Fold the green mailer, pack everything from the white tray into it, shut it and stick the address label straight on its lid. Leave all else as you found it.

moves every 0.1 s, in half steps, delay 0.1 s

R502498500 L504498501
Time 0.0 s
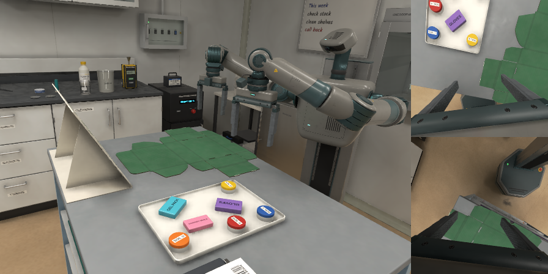C519 R511592597500600500580500440128e522530681 L543585486500600500420500560128e620552475

R502494500 L504494501
R504482501e498484498 L504482501e497484503
R504464501e498466498 L502464500e497466503
R504446501e498450498 L502446500e497450503
R504432501e500438498 L504432501e495438505
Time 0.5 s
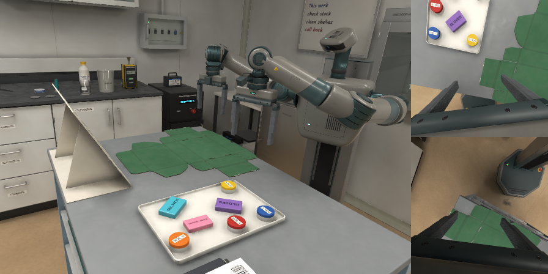C519 R510590597500600500580500440128e522528681 L543583486500600500420500560128e620550475

R504430501e500436498 L504430501e497436505
R502432500e500438498 L504432501e497436505
R502438500e498444498 L504440501e497442505
R502444500e498448498 L504444501e497446503
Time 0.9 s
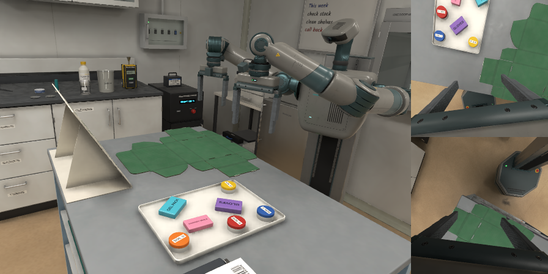C519 R511579597500600500580500440128e523518681 L543572486500600500420500560128e620540475

R504448501e497450497 L502448500e497450503
R504446501e497446497 L502446500e497446503
R504444501e497446497 L504446501e498446502
R504450501e496450499 L504452501e498450500
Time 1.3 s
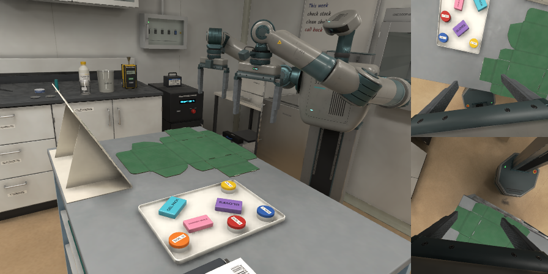C519 R510570597500600500580500440128e523509681 L543564486500600500420500560128e620531475

R504466501e495464497 L504466499
hold
hold
hold
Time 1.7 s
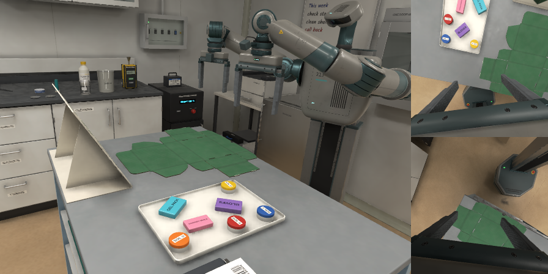C519 R511564597500600500580500440128e522503681 L543558485500600500420500560128e621524475

hold
hold
B500499499
B498494490
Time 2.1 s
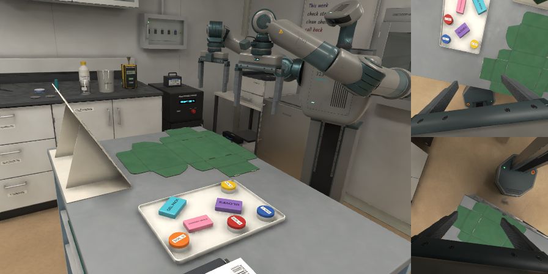C519 R511564597500600500580500440128e522502681 L543557485500600500420500560128e621524475

B495486476
B491477460
B488469447
L500496510 B485463437
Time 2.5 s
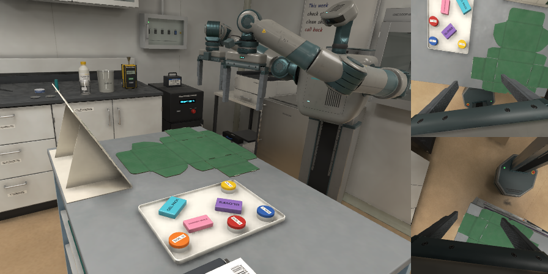C519 R507564615500600501574501433128e525503695 L530558501500600501426500567128e609524483

B484460431
B483460429
B484461431
B486465438
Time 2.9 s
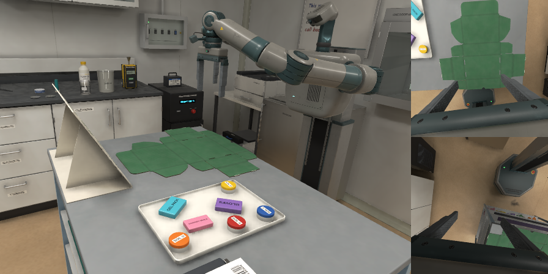C519 R505565663500600500559500420128e538503735 L505557547501600500441501581128e579524511

R505496497 B489471449
B492479462
B495487478
hold
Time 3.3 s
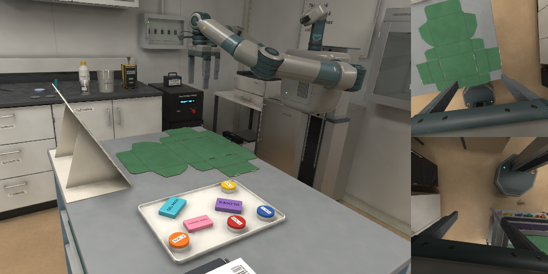C519 R509564695500600499548499412128e554502764 L493557580501600499452501588128e560524535

hold
hold
hold
hold
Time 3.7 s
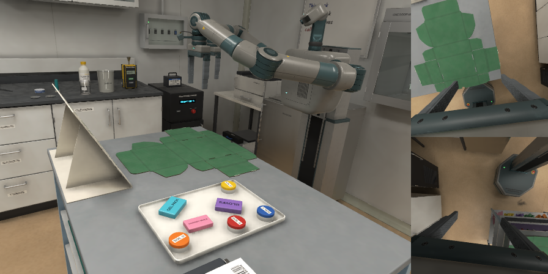C519 R510564694500600500547500412128e555502766 L493558579500600500453500588128e559524538

hold
hold
hold
hold
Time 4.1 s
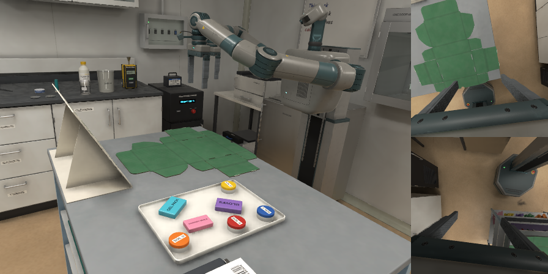C519 R510564695500600500547500412128e555503767 L493557580500600500453500588128e559524538

L502498500
L499500504500504502500
L495504505497508505500
L490508506496514509500
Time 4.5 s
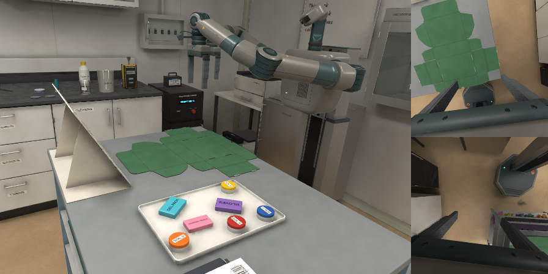C519 R510564695500600500547500412128e555503767 L493557580500600500453500589128e559524538

L486512507495518513500e498498500
L480514508493524515500e500496500
L475518513492530519500e500498498
L470522516490538520500e503500497
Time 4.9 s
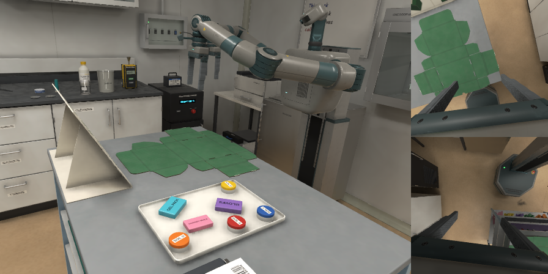C519 R510564695500600500547500412128e555502766 L490560582493600497463501593128e559524538

L467528522487544524500e501502496
L464530525484550525500e501502496
L465536531482558527500e501502494
L464540535480564528500e502502492
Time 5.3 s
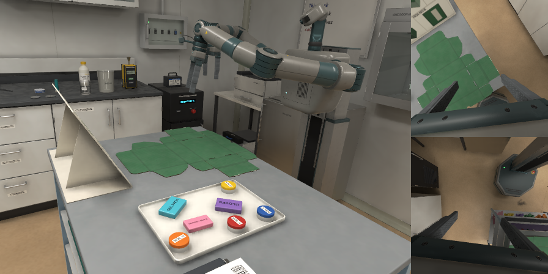C519 R510564695500600500547500412128e555502766 L484565585479598493487505599128e559524537

L467544540476572528500e504502489
L468546546473580529500e502504490
L471546557473586531500e505502485
L471538567472588535500e505504485
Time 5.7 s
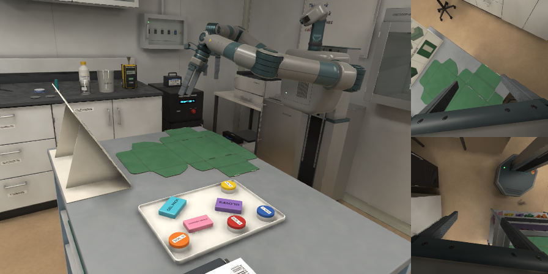C519 R510564695500600500547500412128e555502766 L478572592461592492525519595128e560524535

L469516579475588542500e505498487
L464486591479584549500e508496483
L461448598482582557500e510486482
L460412600481580568500e512474480
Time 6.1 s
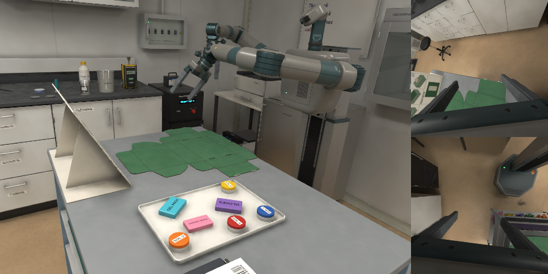C519 R510564695500600500547500412128e555502766 L472574605440580503558541570128e561524533

L466384593473580576500e515466479
L478374575464578580500e520458472
L493378554456574581500e526458463
L505386532452570580500e533458452
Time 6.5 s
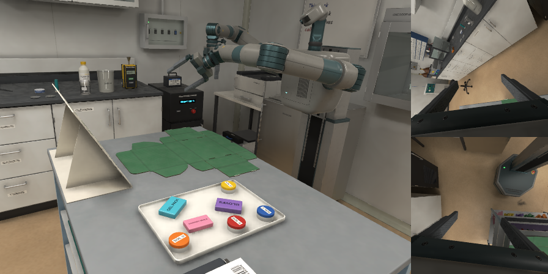C519 R510564695500600500547500412128e555502766 L466555620417549526555579528128e564516528

L520392521453570578500e540466439
L536400514455570574500e543474434
L553410509458570571500e549484425
L572428505458570565500e551492423
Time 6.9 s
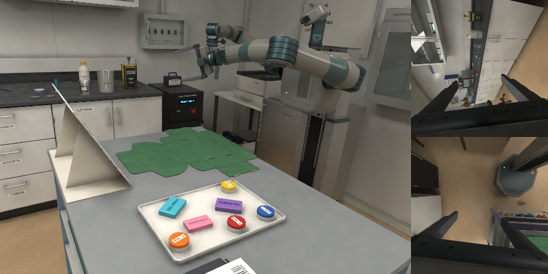C519 R510564695500600500547500412128e555502766 L468541622415526547525596493128e569511521

L590450499454570560500e553496423
L604474492451570557500e555498426
L615500480447568554500
L622528467444568549500
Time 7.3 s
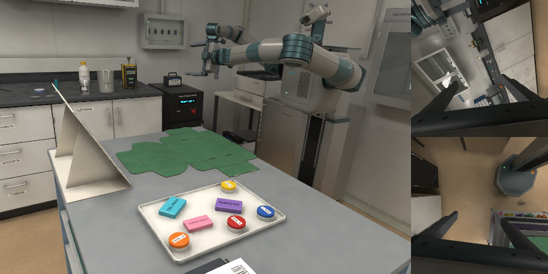C519 R510564695500600500547500412128e555503767 L482533623432515571484593466128e578509509

L627552454441566547500e559506433
L628572439438564542500e561504437
L625592423435560537500e562504440
L621604405432558532500e561506444
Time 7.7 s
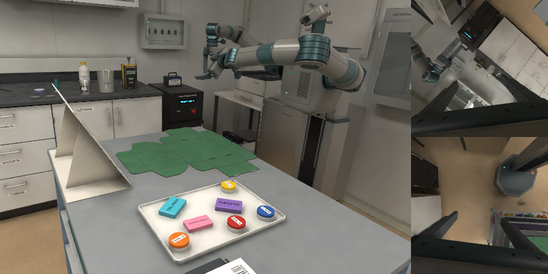C519 R510564695500600500547500412128e555503767 L502542616455527585447569451128e588509498

L614612387431554528500e563506446
L607618372430550522500e561504452
L600618358429546517500e561506454
L594614348430544514500e558506459
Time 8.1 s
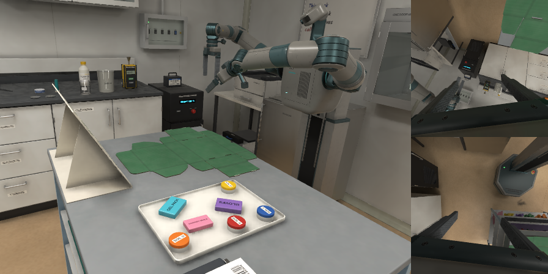C519 R510564695500600500547500412128e555503767 L520560598474553581423539449128e599510488

L585608340430540510500e555506463
L580600335433536506500e554506467
L575588332436532503500e551504470
L569576333438528501500e549504474
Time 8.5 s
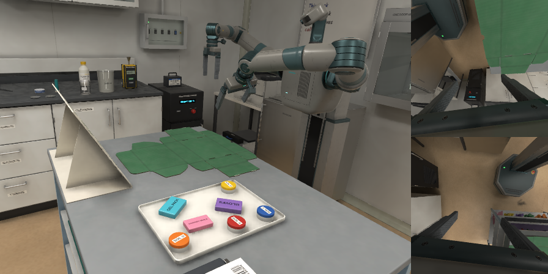C519 R510564695500600500547500412128e555503767 L534578573485578560411516458128e609511481

L563564338443524498500e544506477
L558552345446522496500e541502480
L554542352450518495500e539504482
L550532363454516494500e534504485
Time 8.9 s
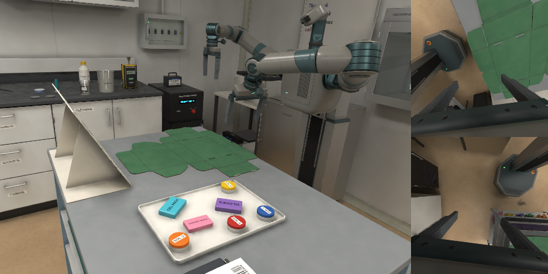C519 R510564695500600500547500412128e555503767 L545589544493594532405503469128e619512476

L547524375459512493500e532504486
L542516390462510494500e525506489
L537510406469508493500
L531506421475506495500
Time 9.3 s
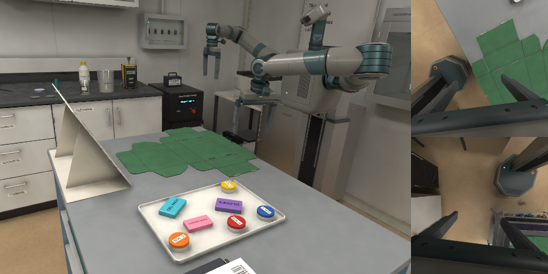C519 R510564695500600500547500412128e555503767 L551593527497599513403500474128e624513474

L526504436478504495500
L521502451482502496500
L513500466
L509500479
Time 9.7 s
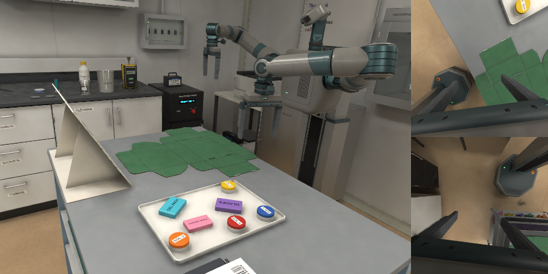C519 R510564695500600500547500412128e555503767 L555594517500600501403500477128e627512473

L504500491496500499500
hold
hold
hold
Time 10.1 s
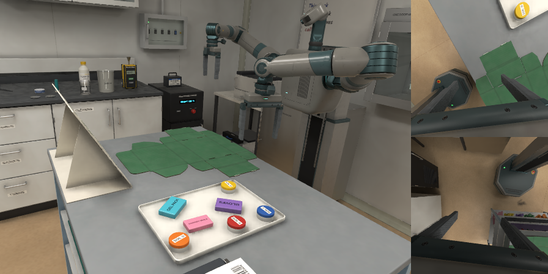C519 R510564695500600500547500412128e555503767 L555594515500600500403500477128e627512473

hold
hold
L504496499
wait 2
L504498501
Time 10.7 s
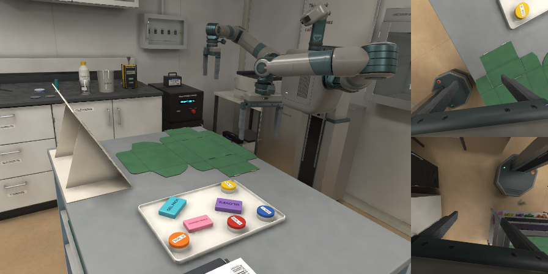C519 R510564695500600500547500412128e555503767 L555593516500600500403500477128e627512473

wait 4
R502500500
R500502500498504500500
R498504502496508499500
R493508503492512498500
R489512502491516496500
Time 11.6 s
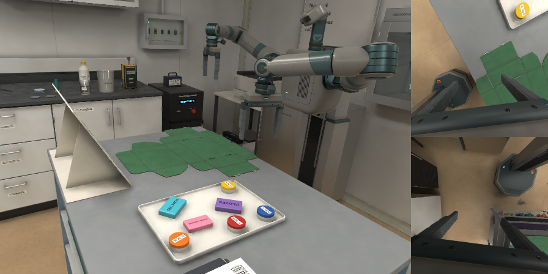C519 R509565695500600499546499411128e555504767 L556593516500600500403500477128e628512473

R485518501487520495500
R482522498485524493500e490548510
R478528495483528492500e487562512
R475532495484530490500e482568508
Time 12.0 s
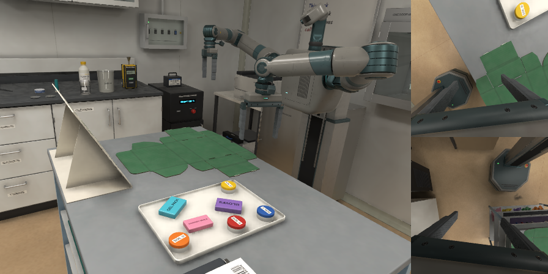C519 R507567695503600492537492407128e555510769 L556593516500600500403500477128e628512473

R472538490482534488500e478574506
R468544485481536486500e475582503
R464550476479538483500e468592497
R462554467479538481500e461596490
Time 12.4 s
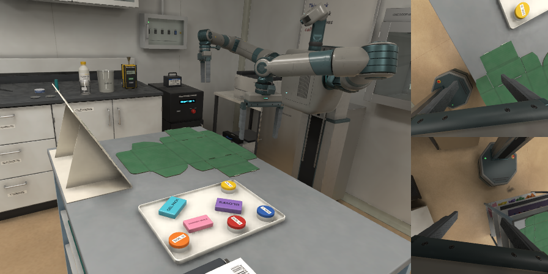C519 R501574693507598480516479404128e551524770 L556593516500600500403500477128e628512473

R460558457480538479500e453602482
R458560446480538477500e447606472
R457564433483536474500e441604461 Le500506498
R456564421485534472500e435600451
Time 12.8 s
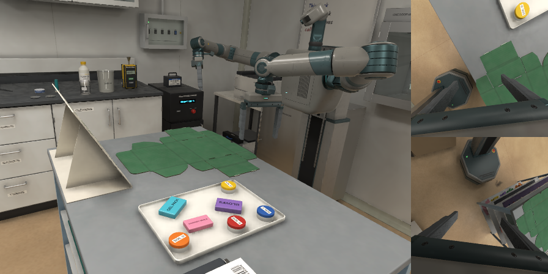C519 R495583688513594468495469405128e546536768 L556593516500600500403500477128e628512473

R455562406488534471500e422592434
R454560390490532469500e415590420
R456556380495530468500e415574412
R460552373498526471500e411560401
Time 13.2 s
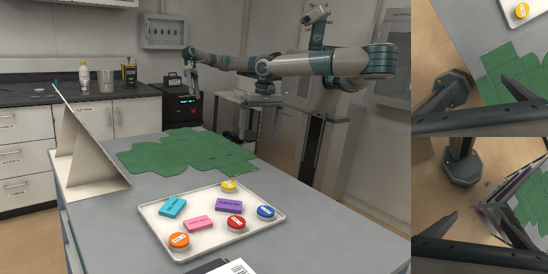C519 R488593674521588458472464411128e535551759 L556593516500600500403500477128e628513473

R463544365504524472500e410544393
R467536360507522475500e409530382
R470528354513522476500e412520375
R472522353517520479500e414504367
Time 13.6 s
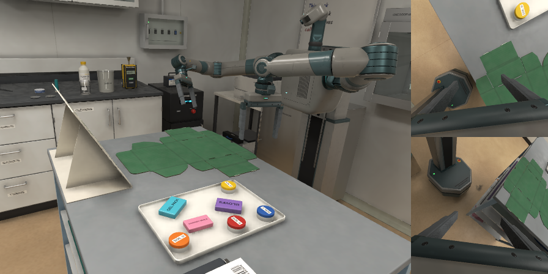C519 R481601654530584455454471416128e521559743 L556593516500600500403500477128e628513473

R474514353520520484500e417488362
R476508356523518489500e424472359
R477502360526518493500e431458356
R478498366527516498500e438448352
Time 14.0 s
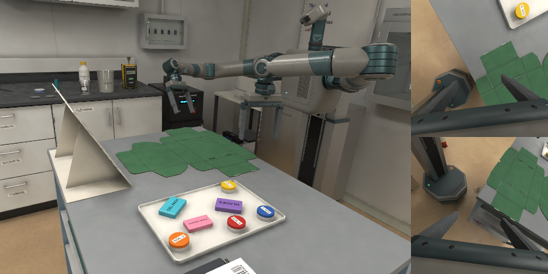C519 R476605630535585460443486419128e507559721 L555593516500600500403500477128e628513473

R478496375528514502500e448442352
R478494385529512506500e459434356
R476494395528510510500e469430358
R473492404526508514500e478428364
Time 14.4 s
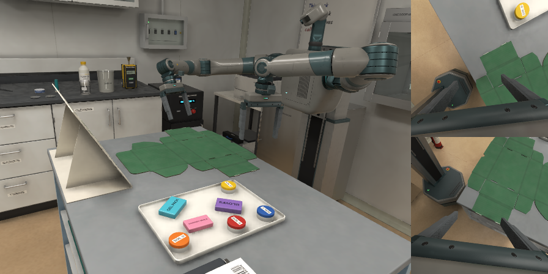C519 R473605609534590472436500423128e499550698 L556593516500600500403500477128e628513473

R471490414523508517500e486430374
R471486424521506519500e495432382 Le496502501
R470482432520506521500e502438388
R468478440518504522500e506442395
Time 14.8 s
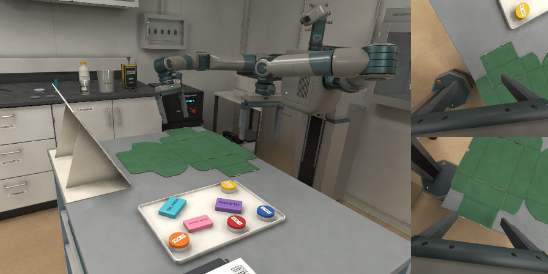C519 R468604594526595483433505426128e496538678 L556593515500600500403500477128e628513472

R466476448516506522500e510444404
R466472456514506521500e513448413
R469470463514504521500e517450422
R470468469512504521500e517456430
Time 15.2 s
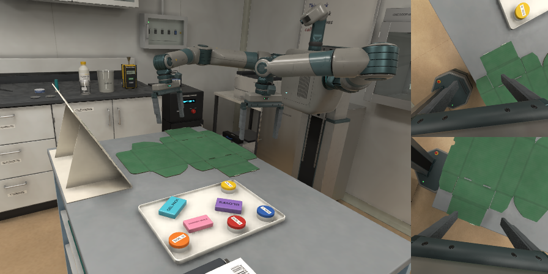C519 R463601585515599492430505429128e497529663 L556594515500600500403500477128e628513473

R473470474510504519500e519462441
R476472480507504516500e515470450
R483476484505502513500e513478460
R486480489504502509500e512484464
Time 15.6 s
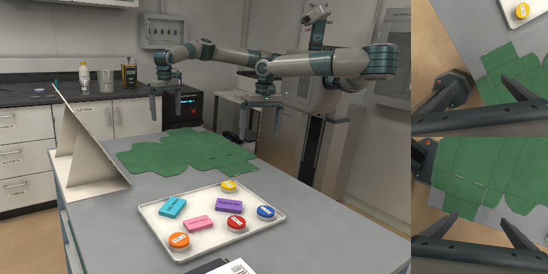C519 R458596580505600498428502431128e500521654 L556594515500600500403500477128e628513473

R491486494503502507500e508492473
hold
hold
hold
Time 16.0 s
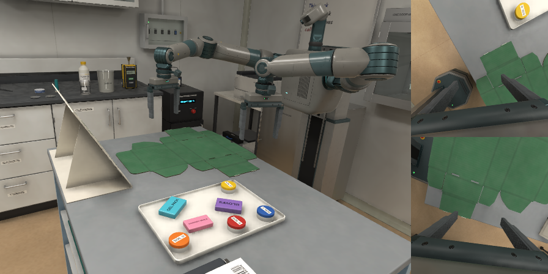C519 R456594578501600500427500431128e501519651 L556594515500600500403500477128e628513473

hold
hold
R503498503
R505496505
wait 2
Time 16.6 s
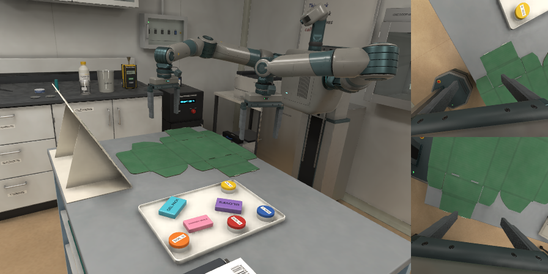C519 R456594578500600500427500431128e501518651 L556594515500600500403500477128e628513472

R501498504
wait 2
R502502502500500500460 L502502502500500500460
R504520501500500500460 L500520502500500500460
R504540501500500500460 L500540500500500500460
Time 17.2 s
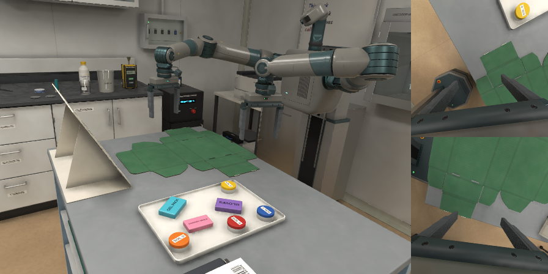C519 R456594579500600500427500431120e501518651 L556594515500600500403500477124e628513472

R504558499500500500460 L498556500500500500460
R504564499500500500460 L496564499500500502460
R504566499500500500460 L496566499500500502460
R504566499500500502460 L498566500500500502460
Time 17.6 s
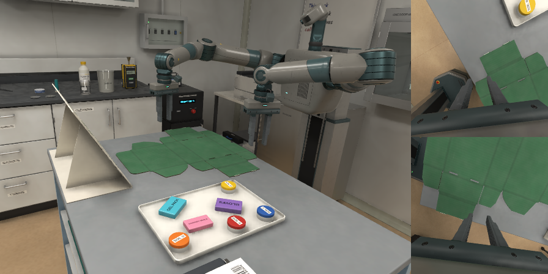C519 R456601578500600500427500431040e500522651 L555601515500600500403500476044e627517472

R504566499 L498566500500500500485
R504564499 L498564500
R504552499500498500500 L498554500e485526501
R504540501 L500540500
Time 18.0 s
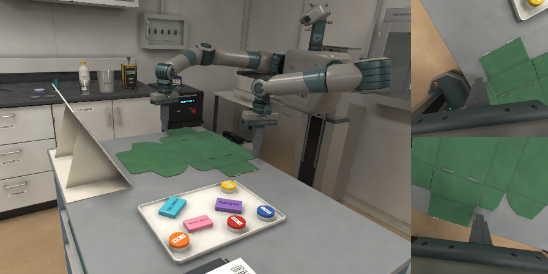C519 R457612578500600500427500431000e500528650 L555612515500600500403500477000e625523471

R502528502 L500528502
R502524502 L502522502
R502516502 L502516502
hold
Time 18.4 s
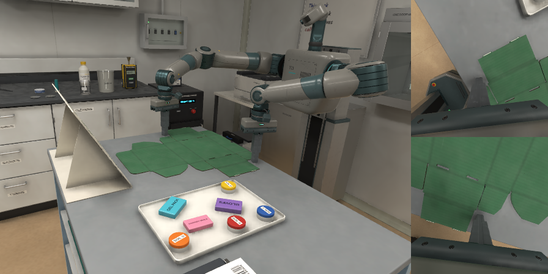C519 R457618578500600500428500431000e500532649 L554618514500600500403500476000e623525472

hold
hold
R512504501 L491504504
R522498501 L480498508
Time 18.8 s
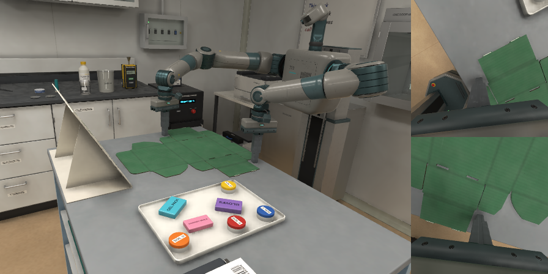C519 R457618578500600500428500431000e500532649 L554618514500600500403500476000e623526472

R525498516 L476498517
R524498540 L476498528
R519498576 L477498542
R519498604 L474498554
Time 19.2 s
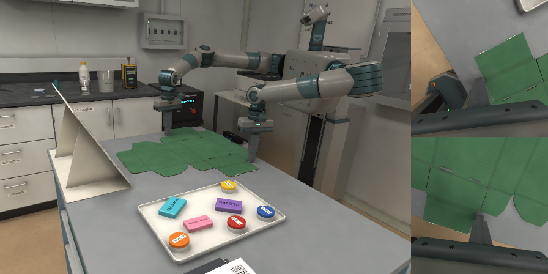C519 R460618580500600500428500431000e499531653 L551618516501600500403501476000e620526473

R519498621e487478616 L472498564502502502500
R520498627e493478619 L469498567
R524502628 L469498567
R526508626 L469498567e437496536
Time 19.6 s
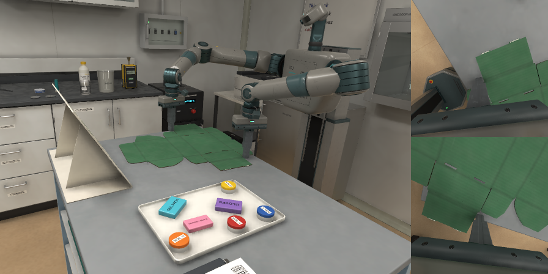C519 R463618599499600500428500431000e497527671 L546618526500600500403500477000e613526476

R526510626 L467498567
R527506622 L467498567
R524502605 L471496559
R521498582 L477498548
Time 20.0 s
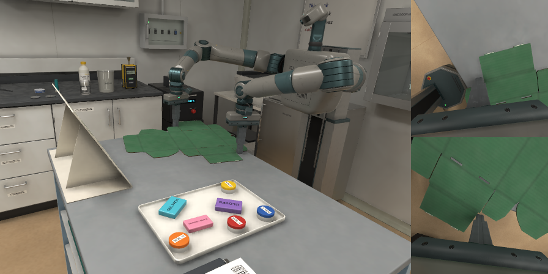C519 R466620619499600500428500431000e498525691 L541618536500600500403500477000e603525482

R514498550 L487498530
hold
hold
R504498501
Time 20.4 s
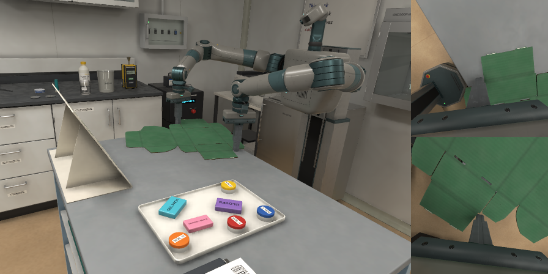C519 R468620627500600500428500431000e499525702 L538618541500600500403500477000e598525485

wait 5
R502496498
hold
hold
R501462504496500499500 L504470489
R503430503488500499500 L504446474502498500514
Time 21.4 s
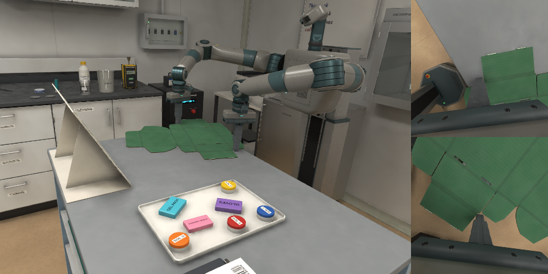C519 R468620627500600500428500431000e499525702 L538618541500600501403500477000e598525485

R524414474464496496500e521486566 L483446457508498502508
R552420438438492493514e528508590 L460466446514496503534
R572432405418488491510e532538601 L437488439518496504500
R579438390408486489515e532558597 L426500435519496506540
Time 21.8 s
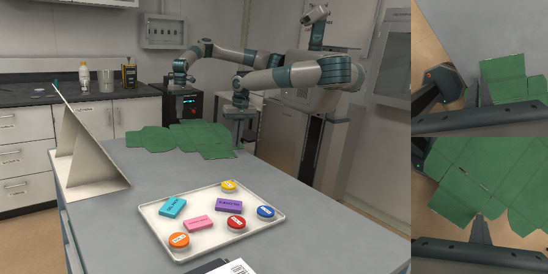C519 R471609624502599485429490430002e502523711 L536611536499600504403500476014e602523483

R580438384404486490500 L422506436517496506529
R582436385402486489508 L429514440517496506535
R582436387402486489500 L450532457511496504500
R580438394404486490508e520612533 L473548474
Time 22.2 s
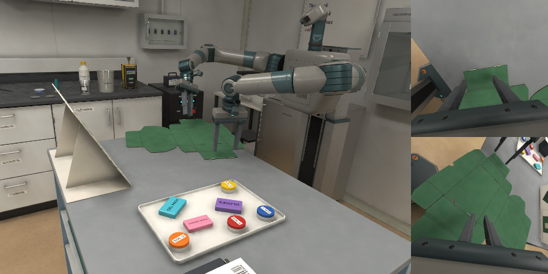C519 R484599606510579440433461437026e507533725 L524612526497599514403501474089e603528482

R573444416410488491500e520614523 L490544490
R566450439417490495500e523616517
R559458474425490498508e533618526
R549468527437492507500e554606553
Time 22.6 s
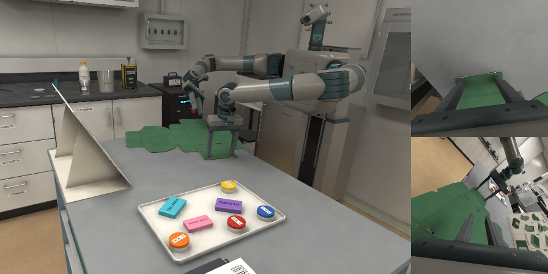C519 R497590591520541411435438457034e510549730 L520617523495598517404500473088e602532482

R542476579448492513500e575586580
R533484622461494518500e589548601
R528492645471494520500e591508608 L502512500500500500505
R524496656479494522500
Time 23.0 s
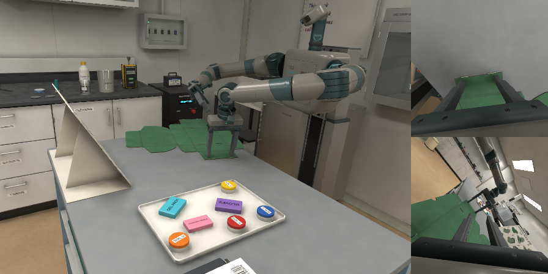C519 R504586599523514404440424475042e521563742 L520617523495598517404500473088e601533482

R522498654483494523506
R519500623486494519500
R514502587491496514497
R511504555494496509500
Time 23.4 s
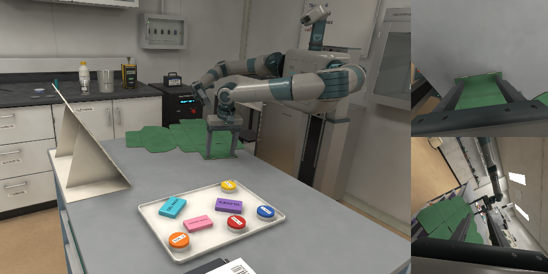C519 R507586625525506403452414482048e536556759 L520617523495599517404500473093e601533482

R509504543494498507500e526502520
R508504541497498505500e529516518 L504512499500500500503
R508504541496498507500e533524519 L504512499500500500503
R508504541496498507500e535526520 L504512499500500500497
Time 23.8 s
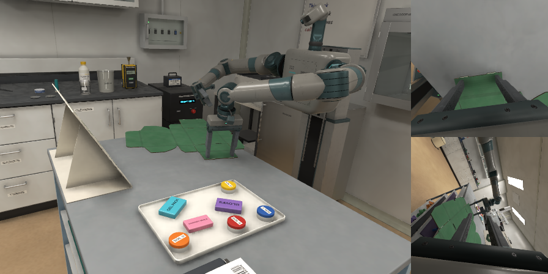C519 R508586632525505403455412484044e539556762 L520617523495598517404500473093e601533482

R509506537494498507500e532530515
R511520533494498507500e536548512
R516536532494498507500e541566509
R516550532494498507500e546578506
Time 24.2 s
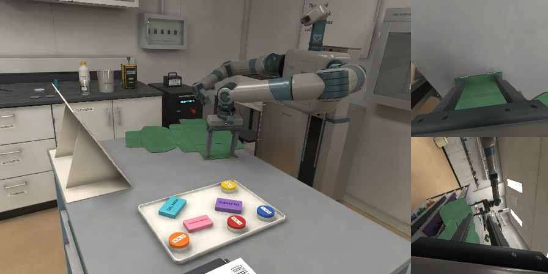C519 R509588638526503404459410486044e544560765 L520617523495598517404500473092e601533482

R518556530494498509500e549584502
R522576519494498509500e556614487
R526606504496498509500e568654468
R531618480496500509500e571676446
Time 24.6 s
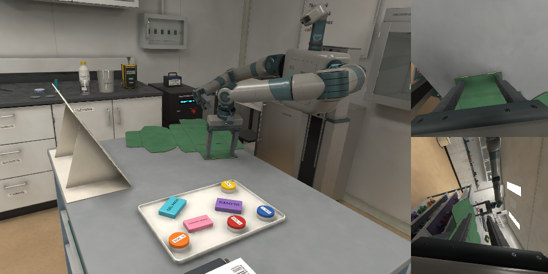C519 R512597643527501404463408488044e552573765 L520617523495598517404500473092e601533482

R532610456496500507500e564668430
R532578435e549640425
R532542419e535614424
R523514429e524584438
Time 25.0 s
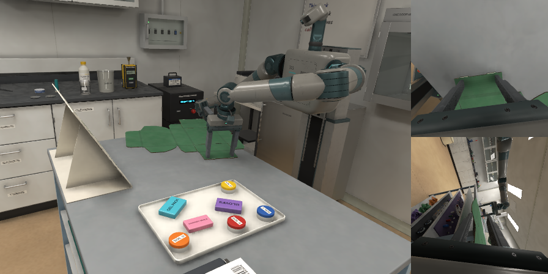C519 R516614638527500404467406491044e563599756 L520617523495598517404500473092e601533482

R514498452502500500478e516554456
R507490479e509528477
R504488493500500500474e502510490
Re500504498
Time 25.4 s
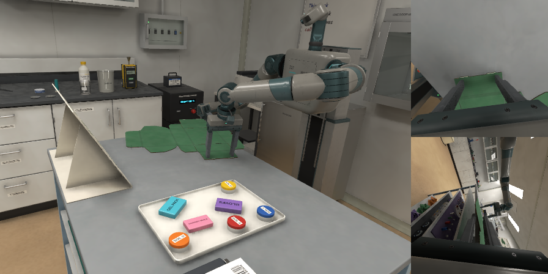C519 R519616629528500404467406490022e566610748 L520617523495598517404500473092e601533482

hold
R500490498507500479500
R495482495515500450500
R487476493523498421500
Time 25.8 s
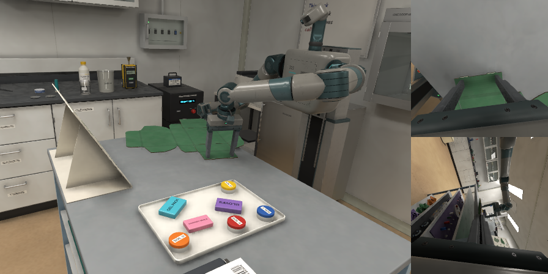C519 R519615629527500404466406490002e567610748 L520617523495598517404500473091e601533482

R483472492526500405500
R479474491528500400500 L504512501
R475476491528500398500e446444515
R473482490528500398500e445446509
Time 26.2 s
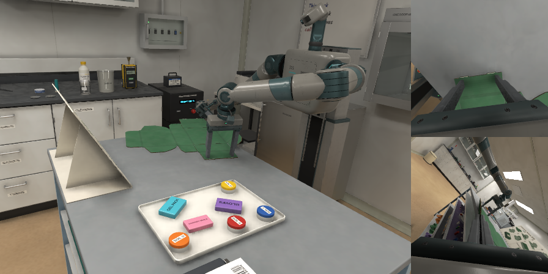C519 R517611629528501404429433479002e560602752 L520617523495599517404500473091e601533482

R470486489528500398500e446450503
R470490487528502398500e451458498
R468496487528502398500e454464494
R470500487528502398500
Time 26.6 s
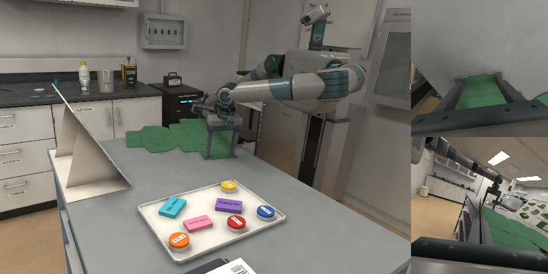C519 R512609627528500404405485472002e551594752 L520617523495599516404500473091e601533482

R470506487528502398500
R470510487530502398500
R472514488530502400500
R478512489523502419500
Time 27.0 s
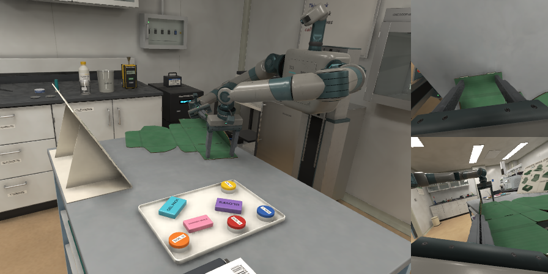C519 R507609626528500404413543474002e544589751 L520617523495599516404500473091e601533482

R487510493515502448514
R495504495507502475507
hold
R504498499497502516500
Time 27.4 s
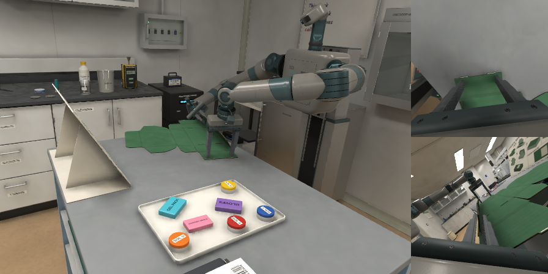C519 R504611625528500404434572480009e541588749 L520617523495599516404500472091e601533482

R512494501489502543514
R520490504481502568500
R522486511478500581519
R508486539481500568500
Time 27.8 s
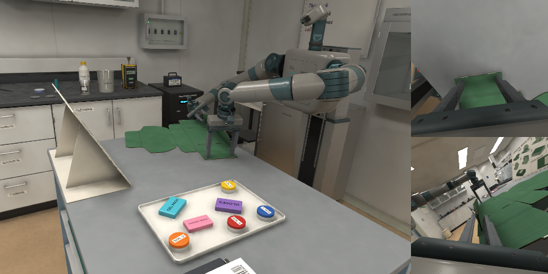C519 R505610625528500404423560478024e543589750 L520617523495599517404500472091e601533482

R483488580e520472533
R443490586500500502500
R400490556509500467500
R369488511517500440500
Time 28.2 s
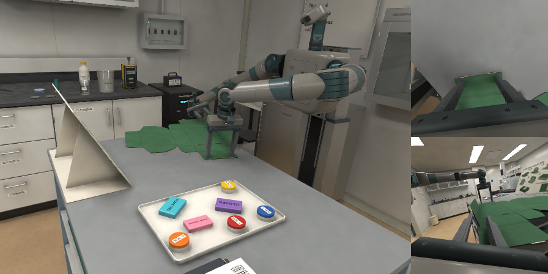C519 R504609635527500404410535474040e546586755 L520617523495599517404500472091e601533482

R353486479520500427503
R348484465523500421500
R347484461523500419495
R365498461526500416500
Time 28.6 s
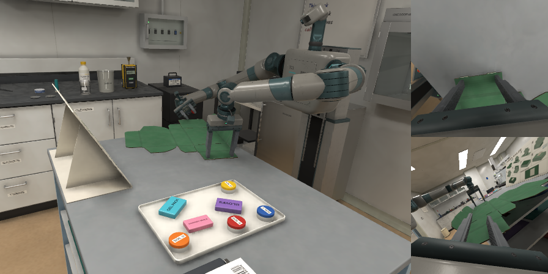C519 R482607635528500404428566479043e534588743 L520617523495599517404500472091e601533482

R397520466527500412500
R434548472528500408500
R464568476528502408500
R483562482524502425500
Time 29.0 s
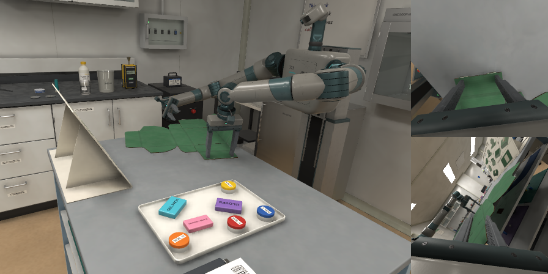C519 R463609630528500404467594490037e521588725 L520617523495599517404500472091e601532482

R494540489516502454500
hold
hold
R502500498500500498500
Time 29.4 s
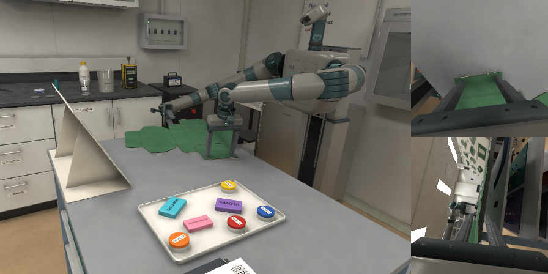C519 R461617628528500404499600500037e519590719 L520617523495599516404500472091e601532482

hold
hold
hold
R506498464
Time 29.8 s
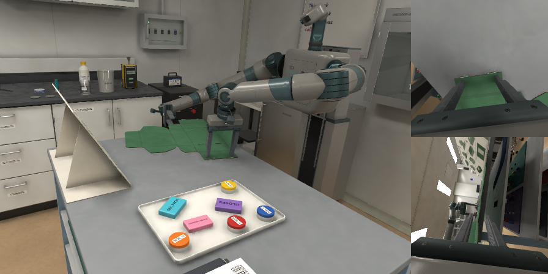C519 R461618628528500404500600500037e519590718 L520617523495599517404500472091e601532482

R513498431500498500496
R519498410
R520498414500498500493
R517500442 L504512501
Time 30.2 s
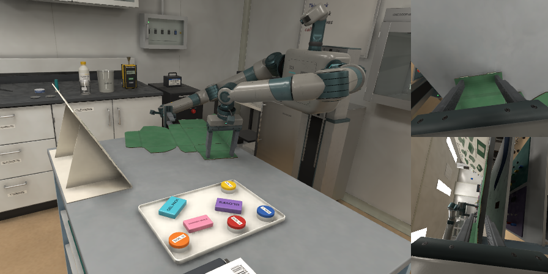C519 R462618618529500404500600500030e518591715 L520617523495599517404500472091e601533482

R511498468502500500470
hold
hold
hold
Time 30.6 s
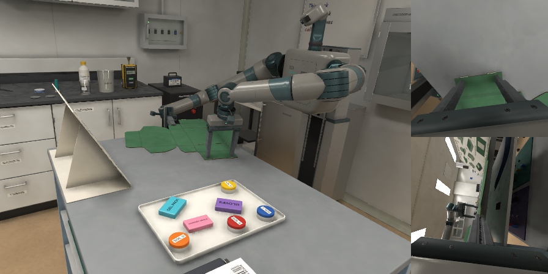C519 R464618613529500404500600500002e518592713 L520617523495599516404500472091e601532482

R503498497497502505500
R505488497489500532500
R507478497480500563500
R511470498475500589500
R515468499470500600500
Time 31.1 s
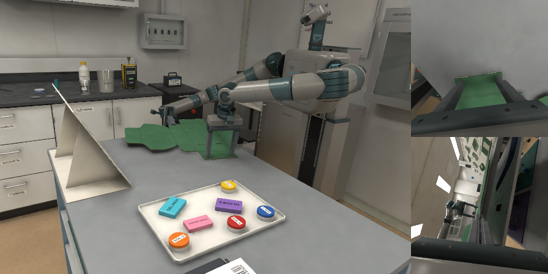C519 R464616613529500404487599496002e518592714 L520617523495599516404500472091e601532482

R520468500470500604500e516510520
R524472503467500605500e518512520
R528476504467500605500
R532480505467500605500
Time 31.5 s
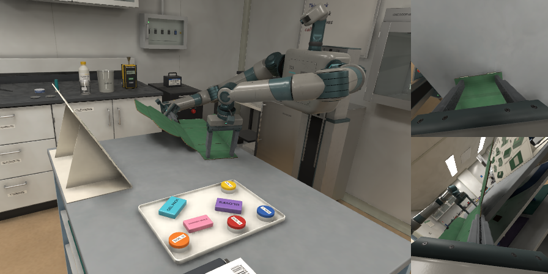C519 R466611614529501404438576482002e520593718 L520617523495599516404500472091e601532482

R534486505469500606500
R536490506469500608500
R536496506469500608500
R536502506469500608500
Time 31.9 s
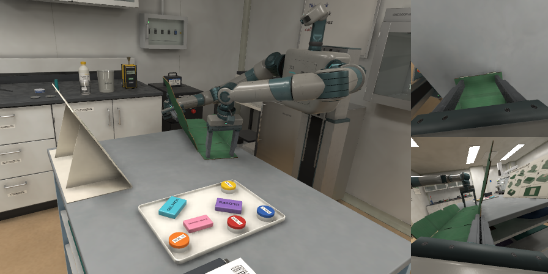C519 R471608615529500404408527473002e525597722 L520617523495599516404500472091e601533482

R534508505469500606500
R534514505469500606500
R532520505469500606500
R528522504470502600500
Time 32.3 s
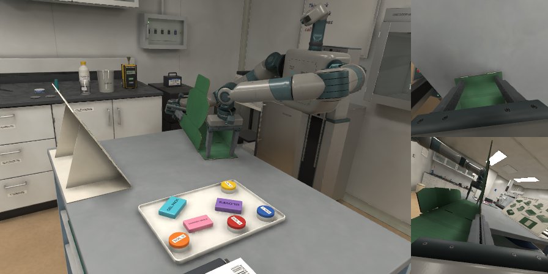C519 R476608617529500404409468473002e530602724 L520617523495599516404500472091e601533482

R520518502480500573500
R510512500489500543514
R505508497496500520506
hold
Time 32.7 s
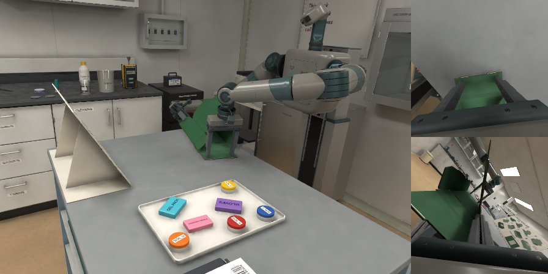C519 R479611618529500404433429480010e535607723 L520617523495599517404500472091e601533482

hold
R502500498501500496500
R497496497507500475500
R489492496515500450500
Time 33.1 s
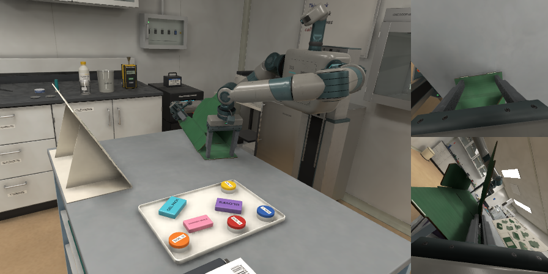C519 R479611617528500404434428481007e535607723 L520617523495599517404500472091e601533482

R483490494521500433500e471468502
R481488494525500423500e467466501
R479488493525500422500e467466499
R479488493525500422507
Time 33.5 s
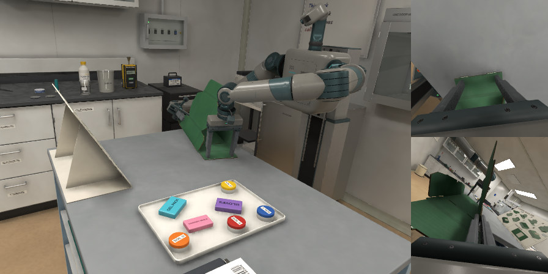C519 R477610617528500404415453475007e532604723 L520617523495599517404500472091e601532482

R476490499523500421500
R471492510522500427529
R465494548519500449500
R454492580520500476500
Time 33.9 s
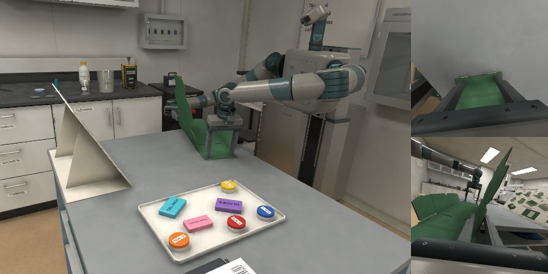C519 R473608616528500404404497472040e527599723 L520617523495599517404500472091e601533482

R442478571534498503500
R428464538552496523484
R420450499570496536500
R420450483573496540478
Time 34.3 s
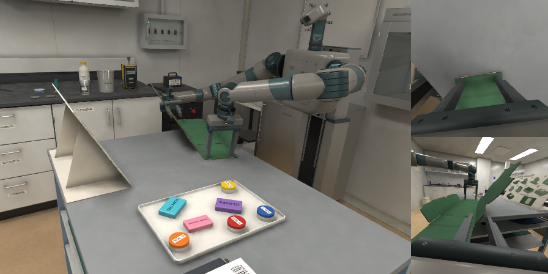C519 R464606627529514405405508471032e522589725 L520617523495599516404500472091e601533482

R440460485557500531500
hold
hold
hold
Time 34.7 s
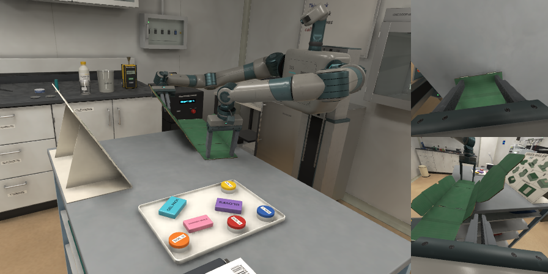C519 R454600624525548416404501471009e512573721 L520617523495598517404500472091e601533482

hold
hold
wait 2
R501498496
hold
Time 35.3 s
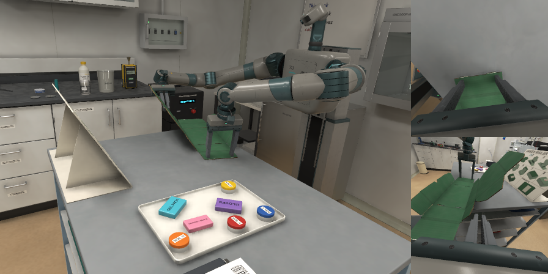C519 R453599625524550417404500472009e511573721 L520617523495599516404500472091e601533482

hold
hold
hold
R511516468
R519532439
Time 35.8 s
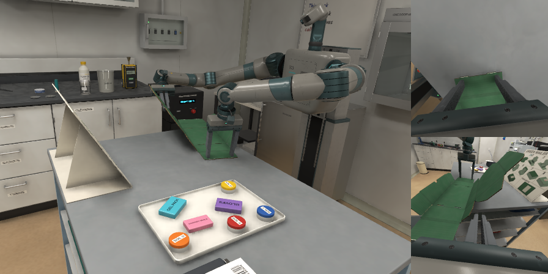C519 R453599624524550417404500472009e511573721 L520617523495599516404500472091e601533482

R529548414
R533550413
R543542450
R557528490500500500510
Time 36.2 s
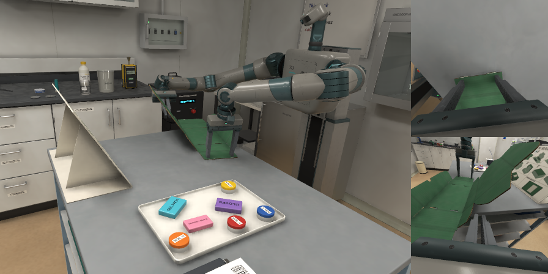C519 R457607612525550417404500472009e511577716 L520617523495599517404500472091e601533482

R564514518
R568504517500500500540
R567502494500498500533
R566500467500498500532
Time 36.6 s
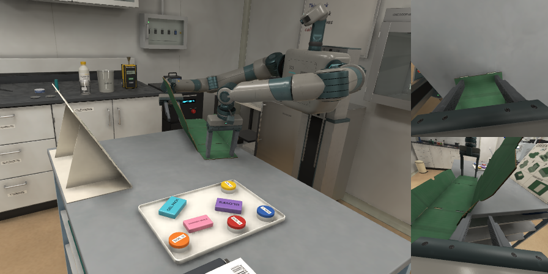C519 R467609613524550417404500472052e515579723 L520617523495599516404500473090e601533482

R561500437
R550498419e488510469
R533498415
R514498423500500500485
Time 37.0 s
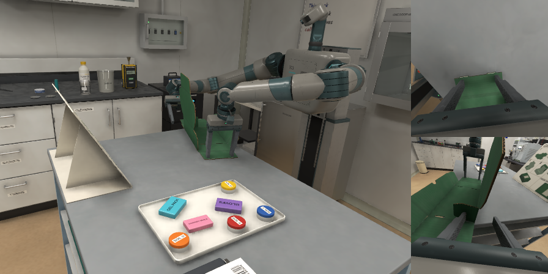C519 R476610604525550417404500472080e516581724 L520617523496599517404500474090e601533482

R509496447
R511498470500500500460
R517498487500500500468
R520498492
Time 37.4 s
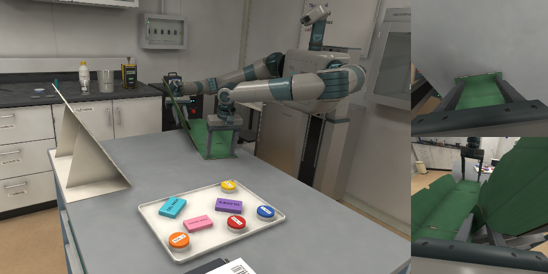C519 R478609596525550417404500471033e514582718 L520617523495599517404500473090e601533482

hold
hold
hold
R505500497500500500467
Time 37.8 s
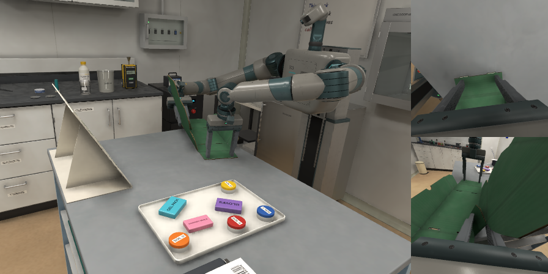C519 R479609596525550417404500471033e514582719 L520617523495599517404500473090e601533482

hold
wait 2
L504510499
L504496499
R499500494 L506482493500496500500
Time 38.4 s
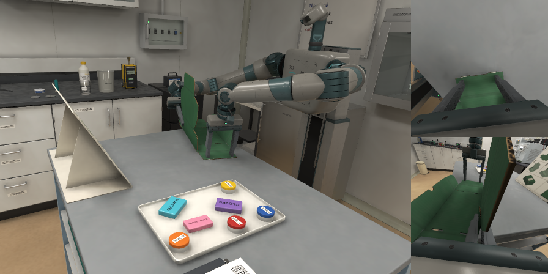C519 R480609596525550417404501471008e514582718 L520617523495598517404500473090e601533482

R498500473500496502500 L517480479500492500500
R497500446500490502500 L526480463500488502500e533486480
R499500426500486502500 L537490451500484502500e547490473
R500500416500484502500 L541496443502482500500e547496473
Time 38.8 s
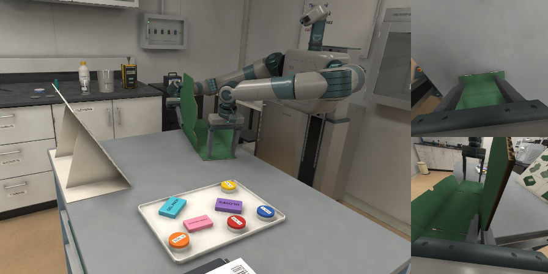C519 R479609592527550418405500469008e513582715 L522615520495599516405500470090e604531480

R500500414502484502500 L541500443502482500500e549500474
R500500414500484502500 L540498445500482500500
R500500414500484500500 L540498447500482500500
R499500420500484502500 L539500451500484500500
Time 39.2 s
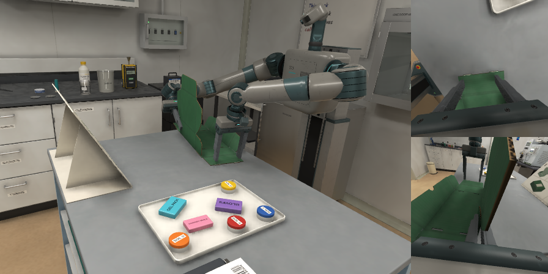C519 R478609579535550421408500460008e508583699 L528615511493598516408500461090e613530476

R500500441 L528514463500488500500
R501500467500494502515 L517528479
R501500488500498502512 L508526493
hold
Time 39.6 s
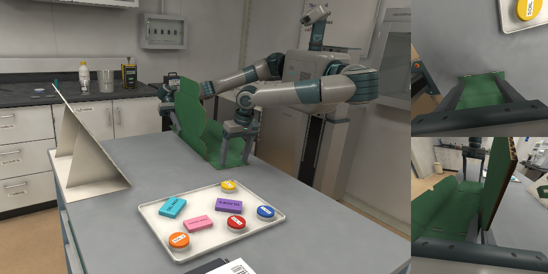C519 R478610568541550424412500453022e506582686 L533617504491598516411500454090e619531473

R500496500500500500497 L502512502
R502498500500502500490
hold
R502498500500500500509
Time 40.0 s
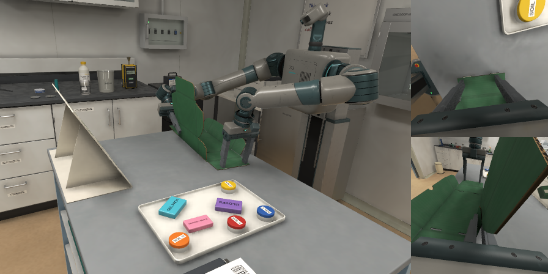C519 R478609568541550424412500453011e505582685 L533617504492598516411500454090e619532473

hold
hold
hold
R499496506500502502530
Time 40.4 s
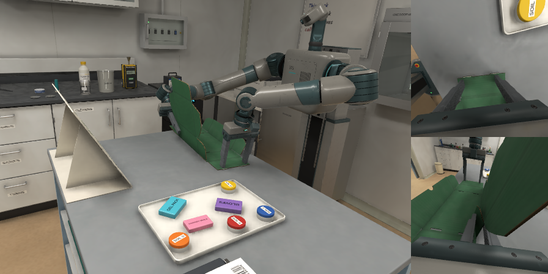C519 R478609568541550424412500453020e505582685 L533617504492598516411500454090e619532473

R483480531
R464462562
R446444591500500500500
R442436608
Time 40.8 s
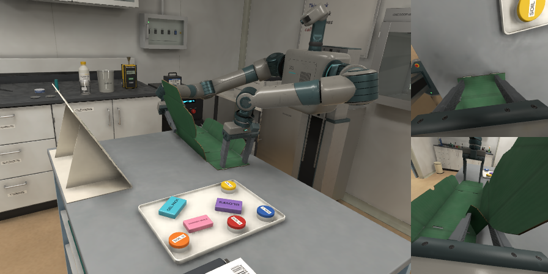C519 R476607572540550423411500454051e505581687 L533617504492598516411500454090e619532473

R461440616
R493452619500500500495
R544472612
R584490602500500500491
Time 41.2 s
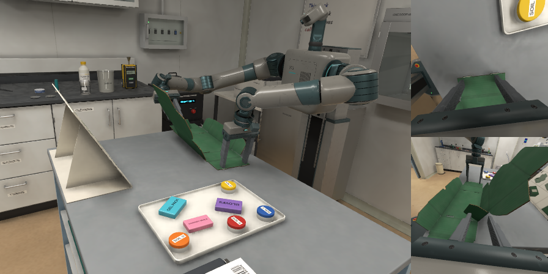C519 R469598590540550423411500454045e505575698 L533617504492598516411500454090e619532473

R613502594
R624506590500498498491
R628508589e566490633
R630508589500498498491e568478629
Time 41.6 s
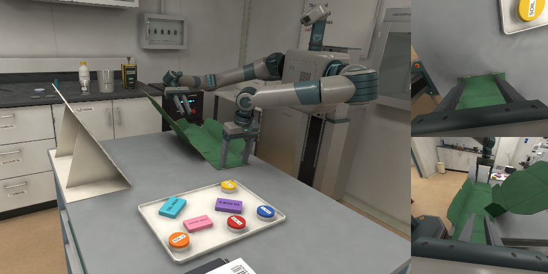C519 R483597606539550423411499454027e513576721 L533617504492598515411500454090e619532473

R630510589e572468624
R623510584e572462614
R592506559
R553502532
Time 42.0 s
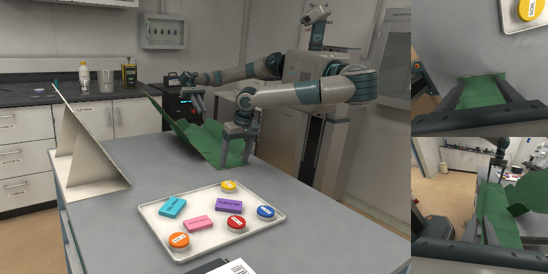C519 R503599620539551423411499454018e524572742 L533617504492598515411500454090e619532473

hold
R508500502500498498492
hold
hold
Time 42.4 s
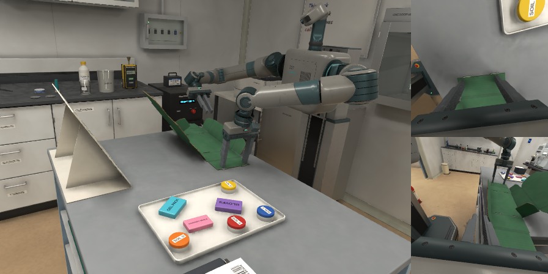C519 R510599624540550423411500454011e528569748 L533617504492598515411500454090e619532473

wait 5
R500500500
hold
hold
hold
R518516473500502502500
R534532446
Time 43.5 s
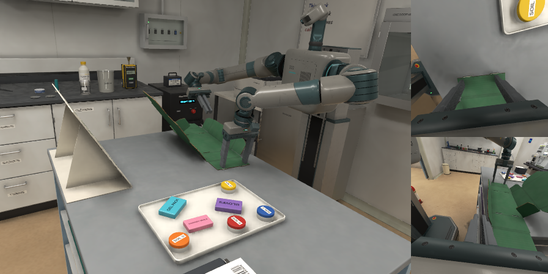C519 R510600624541550424412500453010e528569747 L533617504492598515411500454090e619532473

R549546423500504500500
R546548420500506500500
R516540436
R477528454500504500507
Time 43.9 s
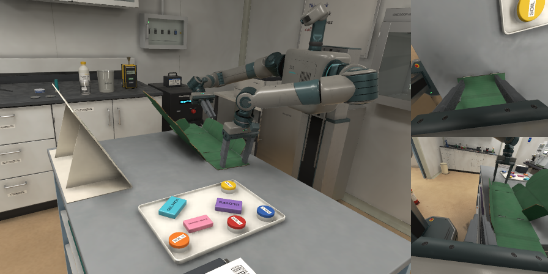C519 R515606615539550423411500455010e526575743 L533617504492598515411500454090e619532473

R450514467
R446506466500502500533
R457502452
R473500435500500502534
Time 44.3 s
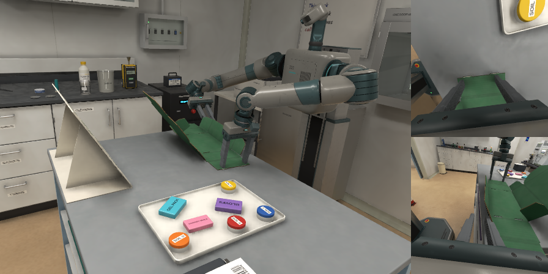C519 R510609608538550422410500456047e523580736 L533617504492598515411500453090e619532473

R498500416
R518498408
R536498416e474516439
R543498434500502500486
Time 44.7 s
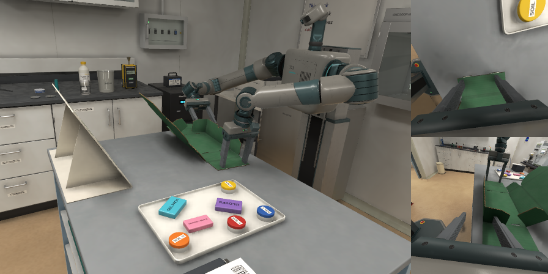C519 R508610597538550422410500456080e519584725 L533617504492598515412500453090e619532473

R532498456
R515498470500500500460
R500498480
R494500482500500500462
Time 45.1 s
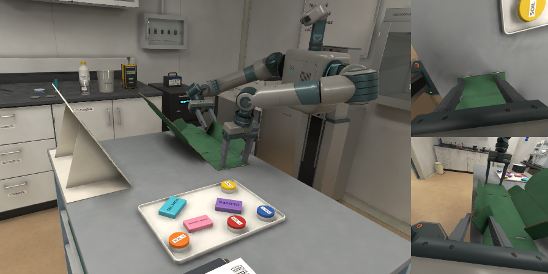C519 R513610588538550422410500456038e516585720 L533617504492598516412500453090e619532473

hold
hold
hold
R501500496500498500512
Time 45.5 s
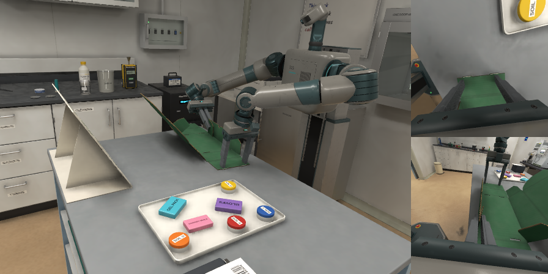C519 R512609586537550422410500457008e515585718 L533617504492598515412500453090e619532473

hold
hold
hold
hold
hold
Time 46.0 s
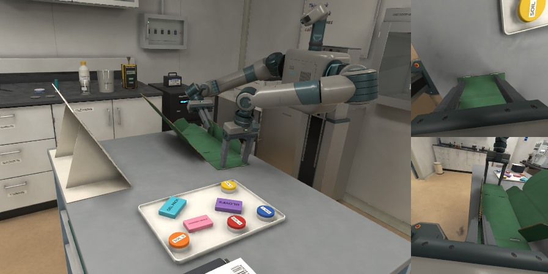C519 R512609586537550422410500457008e515585718 L533617504492598515412500453090e619532473

R503500497
hold
R499496504500500500530
R487480534
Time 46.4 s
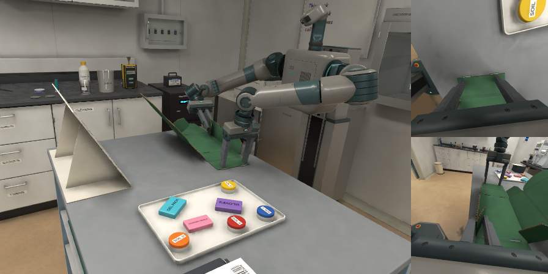C519 R512610585538550422410500456021e515585717 L533617504492598516412500453090e619532473

R473462568
R458444601
R453432613502498500500
R451420588513498505500
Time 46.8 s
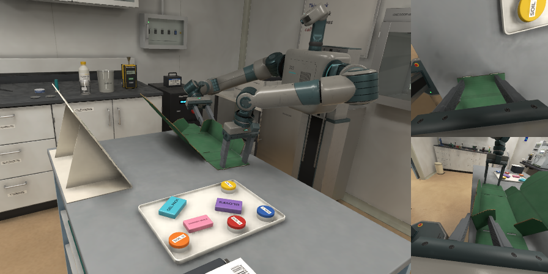C519 R508605594537550422410500457051e517581724 L533617504492598516412500453090e619532473

R454412543526498512496
R465410482541498519500e433436420
R473414435552500525496e413436361
R487438399561500529500e405426312
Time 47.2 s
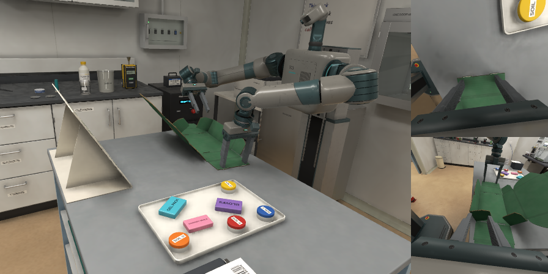C519 R501592604535560428410500456047e513571726 L533617504492598515412500453090e619532473

R497464379565502532500
R511504373565502532500
R523538374562502534500 L502508500
R531570386557500531500 L497482497500504500500
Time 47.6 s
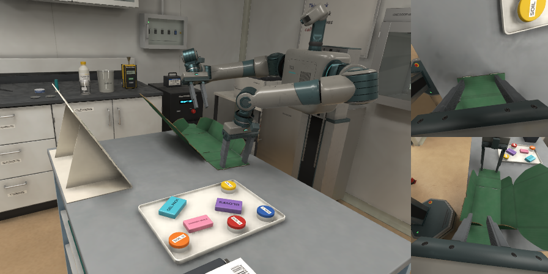C519 R499585586524585453410501456042e499559695 L533617504492598516412500453090e619532473

R532594397549500527503 L487450493502508500460
R526618426537500520500 L465424490515508507460
R518632455522500513495 L443416490529506516460
R510628482 L419434489550502525460
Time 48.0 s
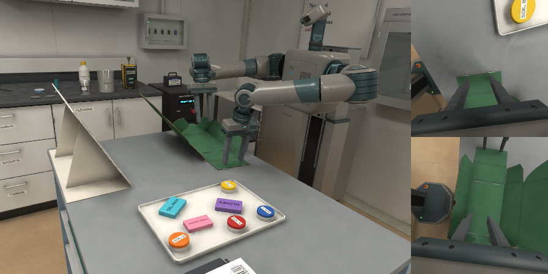C519 R504599569511597480410501456045e498555665 L530612503492598518410500456050e618530473

R503608495 L399456486563502532500
R502572498500500502500 L389472484569500533500
L389480482568500535500
L403484485559498531500
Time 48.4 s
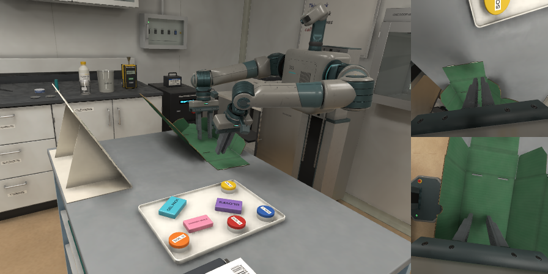C519 R505617566508599485410501456041e500563661 L516603501479586546410501457009e615538474

L424490490548498525500
L440494493537498520500
L452494496529498516500
L456494495526500514500
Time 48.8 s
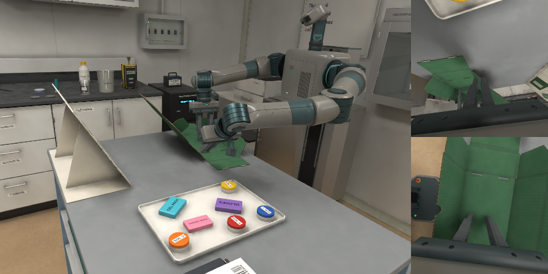C519 R505617566507599485410500456040e500563660 L502601498468565569410501457009e605550480

L458494495526500514500
L467496499520500510500
L481496502513498507500
hold
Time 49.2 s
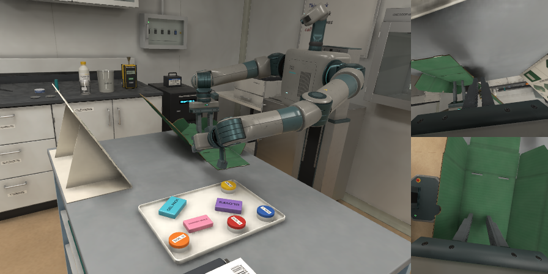C519 R505617566507599485410500456040e500563660 L495600497463552577410500457009e592555490

hold
hold
L503500505500500500500
hold
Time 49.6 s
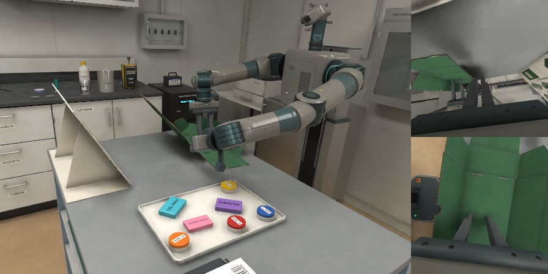C519 R505617566507599485410500456040e500563660 L494600497462550578410500456009e590555492

hold
L488516528
L474534556
L463550578
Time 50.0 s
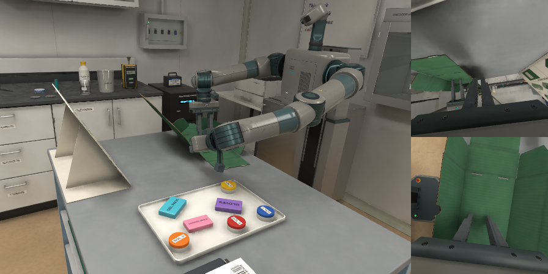C519 R505617566507599485410500456040e500563660 L493601499462550578410500457009e590555492

L468550581
L499538561
L537520537500500500513e573518448
L561506521e590508433
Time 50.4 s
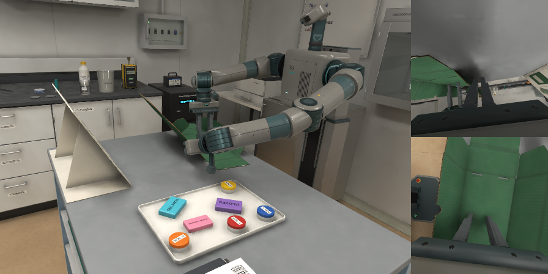C519 R505617566507599485410500456040e500563660 L490609510462550578410500457009e593562491

L566500524500500500540
L554498542500500500532
L536498563500500500532
L513498581
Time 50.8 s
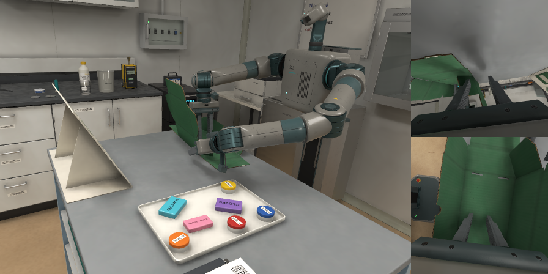C519 R505617566507599485410500456040e500563660 L498609515462550578410500456068e605562483

L489498592
L471498586
L462498572502500500484
L469498551
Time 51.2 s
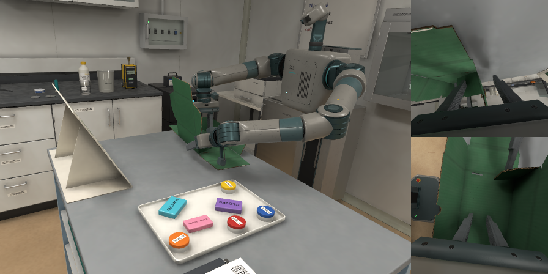C519 R505617566507599485410500456040e500563660 L497609528462550578410500456078e607562481

L485498534500500500467
L499500522500500500500
L510500521500500500464
L509500514
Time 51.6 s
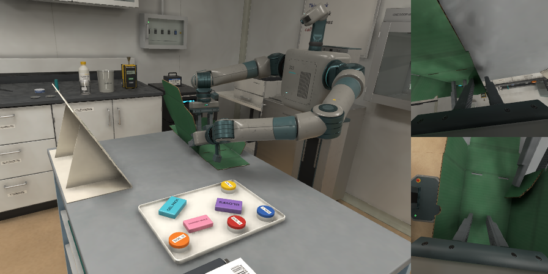C519 R505617566507599485410500456040e500563660 L494609533462550578410500456019e604563484

L505500507500500500510
hold
L500500502500498500531
L510486480
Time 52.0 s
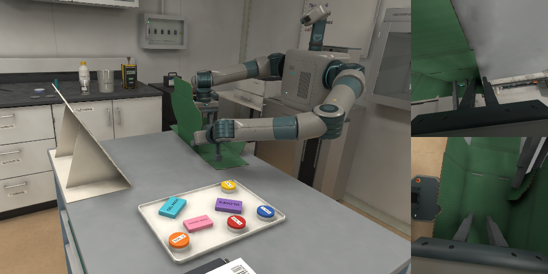C519 R504617566507599485410500456040e500563660 L495609535463550578410500457034e604563483

L524468444
L541446406500500502497e533466472
L551434384
L570436392
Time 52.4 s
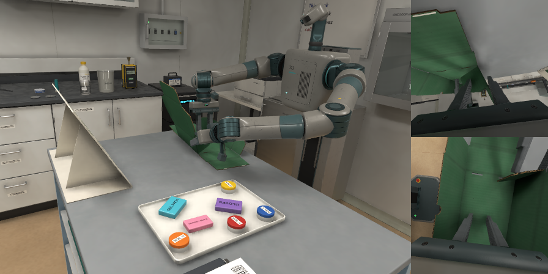C519 R505617566507599485410500456040e500563660 L499604525462550578410500456048e608561481

L594450422500500500496
L620470466
L638488505500500500491
L648502534e647494456
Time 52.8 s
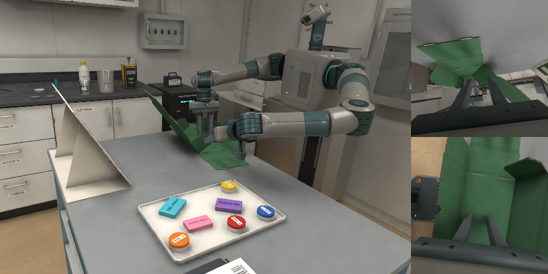C519 R505617566507599485410500456040e500563660 L514597513462550578410499456035e621556473

L655510550500502500490e649492464
L656512556
L657512558502502498491
L637520566
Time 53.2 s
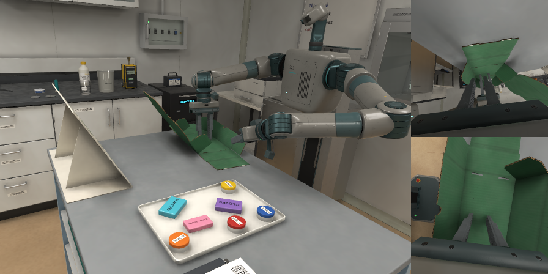C519 R505617566507599485410500456040e500563660 L538598520461550577410499456016e646554466

L608530576502502498494
L561540587
L515548591e485518503
L479546569
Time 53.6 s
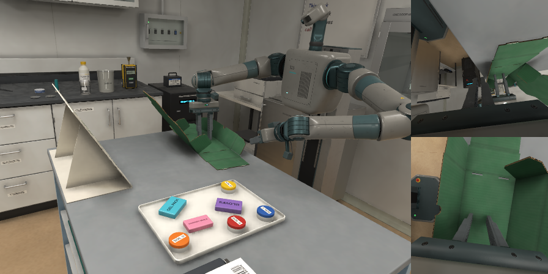C519 R505617566507599485410500456040e500563660 L554603532462550578410499456009e662554466

L455536527500500500506
L444522494500500500500
L440512477500500500534
L437504487
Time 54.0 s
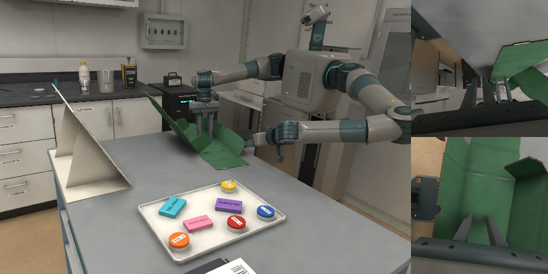C519 R505617566507599485410500456040e500563660 L548609537462549578410500456029e656558466

L433500506500500500535
L431500536
L433498563
L448498579
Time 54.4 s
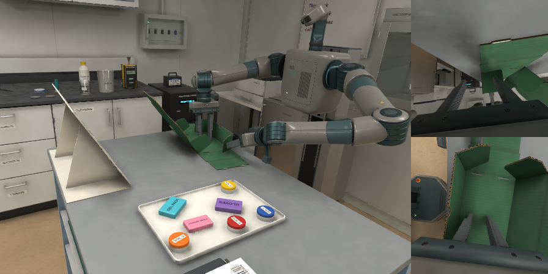C519 R505617566507599485410500456040e500563660 L537609538463549579410500457079e646560468

L468498581498498500487e445496511
L480498563
L485500540500500500467
L484498519
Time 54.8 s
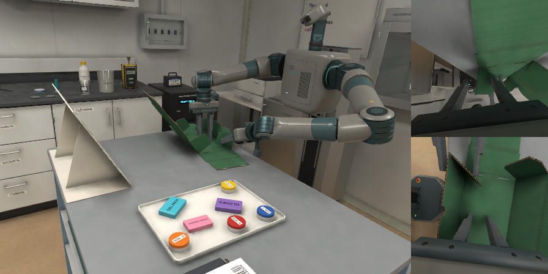C519 R505617566507599485410500456040e500563660 L531609549462550578410500456052e637560469

L482500508500500500463
L485498505
L491500504500500500511
hold
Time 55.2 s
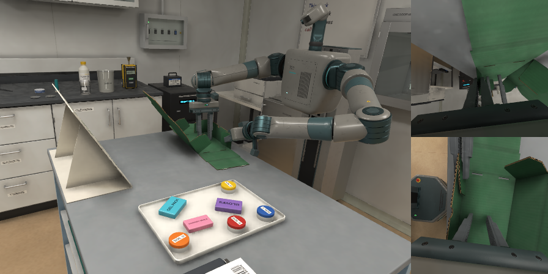C519 R505617566507599485410500456040e500563660 L529609550461550578410500456010e634560470

L497500503500502500530
L510488484
L526472454
L543454423
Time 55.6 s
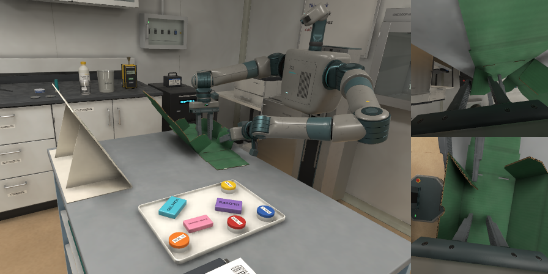C519 R505617566507599485410500456040e500563660 L529609550462550578410500457051e633560470

L554442403
L549434398493500496500
L533430403483500492510e534434485
L497432430465502482500
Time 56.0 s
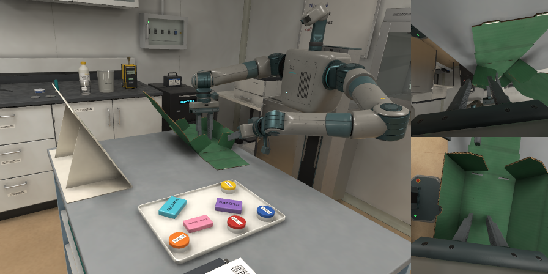C519 R505617566507599485410500456040e500563660 L537600535462551577410500456050e644556467

L457438464446502474533
L424448494431502467500
L404460510422500463523
L397478521418498462500
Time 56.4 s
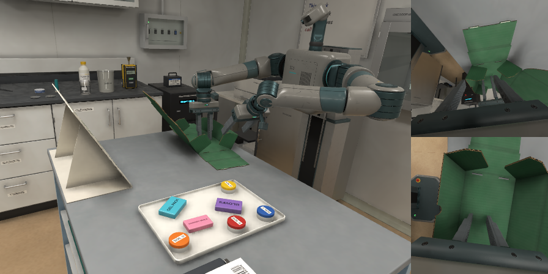C519 R505617566507599485410500456040e500563660 L530591528472575560409500458098e635541467

L395498531416498464521
L414506529431498471500
L444506521455498482500
hold
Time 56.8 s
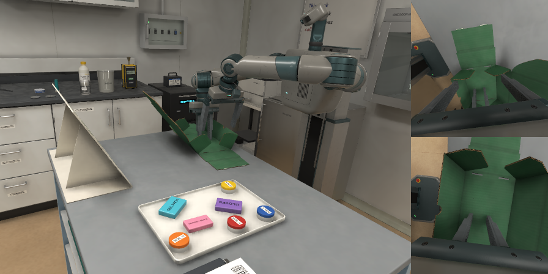C519 R505617566507599484410500456040e500563660 L515590532489596525410501457128e604522481

hold
hold
hold
hold
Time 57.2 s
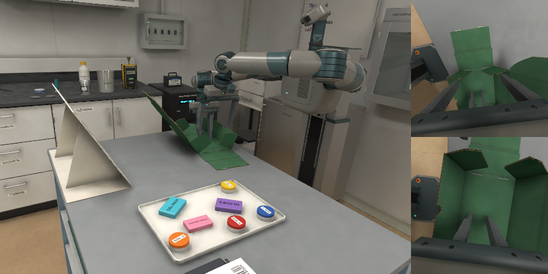C519 R505617566507599485410500456040e500563660 L513590533491598519410500456128e598519486

hold
L502500502
L499502504
hold
hold
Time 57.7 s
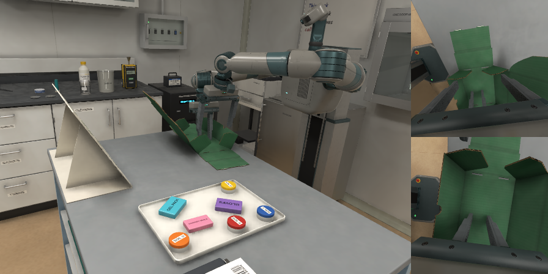C519 R505617566507599484410500456040e500563660 L513591533491598519410500456128e598519486

hold
L500504502e497496503
L502528502e493510503
L502554502500502500500
L505556503
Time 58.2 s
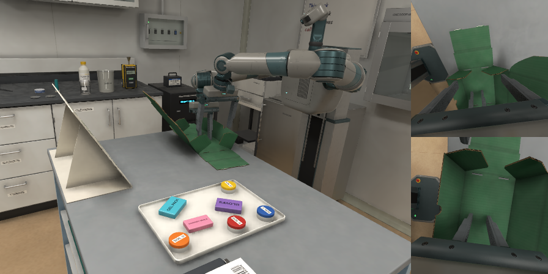C519 R505617566507599484410500456040e500563660 L513592533491598519410500456128e597518487

R501504504 L507542504500502500470
R497462514 L509524504
R488412526 L513528507500500498460
R482362535 L513532505501500496470
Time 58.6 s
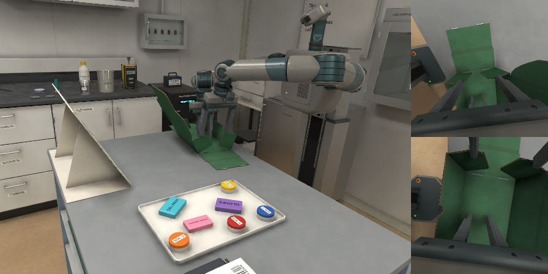C519 R505617566507599485410500456041e500563661 L513598534489598519410498457097e598521486

R478346546498494502503 L513534505501500496461
R470360571494478509500 L511532504
R463388598488458516488 L505520503500500498504
R455428625483436523500
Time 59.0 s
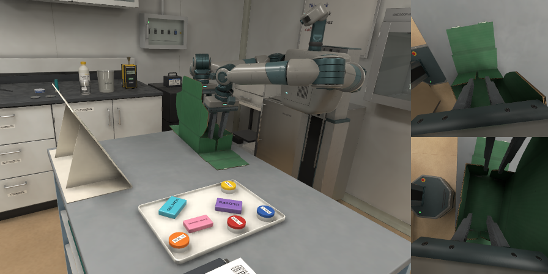C519 R500592575506598483413496451044e496549671 L515601534490598519410499457035e598523485

R449464641480422528488
R444498646477414532500
R441518641474410533491
R433542631474410533500
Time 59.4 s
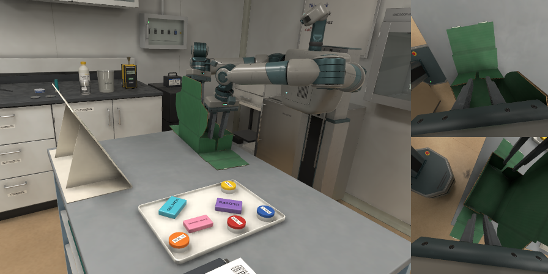C519 R493586594500596474437480425021e497549692 L515601534490598519409499457038e598523485

R428562617476410534496
R422580604476412534500
R421592591476416534500
R421598583477418532500
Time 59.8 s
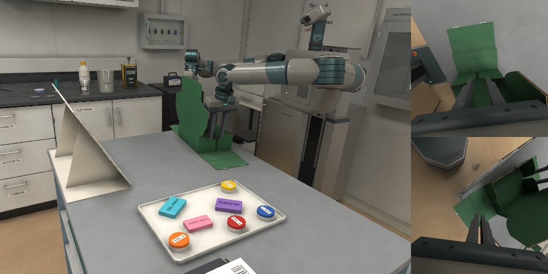C519 R480596615500591458491459409006e508557723 L515601534490598519410499457038e598523485

R422598579477422532494
R440576561482440527500
R463546537490464518500
R486518516496484509500
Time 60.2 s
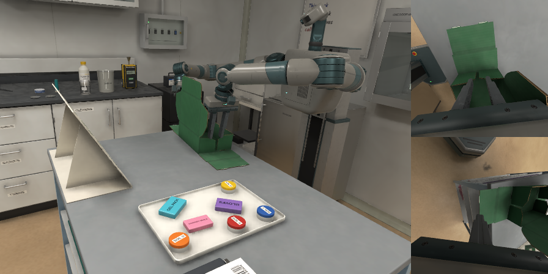C519 R469610626505586449530450419000e513562730 L515601534491598519410499457038e598523485

hold
hold
hold
hold
R500498498
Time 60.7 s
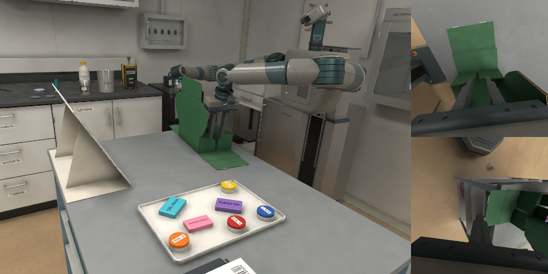C519 R467612629505585448537450422000e514563732 L515601535491598519410499457038e598523486

hold
Re495502495 L506516501e498514502
Re495508497 Le498518502
Re493516496 L506514499e500522502
R502496498e493524494 Le500526502
Re493528494 Le500530502
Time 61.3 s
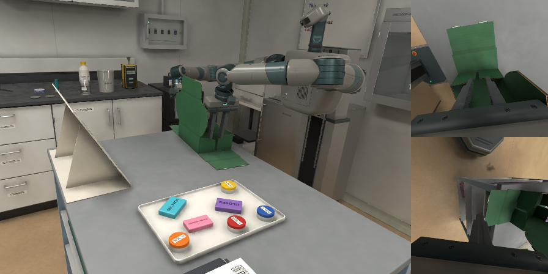C519 R467613628505585448537450422000e514564732 L515601535490598519410499457038e598524486

Re491530492 Le499532504
Re491534492 Le499536504
Re491536492 Le499536504
Re491534492 Le499536504
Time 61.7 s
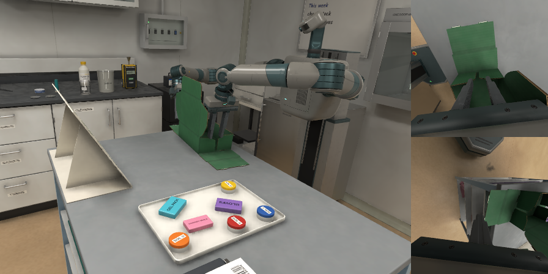C519 R467612628505585448537450422000e513568731 L515601535490598519410499457039e599528486

Re491534492 Le499534506
Re490536490 L504516501e499536506
Re490536490 Le499536506
R502498498e490534490 Le499536506
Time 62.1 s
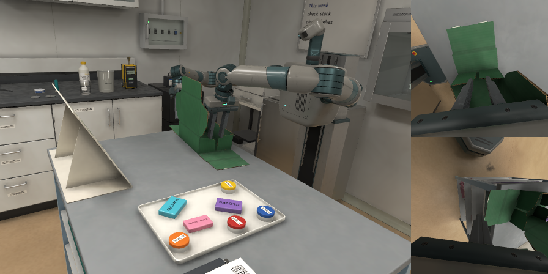C519 R467612628505585448537450422000e512574731 L515601534490598519410499457039e599532487

Re492528490 Le499532506
Re494524490 Le497528503
R500500498e493518492 Le497522503
hold
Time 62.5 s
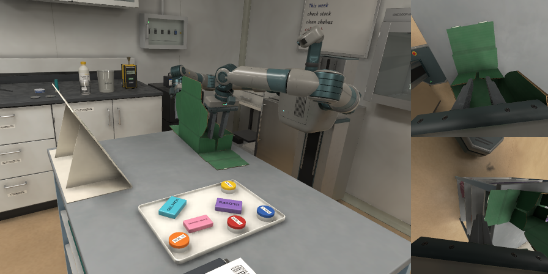C519 R467612628505585448537450422000e511578730 L515601534490598519410499457038e599536487

hold
hold
hold
R503504497
R506532481
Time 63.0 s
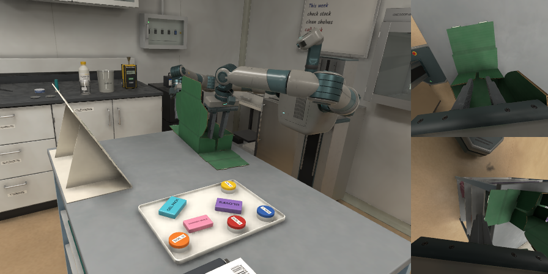C519 R467612628505585448537450422000e510580730 L515601535490598519410499457039e600537488

R512560462
R518568447500500502500
R518552443499502504500
R516504454496508511500
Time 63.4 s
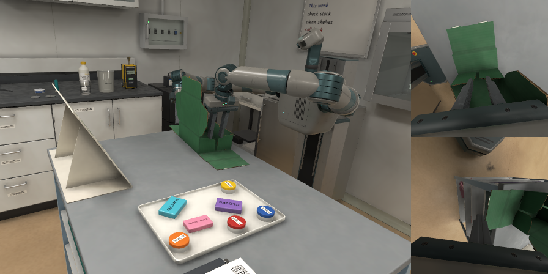C519 R469620624505585448538450422000e510583728 L515601535490598519410499457039e600537488

R511458468491512521500
R506424473486516526500
R506410464486516528500
R505408456486516526500 L507518497
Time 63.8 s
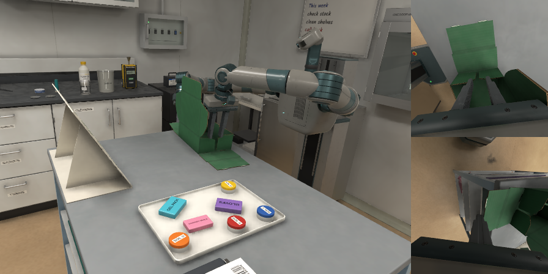C519 R470617619495584445537451421000e510583728 L515601535491598519409499458039e599537488

R505410450487516524500 L505518497
R508416442487516524500
R511420437487514524500
R515426430487514524500
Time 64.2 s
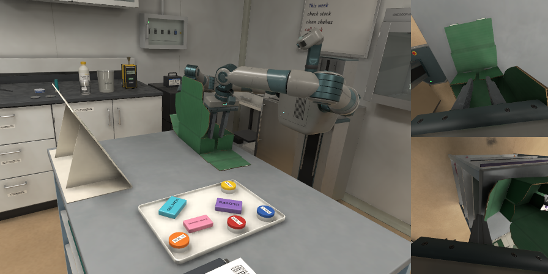C519 R471602611477577441537451421000e508579726 L515601535490598519410499457039e600537488

R516432426486516526500
R519440420488516528500
R520448416491516531500
R520458414499516535500
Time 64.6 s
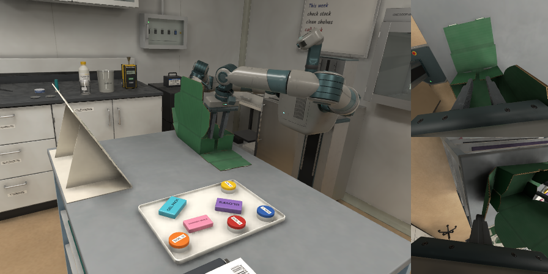C519 R473593601463570439538451422000e505578719 L515601535490598519410499457039e600537488

R523468413506516540500
R524478415515516544500
R530490416525512546500
R529504424538508543500
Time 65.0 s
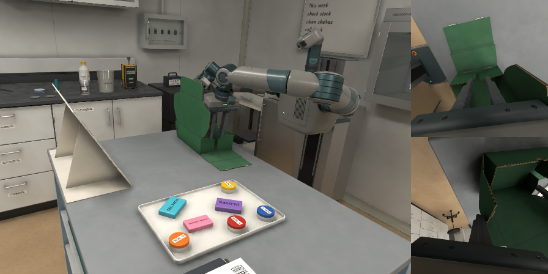C519 R476587587445561444540460417000e499577702 L515601535490598519410499457039e600537488

R524518436547504537519
R516528456547502529500
R508538473539500521535
R506558483524500511500
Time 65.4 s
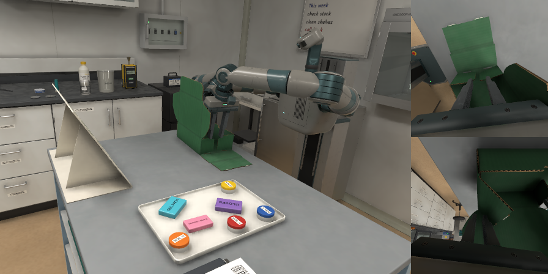C519 R479589577430558459543488410018e496572680 L515601535490598519410499457039e600537488

R505574487513500505513
R504578491
R503570497
R499560504
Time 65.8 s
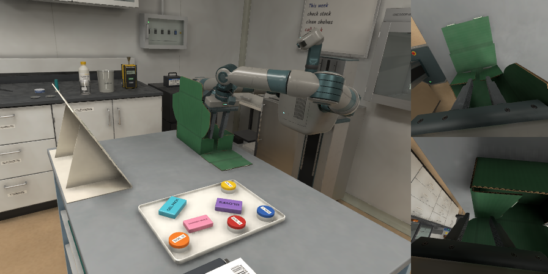C519 R480598574427558465543500410060e496575673 L515601535490598519410499457040e600537488

R497554512500500500490
R492546519
R490544527502500500480
R487534530
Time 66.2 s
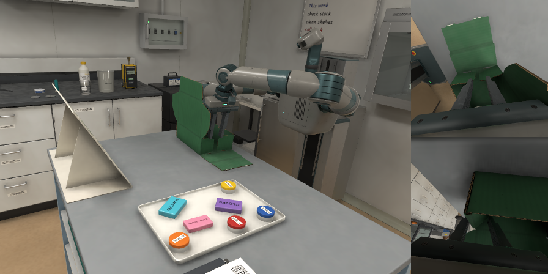C519 R480607575427558465543500410051e497580676 L515601534490598519410499457039e600537488

R487524530502500498469
R488522528
R487522524
hold
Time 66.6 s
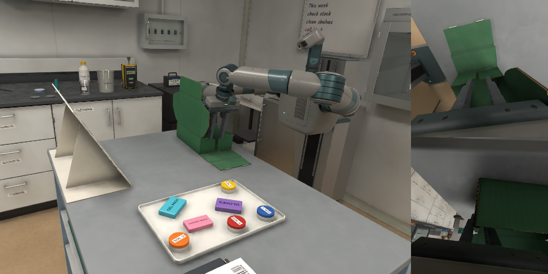C519 R480609578427557461546497411022e497582682 L515601534489598519410499457040e600537487

hold
hold
hold
hold
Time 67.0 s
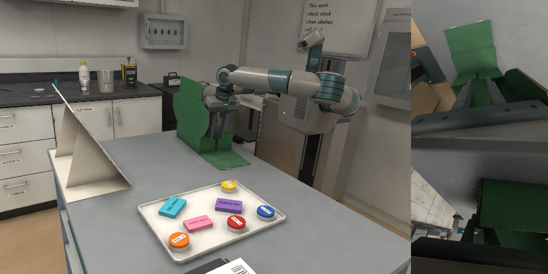C519 R479609578428557460546496411020e497582683 L515601534490598519410499457039e600537488

hold
hold
hold
R494508507511502498500
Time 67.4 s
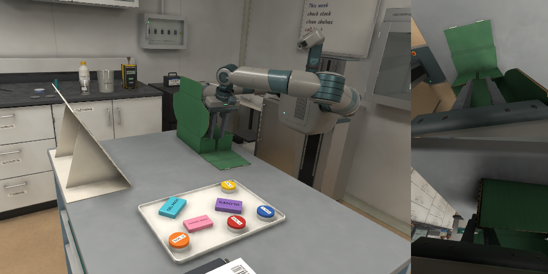C519 R479609578428557460546496411019e497582683 L515601534490598519410499457039e600537488

R498498500511496498515
R491500496511496498503
R482502490
R479510493 L504518501
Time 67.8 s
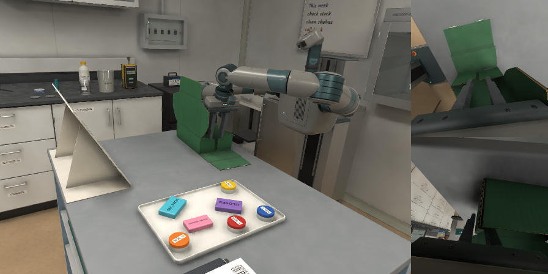C519 R478610578429558460548499412023e497582684 L515601535490598519409499457039e600537488

R480516498
R485516501
R489512504
R491508504502500500477
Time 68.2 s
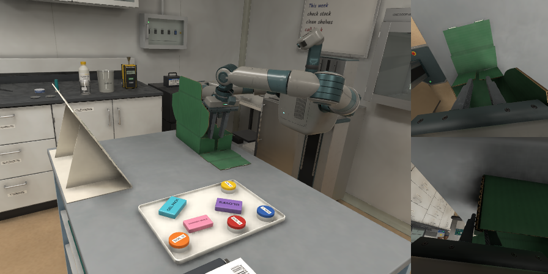C519 R476611577429559460549499413024e497582683 L515601534490598519409499458039e600537488

hold
hold
hold
hold
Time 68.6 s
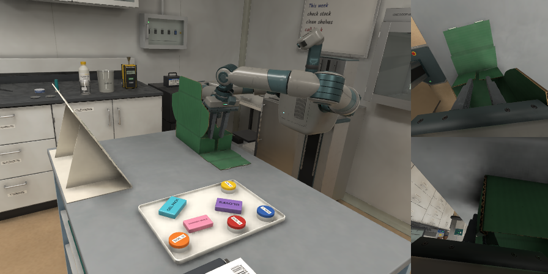C519 R475611577429558460549499413010e497582684 L515601534490598519409499457039e600537488

R500506498502502500500
L504518501
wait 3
R500506498500502500514
R500506498500502500507
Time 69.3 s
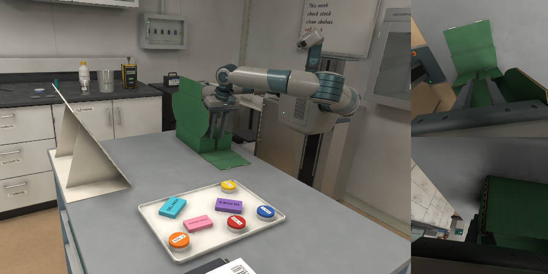C519 R475611578429558460549500413009e497582684 L515601535490598519410499457039e600537488

hold
hold
hold
R496498501500498500500
R492498498
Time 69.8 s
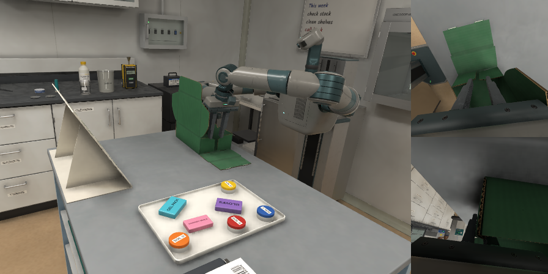C519 R475612577429559461548500413016e497582683 L515601534490598519409499458039e600537488

hold
R494498501502500500483
hold
hold
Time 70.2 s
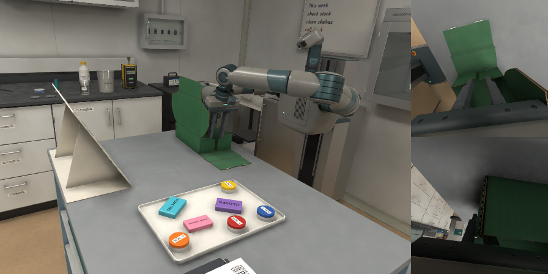C519 R475612577430559460550500413015e497582684 L515601534490598519410499457039e600537488

R498500502500500500500
L504512501
L504482499
R498498500 L507448495498504500500
R498494491499504506500 L522424474496522507500
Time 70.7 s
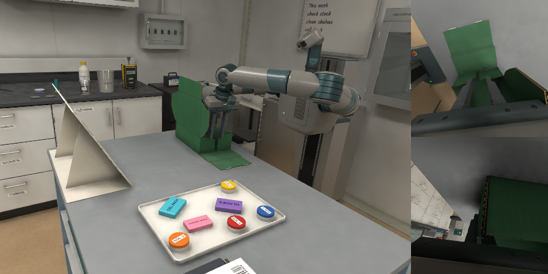C519 R474612577430559459550500413009e497582685 L515601534491598519409500458041e600537488

R501490484496508509500 L540414447492546517491
R499490484493508515500 L556428420489566524500
R497494485490506520509 L563444405485578530489
R495506493492502519500 L563460399483584531500e598516443
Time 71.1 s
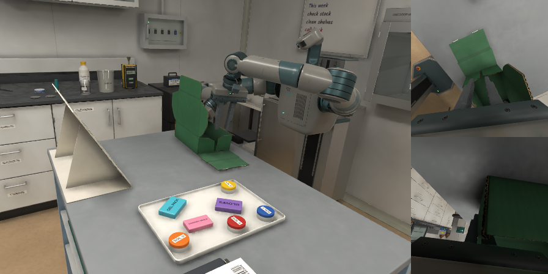C519 R474611575427555461547500412009e497582682 L521588526486597518402490481022e607533484

R497514495494500517500 L558476400483586531492e600526446
R498518500504500517500 L548498402483586531500
R498520502514500521514 L537522404483586531495
R497522503521500527507 L526546407483586531500
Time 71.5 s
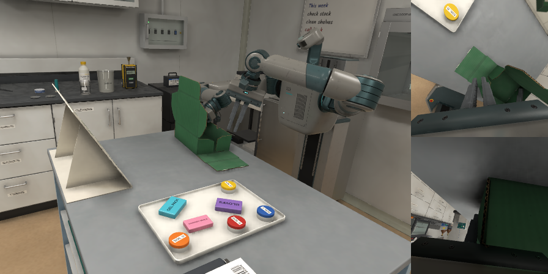C519 R473611574424551461547502412022e497584681 L530585510477596518408472529007e623537475

R497524503522500529500 L518564408483586531500
R497524503515502526509e502508472 L513574409483586531500
R497524503508504522500e503514476 L510576414483582531493
Re501516484 L507556438487560524500
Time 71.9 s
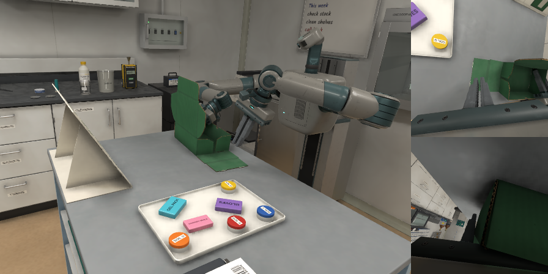C519 R473611575421551465549517414026e497580678 L533596493469592523443463573000e636551468

hold
L503510488497514505500
R500522500495506515500
R502512498488506510500 L500500500
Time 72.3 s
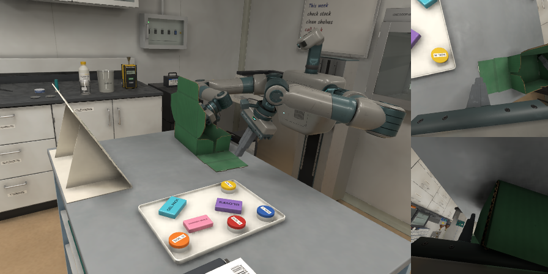C519 R473611575422551465549517415026e497579678 L534600489467591525457462582000e639554467

R503502497479506502496
R505490497474506496500
R505482497473506494494
R504480499478506497500
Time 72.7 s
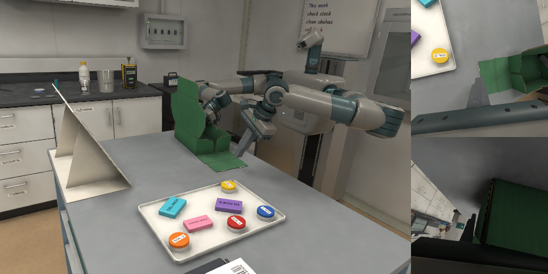C519 R473611574424553462549507413016e497580679 L533601489467591525457462582000e639555467

hold
R502490502493502503497
R500496502497500503500
hold
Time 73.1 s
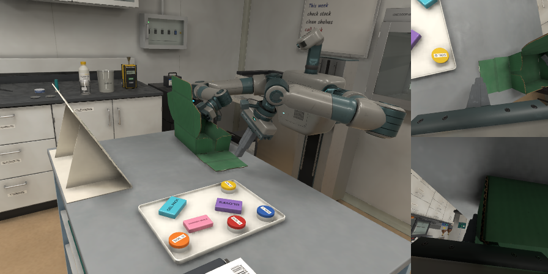C519 R474609574424551460547500412014e497581681 L534600489467591525457462582000e640554467

R502498502
hold
hold
R502498502500500500505
hold
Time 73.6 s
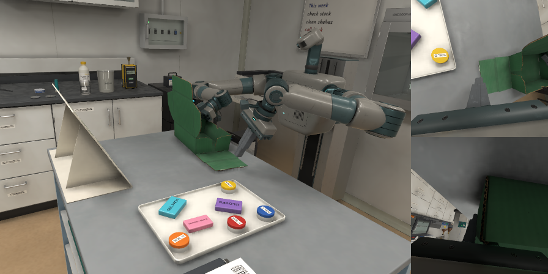C519 R473609574423550460547500412014e497582681 L533601489467591525457462582000e639554467

L502496502
R502498502500500500495
hold
hold
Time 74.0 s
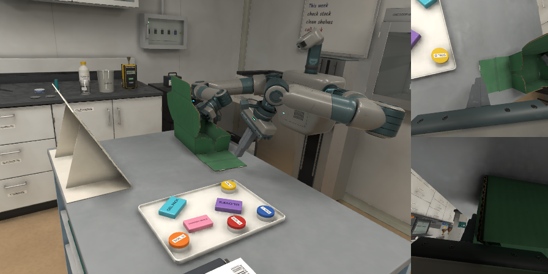C519 R473609574423550460547500412016e497581681 L533600489467591525457462582000e639554467

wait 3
R498498500500500502503
R495500497
R495500497500502500497
hold
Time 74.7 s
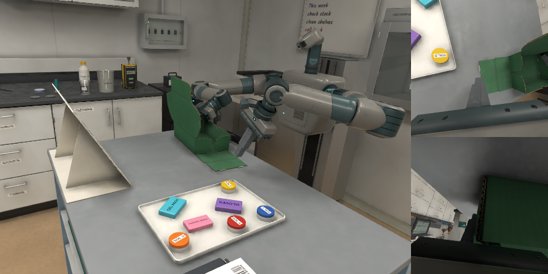C519 R473609574423550460547501412019e497581681 L534600489467591525457462582000e639554467

hold
hold
hold
R502498502500500502492
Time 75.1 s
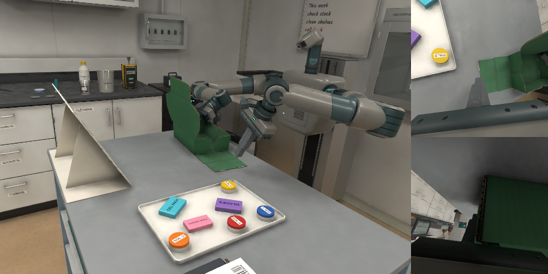C519 R473609573423551460546501411017e497581680 L534600489467591525457462582000e639554467

hold
R502498502
hold
R502502502500500502497
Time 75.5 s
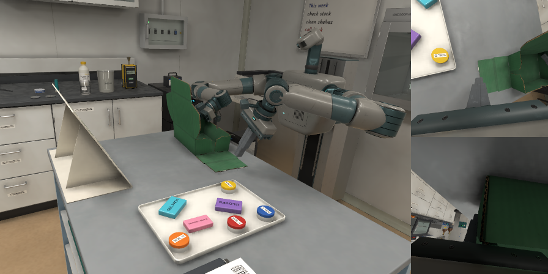C519 R473609573423550460546500411011e497582680 L534600489467591525457462582000e639554467

R500510502
R500518502497500503500
R500522502
R498522502500500508500
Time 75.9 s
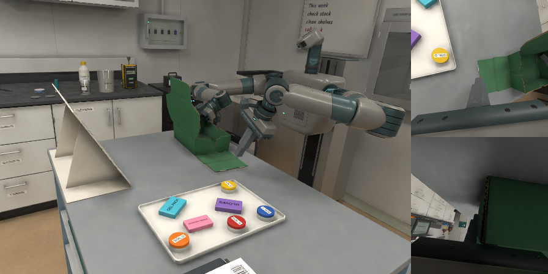C519 R473610573423550460546500411011e497582680 L534600489467591525457462582000e639554467

R497524503508500512500
R497526503513500515503
R497526505517500518500
R495526505518500520505
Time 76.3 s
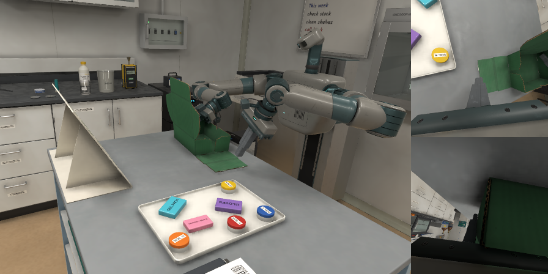C519 R473611574423550461547505412014e497582680 L534600489467591525457462582000e639554467

R495526505517502524500
R495524505513502523506
R495524503
R496524501502504519500
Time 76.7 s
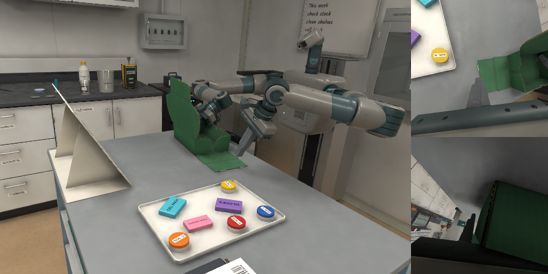C519 R472611574421551465548516414024e497580677 L534600489467591525457462582000e639554467

hold
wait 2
R496524499493504515500
R497524497489504512494
R497526495486504509500
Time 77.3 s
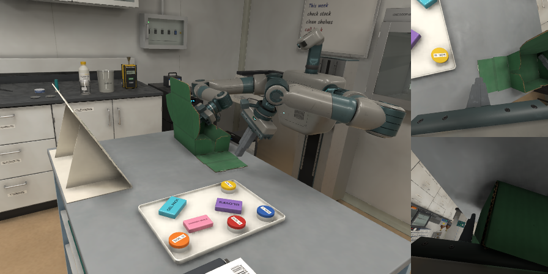C519 R472611574421552466548517414024e497579677 L534600489467591525457462582000e639554467

R497526495484506509490
R497530497
R497534497
hold
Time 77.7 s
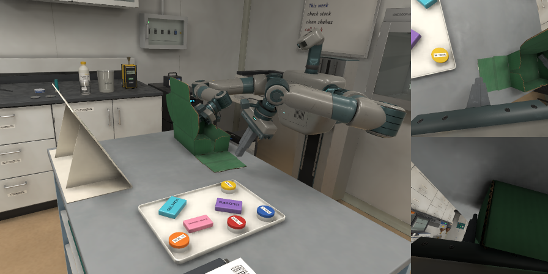C519 R473612574423553464548510413015e497580678 L534600489467591525457462582000e639554467

hold
hold
hold
R496526499 L469470528500500502500e474478509
R496522499495504515500 L440440559499498506500
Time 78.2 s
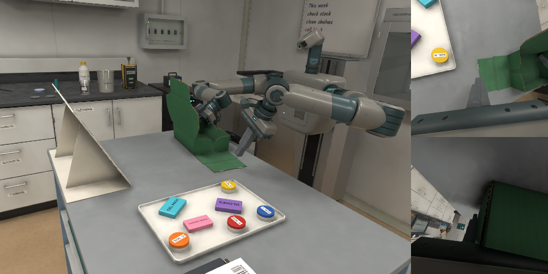C519 R473612574424553464548509413014e497581678 L534600489467591525457462582000e639555467

R496516499 L415424590500498508500
R496510499493504515500 L407428609500498508500
L406452625501498506500
L405472639501498506500e396470545
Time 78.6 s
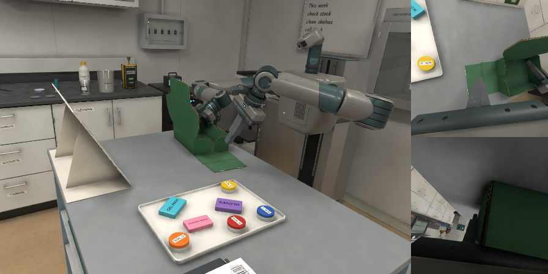C519 R473612574424554464548508412014e497580678 L523591500464590525458461582000e629549470

R497510497495502515500 L407488650e393474553
L408496652501500506500e391478558
L408500654501500506500
L408502654501498506500
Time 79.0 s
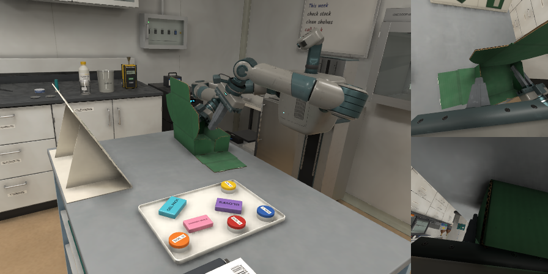C519 R473612574424554463547507412014e497581678 L508587523462589524458460581000e612544478

L408502654501498506500
L408504652501498506500
L409508648e394492596
L413516641501500506500e399496599
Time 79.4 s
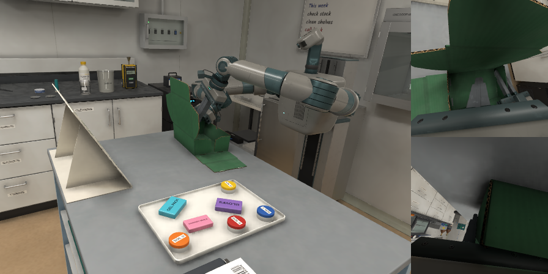C519 R473612574424553463547507412014e497581678 L492588547459588524458458581000e594542491

L421532622
L434546598
L454550564
L474548535
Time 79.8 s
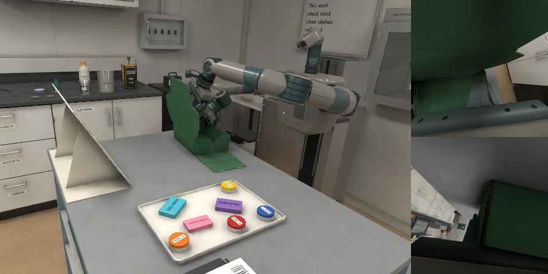C519 R473612574424553463547507412014e497581678 L479592568457587524459458581000e579542505

L489540514
L497536505
L500524500
hold
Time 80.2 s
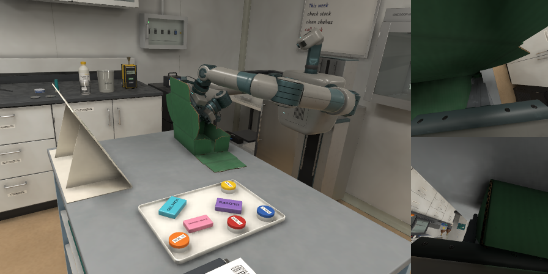C519 R473612574424553463547507412014e497581678 L476599573457587524459457581000e575546509

hold
R498518498496502511493 L500516498498500498500
R498520498494502511493
R498522498494502511493
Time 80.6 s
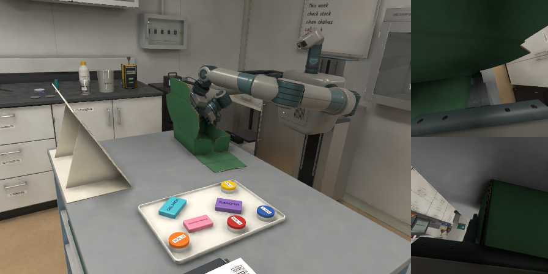C519 R473612574424553463547507412013e497581678 L476599573456586525460456580000e575546508

R498522498497502514494
R497522497499500514494
R497522497499500514494
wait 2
R498516500501500513500 L500510500
R500512500504500509500 L500504500
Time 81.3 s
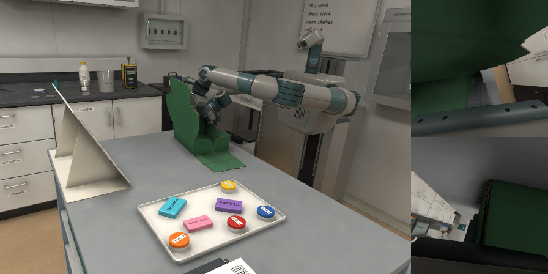C519 R473612574424553463546504412011e497581678 L476599573456586525460456580000e575547508

R500506500507498508500 L500498500
R502500500509498506500 L500492498
hold
hold
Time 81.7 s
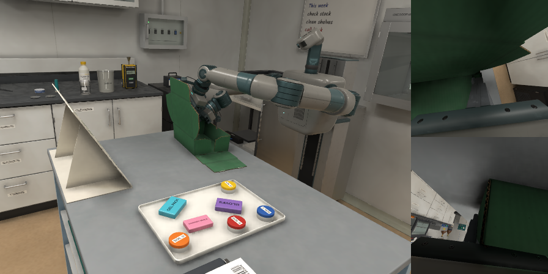C519 R473612574424553463547505412012e497581678 L476599573457587524459457581000e575546509

R502502502507500506500 L504500501
R500506502 L504506501
R500508502 L504510499
R500512502 L502514498
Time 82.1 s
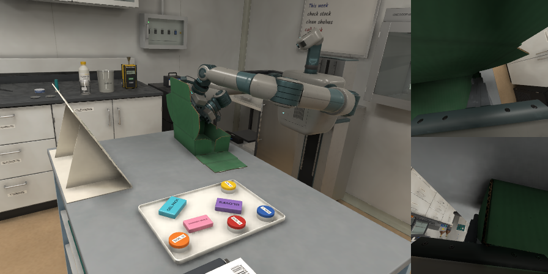C519 R473612574425554463547506412010e497580678 L475598573457587524459457581000e575545509

R500516502 L502518498
R500518502 L502520500
R500520502 L502522500
R500520502505502507514
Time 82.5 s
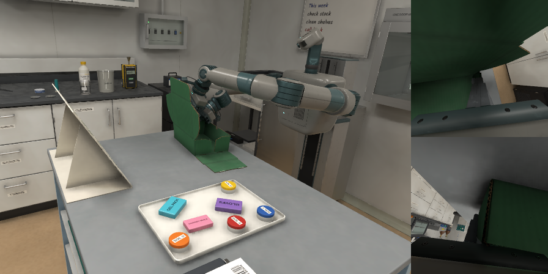C519 R473612574425555463548506412010e497580678 L475599572456586524460457581000e575546509

L502520500
R500518500505502507497
hold
hold
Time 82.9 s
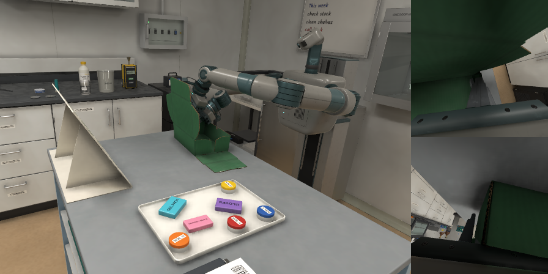C519 R473613574425556465548508412012e497580678 L475599572456586525460456580000e575547508

R498512500498502508497
hold
R498512500498502510494
hold
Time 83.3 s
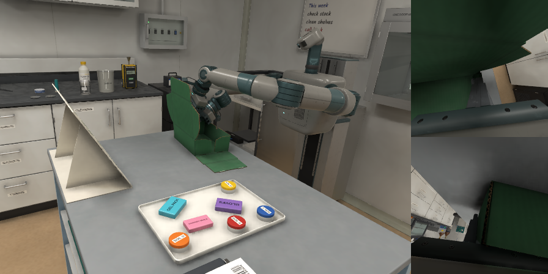C519 R473613574426556464548508412012e497580678 L475599572456586525460456580000e575547508

hold
R498512500500500510514
R498512500502500511500
R496510499502500511490
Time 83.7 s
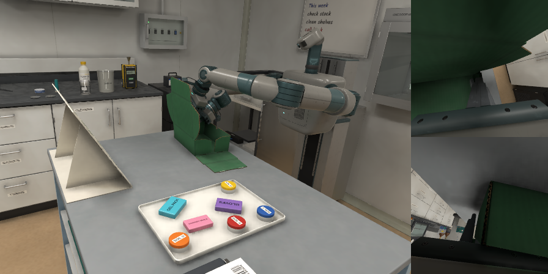C519 R473613574426557464548507412025e497580678 L475599572456586525460456580000e575547508

hold
hold
R496510499498502510497
hold
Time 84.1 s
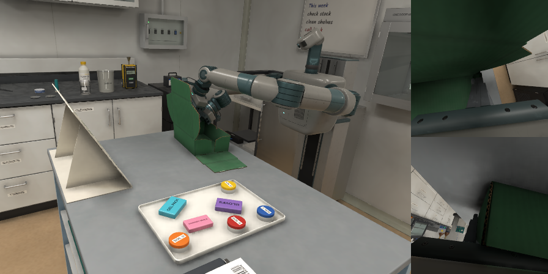C519 R473613574426557465548508413012e497580678 L475599572456586525460456580000e575547508

R498510500498502510494
R498510500498502510494
R496508499 L502512500
R495498497496502511515 L503490497
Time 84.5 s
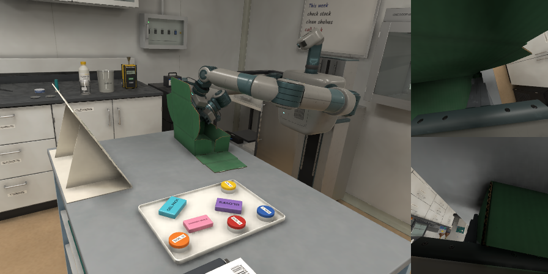C519 R473613574426557464547507412011e497580678 L475599572456586525460456580000e575547508

R493488494492502510504 L509464488
R491476492485504511500 L532442458
R491470492482504508500 L557426424
R497474495 L578442392
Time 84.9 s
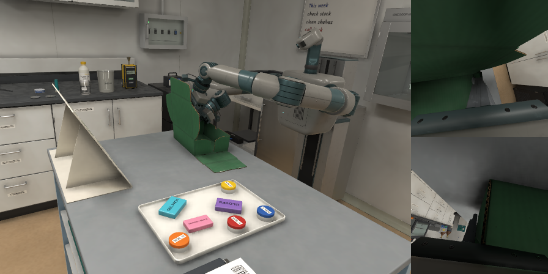C519 R472612573425554463546504411015e497581678 L477594569457587524459457581000e577544507

L589460372500502498500e592490407
Re502512500 L591482360501502496500e598502406
R500496498500500502505 L592492356499502494500
L593496354499502494500
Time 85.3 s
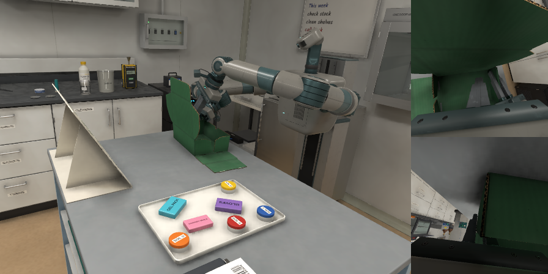C519 R472609573423550461546500411018e497581679 L491588549457587524459458581000e591541493

R502498500 L594496357499502494500
L593496354499502494500
L592496356e598520441
L593500354499502494500e601516448
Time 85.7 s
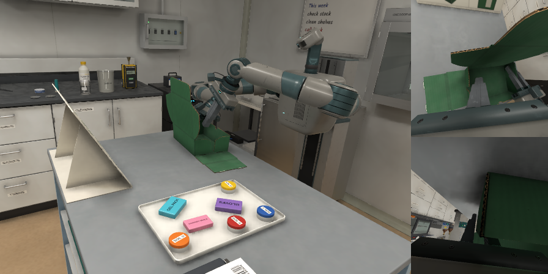C519 R472609573423550461546501411020e497582679 L505587526460588524459459581000e608544480

R502500502500500500503 L592506358499502494500
L589520364499502494500
R502498502498500500496 L585540373500502492500
L578562384500502492500
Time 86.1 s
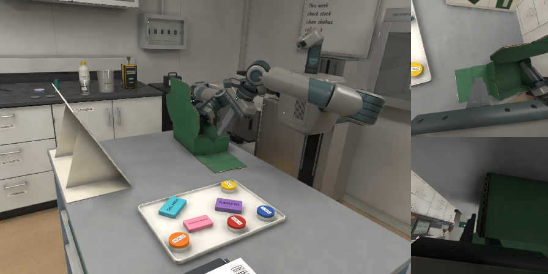C519 R472609573423550461546501411023e497582679 L520589503463589525459460582000e625547472

L571574399500502492500
L550560429499502494500
hold
hold
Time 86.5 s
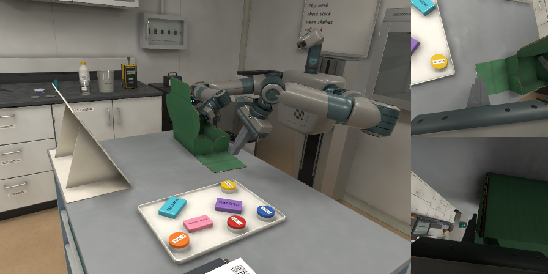C519 R472609572423550460546500411017e497582679 L530599487467591526458461582000e636554468

R500500502 L504502499
hold
hold
hold
R502498502
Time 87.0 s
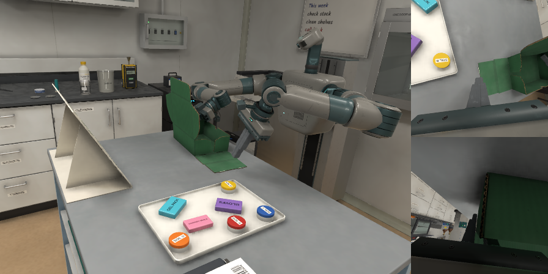C519 R472609572423550460546500411017e497582679 L531600486467591526458462582000e637555467

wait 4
R501498504
hold
hold
hold
R498498502 L501498504
R493498503500498500500 L501498506500498500500
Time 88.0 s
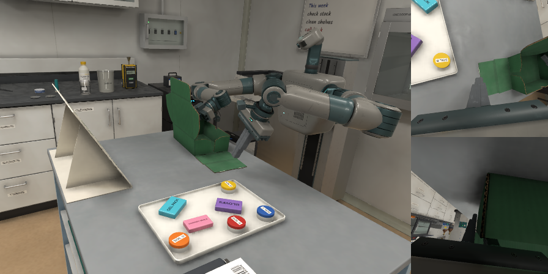C519 R472609573423550460546500411017e497582679 L531600486467591526458462582000e637555467

hold
R495498503500498500483
R500498502
hold
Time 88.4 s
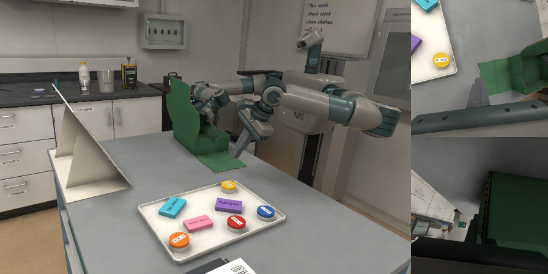C519 R471609573423550460547500412009e497582680 L531601487467591525458462582000e637555467

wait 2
R501498504495500497500
R499498506487500493500 L499502504
R498498510480500490500 L489526512e485504503
R498498510478500489500 L478554524
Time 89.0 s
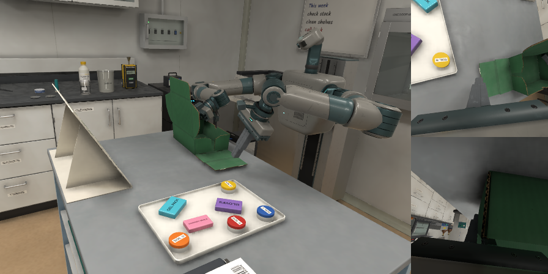C519 R471609573424550458547496412009e497583682 L531601487467591525457462582000e637555467

L470560536498500502500
R499498504491500496500 L468544542497498503500
L474500537494494511500
L481460531491490521500
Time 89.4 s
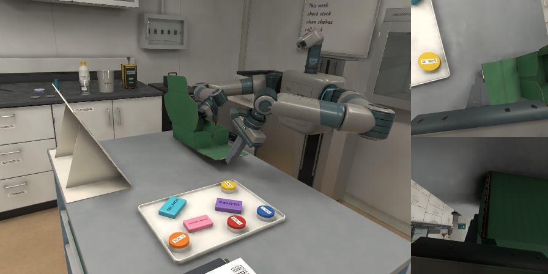C519 R470609574426550454546487412009e498585686 L526609492466591524457462582000e634557468

R505498497502500500500 L474434533490486535500
R508498493503500503500 L463428541495482544500
R508498491505500503500 L451434549496482548500
R508498491505498503500 L446440554498482547500
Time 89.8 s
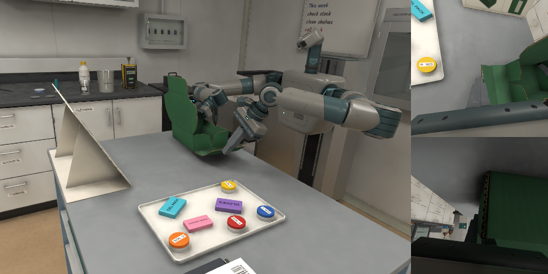C519 R470609574425550457545491411009e498584685 L522601496449585516457459580000e638555467

R508498491507496504500 L444446562497482544500
R507498495507498506500 L445448566496482540500e478494506
R505498497509498506500 L446452568491484533500
R505498497509498506500 L446456568484484527500
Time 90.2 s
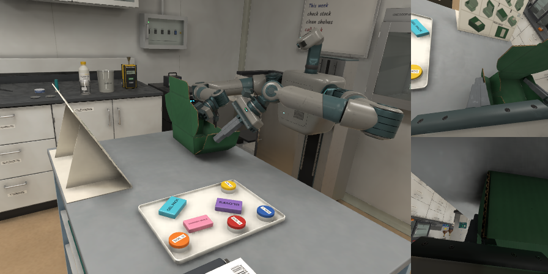C519 R470609573424550459546496411009e497583682 L513592505430571507459452577000e638556467

R505498497 L446462568472484525500
L448470569463484521500
L452480572454488515500
L454490572450490506500
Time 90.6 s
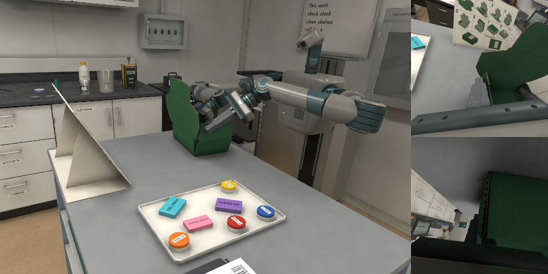C519 R471609573423550460546500411009e497582680 L504587515422561491458459581000e627553470

L459504565446494495500
L468516553444496484521
L478528534451498479500
L488538520463500482540
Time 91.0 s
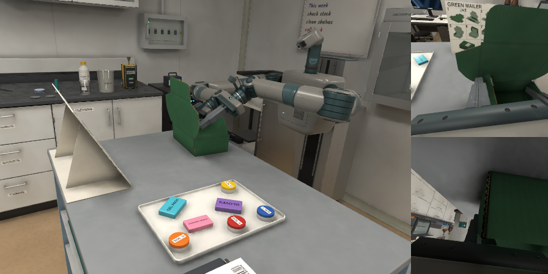C519 R471609573423550460546500411009e497582680 L498588525424558471454485588015e607548480

L493556515478500487530
L496572511489500494521
L496574507
L500566502
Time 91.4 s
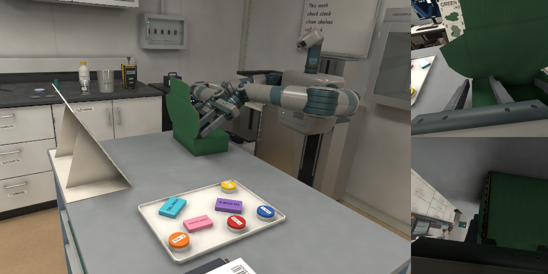C519 R471609573423550460546500411009e497582680 L496597528428558463454499589061e598548486

L505556497
L508552490500500498490
L512548482
L513542478500500498476
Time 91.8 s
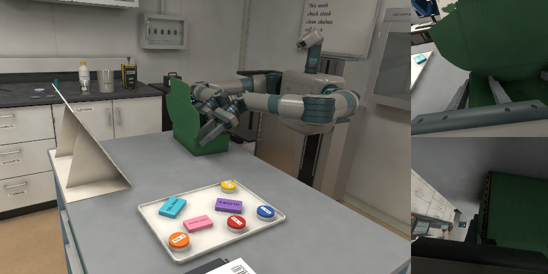C519 R471609573423550460546500411009e497582680 L496606527428558463454499589051e596554486

L516534475
L515528477500500500490e520514484
R502498498500500500500 L512514480500500500469
hold
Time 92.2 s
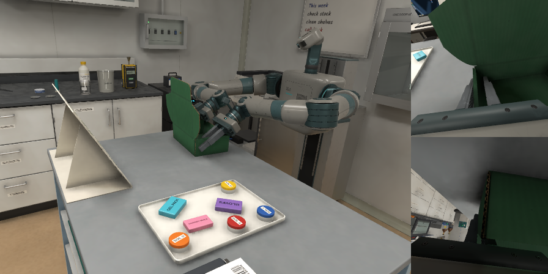C519 R471609573423550460546500411009e497582680 L498610524427558463454499589023e599557484

hold
hold
hold
hold
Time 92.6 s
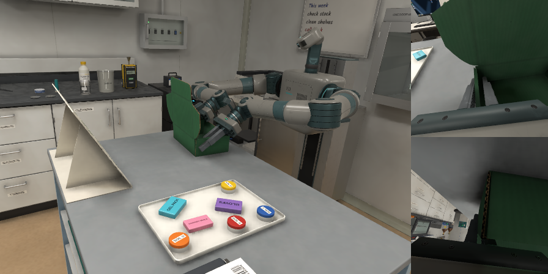C519 R471609573423550460546500411009e497582680 L498610523427558464454497589019e601557482

hold
hold
hold
hold
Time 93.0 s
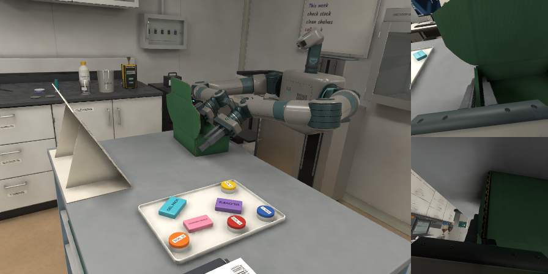C519 R471609573423550460546500411009e497582680 L498610523427558464454497589017e601557482

hold
hold
hold
hold
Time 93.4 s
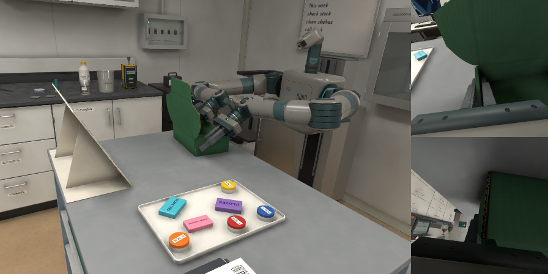C519 R471609573423550460546500411009e497582680 L499610522427558463454498589011e601557482

hold
hold
L502506498
L502500498
L502496498
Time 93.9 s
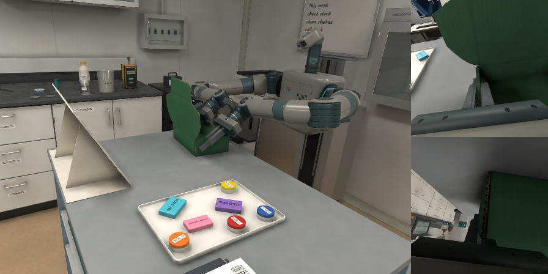C519 R471609573423550460546500411009e497582680 L499610522428558462454500589009e600557483

L502492500
L502490500
hold
L502492500
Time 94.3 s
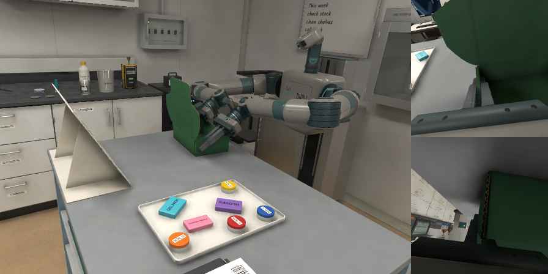C519 R471609573424551460546500411009e497582680 L499610522428558462454500589009e600556483

L502494500502500500508
L498496500499500506500
L497498497496500509500
L495498497495500515500
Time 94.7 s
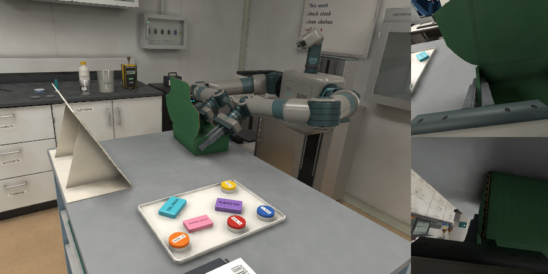C519 R471609573423550460546500411009e497582680 L498609522428558462454500589009e600556483

L493498494492500517500
hold
L497498497496500509500
hold
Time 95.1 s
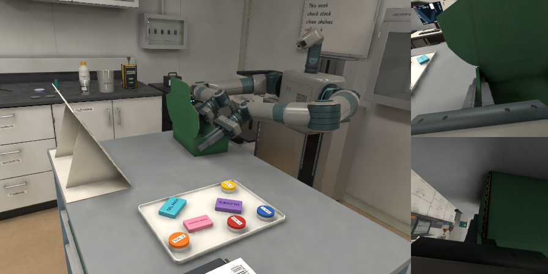C519 R471609573423550461545500411009e497582680 L497609521424552461455500589009e601558482

hold
hold
hold
L502498498494498499490
L502498498491498496500
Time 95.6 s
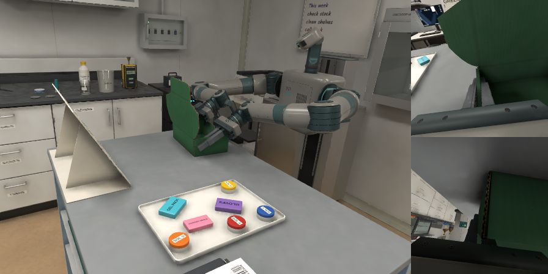C519 R471609573423550461545500411009e497582679 L497609521423550461455500589009e601559482

L503498497485498493500
L503498495485498493500
L503500495485498493500
L503502495
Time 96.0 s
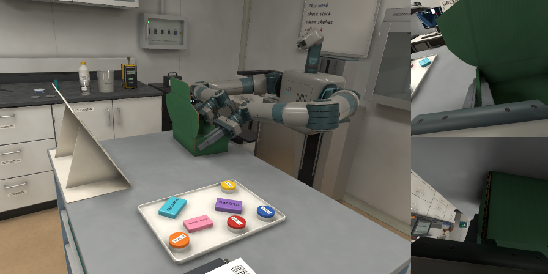C519 R471609573423550460546500411009e497582680 L497609521423550459455504589009e600558483

L503508495
L503516495
L501520496
L501524496
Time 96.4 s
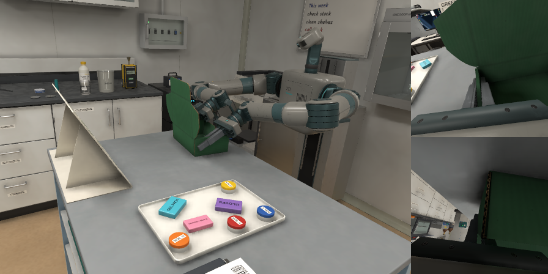C519 R471609573423550460546500411009e497582680 L497609521423550459456506590010e599557483

L501530496
L501536496
L501538494
L501540494495494495515
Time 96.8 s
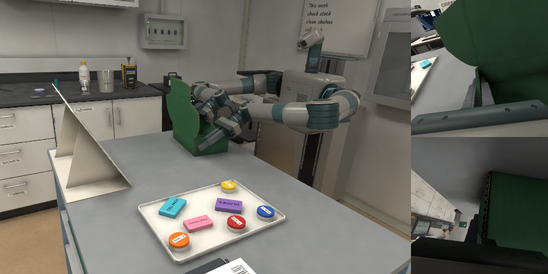C519 R471609573423550460546500411009e497582680 L497609521423549459456506590011e599558483

L501540494
L501540496495496495496
hold
hold
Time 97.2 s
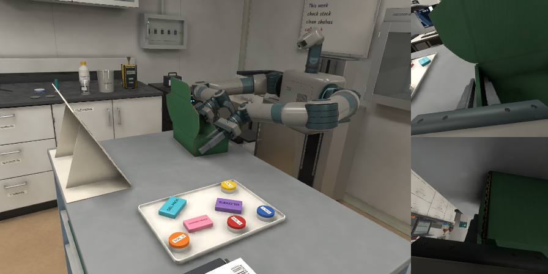C519 R471609573423550461545500411009e497582679 L498612521426553459455507589026e599558484

L497524493
hold
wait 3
L495510495492496510500
L495496495496496511504
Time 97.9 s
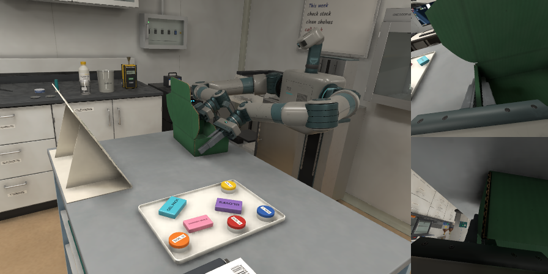C519 R471609573423550461545500411009e497582679 L498613522427554460456507590013e599558484

L495482497501496515500
L495470497508496518500
L496474499509496516500
hold
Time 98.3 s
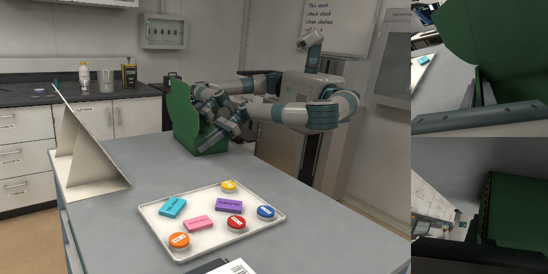C519 R471609573423550460546500411009e497582680 L497610521425552460455502589017e599558483

hold
L502494502
hold
L502496502500500502484
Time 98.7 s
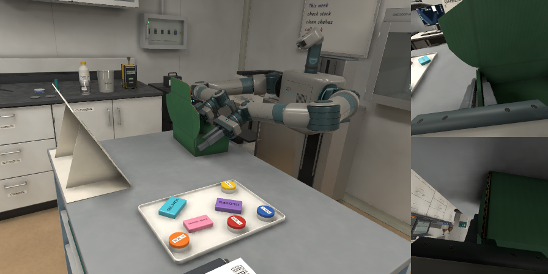C519 R471609573423550460546500411009e497582680 L497609521423550460454499589017e600559483

hold
L502498500
hold
R500498500 L500496500
R497488497 L497486497
R490476492 L491476492
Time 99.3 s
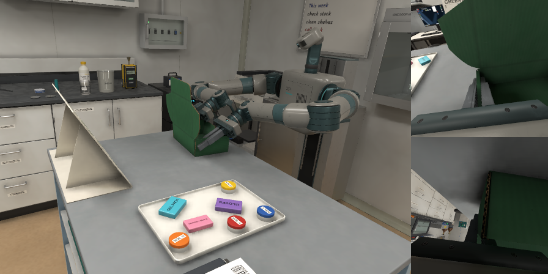C519 R471609573423550460546500411009e497582680 L497609521423550460454499589009e600559483

R476476480500498500500 L479474483
R463482472 L467482472500498500500
R453490463500498500500 L456490466
R451492463 L455492464500498500500
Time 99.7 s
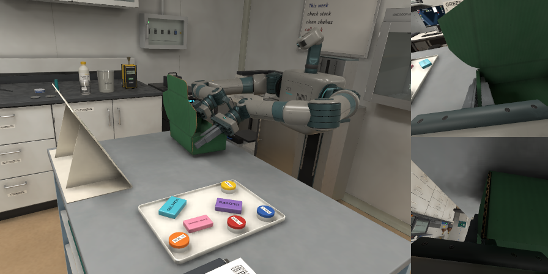C519 R466606569424550459547500412009e497580679 L493606518423550460453500588009e600557483

R463494472500498500500 L467494472
hold
hold
hold
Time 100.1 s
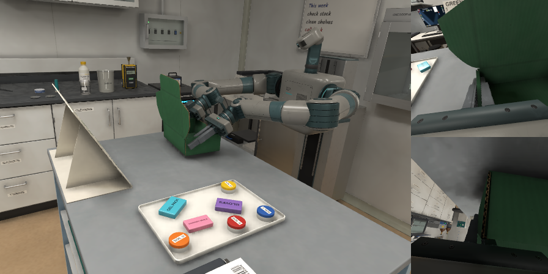C519 R461605565424550459548500412009e497579676 L488605514424550459452500588009e599557483

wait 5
L504498499
hold
hold
hold
L502498500
B503506498
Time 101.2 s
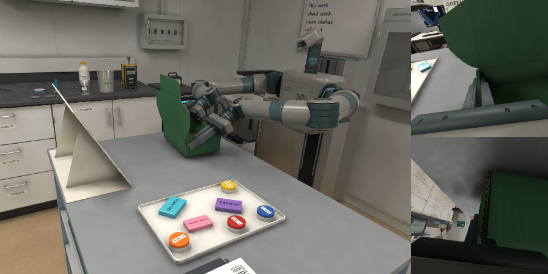C519 R461605565424550459548500412009e497579676 L488605514424550459452500588009e600557483

B507516496
B512528493
R504498493502500500500 B517539491
B521548488
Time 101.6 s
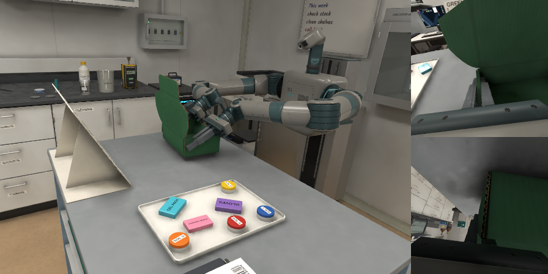C519 R460605559423550460547500411009e498579671 L487605508423550460453500589009e598557477

B524554487
B526558486
R502498502 B527559485
B527558485
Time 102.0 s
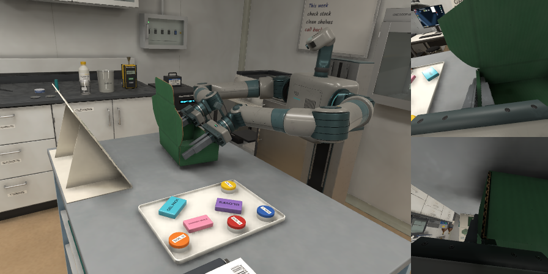C519 R459605541422550463543500410009e501579652 L484605488422550463457499590009e594557455

R502498502 B525555487
B522550488
B518542490
B514532492
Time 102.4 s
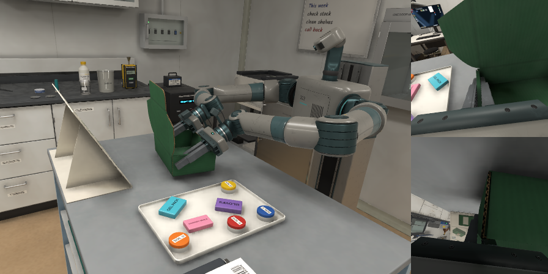C519 R457605523420550466539500408009e503579632 L480605469420550466461499592009e589557431

B509521495
B504510498
hold
hold
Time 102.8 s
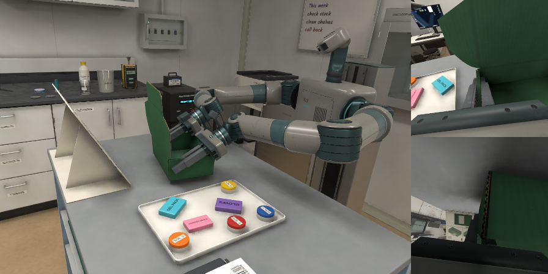C519 R457605517420550467538500408009e504579624 L478605463420550467462499592009e586557422

hold
hold
hold
hold
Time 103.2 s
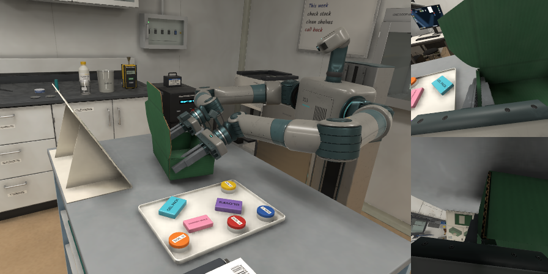C519 R457605517420550467538500408009e504579624 L478605464420550467462499592009e586557422

hold
R500510502 L500510502
R496520501 L500520502
R496522501 L498522502
R498512502500500500519 L500512502498500502519
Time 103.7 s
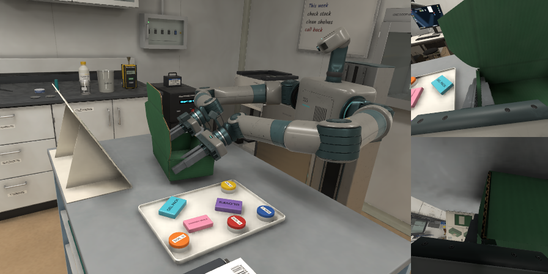C519 R457607517420550467538500408009e504580624 L478606464420550467462499592009e586558422

hold
hold
L502498502500502500500
R504492501 L503494503
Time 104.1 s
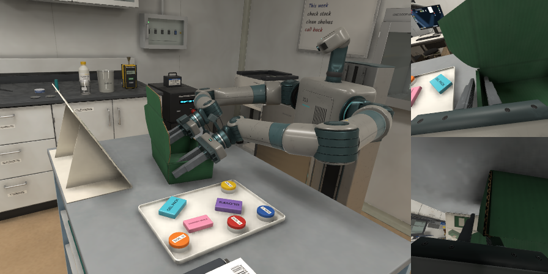C519 R456608518420550467538500408028e504581624 L478608464420550467461500592028e586559422

R517458506 L515464505
R530420513498502500500 L528430510
R541392521495508493500 L540402513
R543388528490516481500 L549400509501504494500
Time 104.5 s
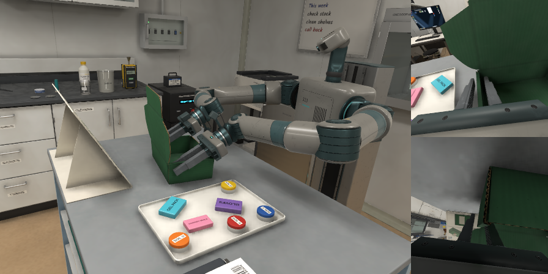C519 R457604518420550467538500408028e504578625 L479604464420550467462500593028e587556421

R534406534481530463500 L569428476503514478500
R525428538472542447500 L587462439504528460506
R516446540467552436500 L606492408505538448500
R514454542464556431500 L614504396506544442513
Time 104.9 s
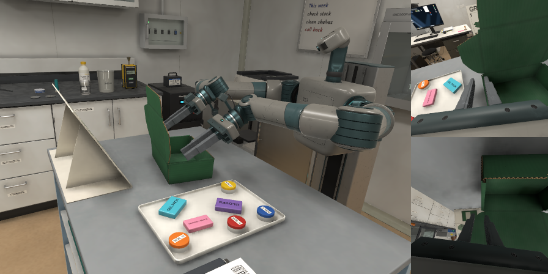C519 R463588523425560472524486404028e503568623 L489592462423557472468503595028e596546416

R510458541464558431500 L617510392509546439500
R506462540464558429505e500448498 L617512392510548437507e583490467
R500464539464560429500e504434509 L615514392510548437500e582494471
R492464535462560428500e505434515 L612514399509546440506e555498481
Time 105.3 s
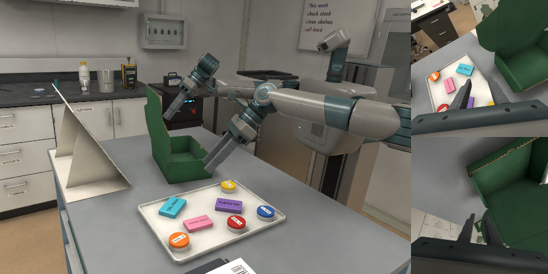C519 R464581530445581479484465408032e503563620 L507594445442581491493506600048e618542405

R485464530462560430500 L583508428507534457500e531502490
R477464524462558430500 L549504461505520475500e509500498
R466470517462558430500
R455474511462558430504 L507500497
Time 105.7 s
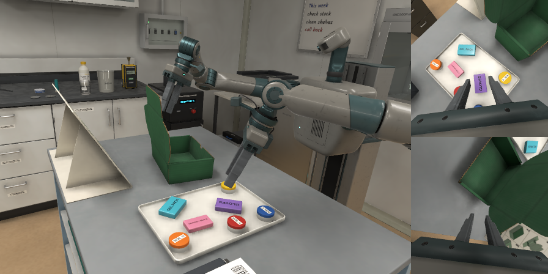C519 R462576534472593475441463428033e504555622 L521595431464593505515501599054e626542403

R446476505462560430500
R441478500462560430506
R439480499461560432500
R439482499463556435505
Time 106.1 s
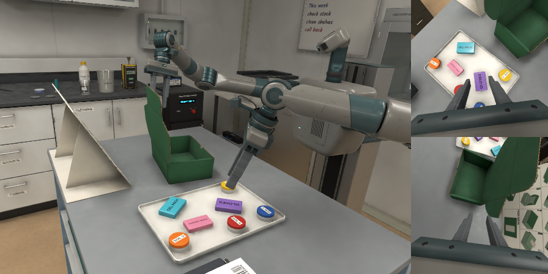C519 R454572535499592460411481459041e504554617 L522596431466594505516500599054e626541403

R457486501473540453500
hold
R494494501
hold
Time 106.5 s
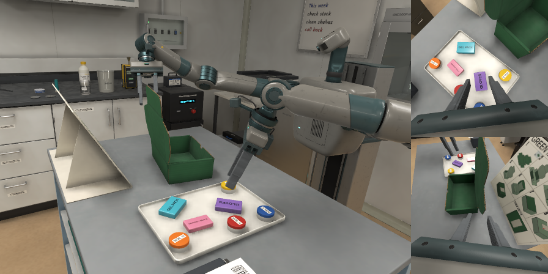C519 R446570535513582444401505484046e504552611 L522596431466594505516500599054e626541403

hold
hold
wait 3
R502498500500502500500
hold
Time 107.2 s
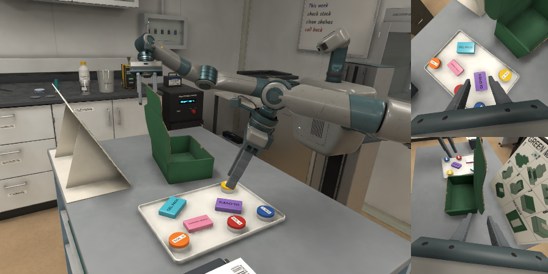C519 R446570535513582444401505485046e504552611 L522596431466594505516500599054e626541403

hold
hold
L502528502
L503560505500502500505
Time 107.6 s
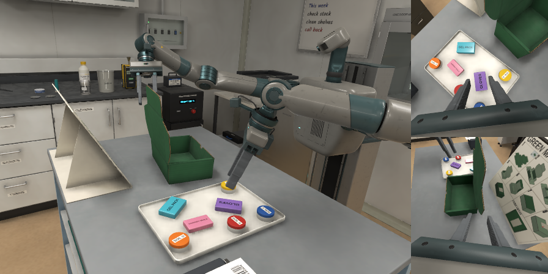C519 R445570534513582444401505486046e504552611 L522596431466594505516500599054e626541403

L503584505
L503588505
L502578502
L503564503
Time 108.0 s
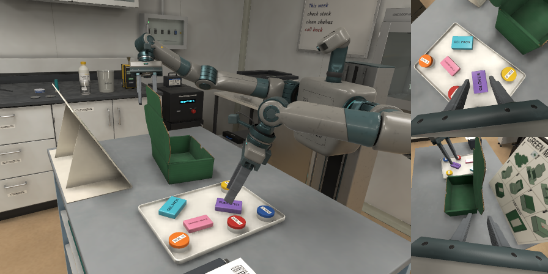C519 R445570534513582444401505486046e504552611 L522610431466594506517500599059e626548402

L504542501
L502522500500500500472
hold
L502500502
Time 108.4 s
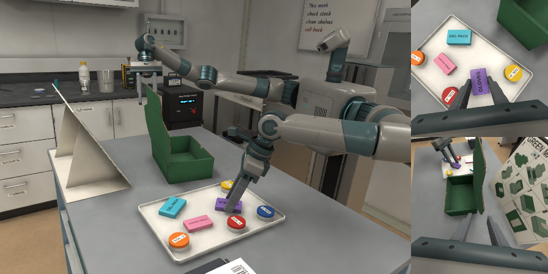C519 R446570534513582444401505486046e504552611 L522615431466594506517500599047e626550401

R503500503
L502494502
L501460504e495478505
L499418506e492462509
L495376513e484444515
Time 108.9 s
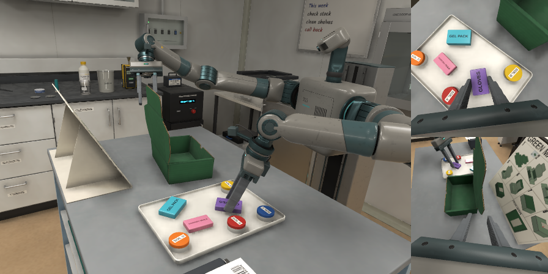C519 R446570535513582444401505486046e504552611 L522614431466594506517500599047e626550401

L491362521e477440520
L492394519
L495438513
hold
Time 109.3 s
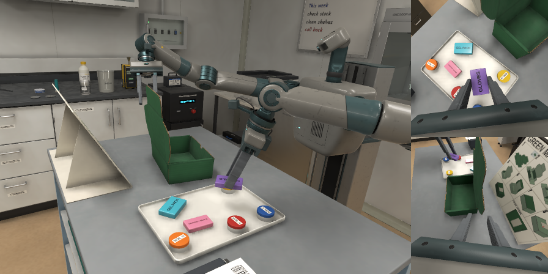C519 R446570535513582443401505486046e504552611 L521595434466594506517500599047e625541403

hold
hold
hold
L471498549500490500500
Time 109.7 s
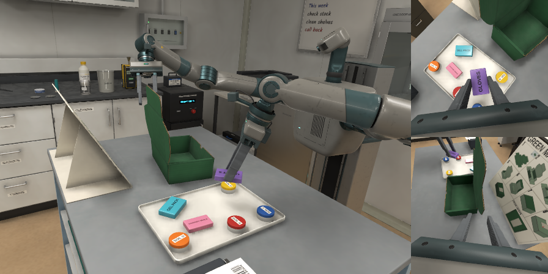C519 R446570534513582444401505486046e504552611 L521593434466594506517500599047e624540404

L438498597500478500500
L413498639498470500500e371462566
L401498655498466502500e357458584
L402498659500464502500e356458598
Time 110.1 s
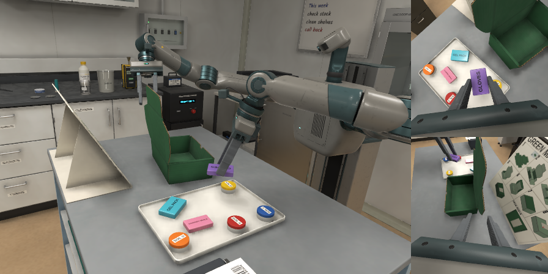C519 R446570534512582444401505486046e504552611 L513593445466594503508500600047e613537409

L403498657500464502500e358464611
L403496657502464502500e359470625
L403496655500464502500
L403498657500464502500
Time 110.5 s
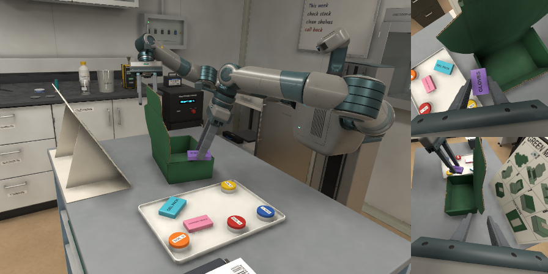C519 R446570535513582444401505486046e504552611 L497593470467594495488500599047e591530426

L406502654500466502500
L415522639500470502500
L428546617502474502500
L453582576
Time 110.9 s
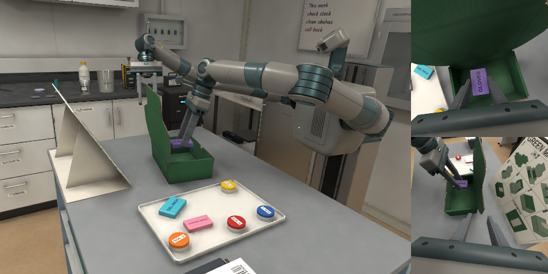C519 R445570535513582443401505486046e504552611 L481593494469594489469501595047e570528450

L475604540
L494606511e476556509
L502588500
L504554499500500502500
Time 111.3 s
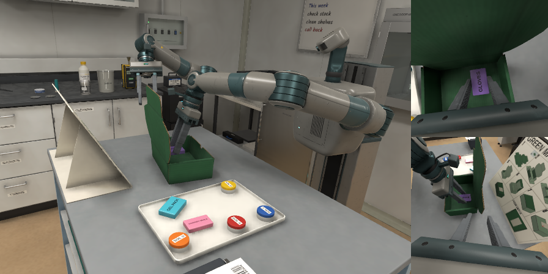C519 R445570535513581443401505486046e504552611 L475608504469594487462500592047e562536459

L504528501500500500514
L502508500500500500513
hold
hold
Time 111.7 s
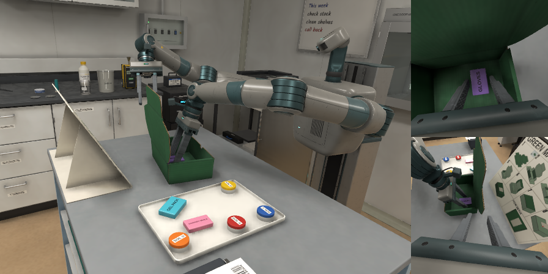C519 R445570535513581443401505486046e504552611 L475615504468594487462500592060e561539459

L502490498
L502448498
L505402495
L514372481
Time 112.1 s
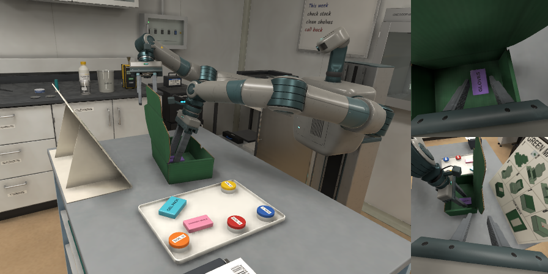C519 R445570535513581443401505486046e504552611 L475612504469594487462500592060e562538459

L529374459500498500500
L550408421500496498500
L569448386503496497497
L583478360503496495507
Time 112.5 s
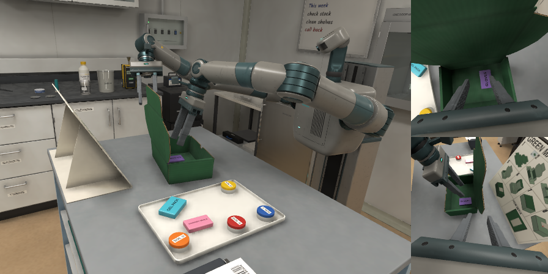C519 R446570535513581443401505486046e504552611 L479594497469594487461500592060e567528455

L592492350503496495500e589498380
L593496350501496494500
L593496350501494494495
L592496350501494494500
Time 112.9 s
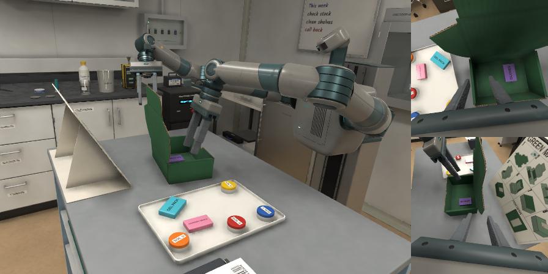C519 R446570535513582443401505486046e504552611 L493592473471595487459500591056e581527436

L586498347504494493500
L565502340504494493500e588524425
L542506333504494493497e565526444
L512510331502492492500
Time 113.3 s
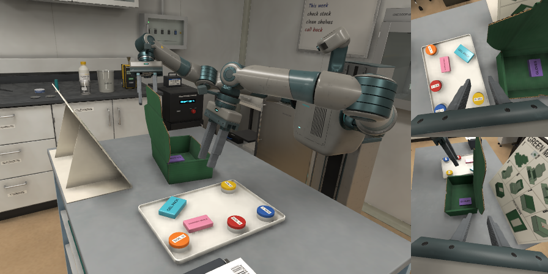C519 R446570535513582443401505486046e504552611 L506592448474596488456499590049e598529420

L489512332502492490500
L473514331502492490500
L469514340502492492500
L478510385
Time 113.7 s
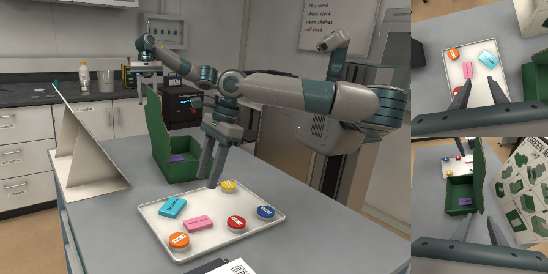C519 R446570535512582444401505486046e504552611 L504594421480597490453499588049e603534415

L487504436
L497500477498498500500
hold
hold
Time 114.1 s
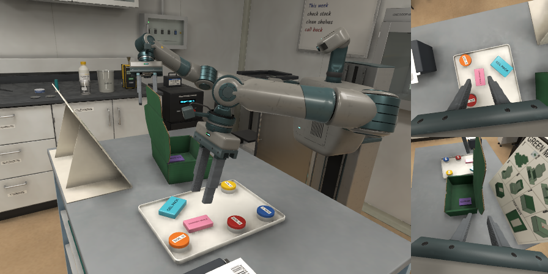C519 R446570535513582444401505486046e504552611 L502596409482598490451500587049e600537416

hold
L496530499500502500500
L495560497500504500504
L493586496
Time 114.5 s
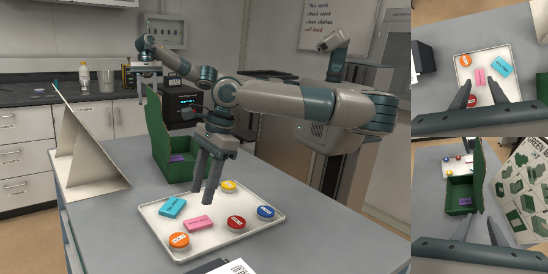C519 R446570535513582443401505486046e504552611 L501598409482598490451500587049e599537416

L495590495
L497580497500502502500e491538496
L500564500
L502540502
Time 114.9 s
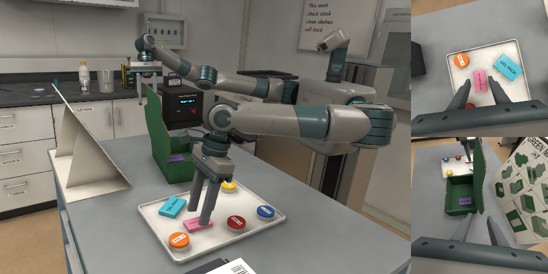C519 R446570535513582444401505486046e504552611 L500612408482598490452500588053e598544415

L503520503500500500472
hold
L502500500
hold
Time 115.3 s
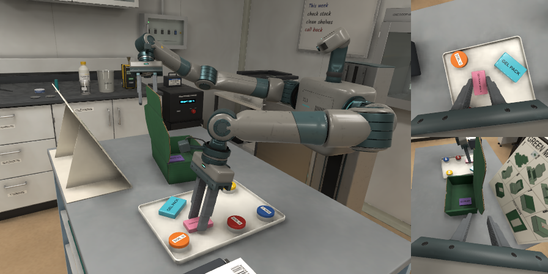C519 R446570535513582444401505486046e504552611 L500616409482598490453500588039e599546414

L502492500
L502458502
L501416506
L499374514
L499362522
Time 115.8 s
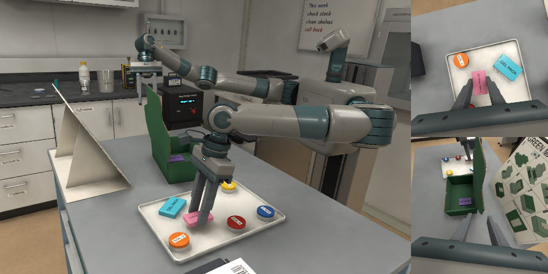C519 R446570534513582444401505486046e504552611 L500609409482598490452500588039e599544415

L500392520
L501438515
hold
hold
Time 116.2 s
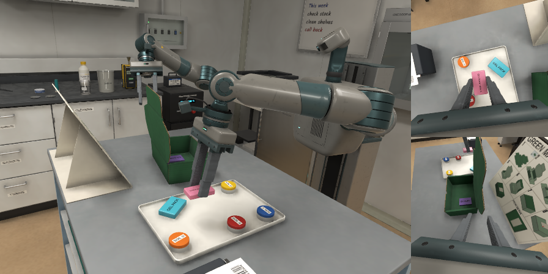C519 R446570535513582443401505486046e504552611 L500593411482598490452500588039e598536418

hold
L502498502
L509498533500502502500
L525496583500504500500e513486497
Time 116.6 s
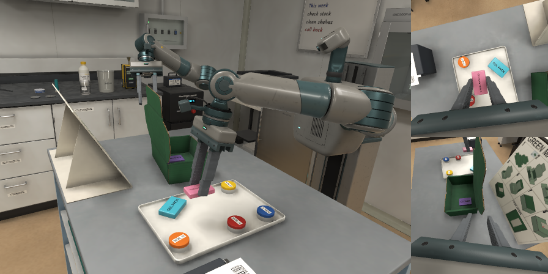C519 R446570535513582444401505486046e504552611 L500592412482598490452500588039e597536418

L539494633500506500500e517476497
L549494664500506500500
L538494676500506500500
L512498681502506498500
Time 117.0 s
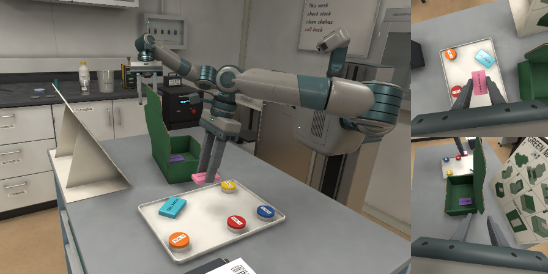C519 R446570535513582444401505486046e504552611 L505592431481598490455501589039e601532417

L478498677502506498500
L447500673502506498500e402484585
L425500668e389486605
L416500664500504500500e387492617
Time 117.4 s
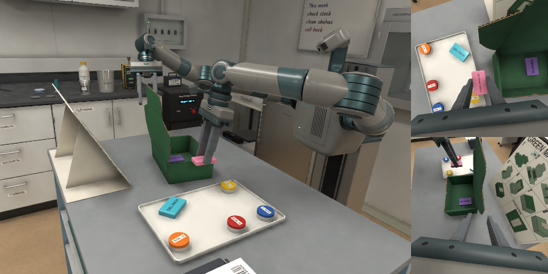C519 R446570535513582444401505486046e504552611 L501592459481598491458500591039e592529425

L412500663500504500500e386500629
L410500661e393506637
L411506657502504502500e400514640
L414518651502504502500
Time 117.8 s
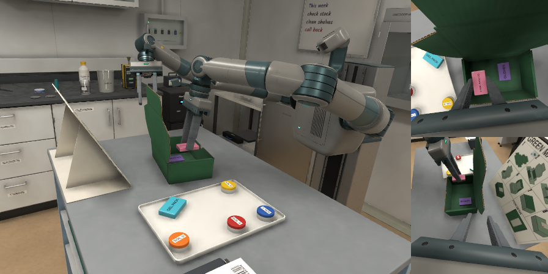C519 R445570535513582443401505486046e504552611 L486592485482598491459501591039e574527444

L431544622
L457578579
L480598537
L494594511
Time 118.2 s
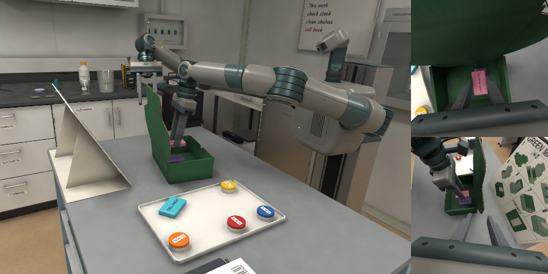C519 R445570535513581443401505486046e504552611 L476600504482598491461501592039e562532464

L500570500502502502500
hold
L504516499500502502515
L504504499500500500513
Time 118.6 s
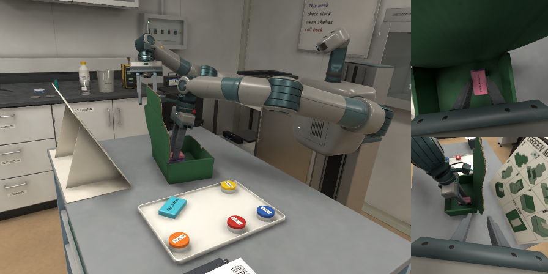C519 R445570535513582443401505486046e504552611 L475611504481598492461500592041e560539463

L504500499
hold
L502470500
L502422500
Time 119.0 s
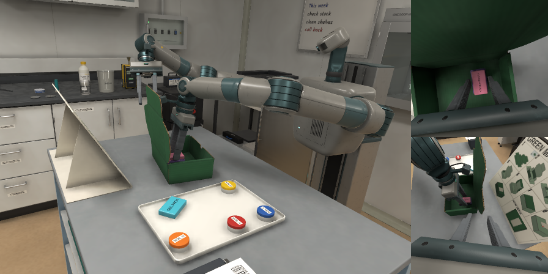C519 R445570535513581443401505486046e504552611 L475612504481598492461500592052e560539463

L514388481500496500500
L534386448500490500500
L559414408500482498500
L576450375502476498500e566464402
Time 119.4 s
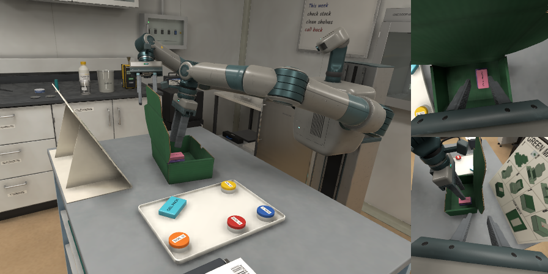C519 R445570535513581443401505486046e504552611 L477597500481598491459500591052e562532462

L587476353502472498505
L595490344503470497500
L597494345503468497500
L597496343503468497500
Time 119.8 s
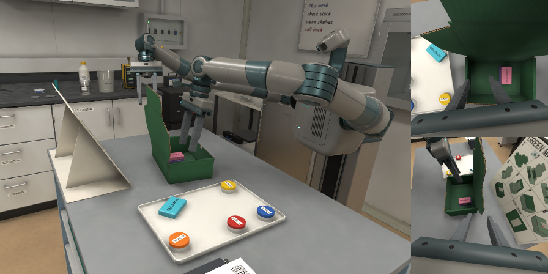C519 R445570535513582443401505486046e504552611 L491592478483598490445499584057e575527444

L585498340503464497500e588506406
L562500335503458495500e571512427
L517506344505454495504e528518465
L464510361503448495500
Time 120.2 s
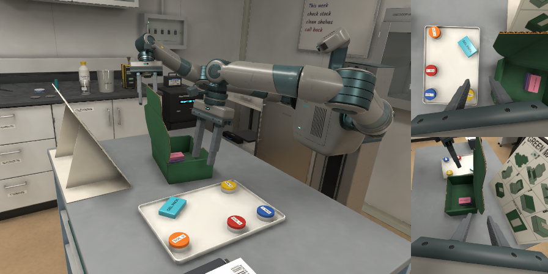C519 R446570535513582443401505486046e504552611 L503592452487598489429498571059e590527428

L426512386503450495497
L418512415501456496500
L424508435500464498500
L433508449500470500500
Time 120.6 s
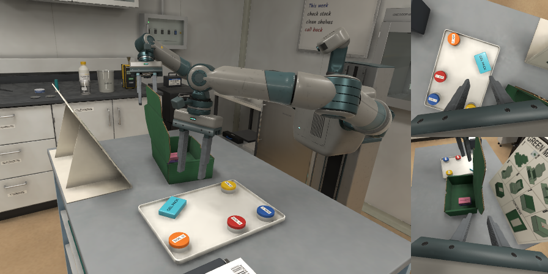C519 R445570535513582444401505486046e504552611 L493594433493599489413500550058e584532431

L438506454500472500500
L452506465500480500500
L469502481498488500500
hold
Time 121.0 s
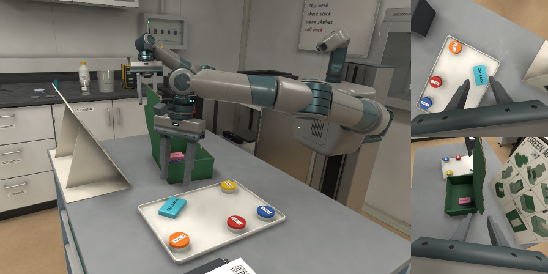C519 R445570535512582443401505486046e504552611 L483595426496599490407500536058e572537442

L498498500498498502500
hold
hold
L502532502500498500500
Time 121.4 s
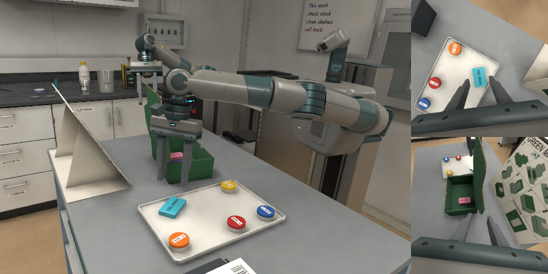C519 R446570535513582443401505486046e504552611 L482595425496599489406500535058e570538445

L499564506500496500505
L501590506
L499592504
L502582502500498500500
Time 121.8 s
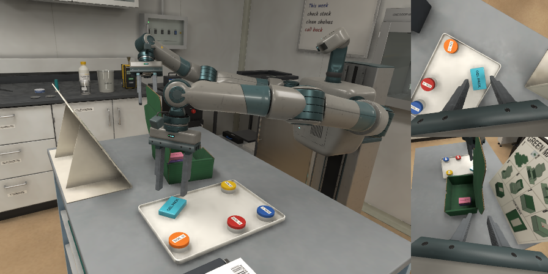C519 R445570535513582443401505486046e504552611 L482605426496599489406500534063e570542444

L503564503
L504542501
L504520501500500502472
hold
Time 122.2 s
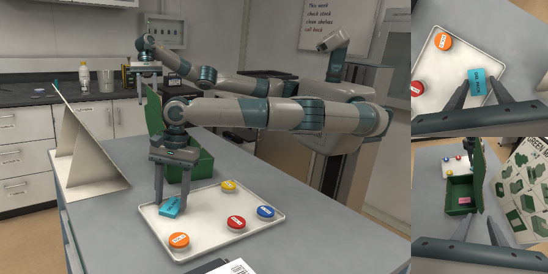C519 R445570535513582443401505486046e504552611 L481615426496599488406500533063e570547442

hold
hold
L504492501
L503458503
L503416505
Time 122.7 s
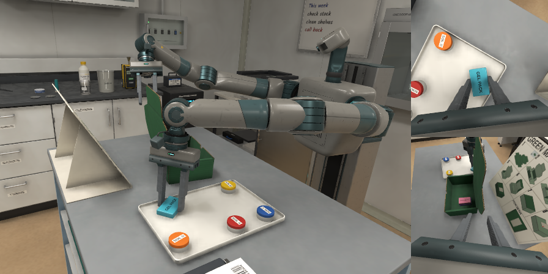C519 R446570535513582443401505486046e504552611 L482616426496599488406500533049e570548441

L503374515
L505358524
L506390522
hold
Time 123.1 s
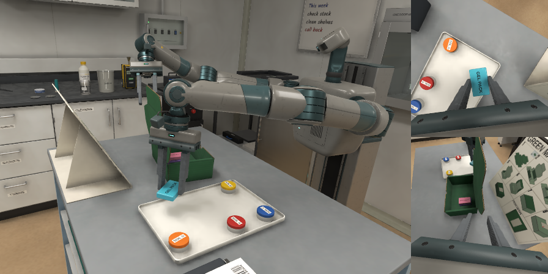C519 R446570535513582443401505486046e504552611 L481597428495599488406499533049e570538445

hold
L504494501
hold
hold
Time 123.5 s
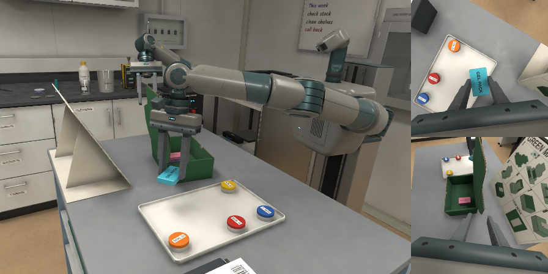C519 R445570535513582443401505486046e504552611 L481593429496599488406500533049e569537447

hold
hold
L506498499
hold
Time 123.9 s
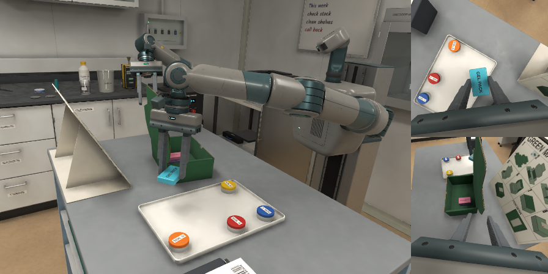C519 R446570535513582443401505486046e504552611 L481592429496599488406500533049e569536447

hold
hold
hold
L526496514500510500500
L547496527500518500500e546478447
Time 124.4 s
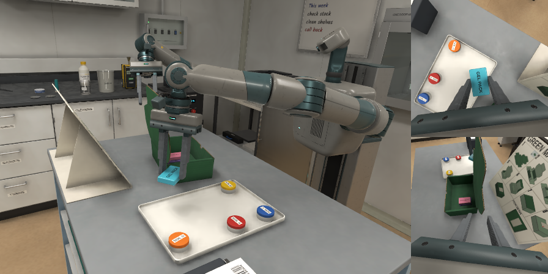C519 R446570535513582443401505486046e504552611 L482592429496599488406500533049e569536446

L568494537500526500500
L577496543502530500500
L592496559502538498500
L604496578502548498500
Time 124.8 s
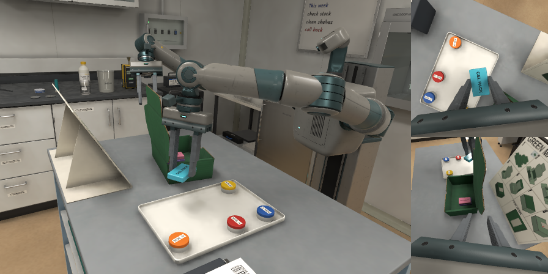C519 R446570535513582443401505486046e504552611 L490592433494599488410500544049e579532436

L588496607502554498500
L553496632502556498500
L501498648502550498500e463490539
L459500653500542498500
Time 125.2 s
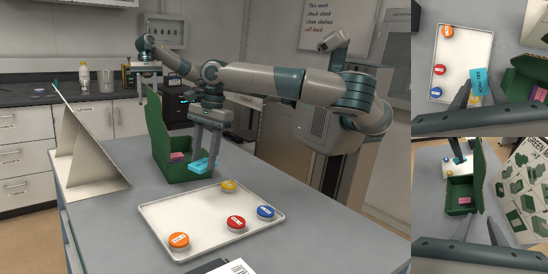C519 R446570535513582444401505486046e504552611 L503592448491599490425500567049e590529427

L430500653500534498500
L421500651500532500500
L419498650502530500500
L419500648502530502500
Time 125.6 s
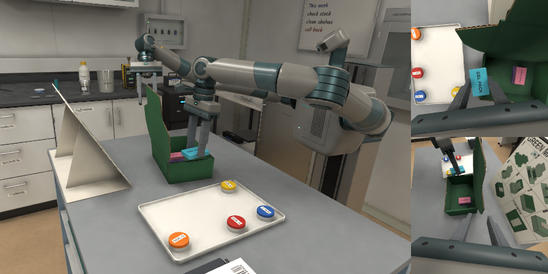C519 R445570535513582443401505486046e504552611 L494592472491599492441501581049e578528440

L420506644500530502500
L421516639500528502500
L438544607500522502500e439538605
L461576569500514502500e460546563
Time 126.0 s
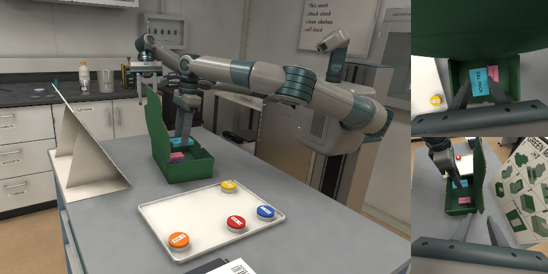C519 R445570535513582443401505486046e504552611 L481593495490599494455501590049e564531460

L483586531e477550522
L496578509502504502500e485546501
L502550500
L504526499502500500514
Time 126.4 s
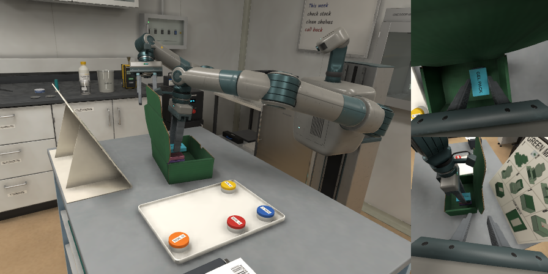C519 R445570535513582443401505486046e504552611 L475606504489599495461500592049e558538466

L504508501500500500513
L504498501
L502460498
L505414495
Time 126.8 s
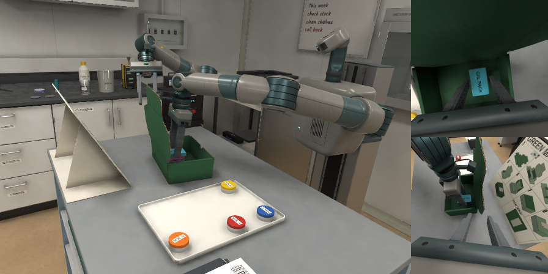C519 R445570535513581443401505486046e504552611 L476609504489599495461500592062e558539466

L531398472500496502500
L564414440499494504500
L596450406497490505500
L615480385499488506500
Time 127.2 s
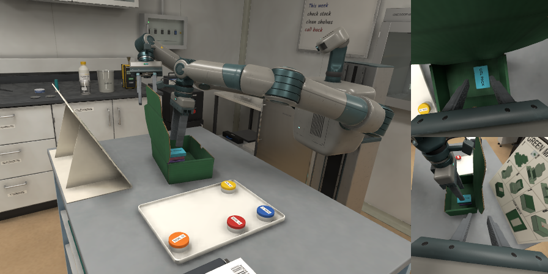C519 R445570535513581443401505486046e504552611 L479596501488599494460500592062e562532463

L624496379497488503500e600480360
L628504378497488503500e609486364
L628506378497488503500e615492373
L630508379497486503500e620502379
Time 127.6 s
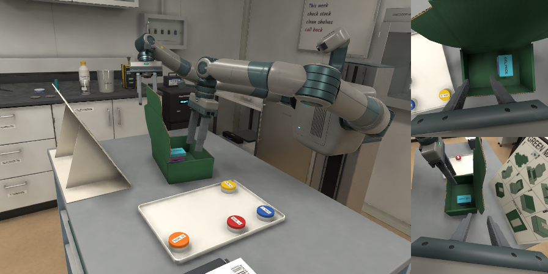C519 R446570535513582443401505486046e504552611 L497594483485599492455500589062e578527440

L629508376499486504500e626508388
L626508380497486503500
L597506408
L561504446
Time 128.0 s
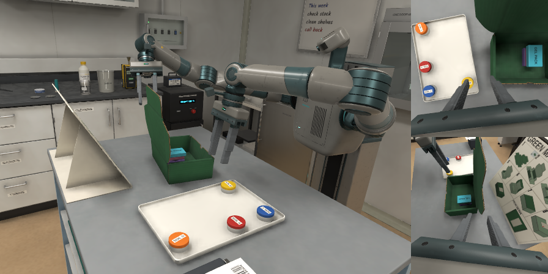C519 R446570535513581443401505486046e504552611 L517595463482598490448500585062e599527421

hold
hold
hold
hold
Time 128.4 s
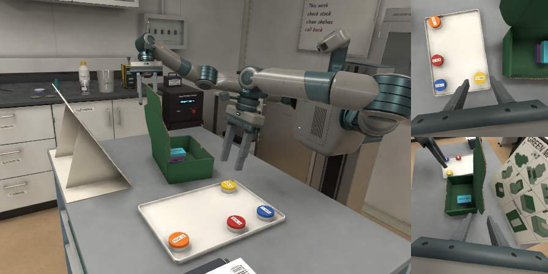C519 R446570535513582444401505486046e504552611 L524595456482598489446500584062e606528416

hold
hold
hold
L500498502
hold
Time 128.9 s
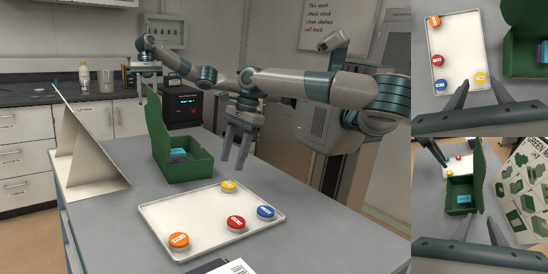C519 R446570535513582444401505486046e504552611 L524595456482598488446500584062e606528416

L500498500
hold
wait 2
L500538500
L498576500500500500503
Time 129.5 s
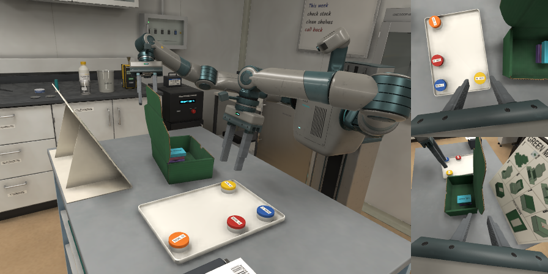C519 R446570535513582444401505486046e504552611 L524595456482598488446500584062e606528416

L498602500
L500600500500500500496e483546492
L502570502
hold
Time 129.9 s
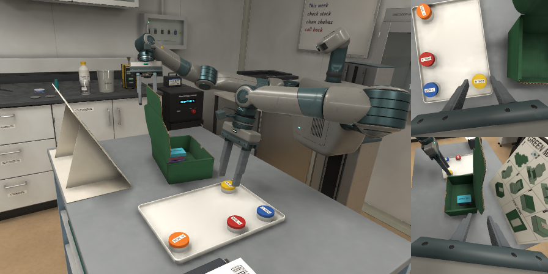C519 R445570535513582444401505486046e504552611 L523611456483598488446501584061e604534414

hold
hold
hold
L502498500502500500474
hold
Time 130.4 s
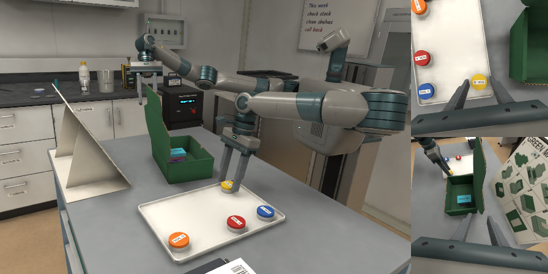C519 R446570535513582443401505486046e504552611 L523614456483598488446501584061e603536414

hold
hold
L500478502
L499442504
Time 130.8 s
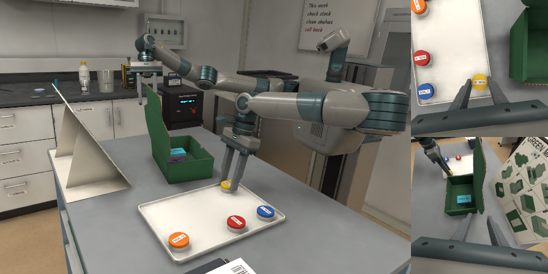C519 R446570535513582444401505486046e504552611 L523613456483598489446500584047e604536414

L494404507
L489376514
L488388516
L493424513
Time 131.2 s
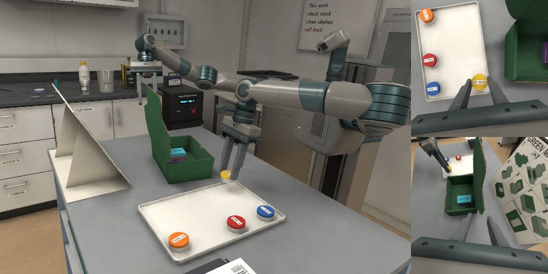C519 R446570535513582444401505486046e504552611 L522602457482598489446500584047e604531415

hold
hold
hold
hold
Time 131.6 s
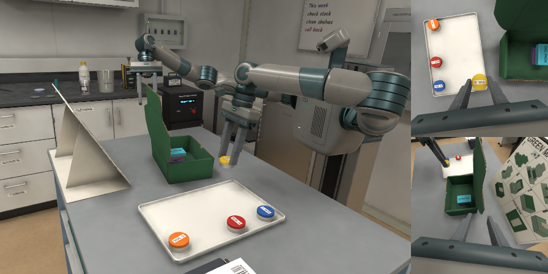C519 R446570535513582443401505486046e504552611 L521593458483598489446500584047e604527418

L454498525500506500500e454494533
L408498550500510500500
L368498570498514500500
L355498577498516502500
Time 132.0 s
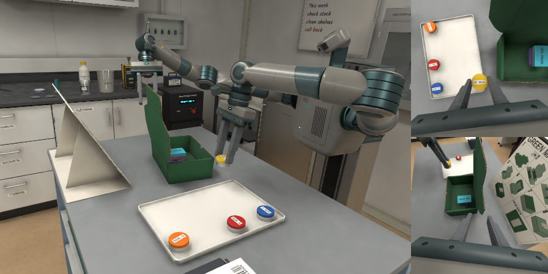C519 R446569534512582444401505486046e504552611 L516592461483598490448500585047e599526421

L352498579497518503500
L357502576499518504500
L373524567499516504500
L396550553499512504500
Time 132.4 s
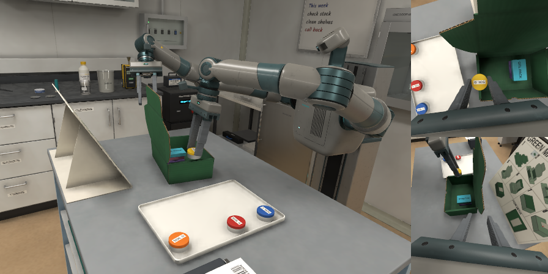C519 R445570535513582443401505486046e504552611 L492592473483598491456501590047e579528438

L433582535499508504500
L466598517e465558521
L491594504e481550502
L500576500
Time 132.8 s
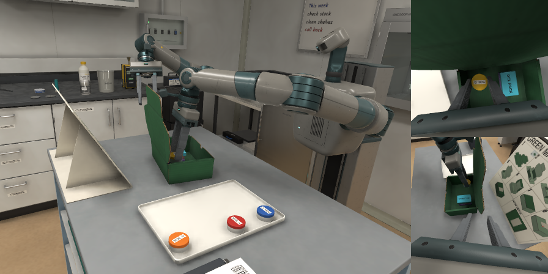C519 R445570535513581443401505486046e504552611 L479603480481598491461501592047e568536448

L504548499
L502522498500500500515
L502506498500500500513
hold
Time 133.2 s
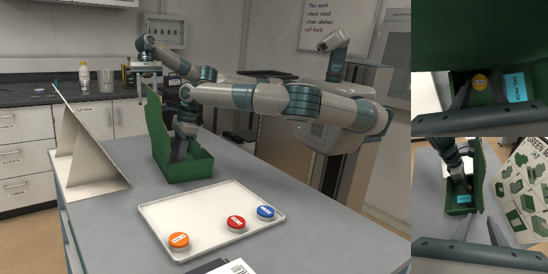C519 R445570535513582443401505486046e504552611 L478613480481598492461500592055e568540447

hold
L502490500
L502452500
L505406497500498500500
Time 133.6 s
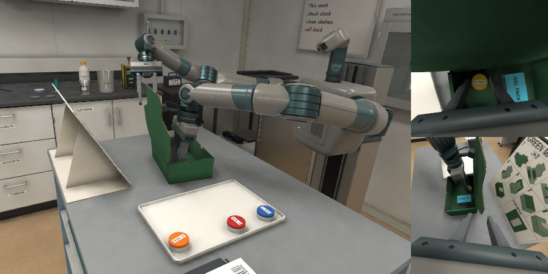C519 R445570535513582443401505486046e504552611 L478613480481598492461500592060e568540447

L520380482502488500500
L541382462502474498500
L568418429504454499500
L593454401507436497500
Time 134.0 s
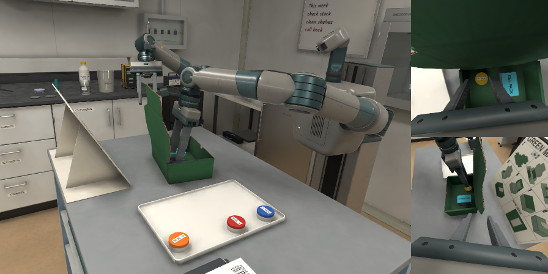C519 R445570535513581443401505486046e504552611 L480598478481598491456500590060e570532447

L607480382509424498500e580478413
L615492373509420496504e586484412
L614496371509418496500e587490416
L610500370509416496500e584498424
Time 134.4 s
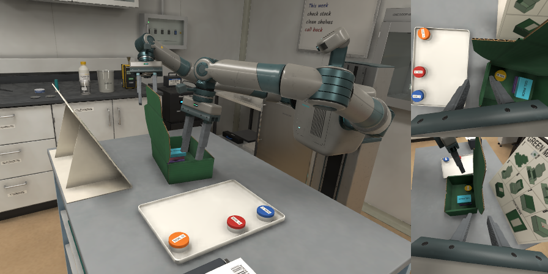C519 R445570535513581443401505486046e504552611 L495592461486598489426497568063e583527434

L599504364507412495497e578506433
L589508360507410495500e572510442
L578510357509410496500e562516450
L572512354509410496500e555522454
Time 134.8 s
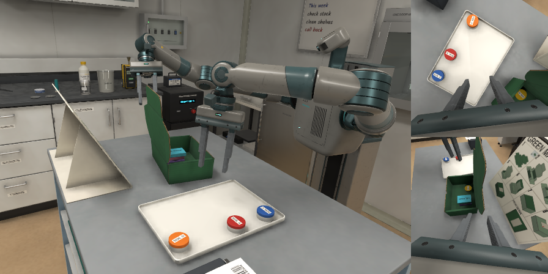C519 R446570535513582443401505486046e504552611 L511592440493599488403496526061e598527421

L566512353509410496500e547522461
L563512360507414495500
L546508399505438497500
L528504445
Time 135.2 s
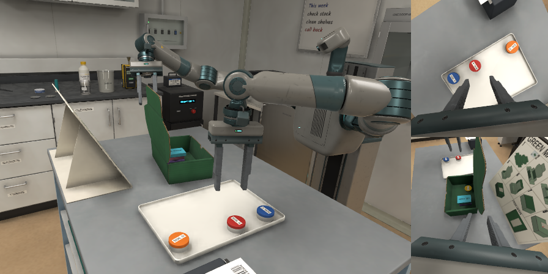C519 R446570535513582444401505486046e504552611 L522595416500600492403499476061e607530414

hold
L505498497498496500500
hold
hold
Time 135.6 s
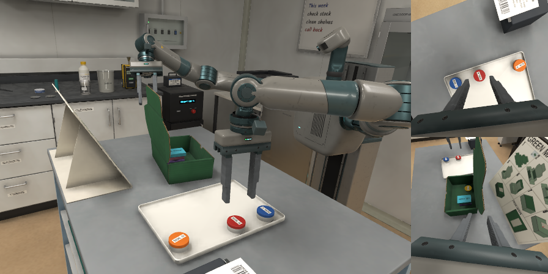C519 R446570535513582444401505486046e504552611 L526596409502600494408500462061e610531412

hold
L500530500
L500562498
L501590496
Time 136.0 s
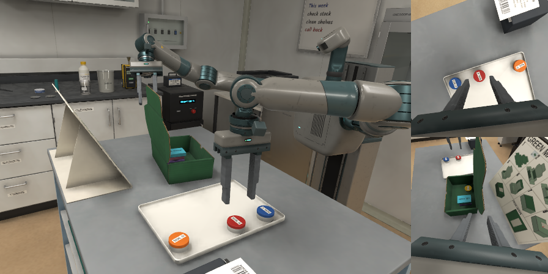C519 R446570535513582444401505486046e504552611 L525597409502600493408500461061e610531412

L501594496
L500582500
L502564502
L502540502
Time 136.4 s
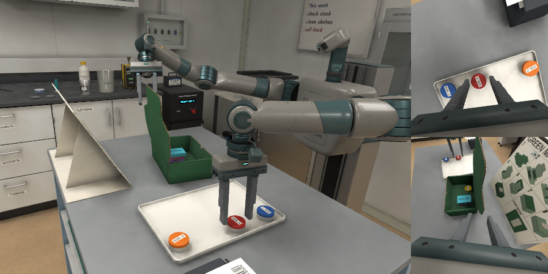C519 R446570534513582444401505486046e504552611 L525612408503600493408500461061e609538410

L502520502500500500475
L502506500
hold
hold
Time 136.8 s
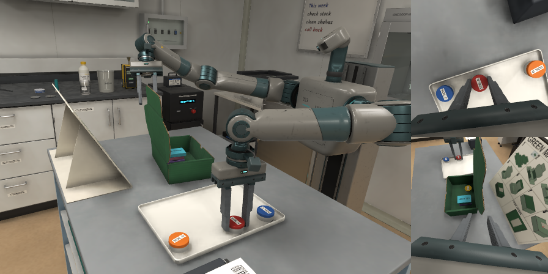C519 R446570535513582444401505486046e504552611 L525616408503600493408500461047e609541410

L502492502
L502458502e496478509
L499414504
L495372513
L493358521
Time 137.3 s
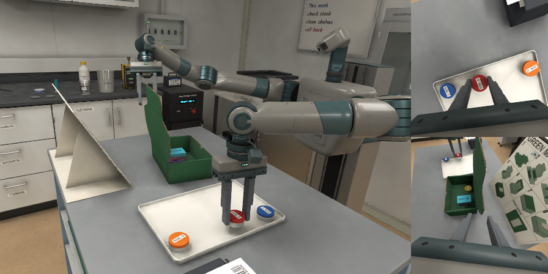C519 R446570534513582444401505486046e504552611 L525609408503600493408500461047e609538410

L495392522
L497438514
L501476506
hold
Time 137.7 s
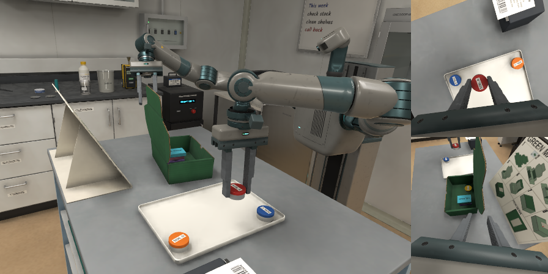C519 R446570535513582443401505486046e504552611 L524593411503600493408500461047e608530414

hold
hold
hold
L478498553500532500500
L457498605500562500500e454492531
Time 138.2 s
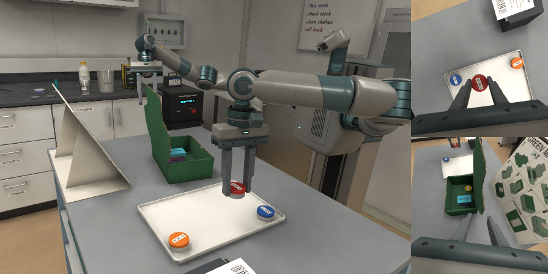C519 R446570535513582444401505486046e504552611 L524592411503600493408500461047e608530414

L439498651500588500500e431490546
L434498666500596500500e421492555
L431498669500600500500e418498560
L433498668500600500500e414502565
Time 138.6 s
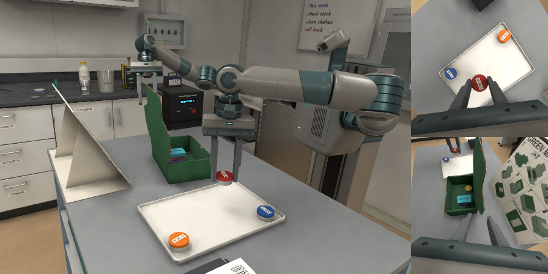C519 R446570535513582444401505486046e504552611 L516592430500600492400500500047e600528419

L431498669502600500500e411504573
L431498669502600500500e409508579
L431498669502600500500e408510587
L434504666500598500500e411516591
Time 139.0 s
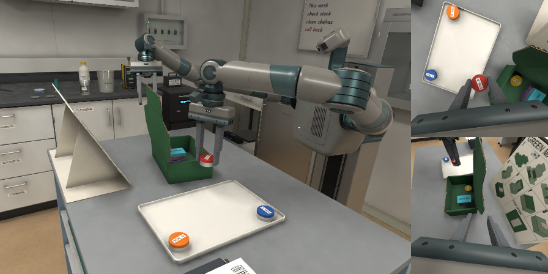C519 R446570535513582444401505486046e504552611 L504592456497600494415500553047e587528430

L442524647500588500500e418528585
L454554621500572502500e433542565
L471588578502548502500e451556537
L485608540
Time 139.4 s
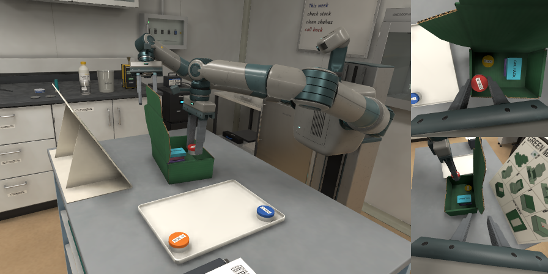C519 R445570535513581443401505486046e504552611 L494596481495600496451501587047e573531443

L497606512
L502588502
L502556498
L502528500500500500514
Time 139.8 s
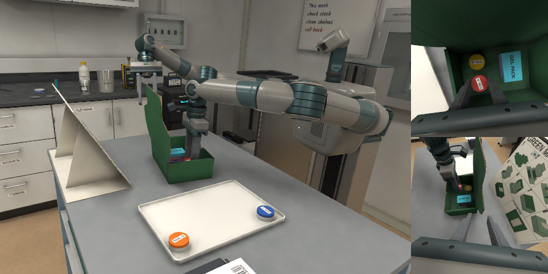C519 R445570535513582443401505486046e504552611 L492612486493600497461500592047e570539444

L504510501500500500513
L504500501
hold
L502490498
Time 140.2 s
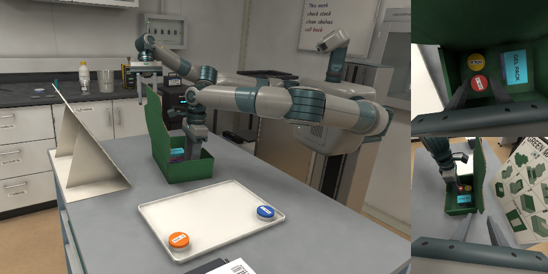C519 R445570535513582443401505486046e504552611 L492616486493600497461500592060e569542444

L502450498
L502406498
L510372490
L523370478500498502500
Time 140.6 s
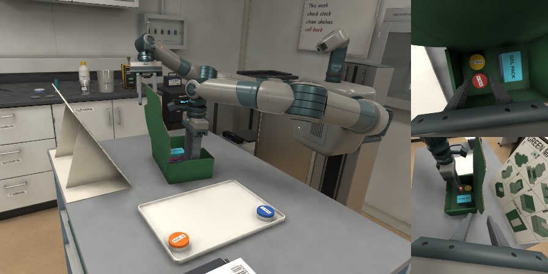C519 R445570535513582443401505486046e504552611 L492608486493600497461500592060e570539444

L551404443497496503500e552448458
L579448410497492505500e578466421
L599482384497490505500e600486395
L609498374497490505500e612500389
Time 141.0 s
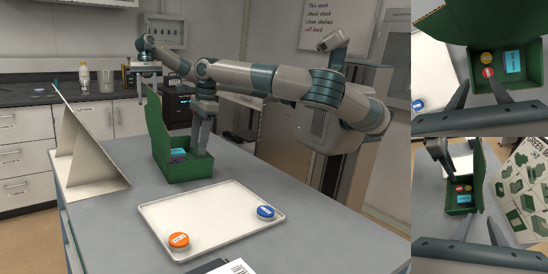C519 R445570535513581443401505486046e504552611 L500593477491599496459500591060e578529439

L611502373497490505500e619508393
L611504373497490505500e624514400
L611504373497490505500e626518408
L611506373497490505500e631524416
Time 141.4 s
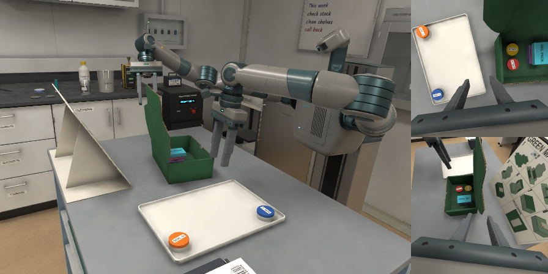C519 R446570535513582443401505486046e504552611 L517594456487599493454500589060e597529421

L611506373497490505500e633528424
L611504373497490505500e635532433
L611504373495490505500e637536442
L605504381495490505500e631538452
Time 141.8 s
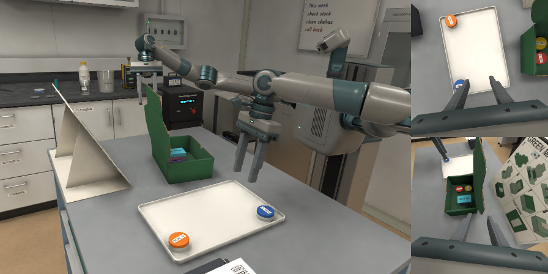C519 R446570535513582443401505486046e504552611 L535595435484598491449499586060e620533407

L578502414e595528469
L545502454
hold
hold
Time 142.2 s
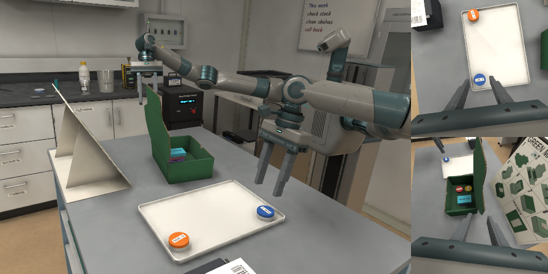C519 R446569534512582444401505486046e504552611 L546596422482598489446500584060e638538401

hold
hold
hold
hold
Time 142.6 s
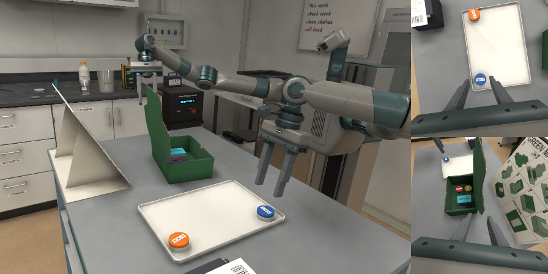C519 R446570535513582444401505486046e504552611 L546596422483598489446500584060e638538401

hold
hold
L502496502
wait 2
L503536505
L503574507
L505602507
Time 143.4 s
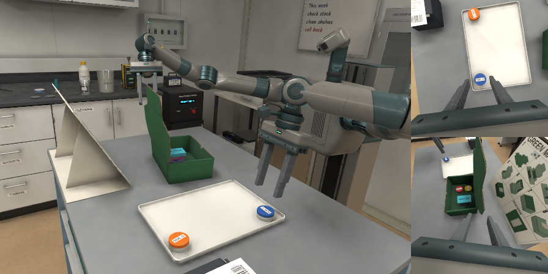C519 R446570535513582444401505486046e504552611 L546598422483598488446500584060e638538401

L503598505
L503570505
hold
hold
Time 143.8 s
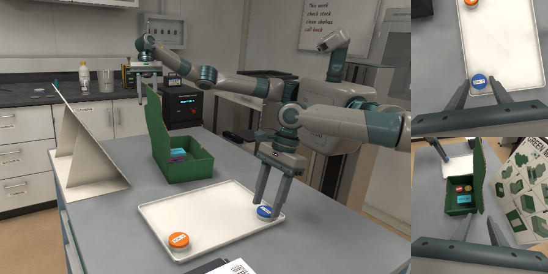C519 R446570534513582444401505486046e504552611 L547613423483598488446500584060e638545399

hold
hold
L502498502500500500474
hold
hold
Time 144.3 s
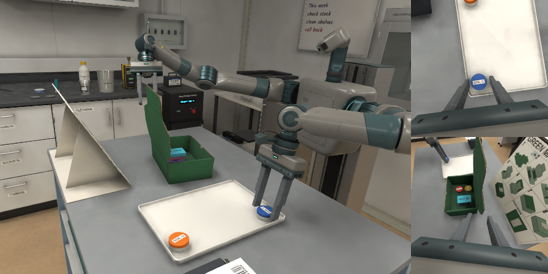C519 R446570535513582444401505486046e504552611 L547614423483598489446500584055e638546399

hold
L500492502
L500460502e495480505
L497422503e494462509
L494386511
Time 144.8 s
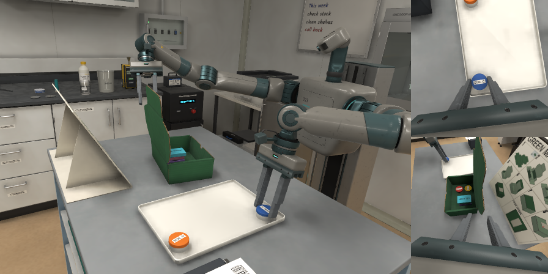C519 R446570535513582444401505486046e504552611 L547612423483598489446500584047e638545399

L488376518
L490404516
L493444513500500500500
hold
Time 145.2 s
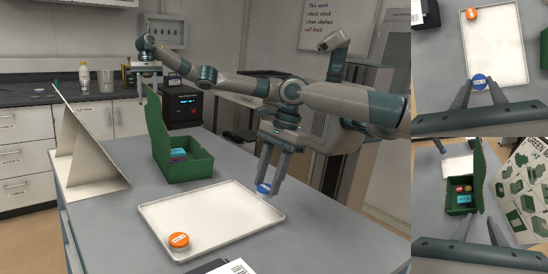C519 R446570535513582444401505486046e504552611 L545595425482598489446500584047e636537402

hold
hold
hold
L459498536500504500500
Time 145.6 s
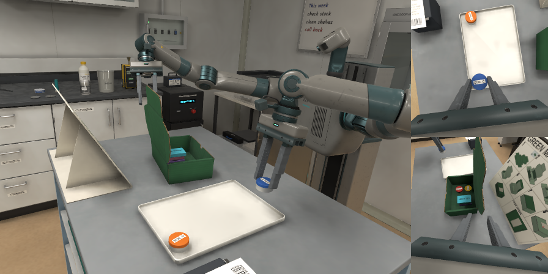C519 R446570534513582444401505486046e504552611 L545593425483598489446500584047e635536402

L419498571500506500500e401476534
L382498600500508500500e362468552
L370498611498510502500e353470565
L369498615500510502500e353478573
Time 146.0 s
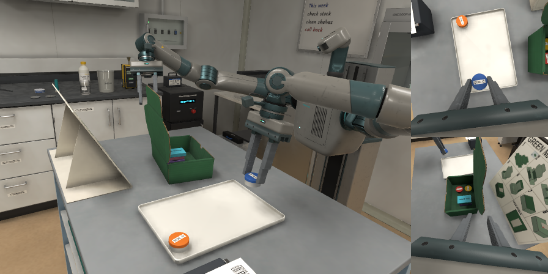C519 R446570534512582444401505486046e504552611 L535592433483598489448500585047e624533406

L369496615500510502500e356484582
L369496615500510502500e358490590
L369498615500510502500e362496599
L367498615500510502500e366500608
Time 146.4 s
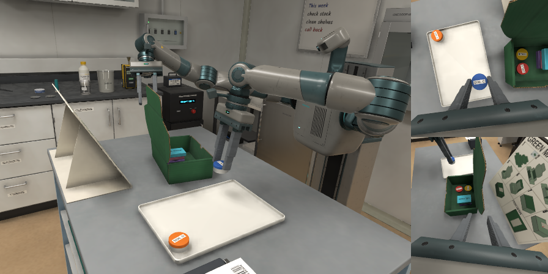C519 R446570535512582444401505486046e504552611 L511592453483598490453501588047e595529422

L367500615500510502500e373506616
L367500613499510504500
L375510608499510504500
L404540584499508504500
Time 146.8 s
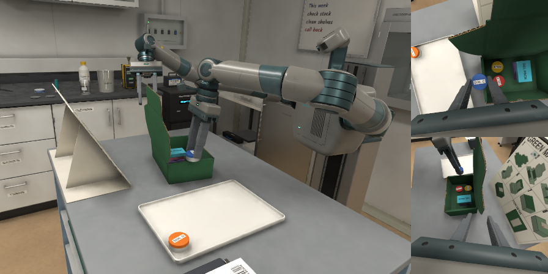C519 R445570535513582444401505486046e504552611 L492592469483598491458501591047e580529436

L437572554
L470584524
L489574506502502502500
L500546500
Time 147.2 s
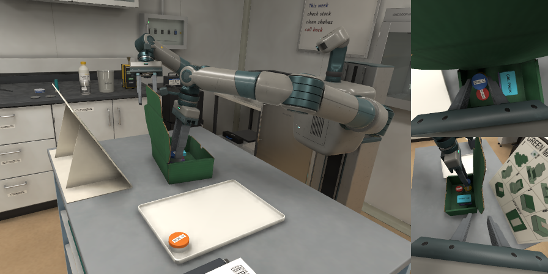C519 R445570535513581443401505486046e504552611 L479601480481598491461501592047e568536448

L502524500502502500515
L502506500500500500513
hold
hold
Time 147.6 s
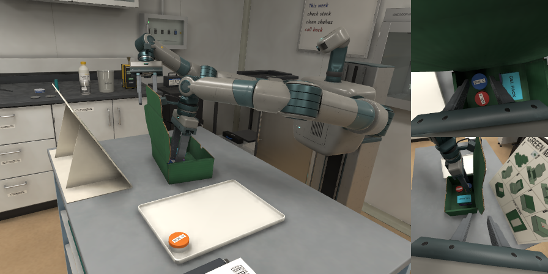C519 R446570535513582443401505486046e504552611 L478608480481598492461500592060e568539448

L504490499
L507448495
L515404487500500502500
L545398454499498504500
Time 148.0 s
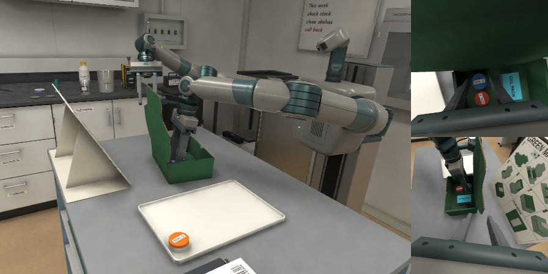C519 R445570535513582443401505486046e504552611 L478606480481598492461500592060e568538448

L579424417499494506504e576454420
L609458382497492505500
L621480364497490505500
L619492356497490505500
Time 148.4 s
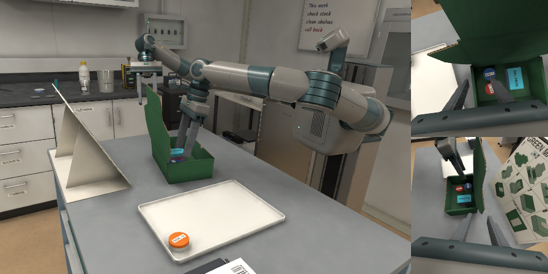C519 R445570535513581443401505486046e504552611 L488593470478597490459500591064e578530437

L606498351497490505500
L567502339497490505500e597520419
L524506329497490505500e565526444
L484508325497490505500e527528471
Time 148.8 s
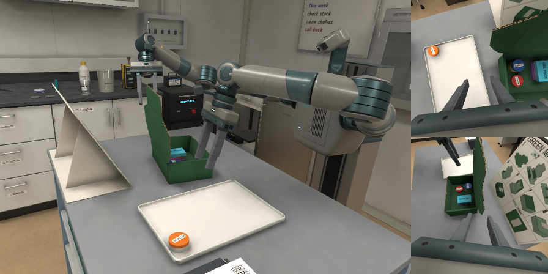C519 R446570535513582443401505486046e504552611 L504592446475596487454500589064e598531419

L458510323497490503500
L446510325497492505500
L441510326495492505500
L443508328494492507500
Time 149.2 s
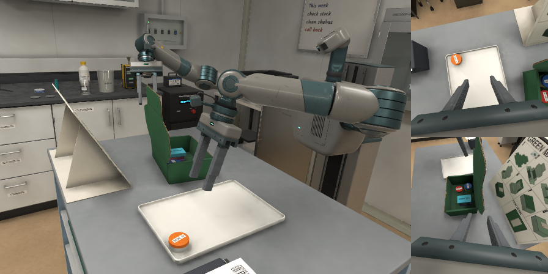C519 R446570535513582444401505486046e504552611 L500593418474595485450500587064e602535415

L445508337494492507500
L459506379
L478504430
hold
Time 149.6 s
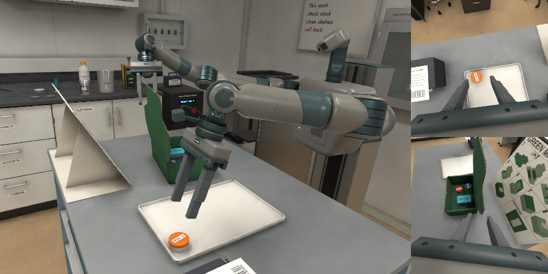C519 R446570535512582444401505486046e504552611 L491595392472595483447499585064e594541419

hold
L500496500
hold
hold
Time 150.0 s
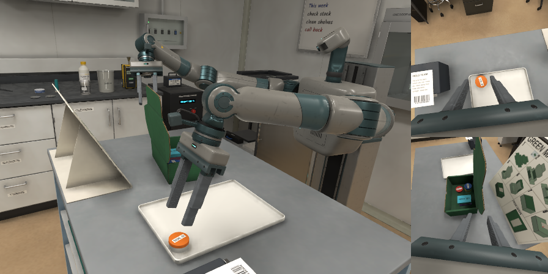C519 R446570535513582444401505486046e504552611 L490595388471594482446500584064e592541420

L501538506506500491500
L502574509512500480500
L502600511513500478500
L500600510510500484500
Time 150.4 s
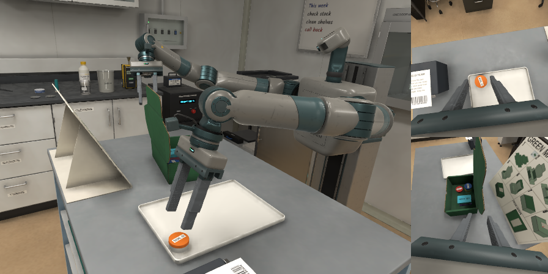C519 R446570535512582444401505486046e504552611 L489600389475595484446500584064e589544422

L503570507
hold
L506510501500498498500
hold
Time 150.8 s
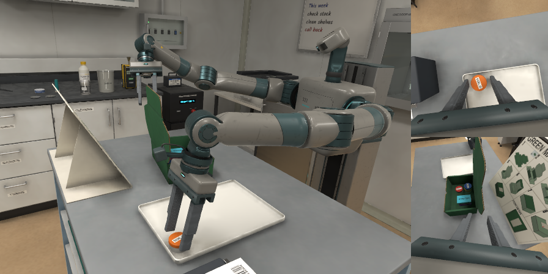C519 R445570535513582444401505486046e504552611 L489613389482598489446500584064e582551426

hold
L503500503500500500473
L503498503
hold
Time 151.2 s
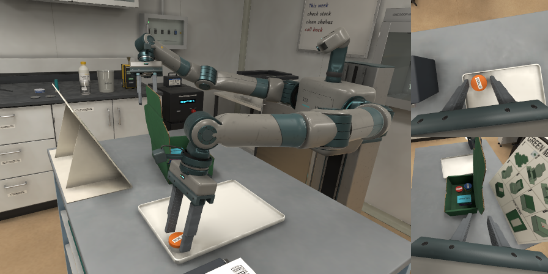C519 R445570535513582444401505486046e504552611 L489613389483598489446500584064e581551427

hold
hold
hold
hold
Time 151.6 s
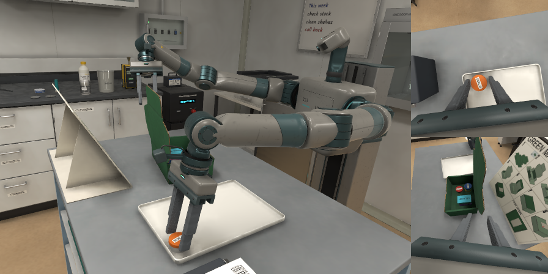C519 R446570535513582444401505486046e504552611 L489613389482598489446500584047e582551427

hold
L503492503
L503460503
L503422507
L503386517
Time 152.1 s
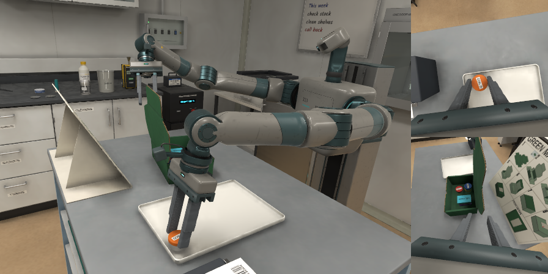C519 R445570534513582444401505486046e504552611 L489609389482598489446500584047e581549428

L503374525
L505404524
L505444515
L505480507
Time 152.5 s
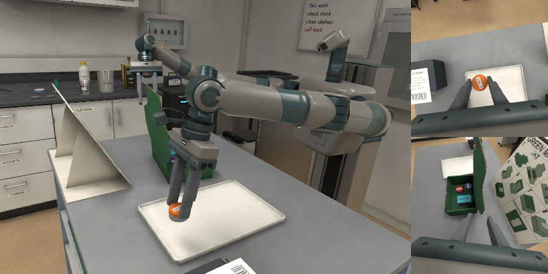C519 R446570535513582443401505486046e504552611 L489593392482598489446500584047e580542431

hold
hold
hold
hold
hold
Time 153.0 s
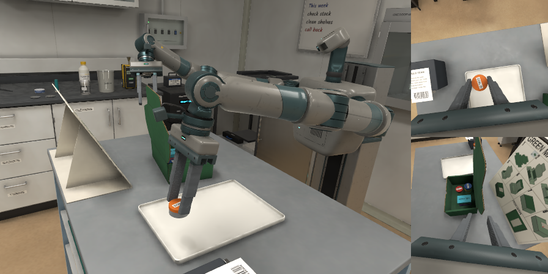C519 R446570535513582444401505486046e504552611 L489592392482598489446500584047e579541432

L508498502
hold
hold
hold
L505498505
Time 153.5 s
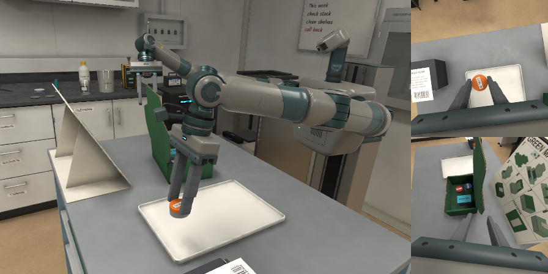C519 R446570535513582444401505486046e504552611 L489592392482598489446500584047e580541431

hold
hold
L515498528500502500500
L524498552
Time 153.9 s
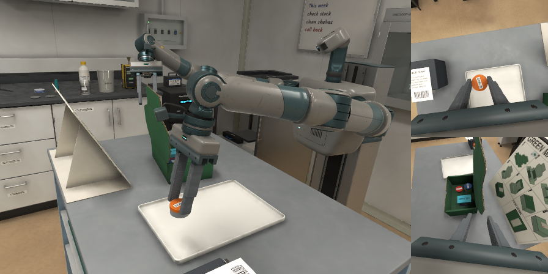C519 R446570535513582444401505486046e504552611 L489592393482598489446500584047e580540431

L532496572500504500500e557482455
L537496584
L546496608502506500500
L555496635502506500500
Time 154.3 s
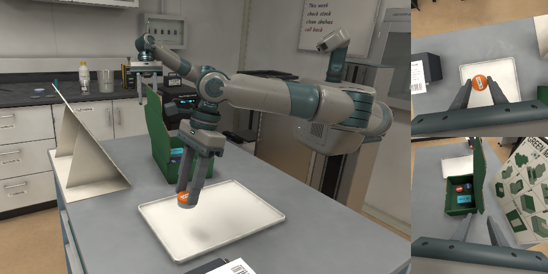C519 R446570535513582443401505486046e504552611 L494592403482598488447501585047e589538424

L563496653502508498500
L565496663502508498500
L560496666502508498500
L547496670502508498500
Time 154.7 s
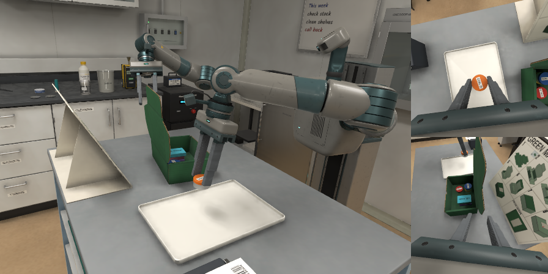C519 R446570535513582444401505486046e504552611 L503592427481598489451501587047e598534418

L523498671502510498500e467478532
L494500671502510498500e439476554
L466500669502510498500
L446500664502510498500
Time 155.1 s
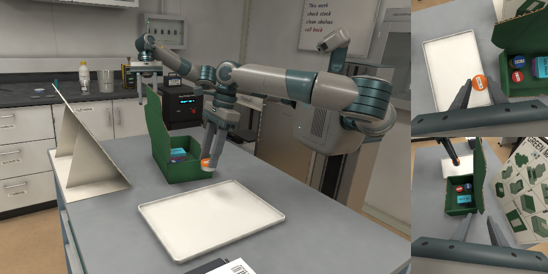C519 R446570535513582444401505486046e504552611 L505592454481598490455500589047e596530421

L437504662502510500500
L436514654500510500500
L450544618500508502500
L469574577
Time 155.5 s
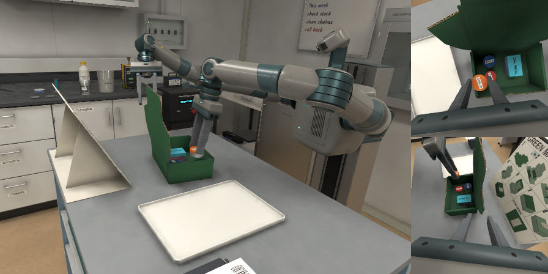C519 R445570535513582444401505486046e504552611 L495593479482598491460501591047e581529436

L486584538
L497574514e483538503
L502546502
L502524500502500500514
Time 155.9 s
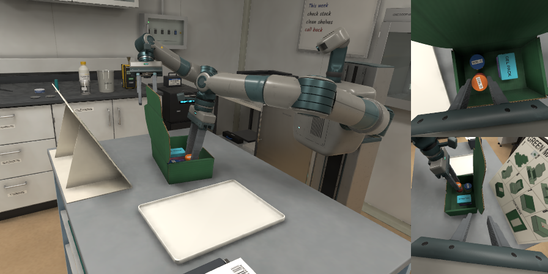C519 R445570535513582444401505486046e504552611 L492606486481598491461500592047e574534441

L502506500500500500513
hold
hold
L502490498
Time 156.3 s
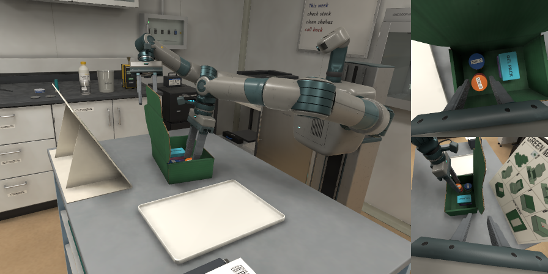C519 R445570535513582443401505486046e504552611 L492608486481598492461500592060e573535441

L503446497502498500500
L504398491504492499500
L510378465515470495500
L517386440529446490496
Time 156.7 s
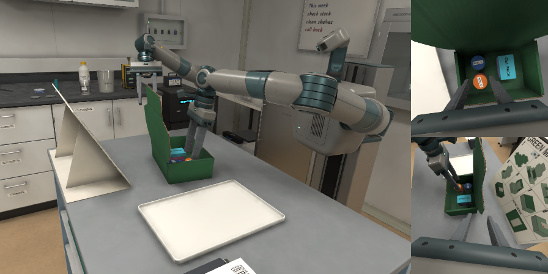C519 R445570535513582443401505486046e504552611 L492599485481598492459499591060e574533441

L520408414538426486500
L521422404544418485497
L521428400545414483500e537498461
L523432403545412483496e537500463
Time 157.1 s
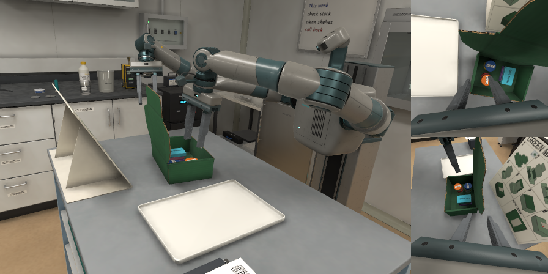C519 R445570535513582443401505486046e504552611 L495584472489599507427487567053e580529436

L518436406545412483500e531502468
L509442410545412483500
L492452421545414483500
L476464431545412483496
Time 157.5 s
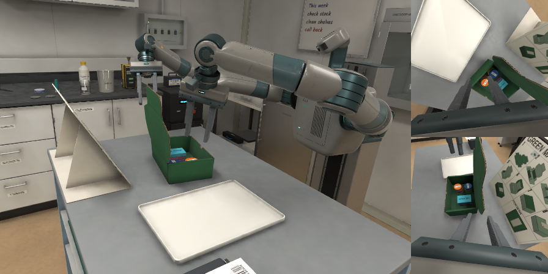C519 R446570535513582443401505486046e504552611 L497574457490596527403484520049e586528430

L459476444545412483500
L447484452544412485500
L437490458544412485500
L436494464542416485500
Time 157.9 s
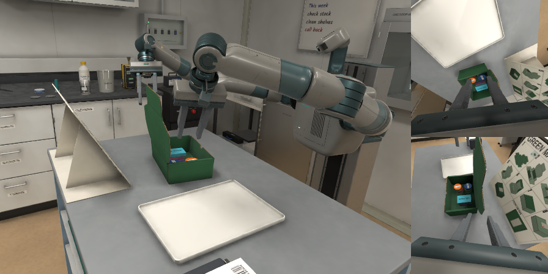C519 R446570535513582444401505486046e504552611 L490570448481588543405495469045e585532430

L452496475531440490500
L474496486517466496500
hold
hold
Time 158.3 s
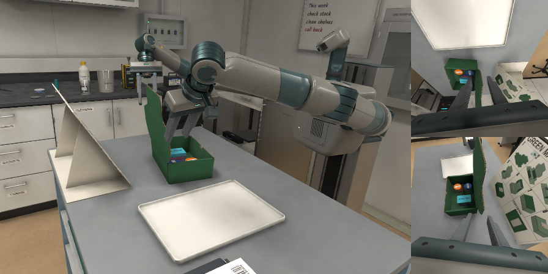C519 R445570535513582444401505486046e504552611 L482570443471582550420508441045e582535431

hold
hold
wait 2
L502498502
hold
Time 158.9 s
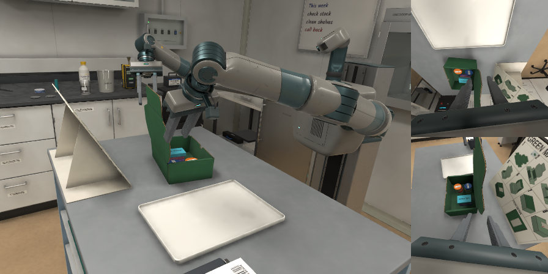C519 R446570535513582444401505486046e504552611 L482569443471582550420508440045e583535431

hold
hold
hold
R502532472500498498500 L490534520
R503564447501498496492 L477566540500500500493
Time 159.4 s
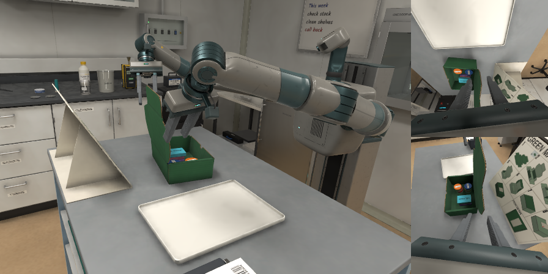C519 R446570535513582444401505486046e504552611 L482569443471582550420508440045e582535431

R507588430 L470588553
R510586437502500498483 L471586551500500500490
R511558457 L482556537e486526507
R510528480500500500472 L493528523500500502472
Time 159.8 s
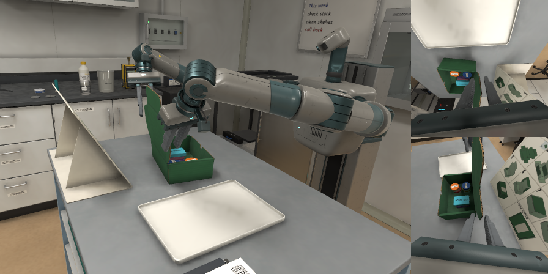C519 R446581526515582444401507485029e504557605 L477581450471582550420508440028e580541431

hold
hold
hold
R502504498500502500500 L501504504500498500500
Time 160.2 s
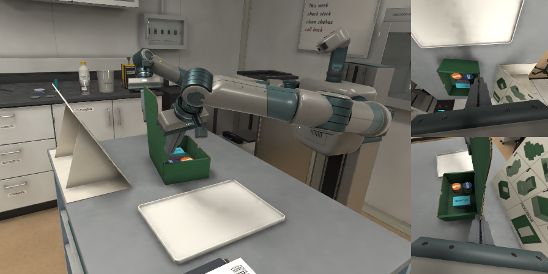C519 R447584523515582444401507484002e504560604 L477584452470582550420507441002e580542431

R512504501499512504500 L509502508498488502500
R526502504499524506500 L521502517497476505500
R536502506498534508500 L530502523494468507500
R544502505498546510500 L533502528494454507500
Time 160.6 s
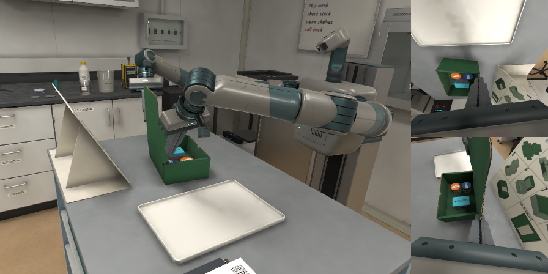C519 R448584523511582444401506490002e503562609 L477584453467582547423506437002e584541427

R545504501498558508500 L532504531494442507500
R546504497496566507500 L530504533496432507500e571428476
R542504493496568507500 L527504535498430508500e553412499
R539506490494566507500 L523506534498434508500
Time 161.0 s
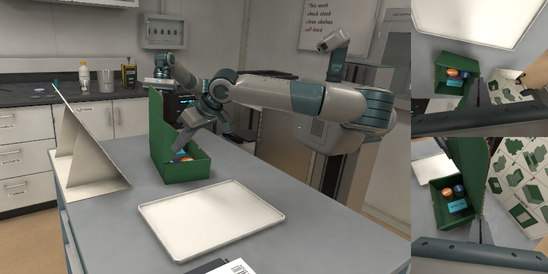C519 R453584524488581442402500520002e504570625 L481584456450581532445499416002e599534418

R535506489492562509500e502520509 L520506533500438510500
R533508489492558509500 L518508530499442512500
R532508486490558508500 L516510530499444512500e488450536
R530510484488558510500 L514510532501444513500e470488526
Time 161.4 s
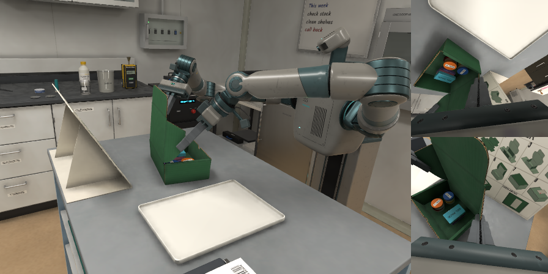C519 R458585523463577448416496554002e504573630 L484585461437577510480496402002e605519421

R530510482488560510500 L512510531501440515500e453520519
R529512480483564511500 L507510532504434517500e436526529
R527514477481568512500 L503512533506432522500e424518547
R527520481475562519500 L506518530503438531500
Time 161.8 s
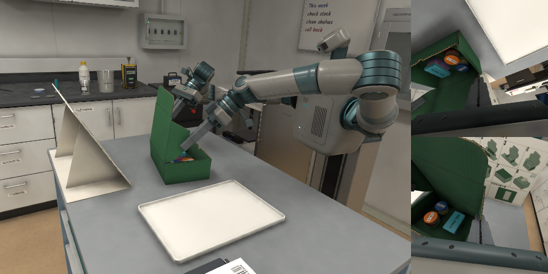C519 R463586521442570459439495579002e504575624 L486586466430570487514496401002e600518425

R527524487473548531500e502530464 L509524526497452540500
R522526494475528531500e504526491 L510522519494470538500
R516522499482514527500e503518505 L508518512494486529500
R512518501488504520500 L507514508493494521500
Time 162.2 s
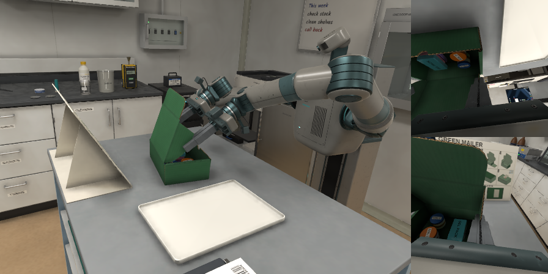C519 R467589518422555471465501594002e504580617 L487590470424554465542502409002e589521432

R510516502490502518500 L505512505492498519500
R508516502492500517500 L505512503492500517500
R508514500492500517500e501506515 L505512503492500517500
R511512494492498517500e495450515 L505512503492500517500
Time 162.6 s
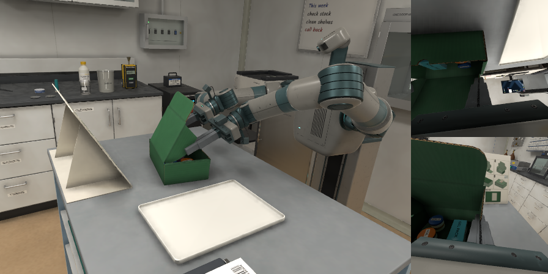C519 R468592519415543469467503594002e504583618 L488592471418543462544504410002e585527432

R508514500492498517500e490394520 L507510504493500515500
R505512503494498511500e493396515 L505506503494500511500
R505508505497498505514e495432513
Re498472508
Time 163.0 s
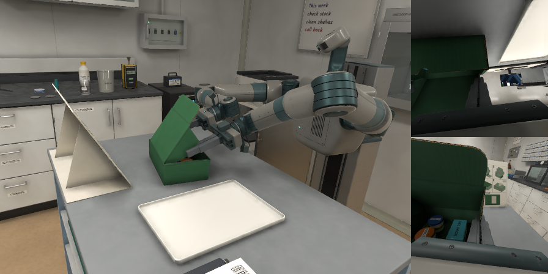C519 R469593518411533468467503594002e503572621 L489594471414533460544505410002e582531432

hold
hold
R508494502
R536484512
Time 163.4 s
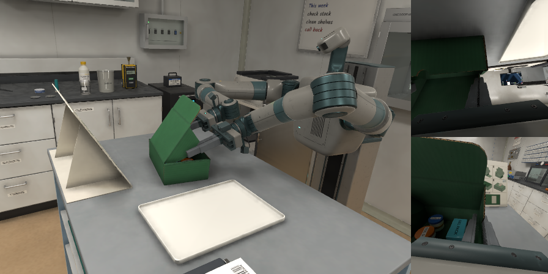C519 R469594519411533467467504594016e503569621 L489594471414533460544504410002e582531432

R570472525e498484500
R592462540e499468504 Le494500507
R591460554500500498500e501446515
R552466574504500491500e506438559
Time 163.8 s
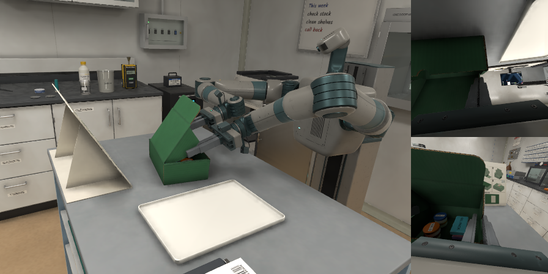C519 R477591522411533467466504594016e503566622 L489594471414532460543505410002e583532432

R509474592511496486500e517442602
R480468586523476480500e533444650
R474452566535454481507e545446669
R479438542543434481500
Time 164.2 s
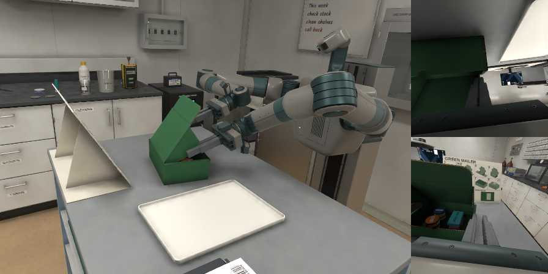C519 R482587534415540466463501593016e505557634 L489594471414532460543504410002e583531433

R486430526545424483507
R489428514542424485500e552428593
R489428506540426484507e541428558
R484428497540428484500
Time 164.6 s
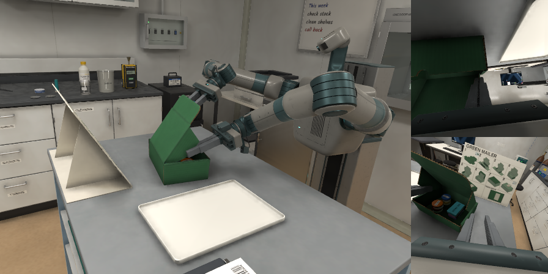C519 R478578540436558451432485572030e514547657 L489594471414533460543504410002e582531433

R482430488540428484500
R479430475540428484509
R475432464543428483500
R473434455543432483510
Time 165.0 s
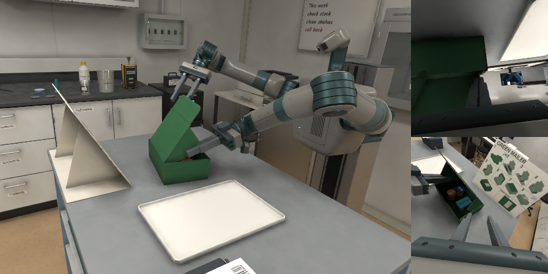C519 R474567539462575446409480536046e516536656 L489594471414532460543504410002e582531433

R476440448541436482500
R479444446538442484500
R486452440535446487511
R498462422531452488500
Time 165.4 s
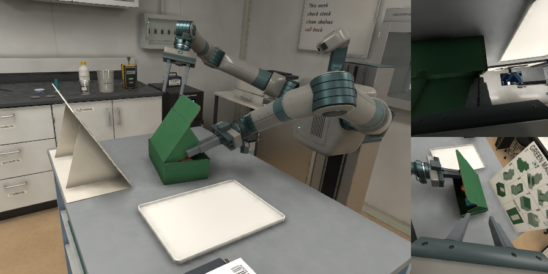C519 R469557532489589456401486497056e511528633 L489594471414532460543504410002e582531433

R513472403529458490505
R524482390524466493500
R533490386522472494500
R532496400517480497503
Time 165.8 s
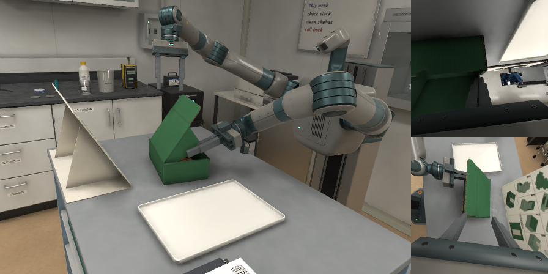C519 R470552518506595470405496470072e513521600 L489594471414532460543504410002e582531433

R524498434510488500500
hold
hold
hold
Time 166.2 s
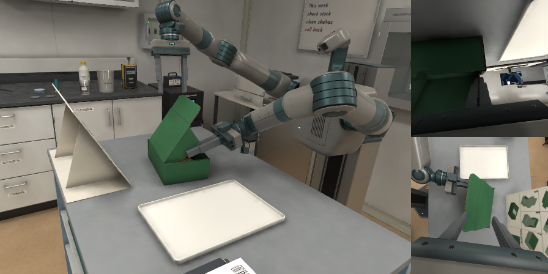C519 R474551505510597478408500462075e520520578 L489594471414532460543504410002e582531433

R502500502500500500500 L501498504
hold
hold
hold
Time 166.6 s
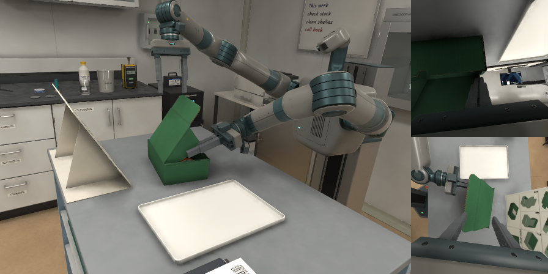C519 R473551504509597478408500461075e520520577 L489594471414532460544504410002e582531433

R508518490
R513538476503500503500
R522556474511500504500
R525564481519500508500
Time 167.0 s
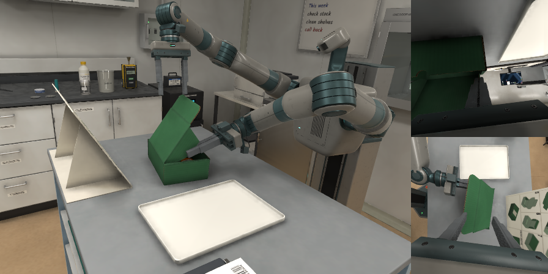C519 R474554503509597478408500461075e520521577 L489594471414532460544504410002e582531433

R526568491528502512500
R527574500534500513500
R531572507531500509500
R532570511522500505492
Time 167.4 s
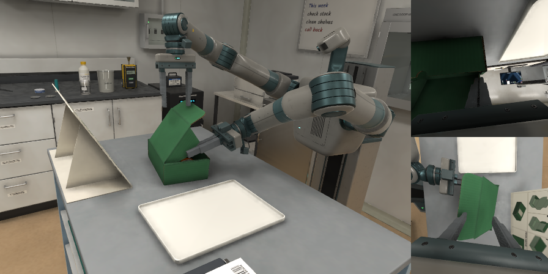C519 R478563501504600492408500462076e520523574 L489594471414532460544504410002e582531433

R517562506506502510500
R496556501496502520474
R478546495486500538500e471502576
R471534492478500553460
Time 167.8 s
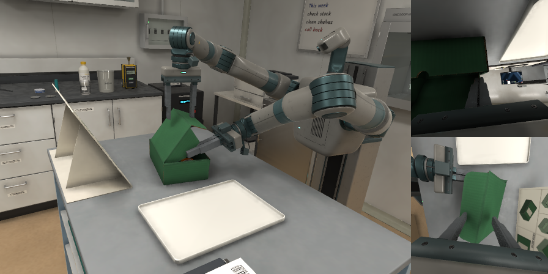C519 R480573501499600500408499462075e518526576 L489594471414531460543505410002e582532433

R470520489472500564460
R473506490470500565460
R485500493477498548500
R493498494486498528500
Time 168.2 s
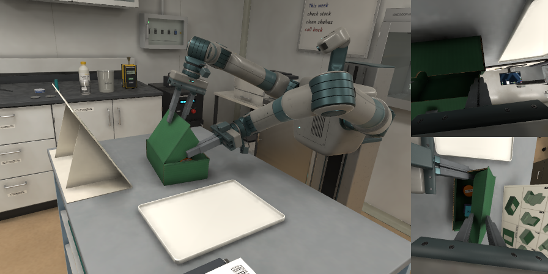C519 R475578500468594488413466464036e514523591 L489594471415532459544503410002e582531433

hold
hold
hold
R504502501
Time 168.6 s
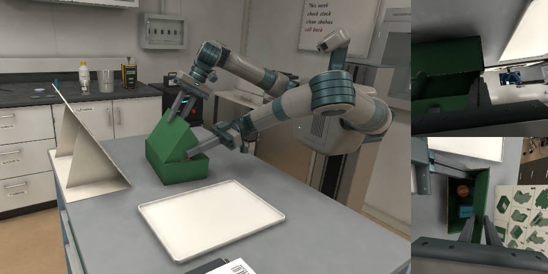C519 R474577499457588483418453466015e514522595 L489594471415532459544503410002e582531433

hold
L502498502502502500515
L502498502502502500514
hold
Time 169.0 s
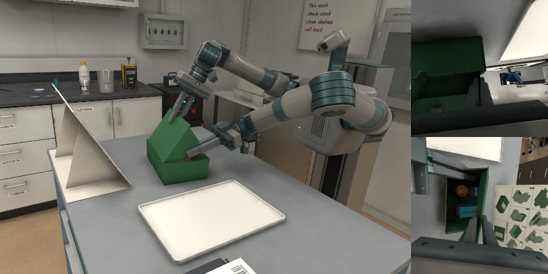C519 R474577499456588483419453466015e514522595 L489594471414532459544504410017e582531433

hold
L507496504500500500500
L537486518
R504504501498500502500 L569472531e507478504
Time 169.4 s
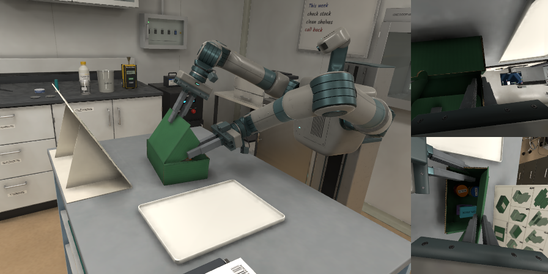C519 R474577499456588482419453466015e514522595 L489594471414532460544504410016e582531433

R513516507492500519500 L589464535500500498500e514468503
R526530512483500539497 L594462528e518466502
R537548516476500556500 L583470495502500492500e544468477
R543562519472500564500 L568478449505498487500e580472441
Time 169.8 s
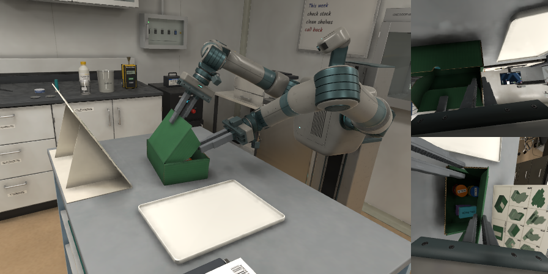C519 R476579500449583480423445468014e514521598 L501589476414533460543504410016e584526433

R545568518477500552504 L544472407505498485500e614476418
R544566516485498530512 L521458382507500485507e637474413
R536552512501500494500 L506446368501502486500
R528532510515500460506 L501442361495504485506
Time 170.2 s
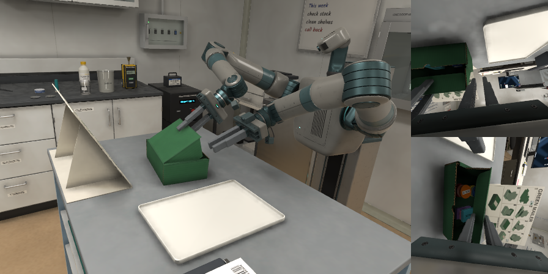C519 R483590503426561470444420477028e511525602 L509584462417541461544503410023e605521419

R528514512526500436500 L510454357481508482500
R530504513530500425518 L525476354466514478500e623534434
R539500517529500422500 L538498353451520473500e617566431
R548500516528500426531 L548514353441524471504e614580435
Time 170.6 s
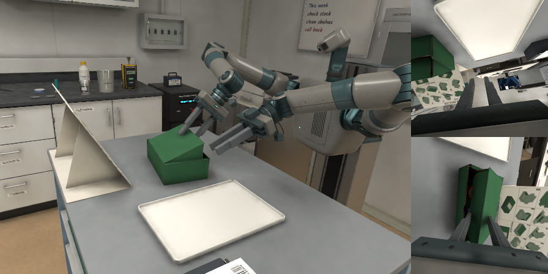C519 R486593505445581479426441469054e512524602 L510578442420545461540492409029e621521411

R544500516520500443500 L554522354437526468500e613594440
R530498511 L558524355435526468500e612588453
R517500508506500483500 L557524357433526469500e608590462
L557524357433526469503e606582472
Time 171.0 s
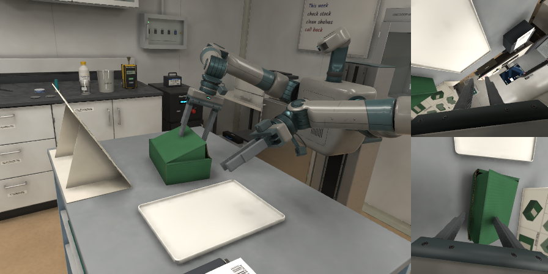C519 R492593506475596490411473463085e512525598 L518581418422545457523457413033e641535401

R507512506503500495500 L555524356433526469500e603578479
R510528508504500493503 L558526355433526467500e599574486
R512544509504500491500 L558526355433526467500e593564493
R510554508504500491500 L558526355433526467500e588562498
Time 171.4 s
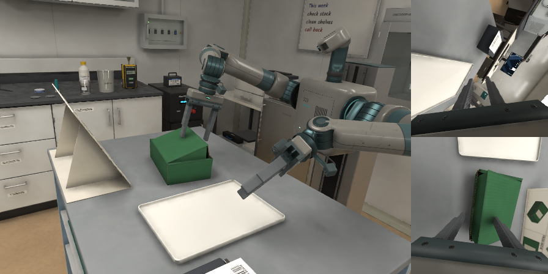C519 R494594507479597491410477463088e512526598 L526585395423542453501426433036e658548397

R507548506504500493500 L556524354433526469500
R503532505503500495500 L558526355433526469504
R495496505 L548520383446522474500
R487458505501500496493 L532512429465514484500
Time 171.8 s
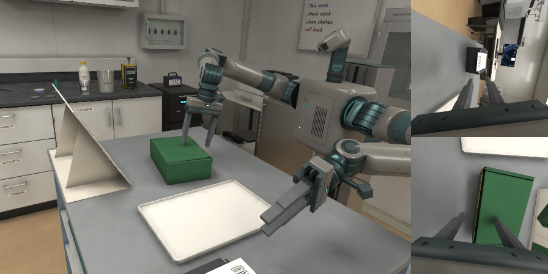C519 R495601507483598493409482462088e510531597 L535590371422538449479409465036e672557398

R457440509501500494500 L515502470483506492500
R421442516504500489468
R391458520507500485500
R375470520508500483472
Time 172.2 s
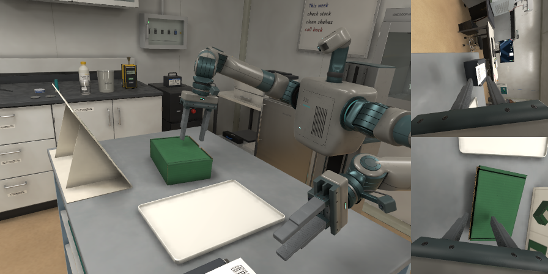C519 R489594508487599494409485462055e511529596 L539592362422536449470407480040e677560398

R379476519505500485500
R394480518505500487500
R406480519504500491500
R427484517504500493473
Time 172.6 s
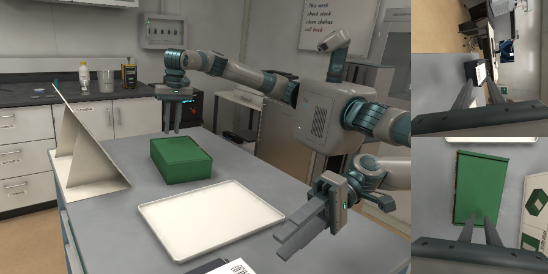C519 R470590511497600498408496462027e512533587 L539592362422536448470407480040e677560398

R454490513
hold
R493498505502500502500
hold
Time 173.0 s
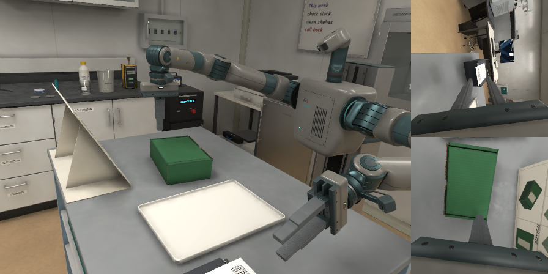C519 R460588512501600499408501462000e514535578 L539592362422536448470407480040e677560398

R502498502
hold
hold
hold
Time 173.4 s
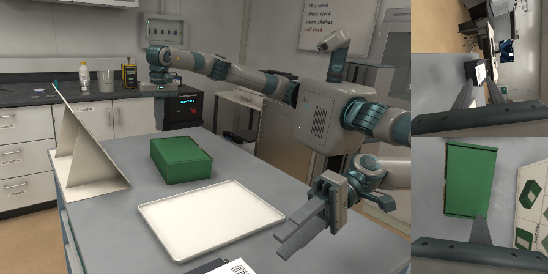C519 R460588512500600500408500462000e514535577 L539592362422536448470407480040e677560398

hold
hold
hold
L499496504
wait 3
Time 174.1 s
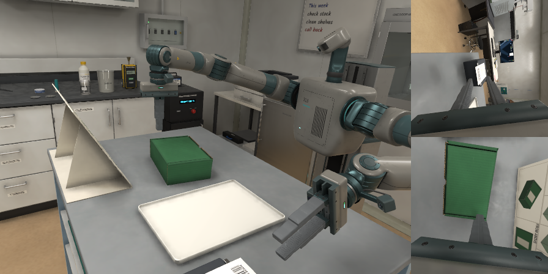C519 R460588512500600500408500462000e514535577 L539591362422536448470407480040e676560398

hold
L478510489
L454524476500502500500
L437530468
L438526466500502500503e428498491
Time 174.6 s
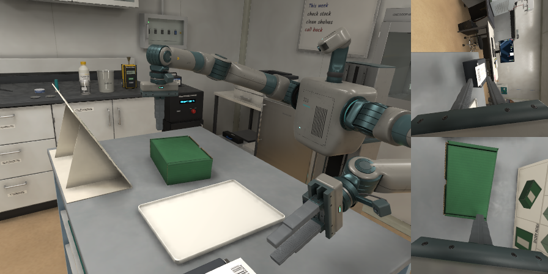C519 R460588512500600500408500462000e514535577 L535594359422536449470407480040e673559398

L445514470
L456504474
L471498484500500500495
hold
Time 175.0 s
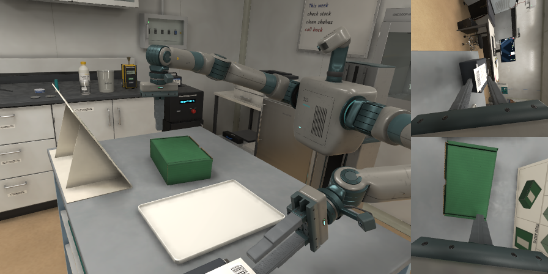C519 R460588512500600500408500462000e514535577 L526597354422536449470407480043e664558396

hold
hold
hold
L502498502500500500462
hold
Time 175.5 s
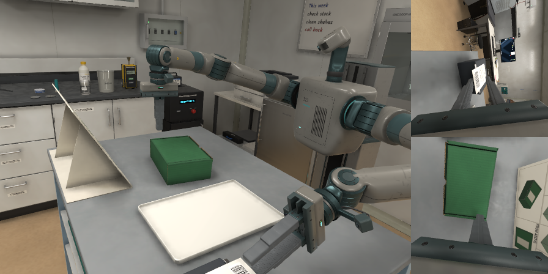C519 R460588512500600500408500462000e514535578 L525597353422536449470407480038e661558396

hold
hold
L500492502
L500476502498500502500
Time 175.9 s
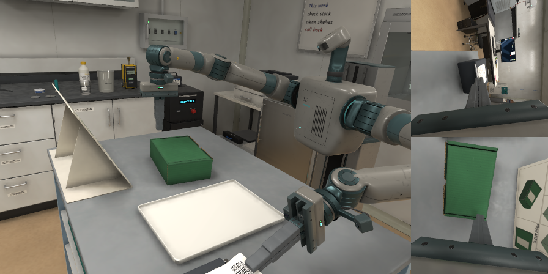C519 R460588512500600500408500462000e514535577 L525597353422536449470407480000e661558396

L501454504497500503500
L510434510
L525420518
L538412524
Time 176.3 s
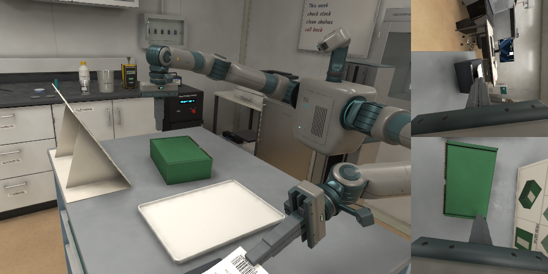C519 R460588512500600500408500462000e514535577 L524592354421535449471406481000e662557396

L545414530
L535436526
hold
hold
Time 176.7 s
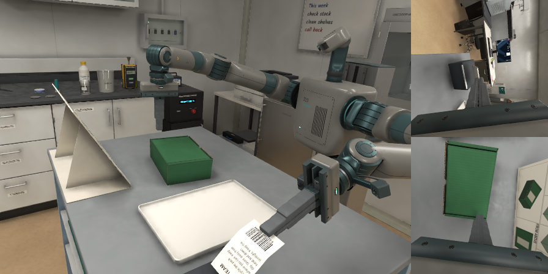C519 R460588512500600500408500462000e514535577 L531578358421534449471406481000e670556397

hold
hold
hold
L487494550e480484500
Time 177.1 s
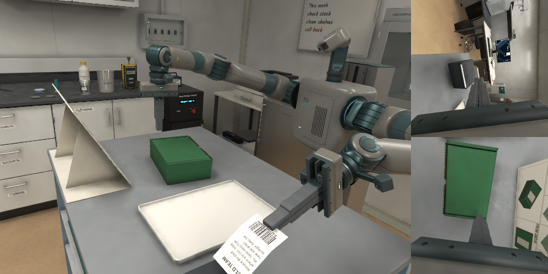C519 R460588512500600500408500462000e514535577 L531578358421535449471406481000e670556397

L470494600500502502500
L456494640500504500500
L453494654500504500500
L452496655500506500500e424470500
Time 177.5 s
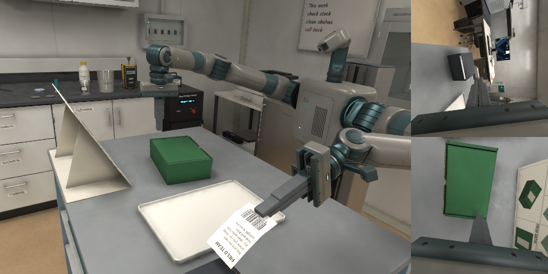C519 R460588512500600500408500462000e514535577 L528577369421534450471406482000e666553397

L452496657
L452494657500506500500
L451494659500506500500
L451496659500506500500e384466516
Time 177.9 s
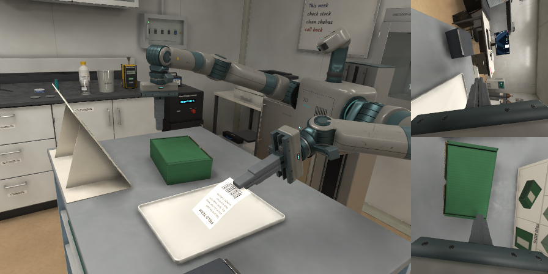C519 R460588512500600500408500462000e514535577 L520577394419534452471406482000e654549397

L452496657500506500500e376460525
L452496657500506500500e371458532
L454496658498506500500e364462540
L454496658500506500500e360466550
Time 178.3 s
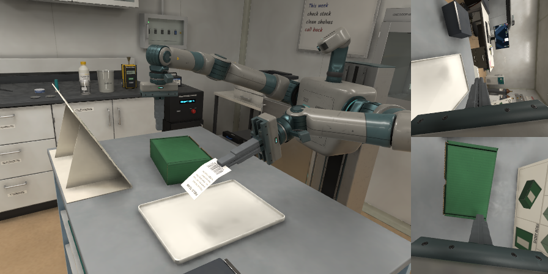C519 R460588512500600500408500462000e514535577 L512577419418534454470406483000e635543400

L452496657500506500500e358468560
L452496657500506500500e358468570
L451496659500506500500e358472580
L453496660500506500500e360476591
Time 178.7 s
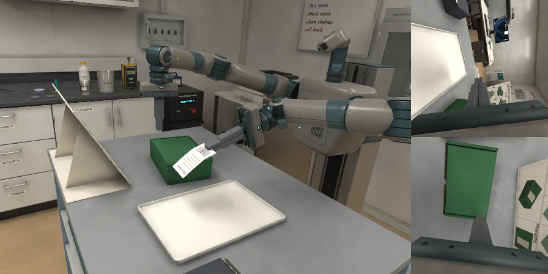C519 R460588512500600500408500462000e514535577 L504576443416534457470406484000e613537409

L453494660500506500500e364480598
L454496658e371482603
L452496657500506500500
L452496657
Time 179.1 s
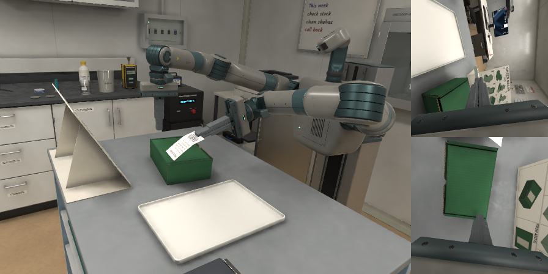C519 R460588512500600500408500462000e514535577 L496576468415534459469406485000e592533423

L453498654500506500500
L459514643e406508613
R507500497 L466534622500506500500
R523504470 L480556584
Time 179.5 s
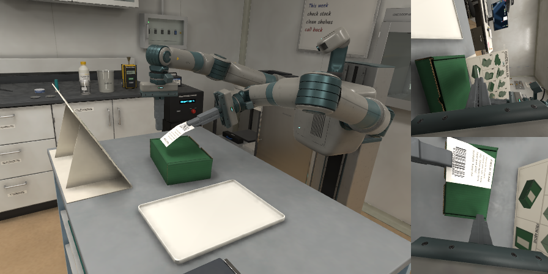C519 R460588512500600500408500462000e514535577 L487577495414535462468406486000e571532446

R540508439500498500500 L494570546
R553512413 L508572518
R557516408500496500500 L515564507e483538511
R545536432 L519554508e486518516
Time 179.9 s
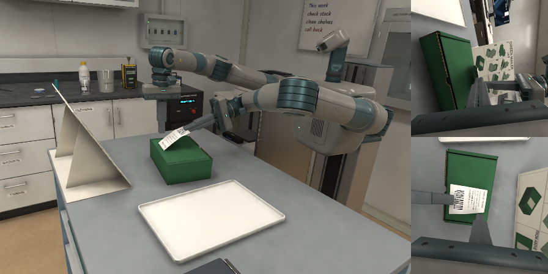C519 R464589505500600500408500461000e516536571 L485586503414534463468406487000e566538451

R526554465 L517546508e490500520
R512558490 L512530509e492494517
R504546501 L507516506500500500514
L503504503500498500512
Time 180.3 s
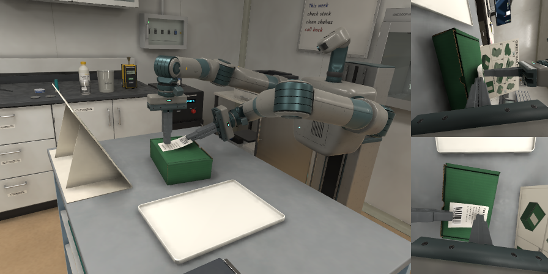C519 R469597496500600500408500460000e518539566 L488595504414534463469406487000e564539453

R504510501
hold
L504498501500500500500
R502506500 L525494509e501486506
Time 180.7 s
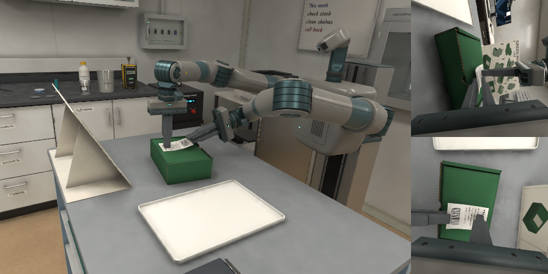C519 R470599496500600500408500460000e517541567 L488595505414534462469406486012e564539454

R502508500 L550486517e502462519
L581470513e513424523
R506504501 L601456495500500500507e530404511
R517486508 L596434455e560402468
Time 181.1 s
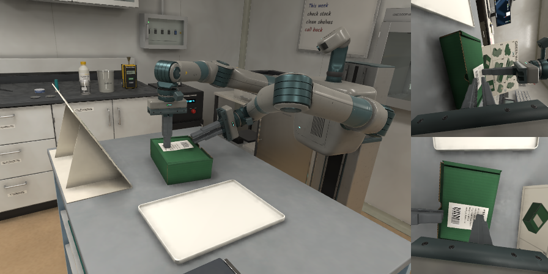C519 R470599496500600500408500460000e517541567 L496593507413534463469406486012e565530457

R532468513500500500514 L582418415500498498521e591412419
R545474518500500500511 L567404388e618424386
R551492521500500500516 L560402384500500500515e632436379
R541518517 L543428413e603458410
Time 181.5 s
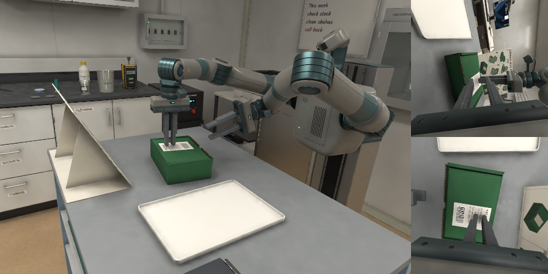C519 R473597498500600500408500460011e516538572 L507582496414534463469406486035e576519448

R524528511 L523458452e560482449
R509522508
R505510507
R516492512 L502498500
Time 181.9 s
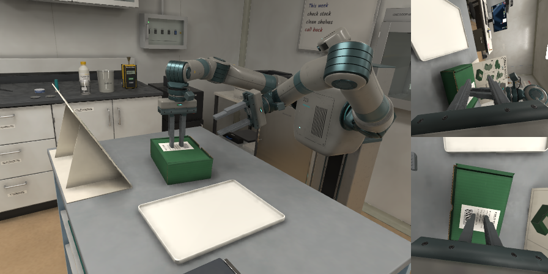C519 R478599500500600500408500460025e513538577 L513573485413534463469406486050e590513437

R531482517
R533492517
R528506514
R517516508
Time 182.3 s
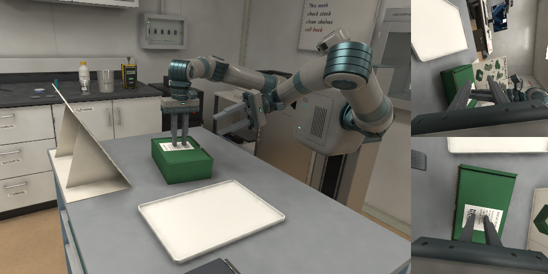C519 R481598501500600500408500460025e512537581 L513573485413534463469406486050e590513436

R507508504
R503474503
R503444507
R496418528
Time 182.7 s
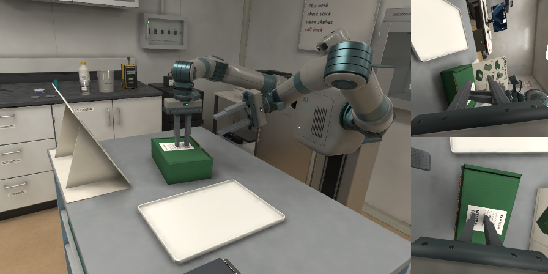C519 R483599502500600500408500460025e512537582 L513573485413534463469406486050e590513436

R491410553500500500509e505452534
R484414583
R481422600500500500515
R476428611
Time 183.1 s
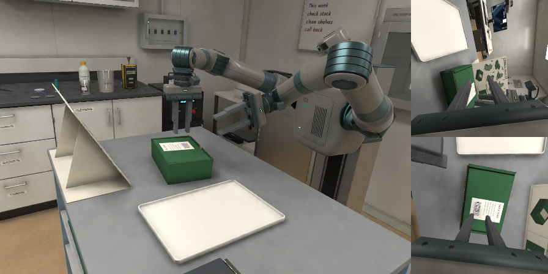C519 R481586508500600500408500460034e513530587 L513573485413534463469406486050e590513437

R477432608500500500513
R485450581
hold
hold
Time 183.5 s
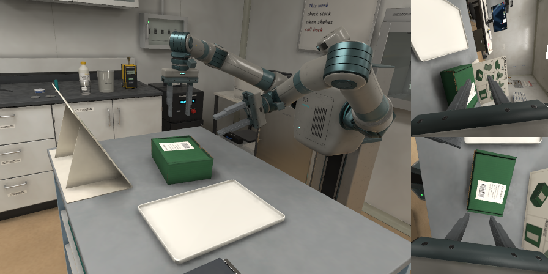C519 R477576525500600499408499460060e512524602 L513573485413534463469406487050e590513436

hold
hold
hold
R503498503
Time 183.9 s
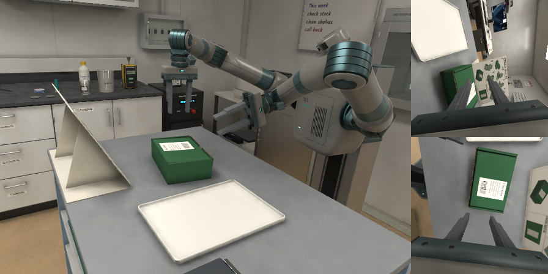C519 R477575527500600500408500460060e512524603 L513573485413534463469406486050e590513436

hold
hold
hold
hold
L502500500
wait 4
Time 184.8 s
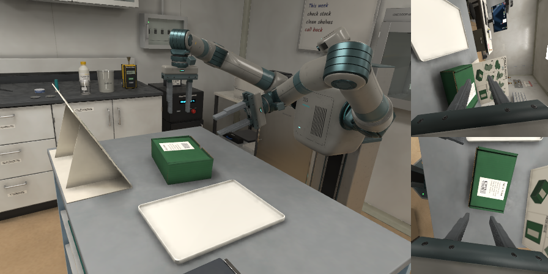C519 R477575527500600500408500460060e512524603 L513573485413534463469406486050e589513436

hold
hold
hold
hold
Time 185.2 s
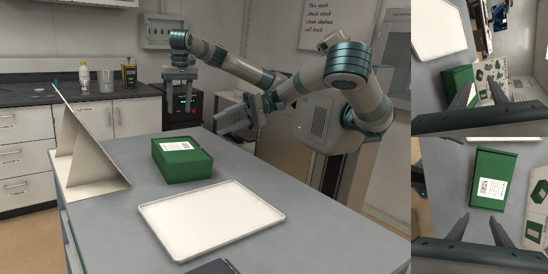C519 R477575527500600500408500460060e512524603 L513573485413534463469406486050e589513436

hold
hold
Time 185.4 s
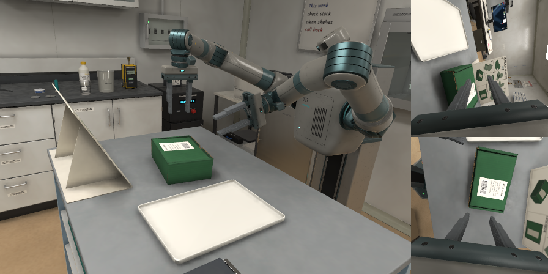C519 R477575527500600500408500460060e512524603 L513573485413534463469406486050e589513436

hold
hold
hold
hold
hold
L502498500
done
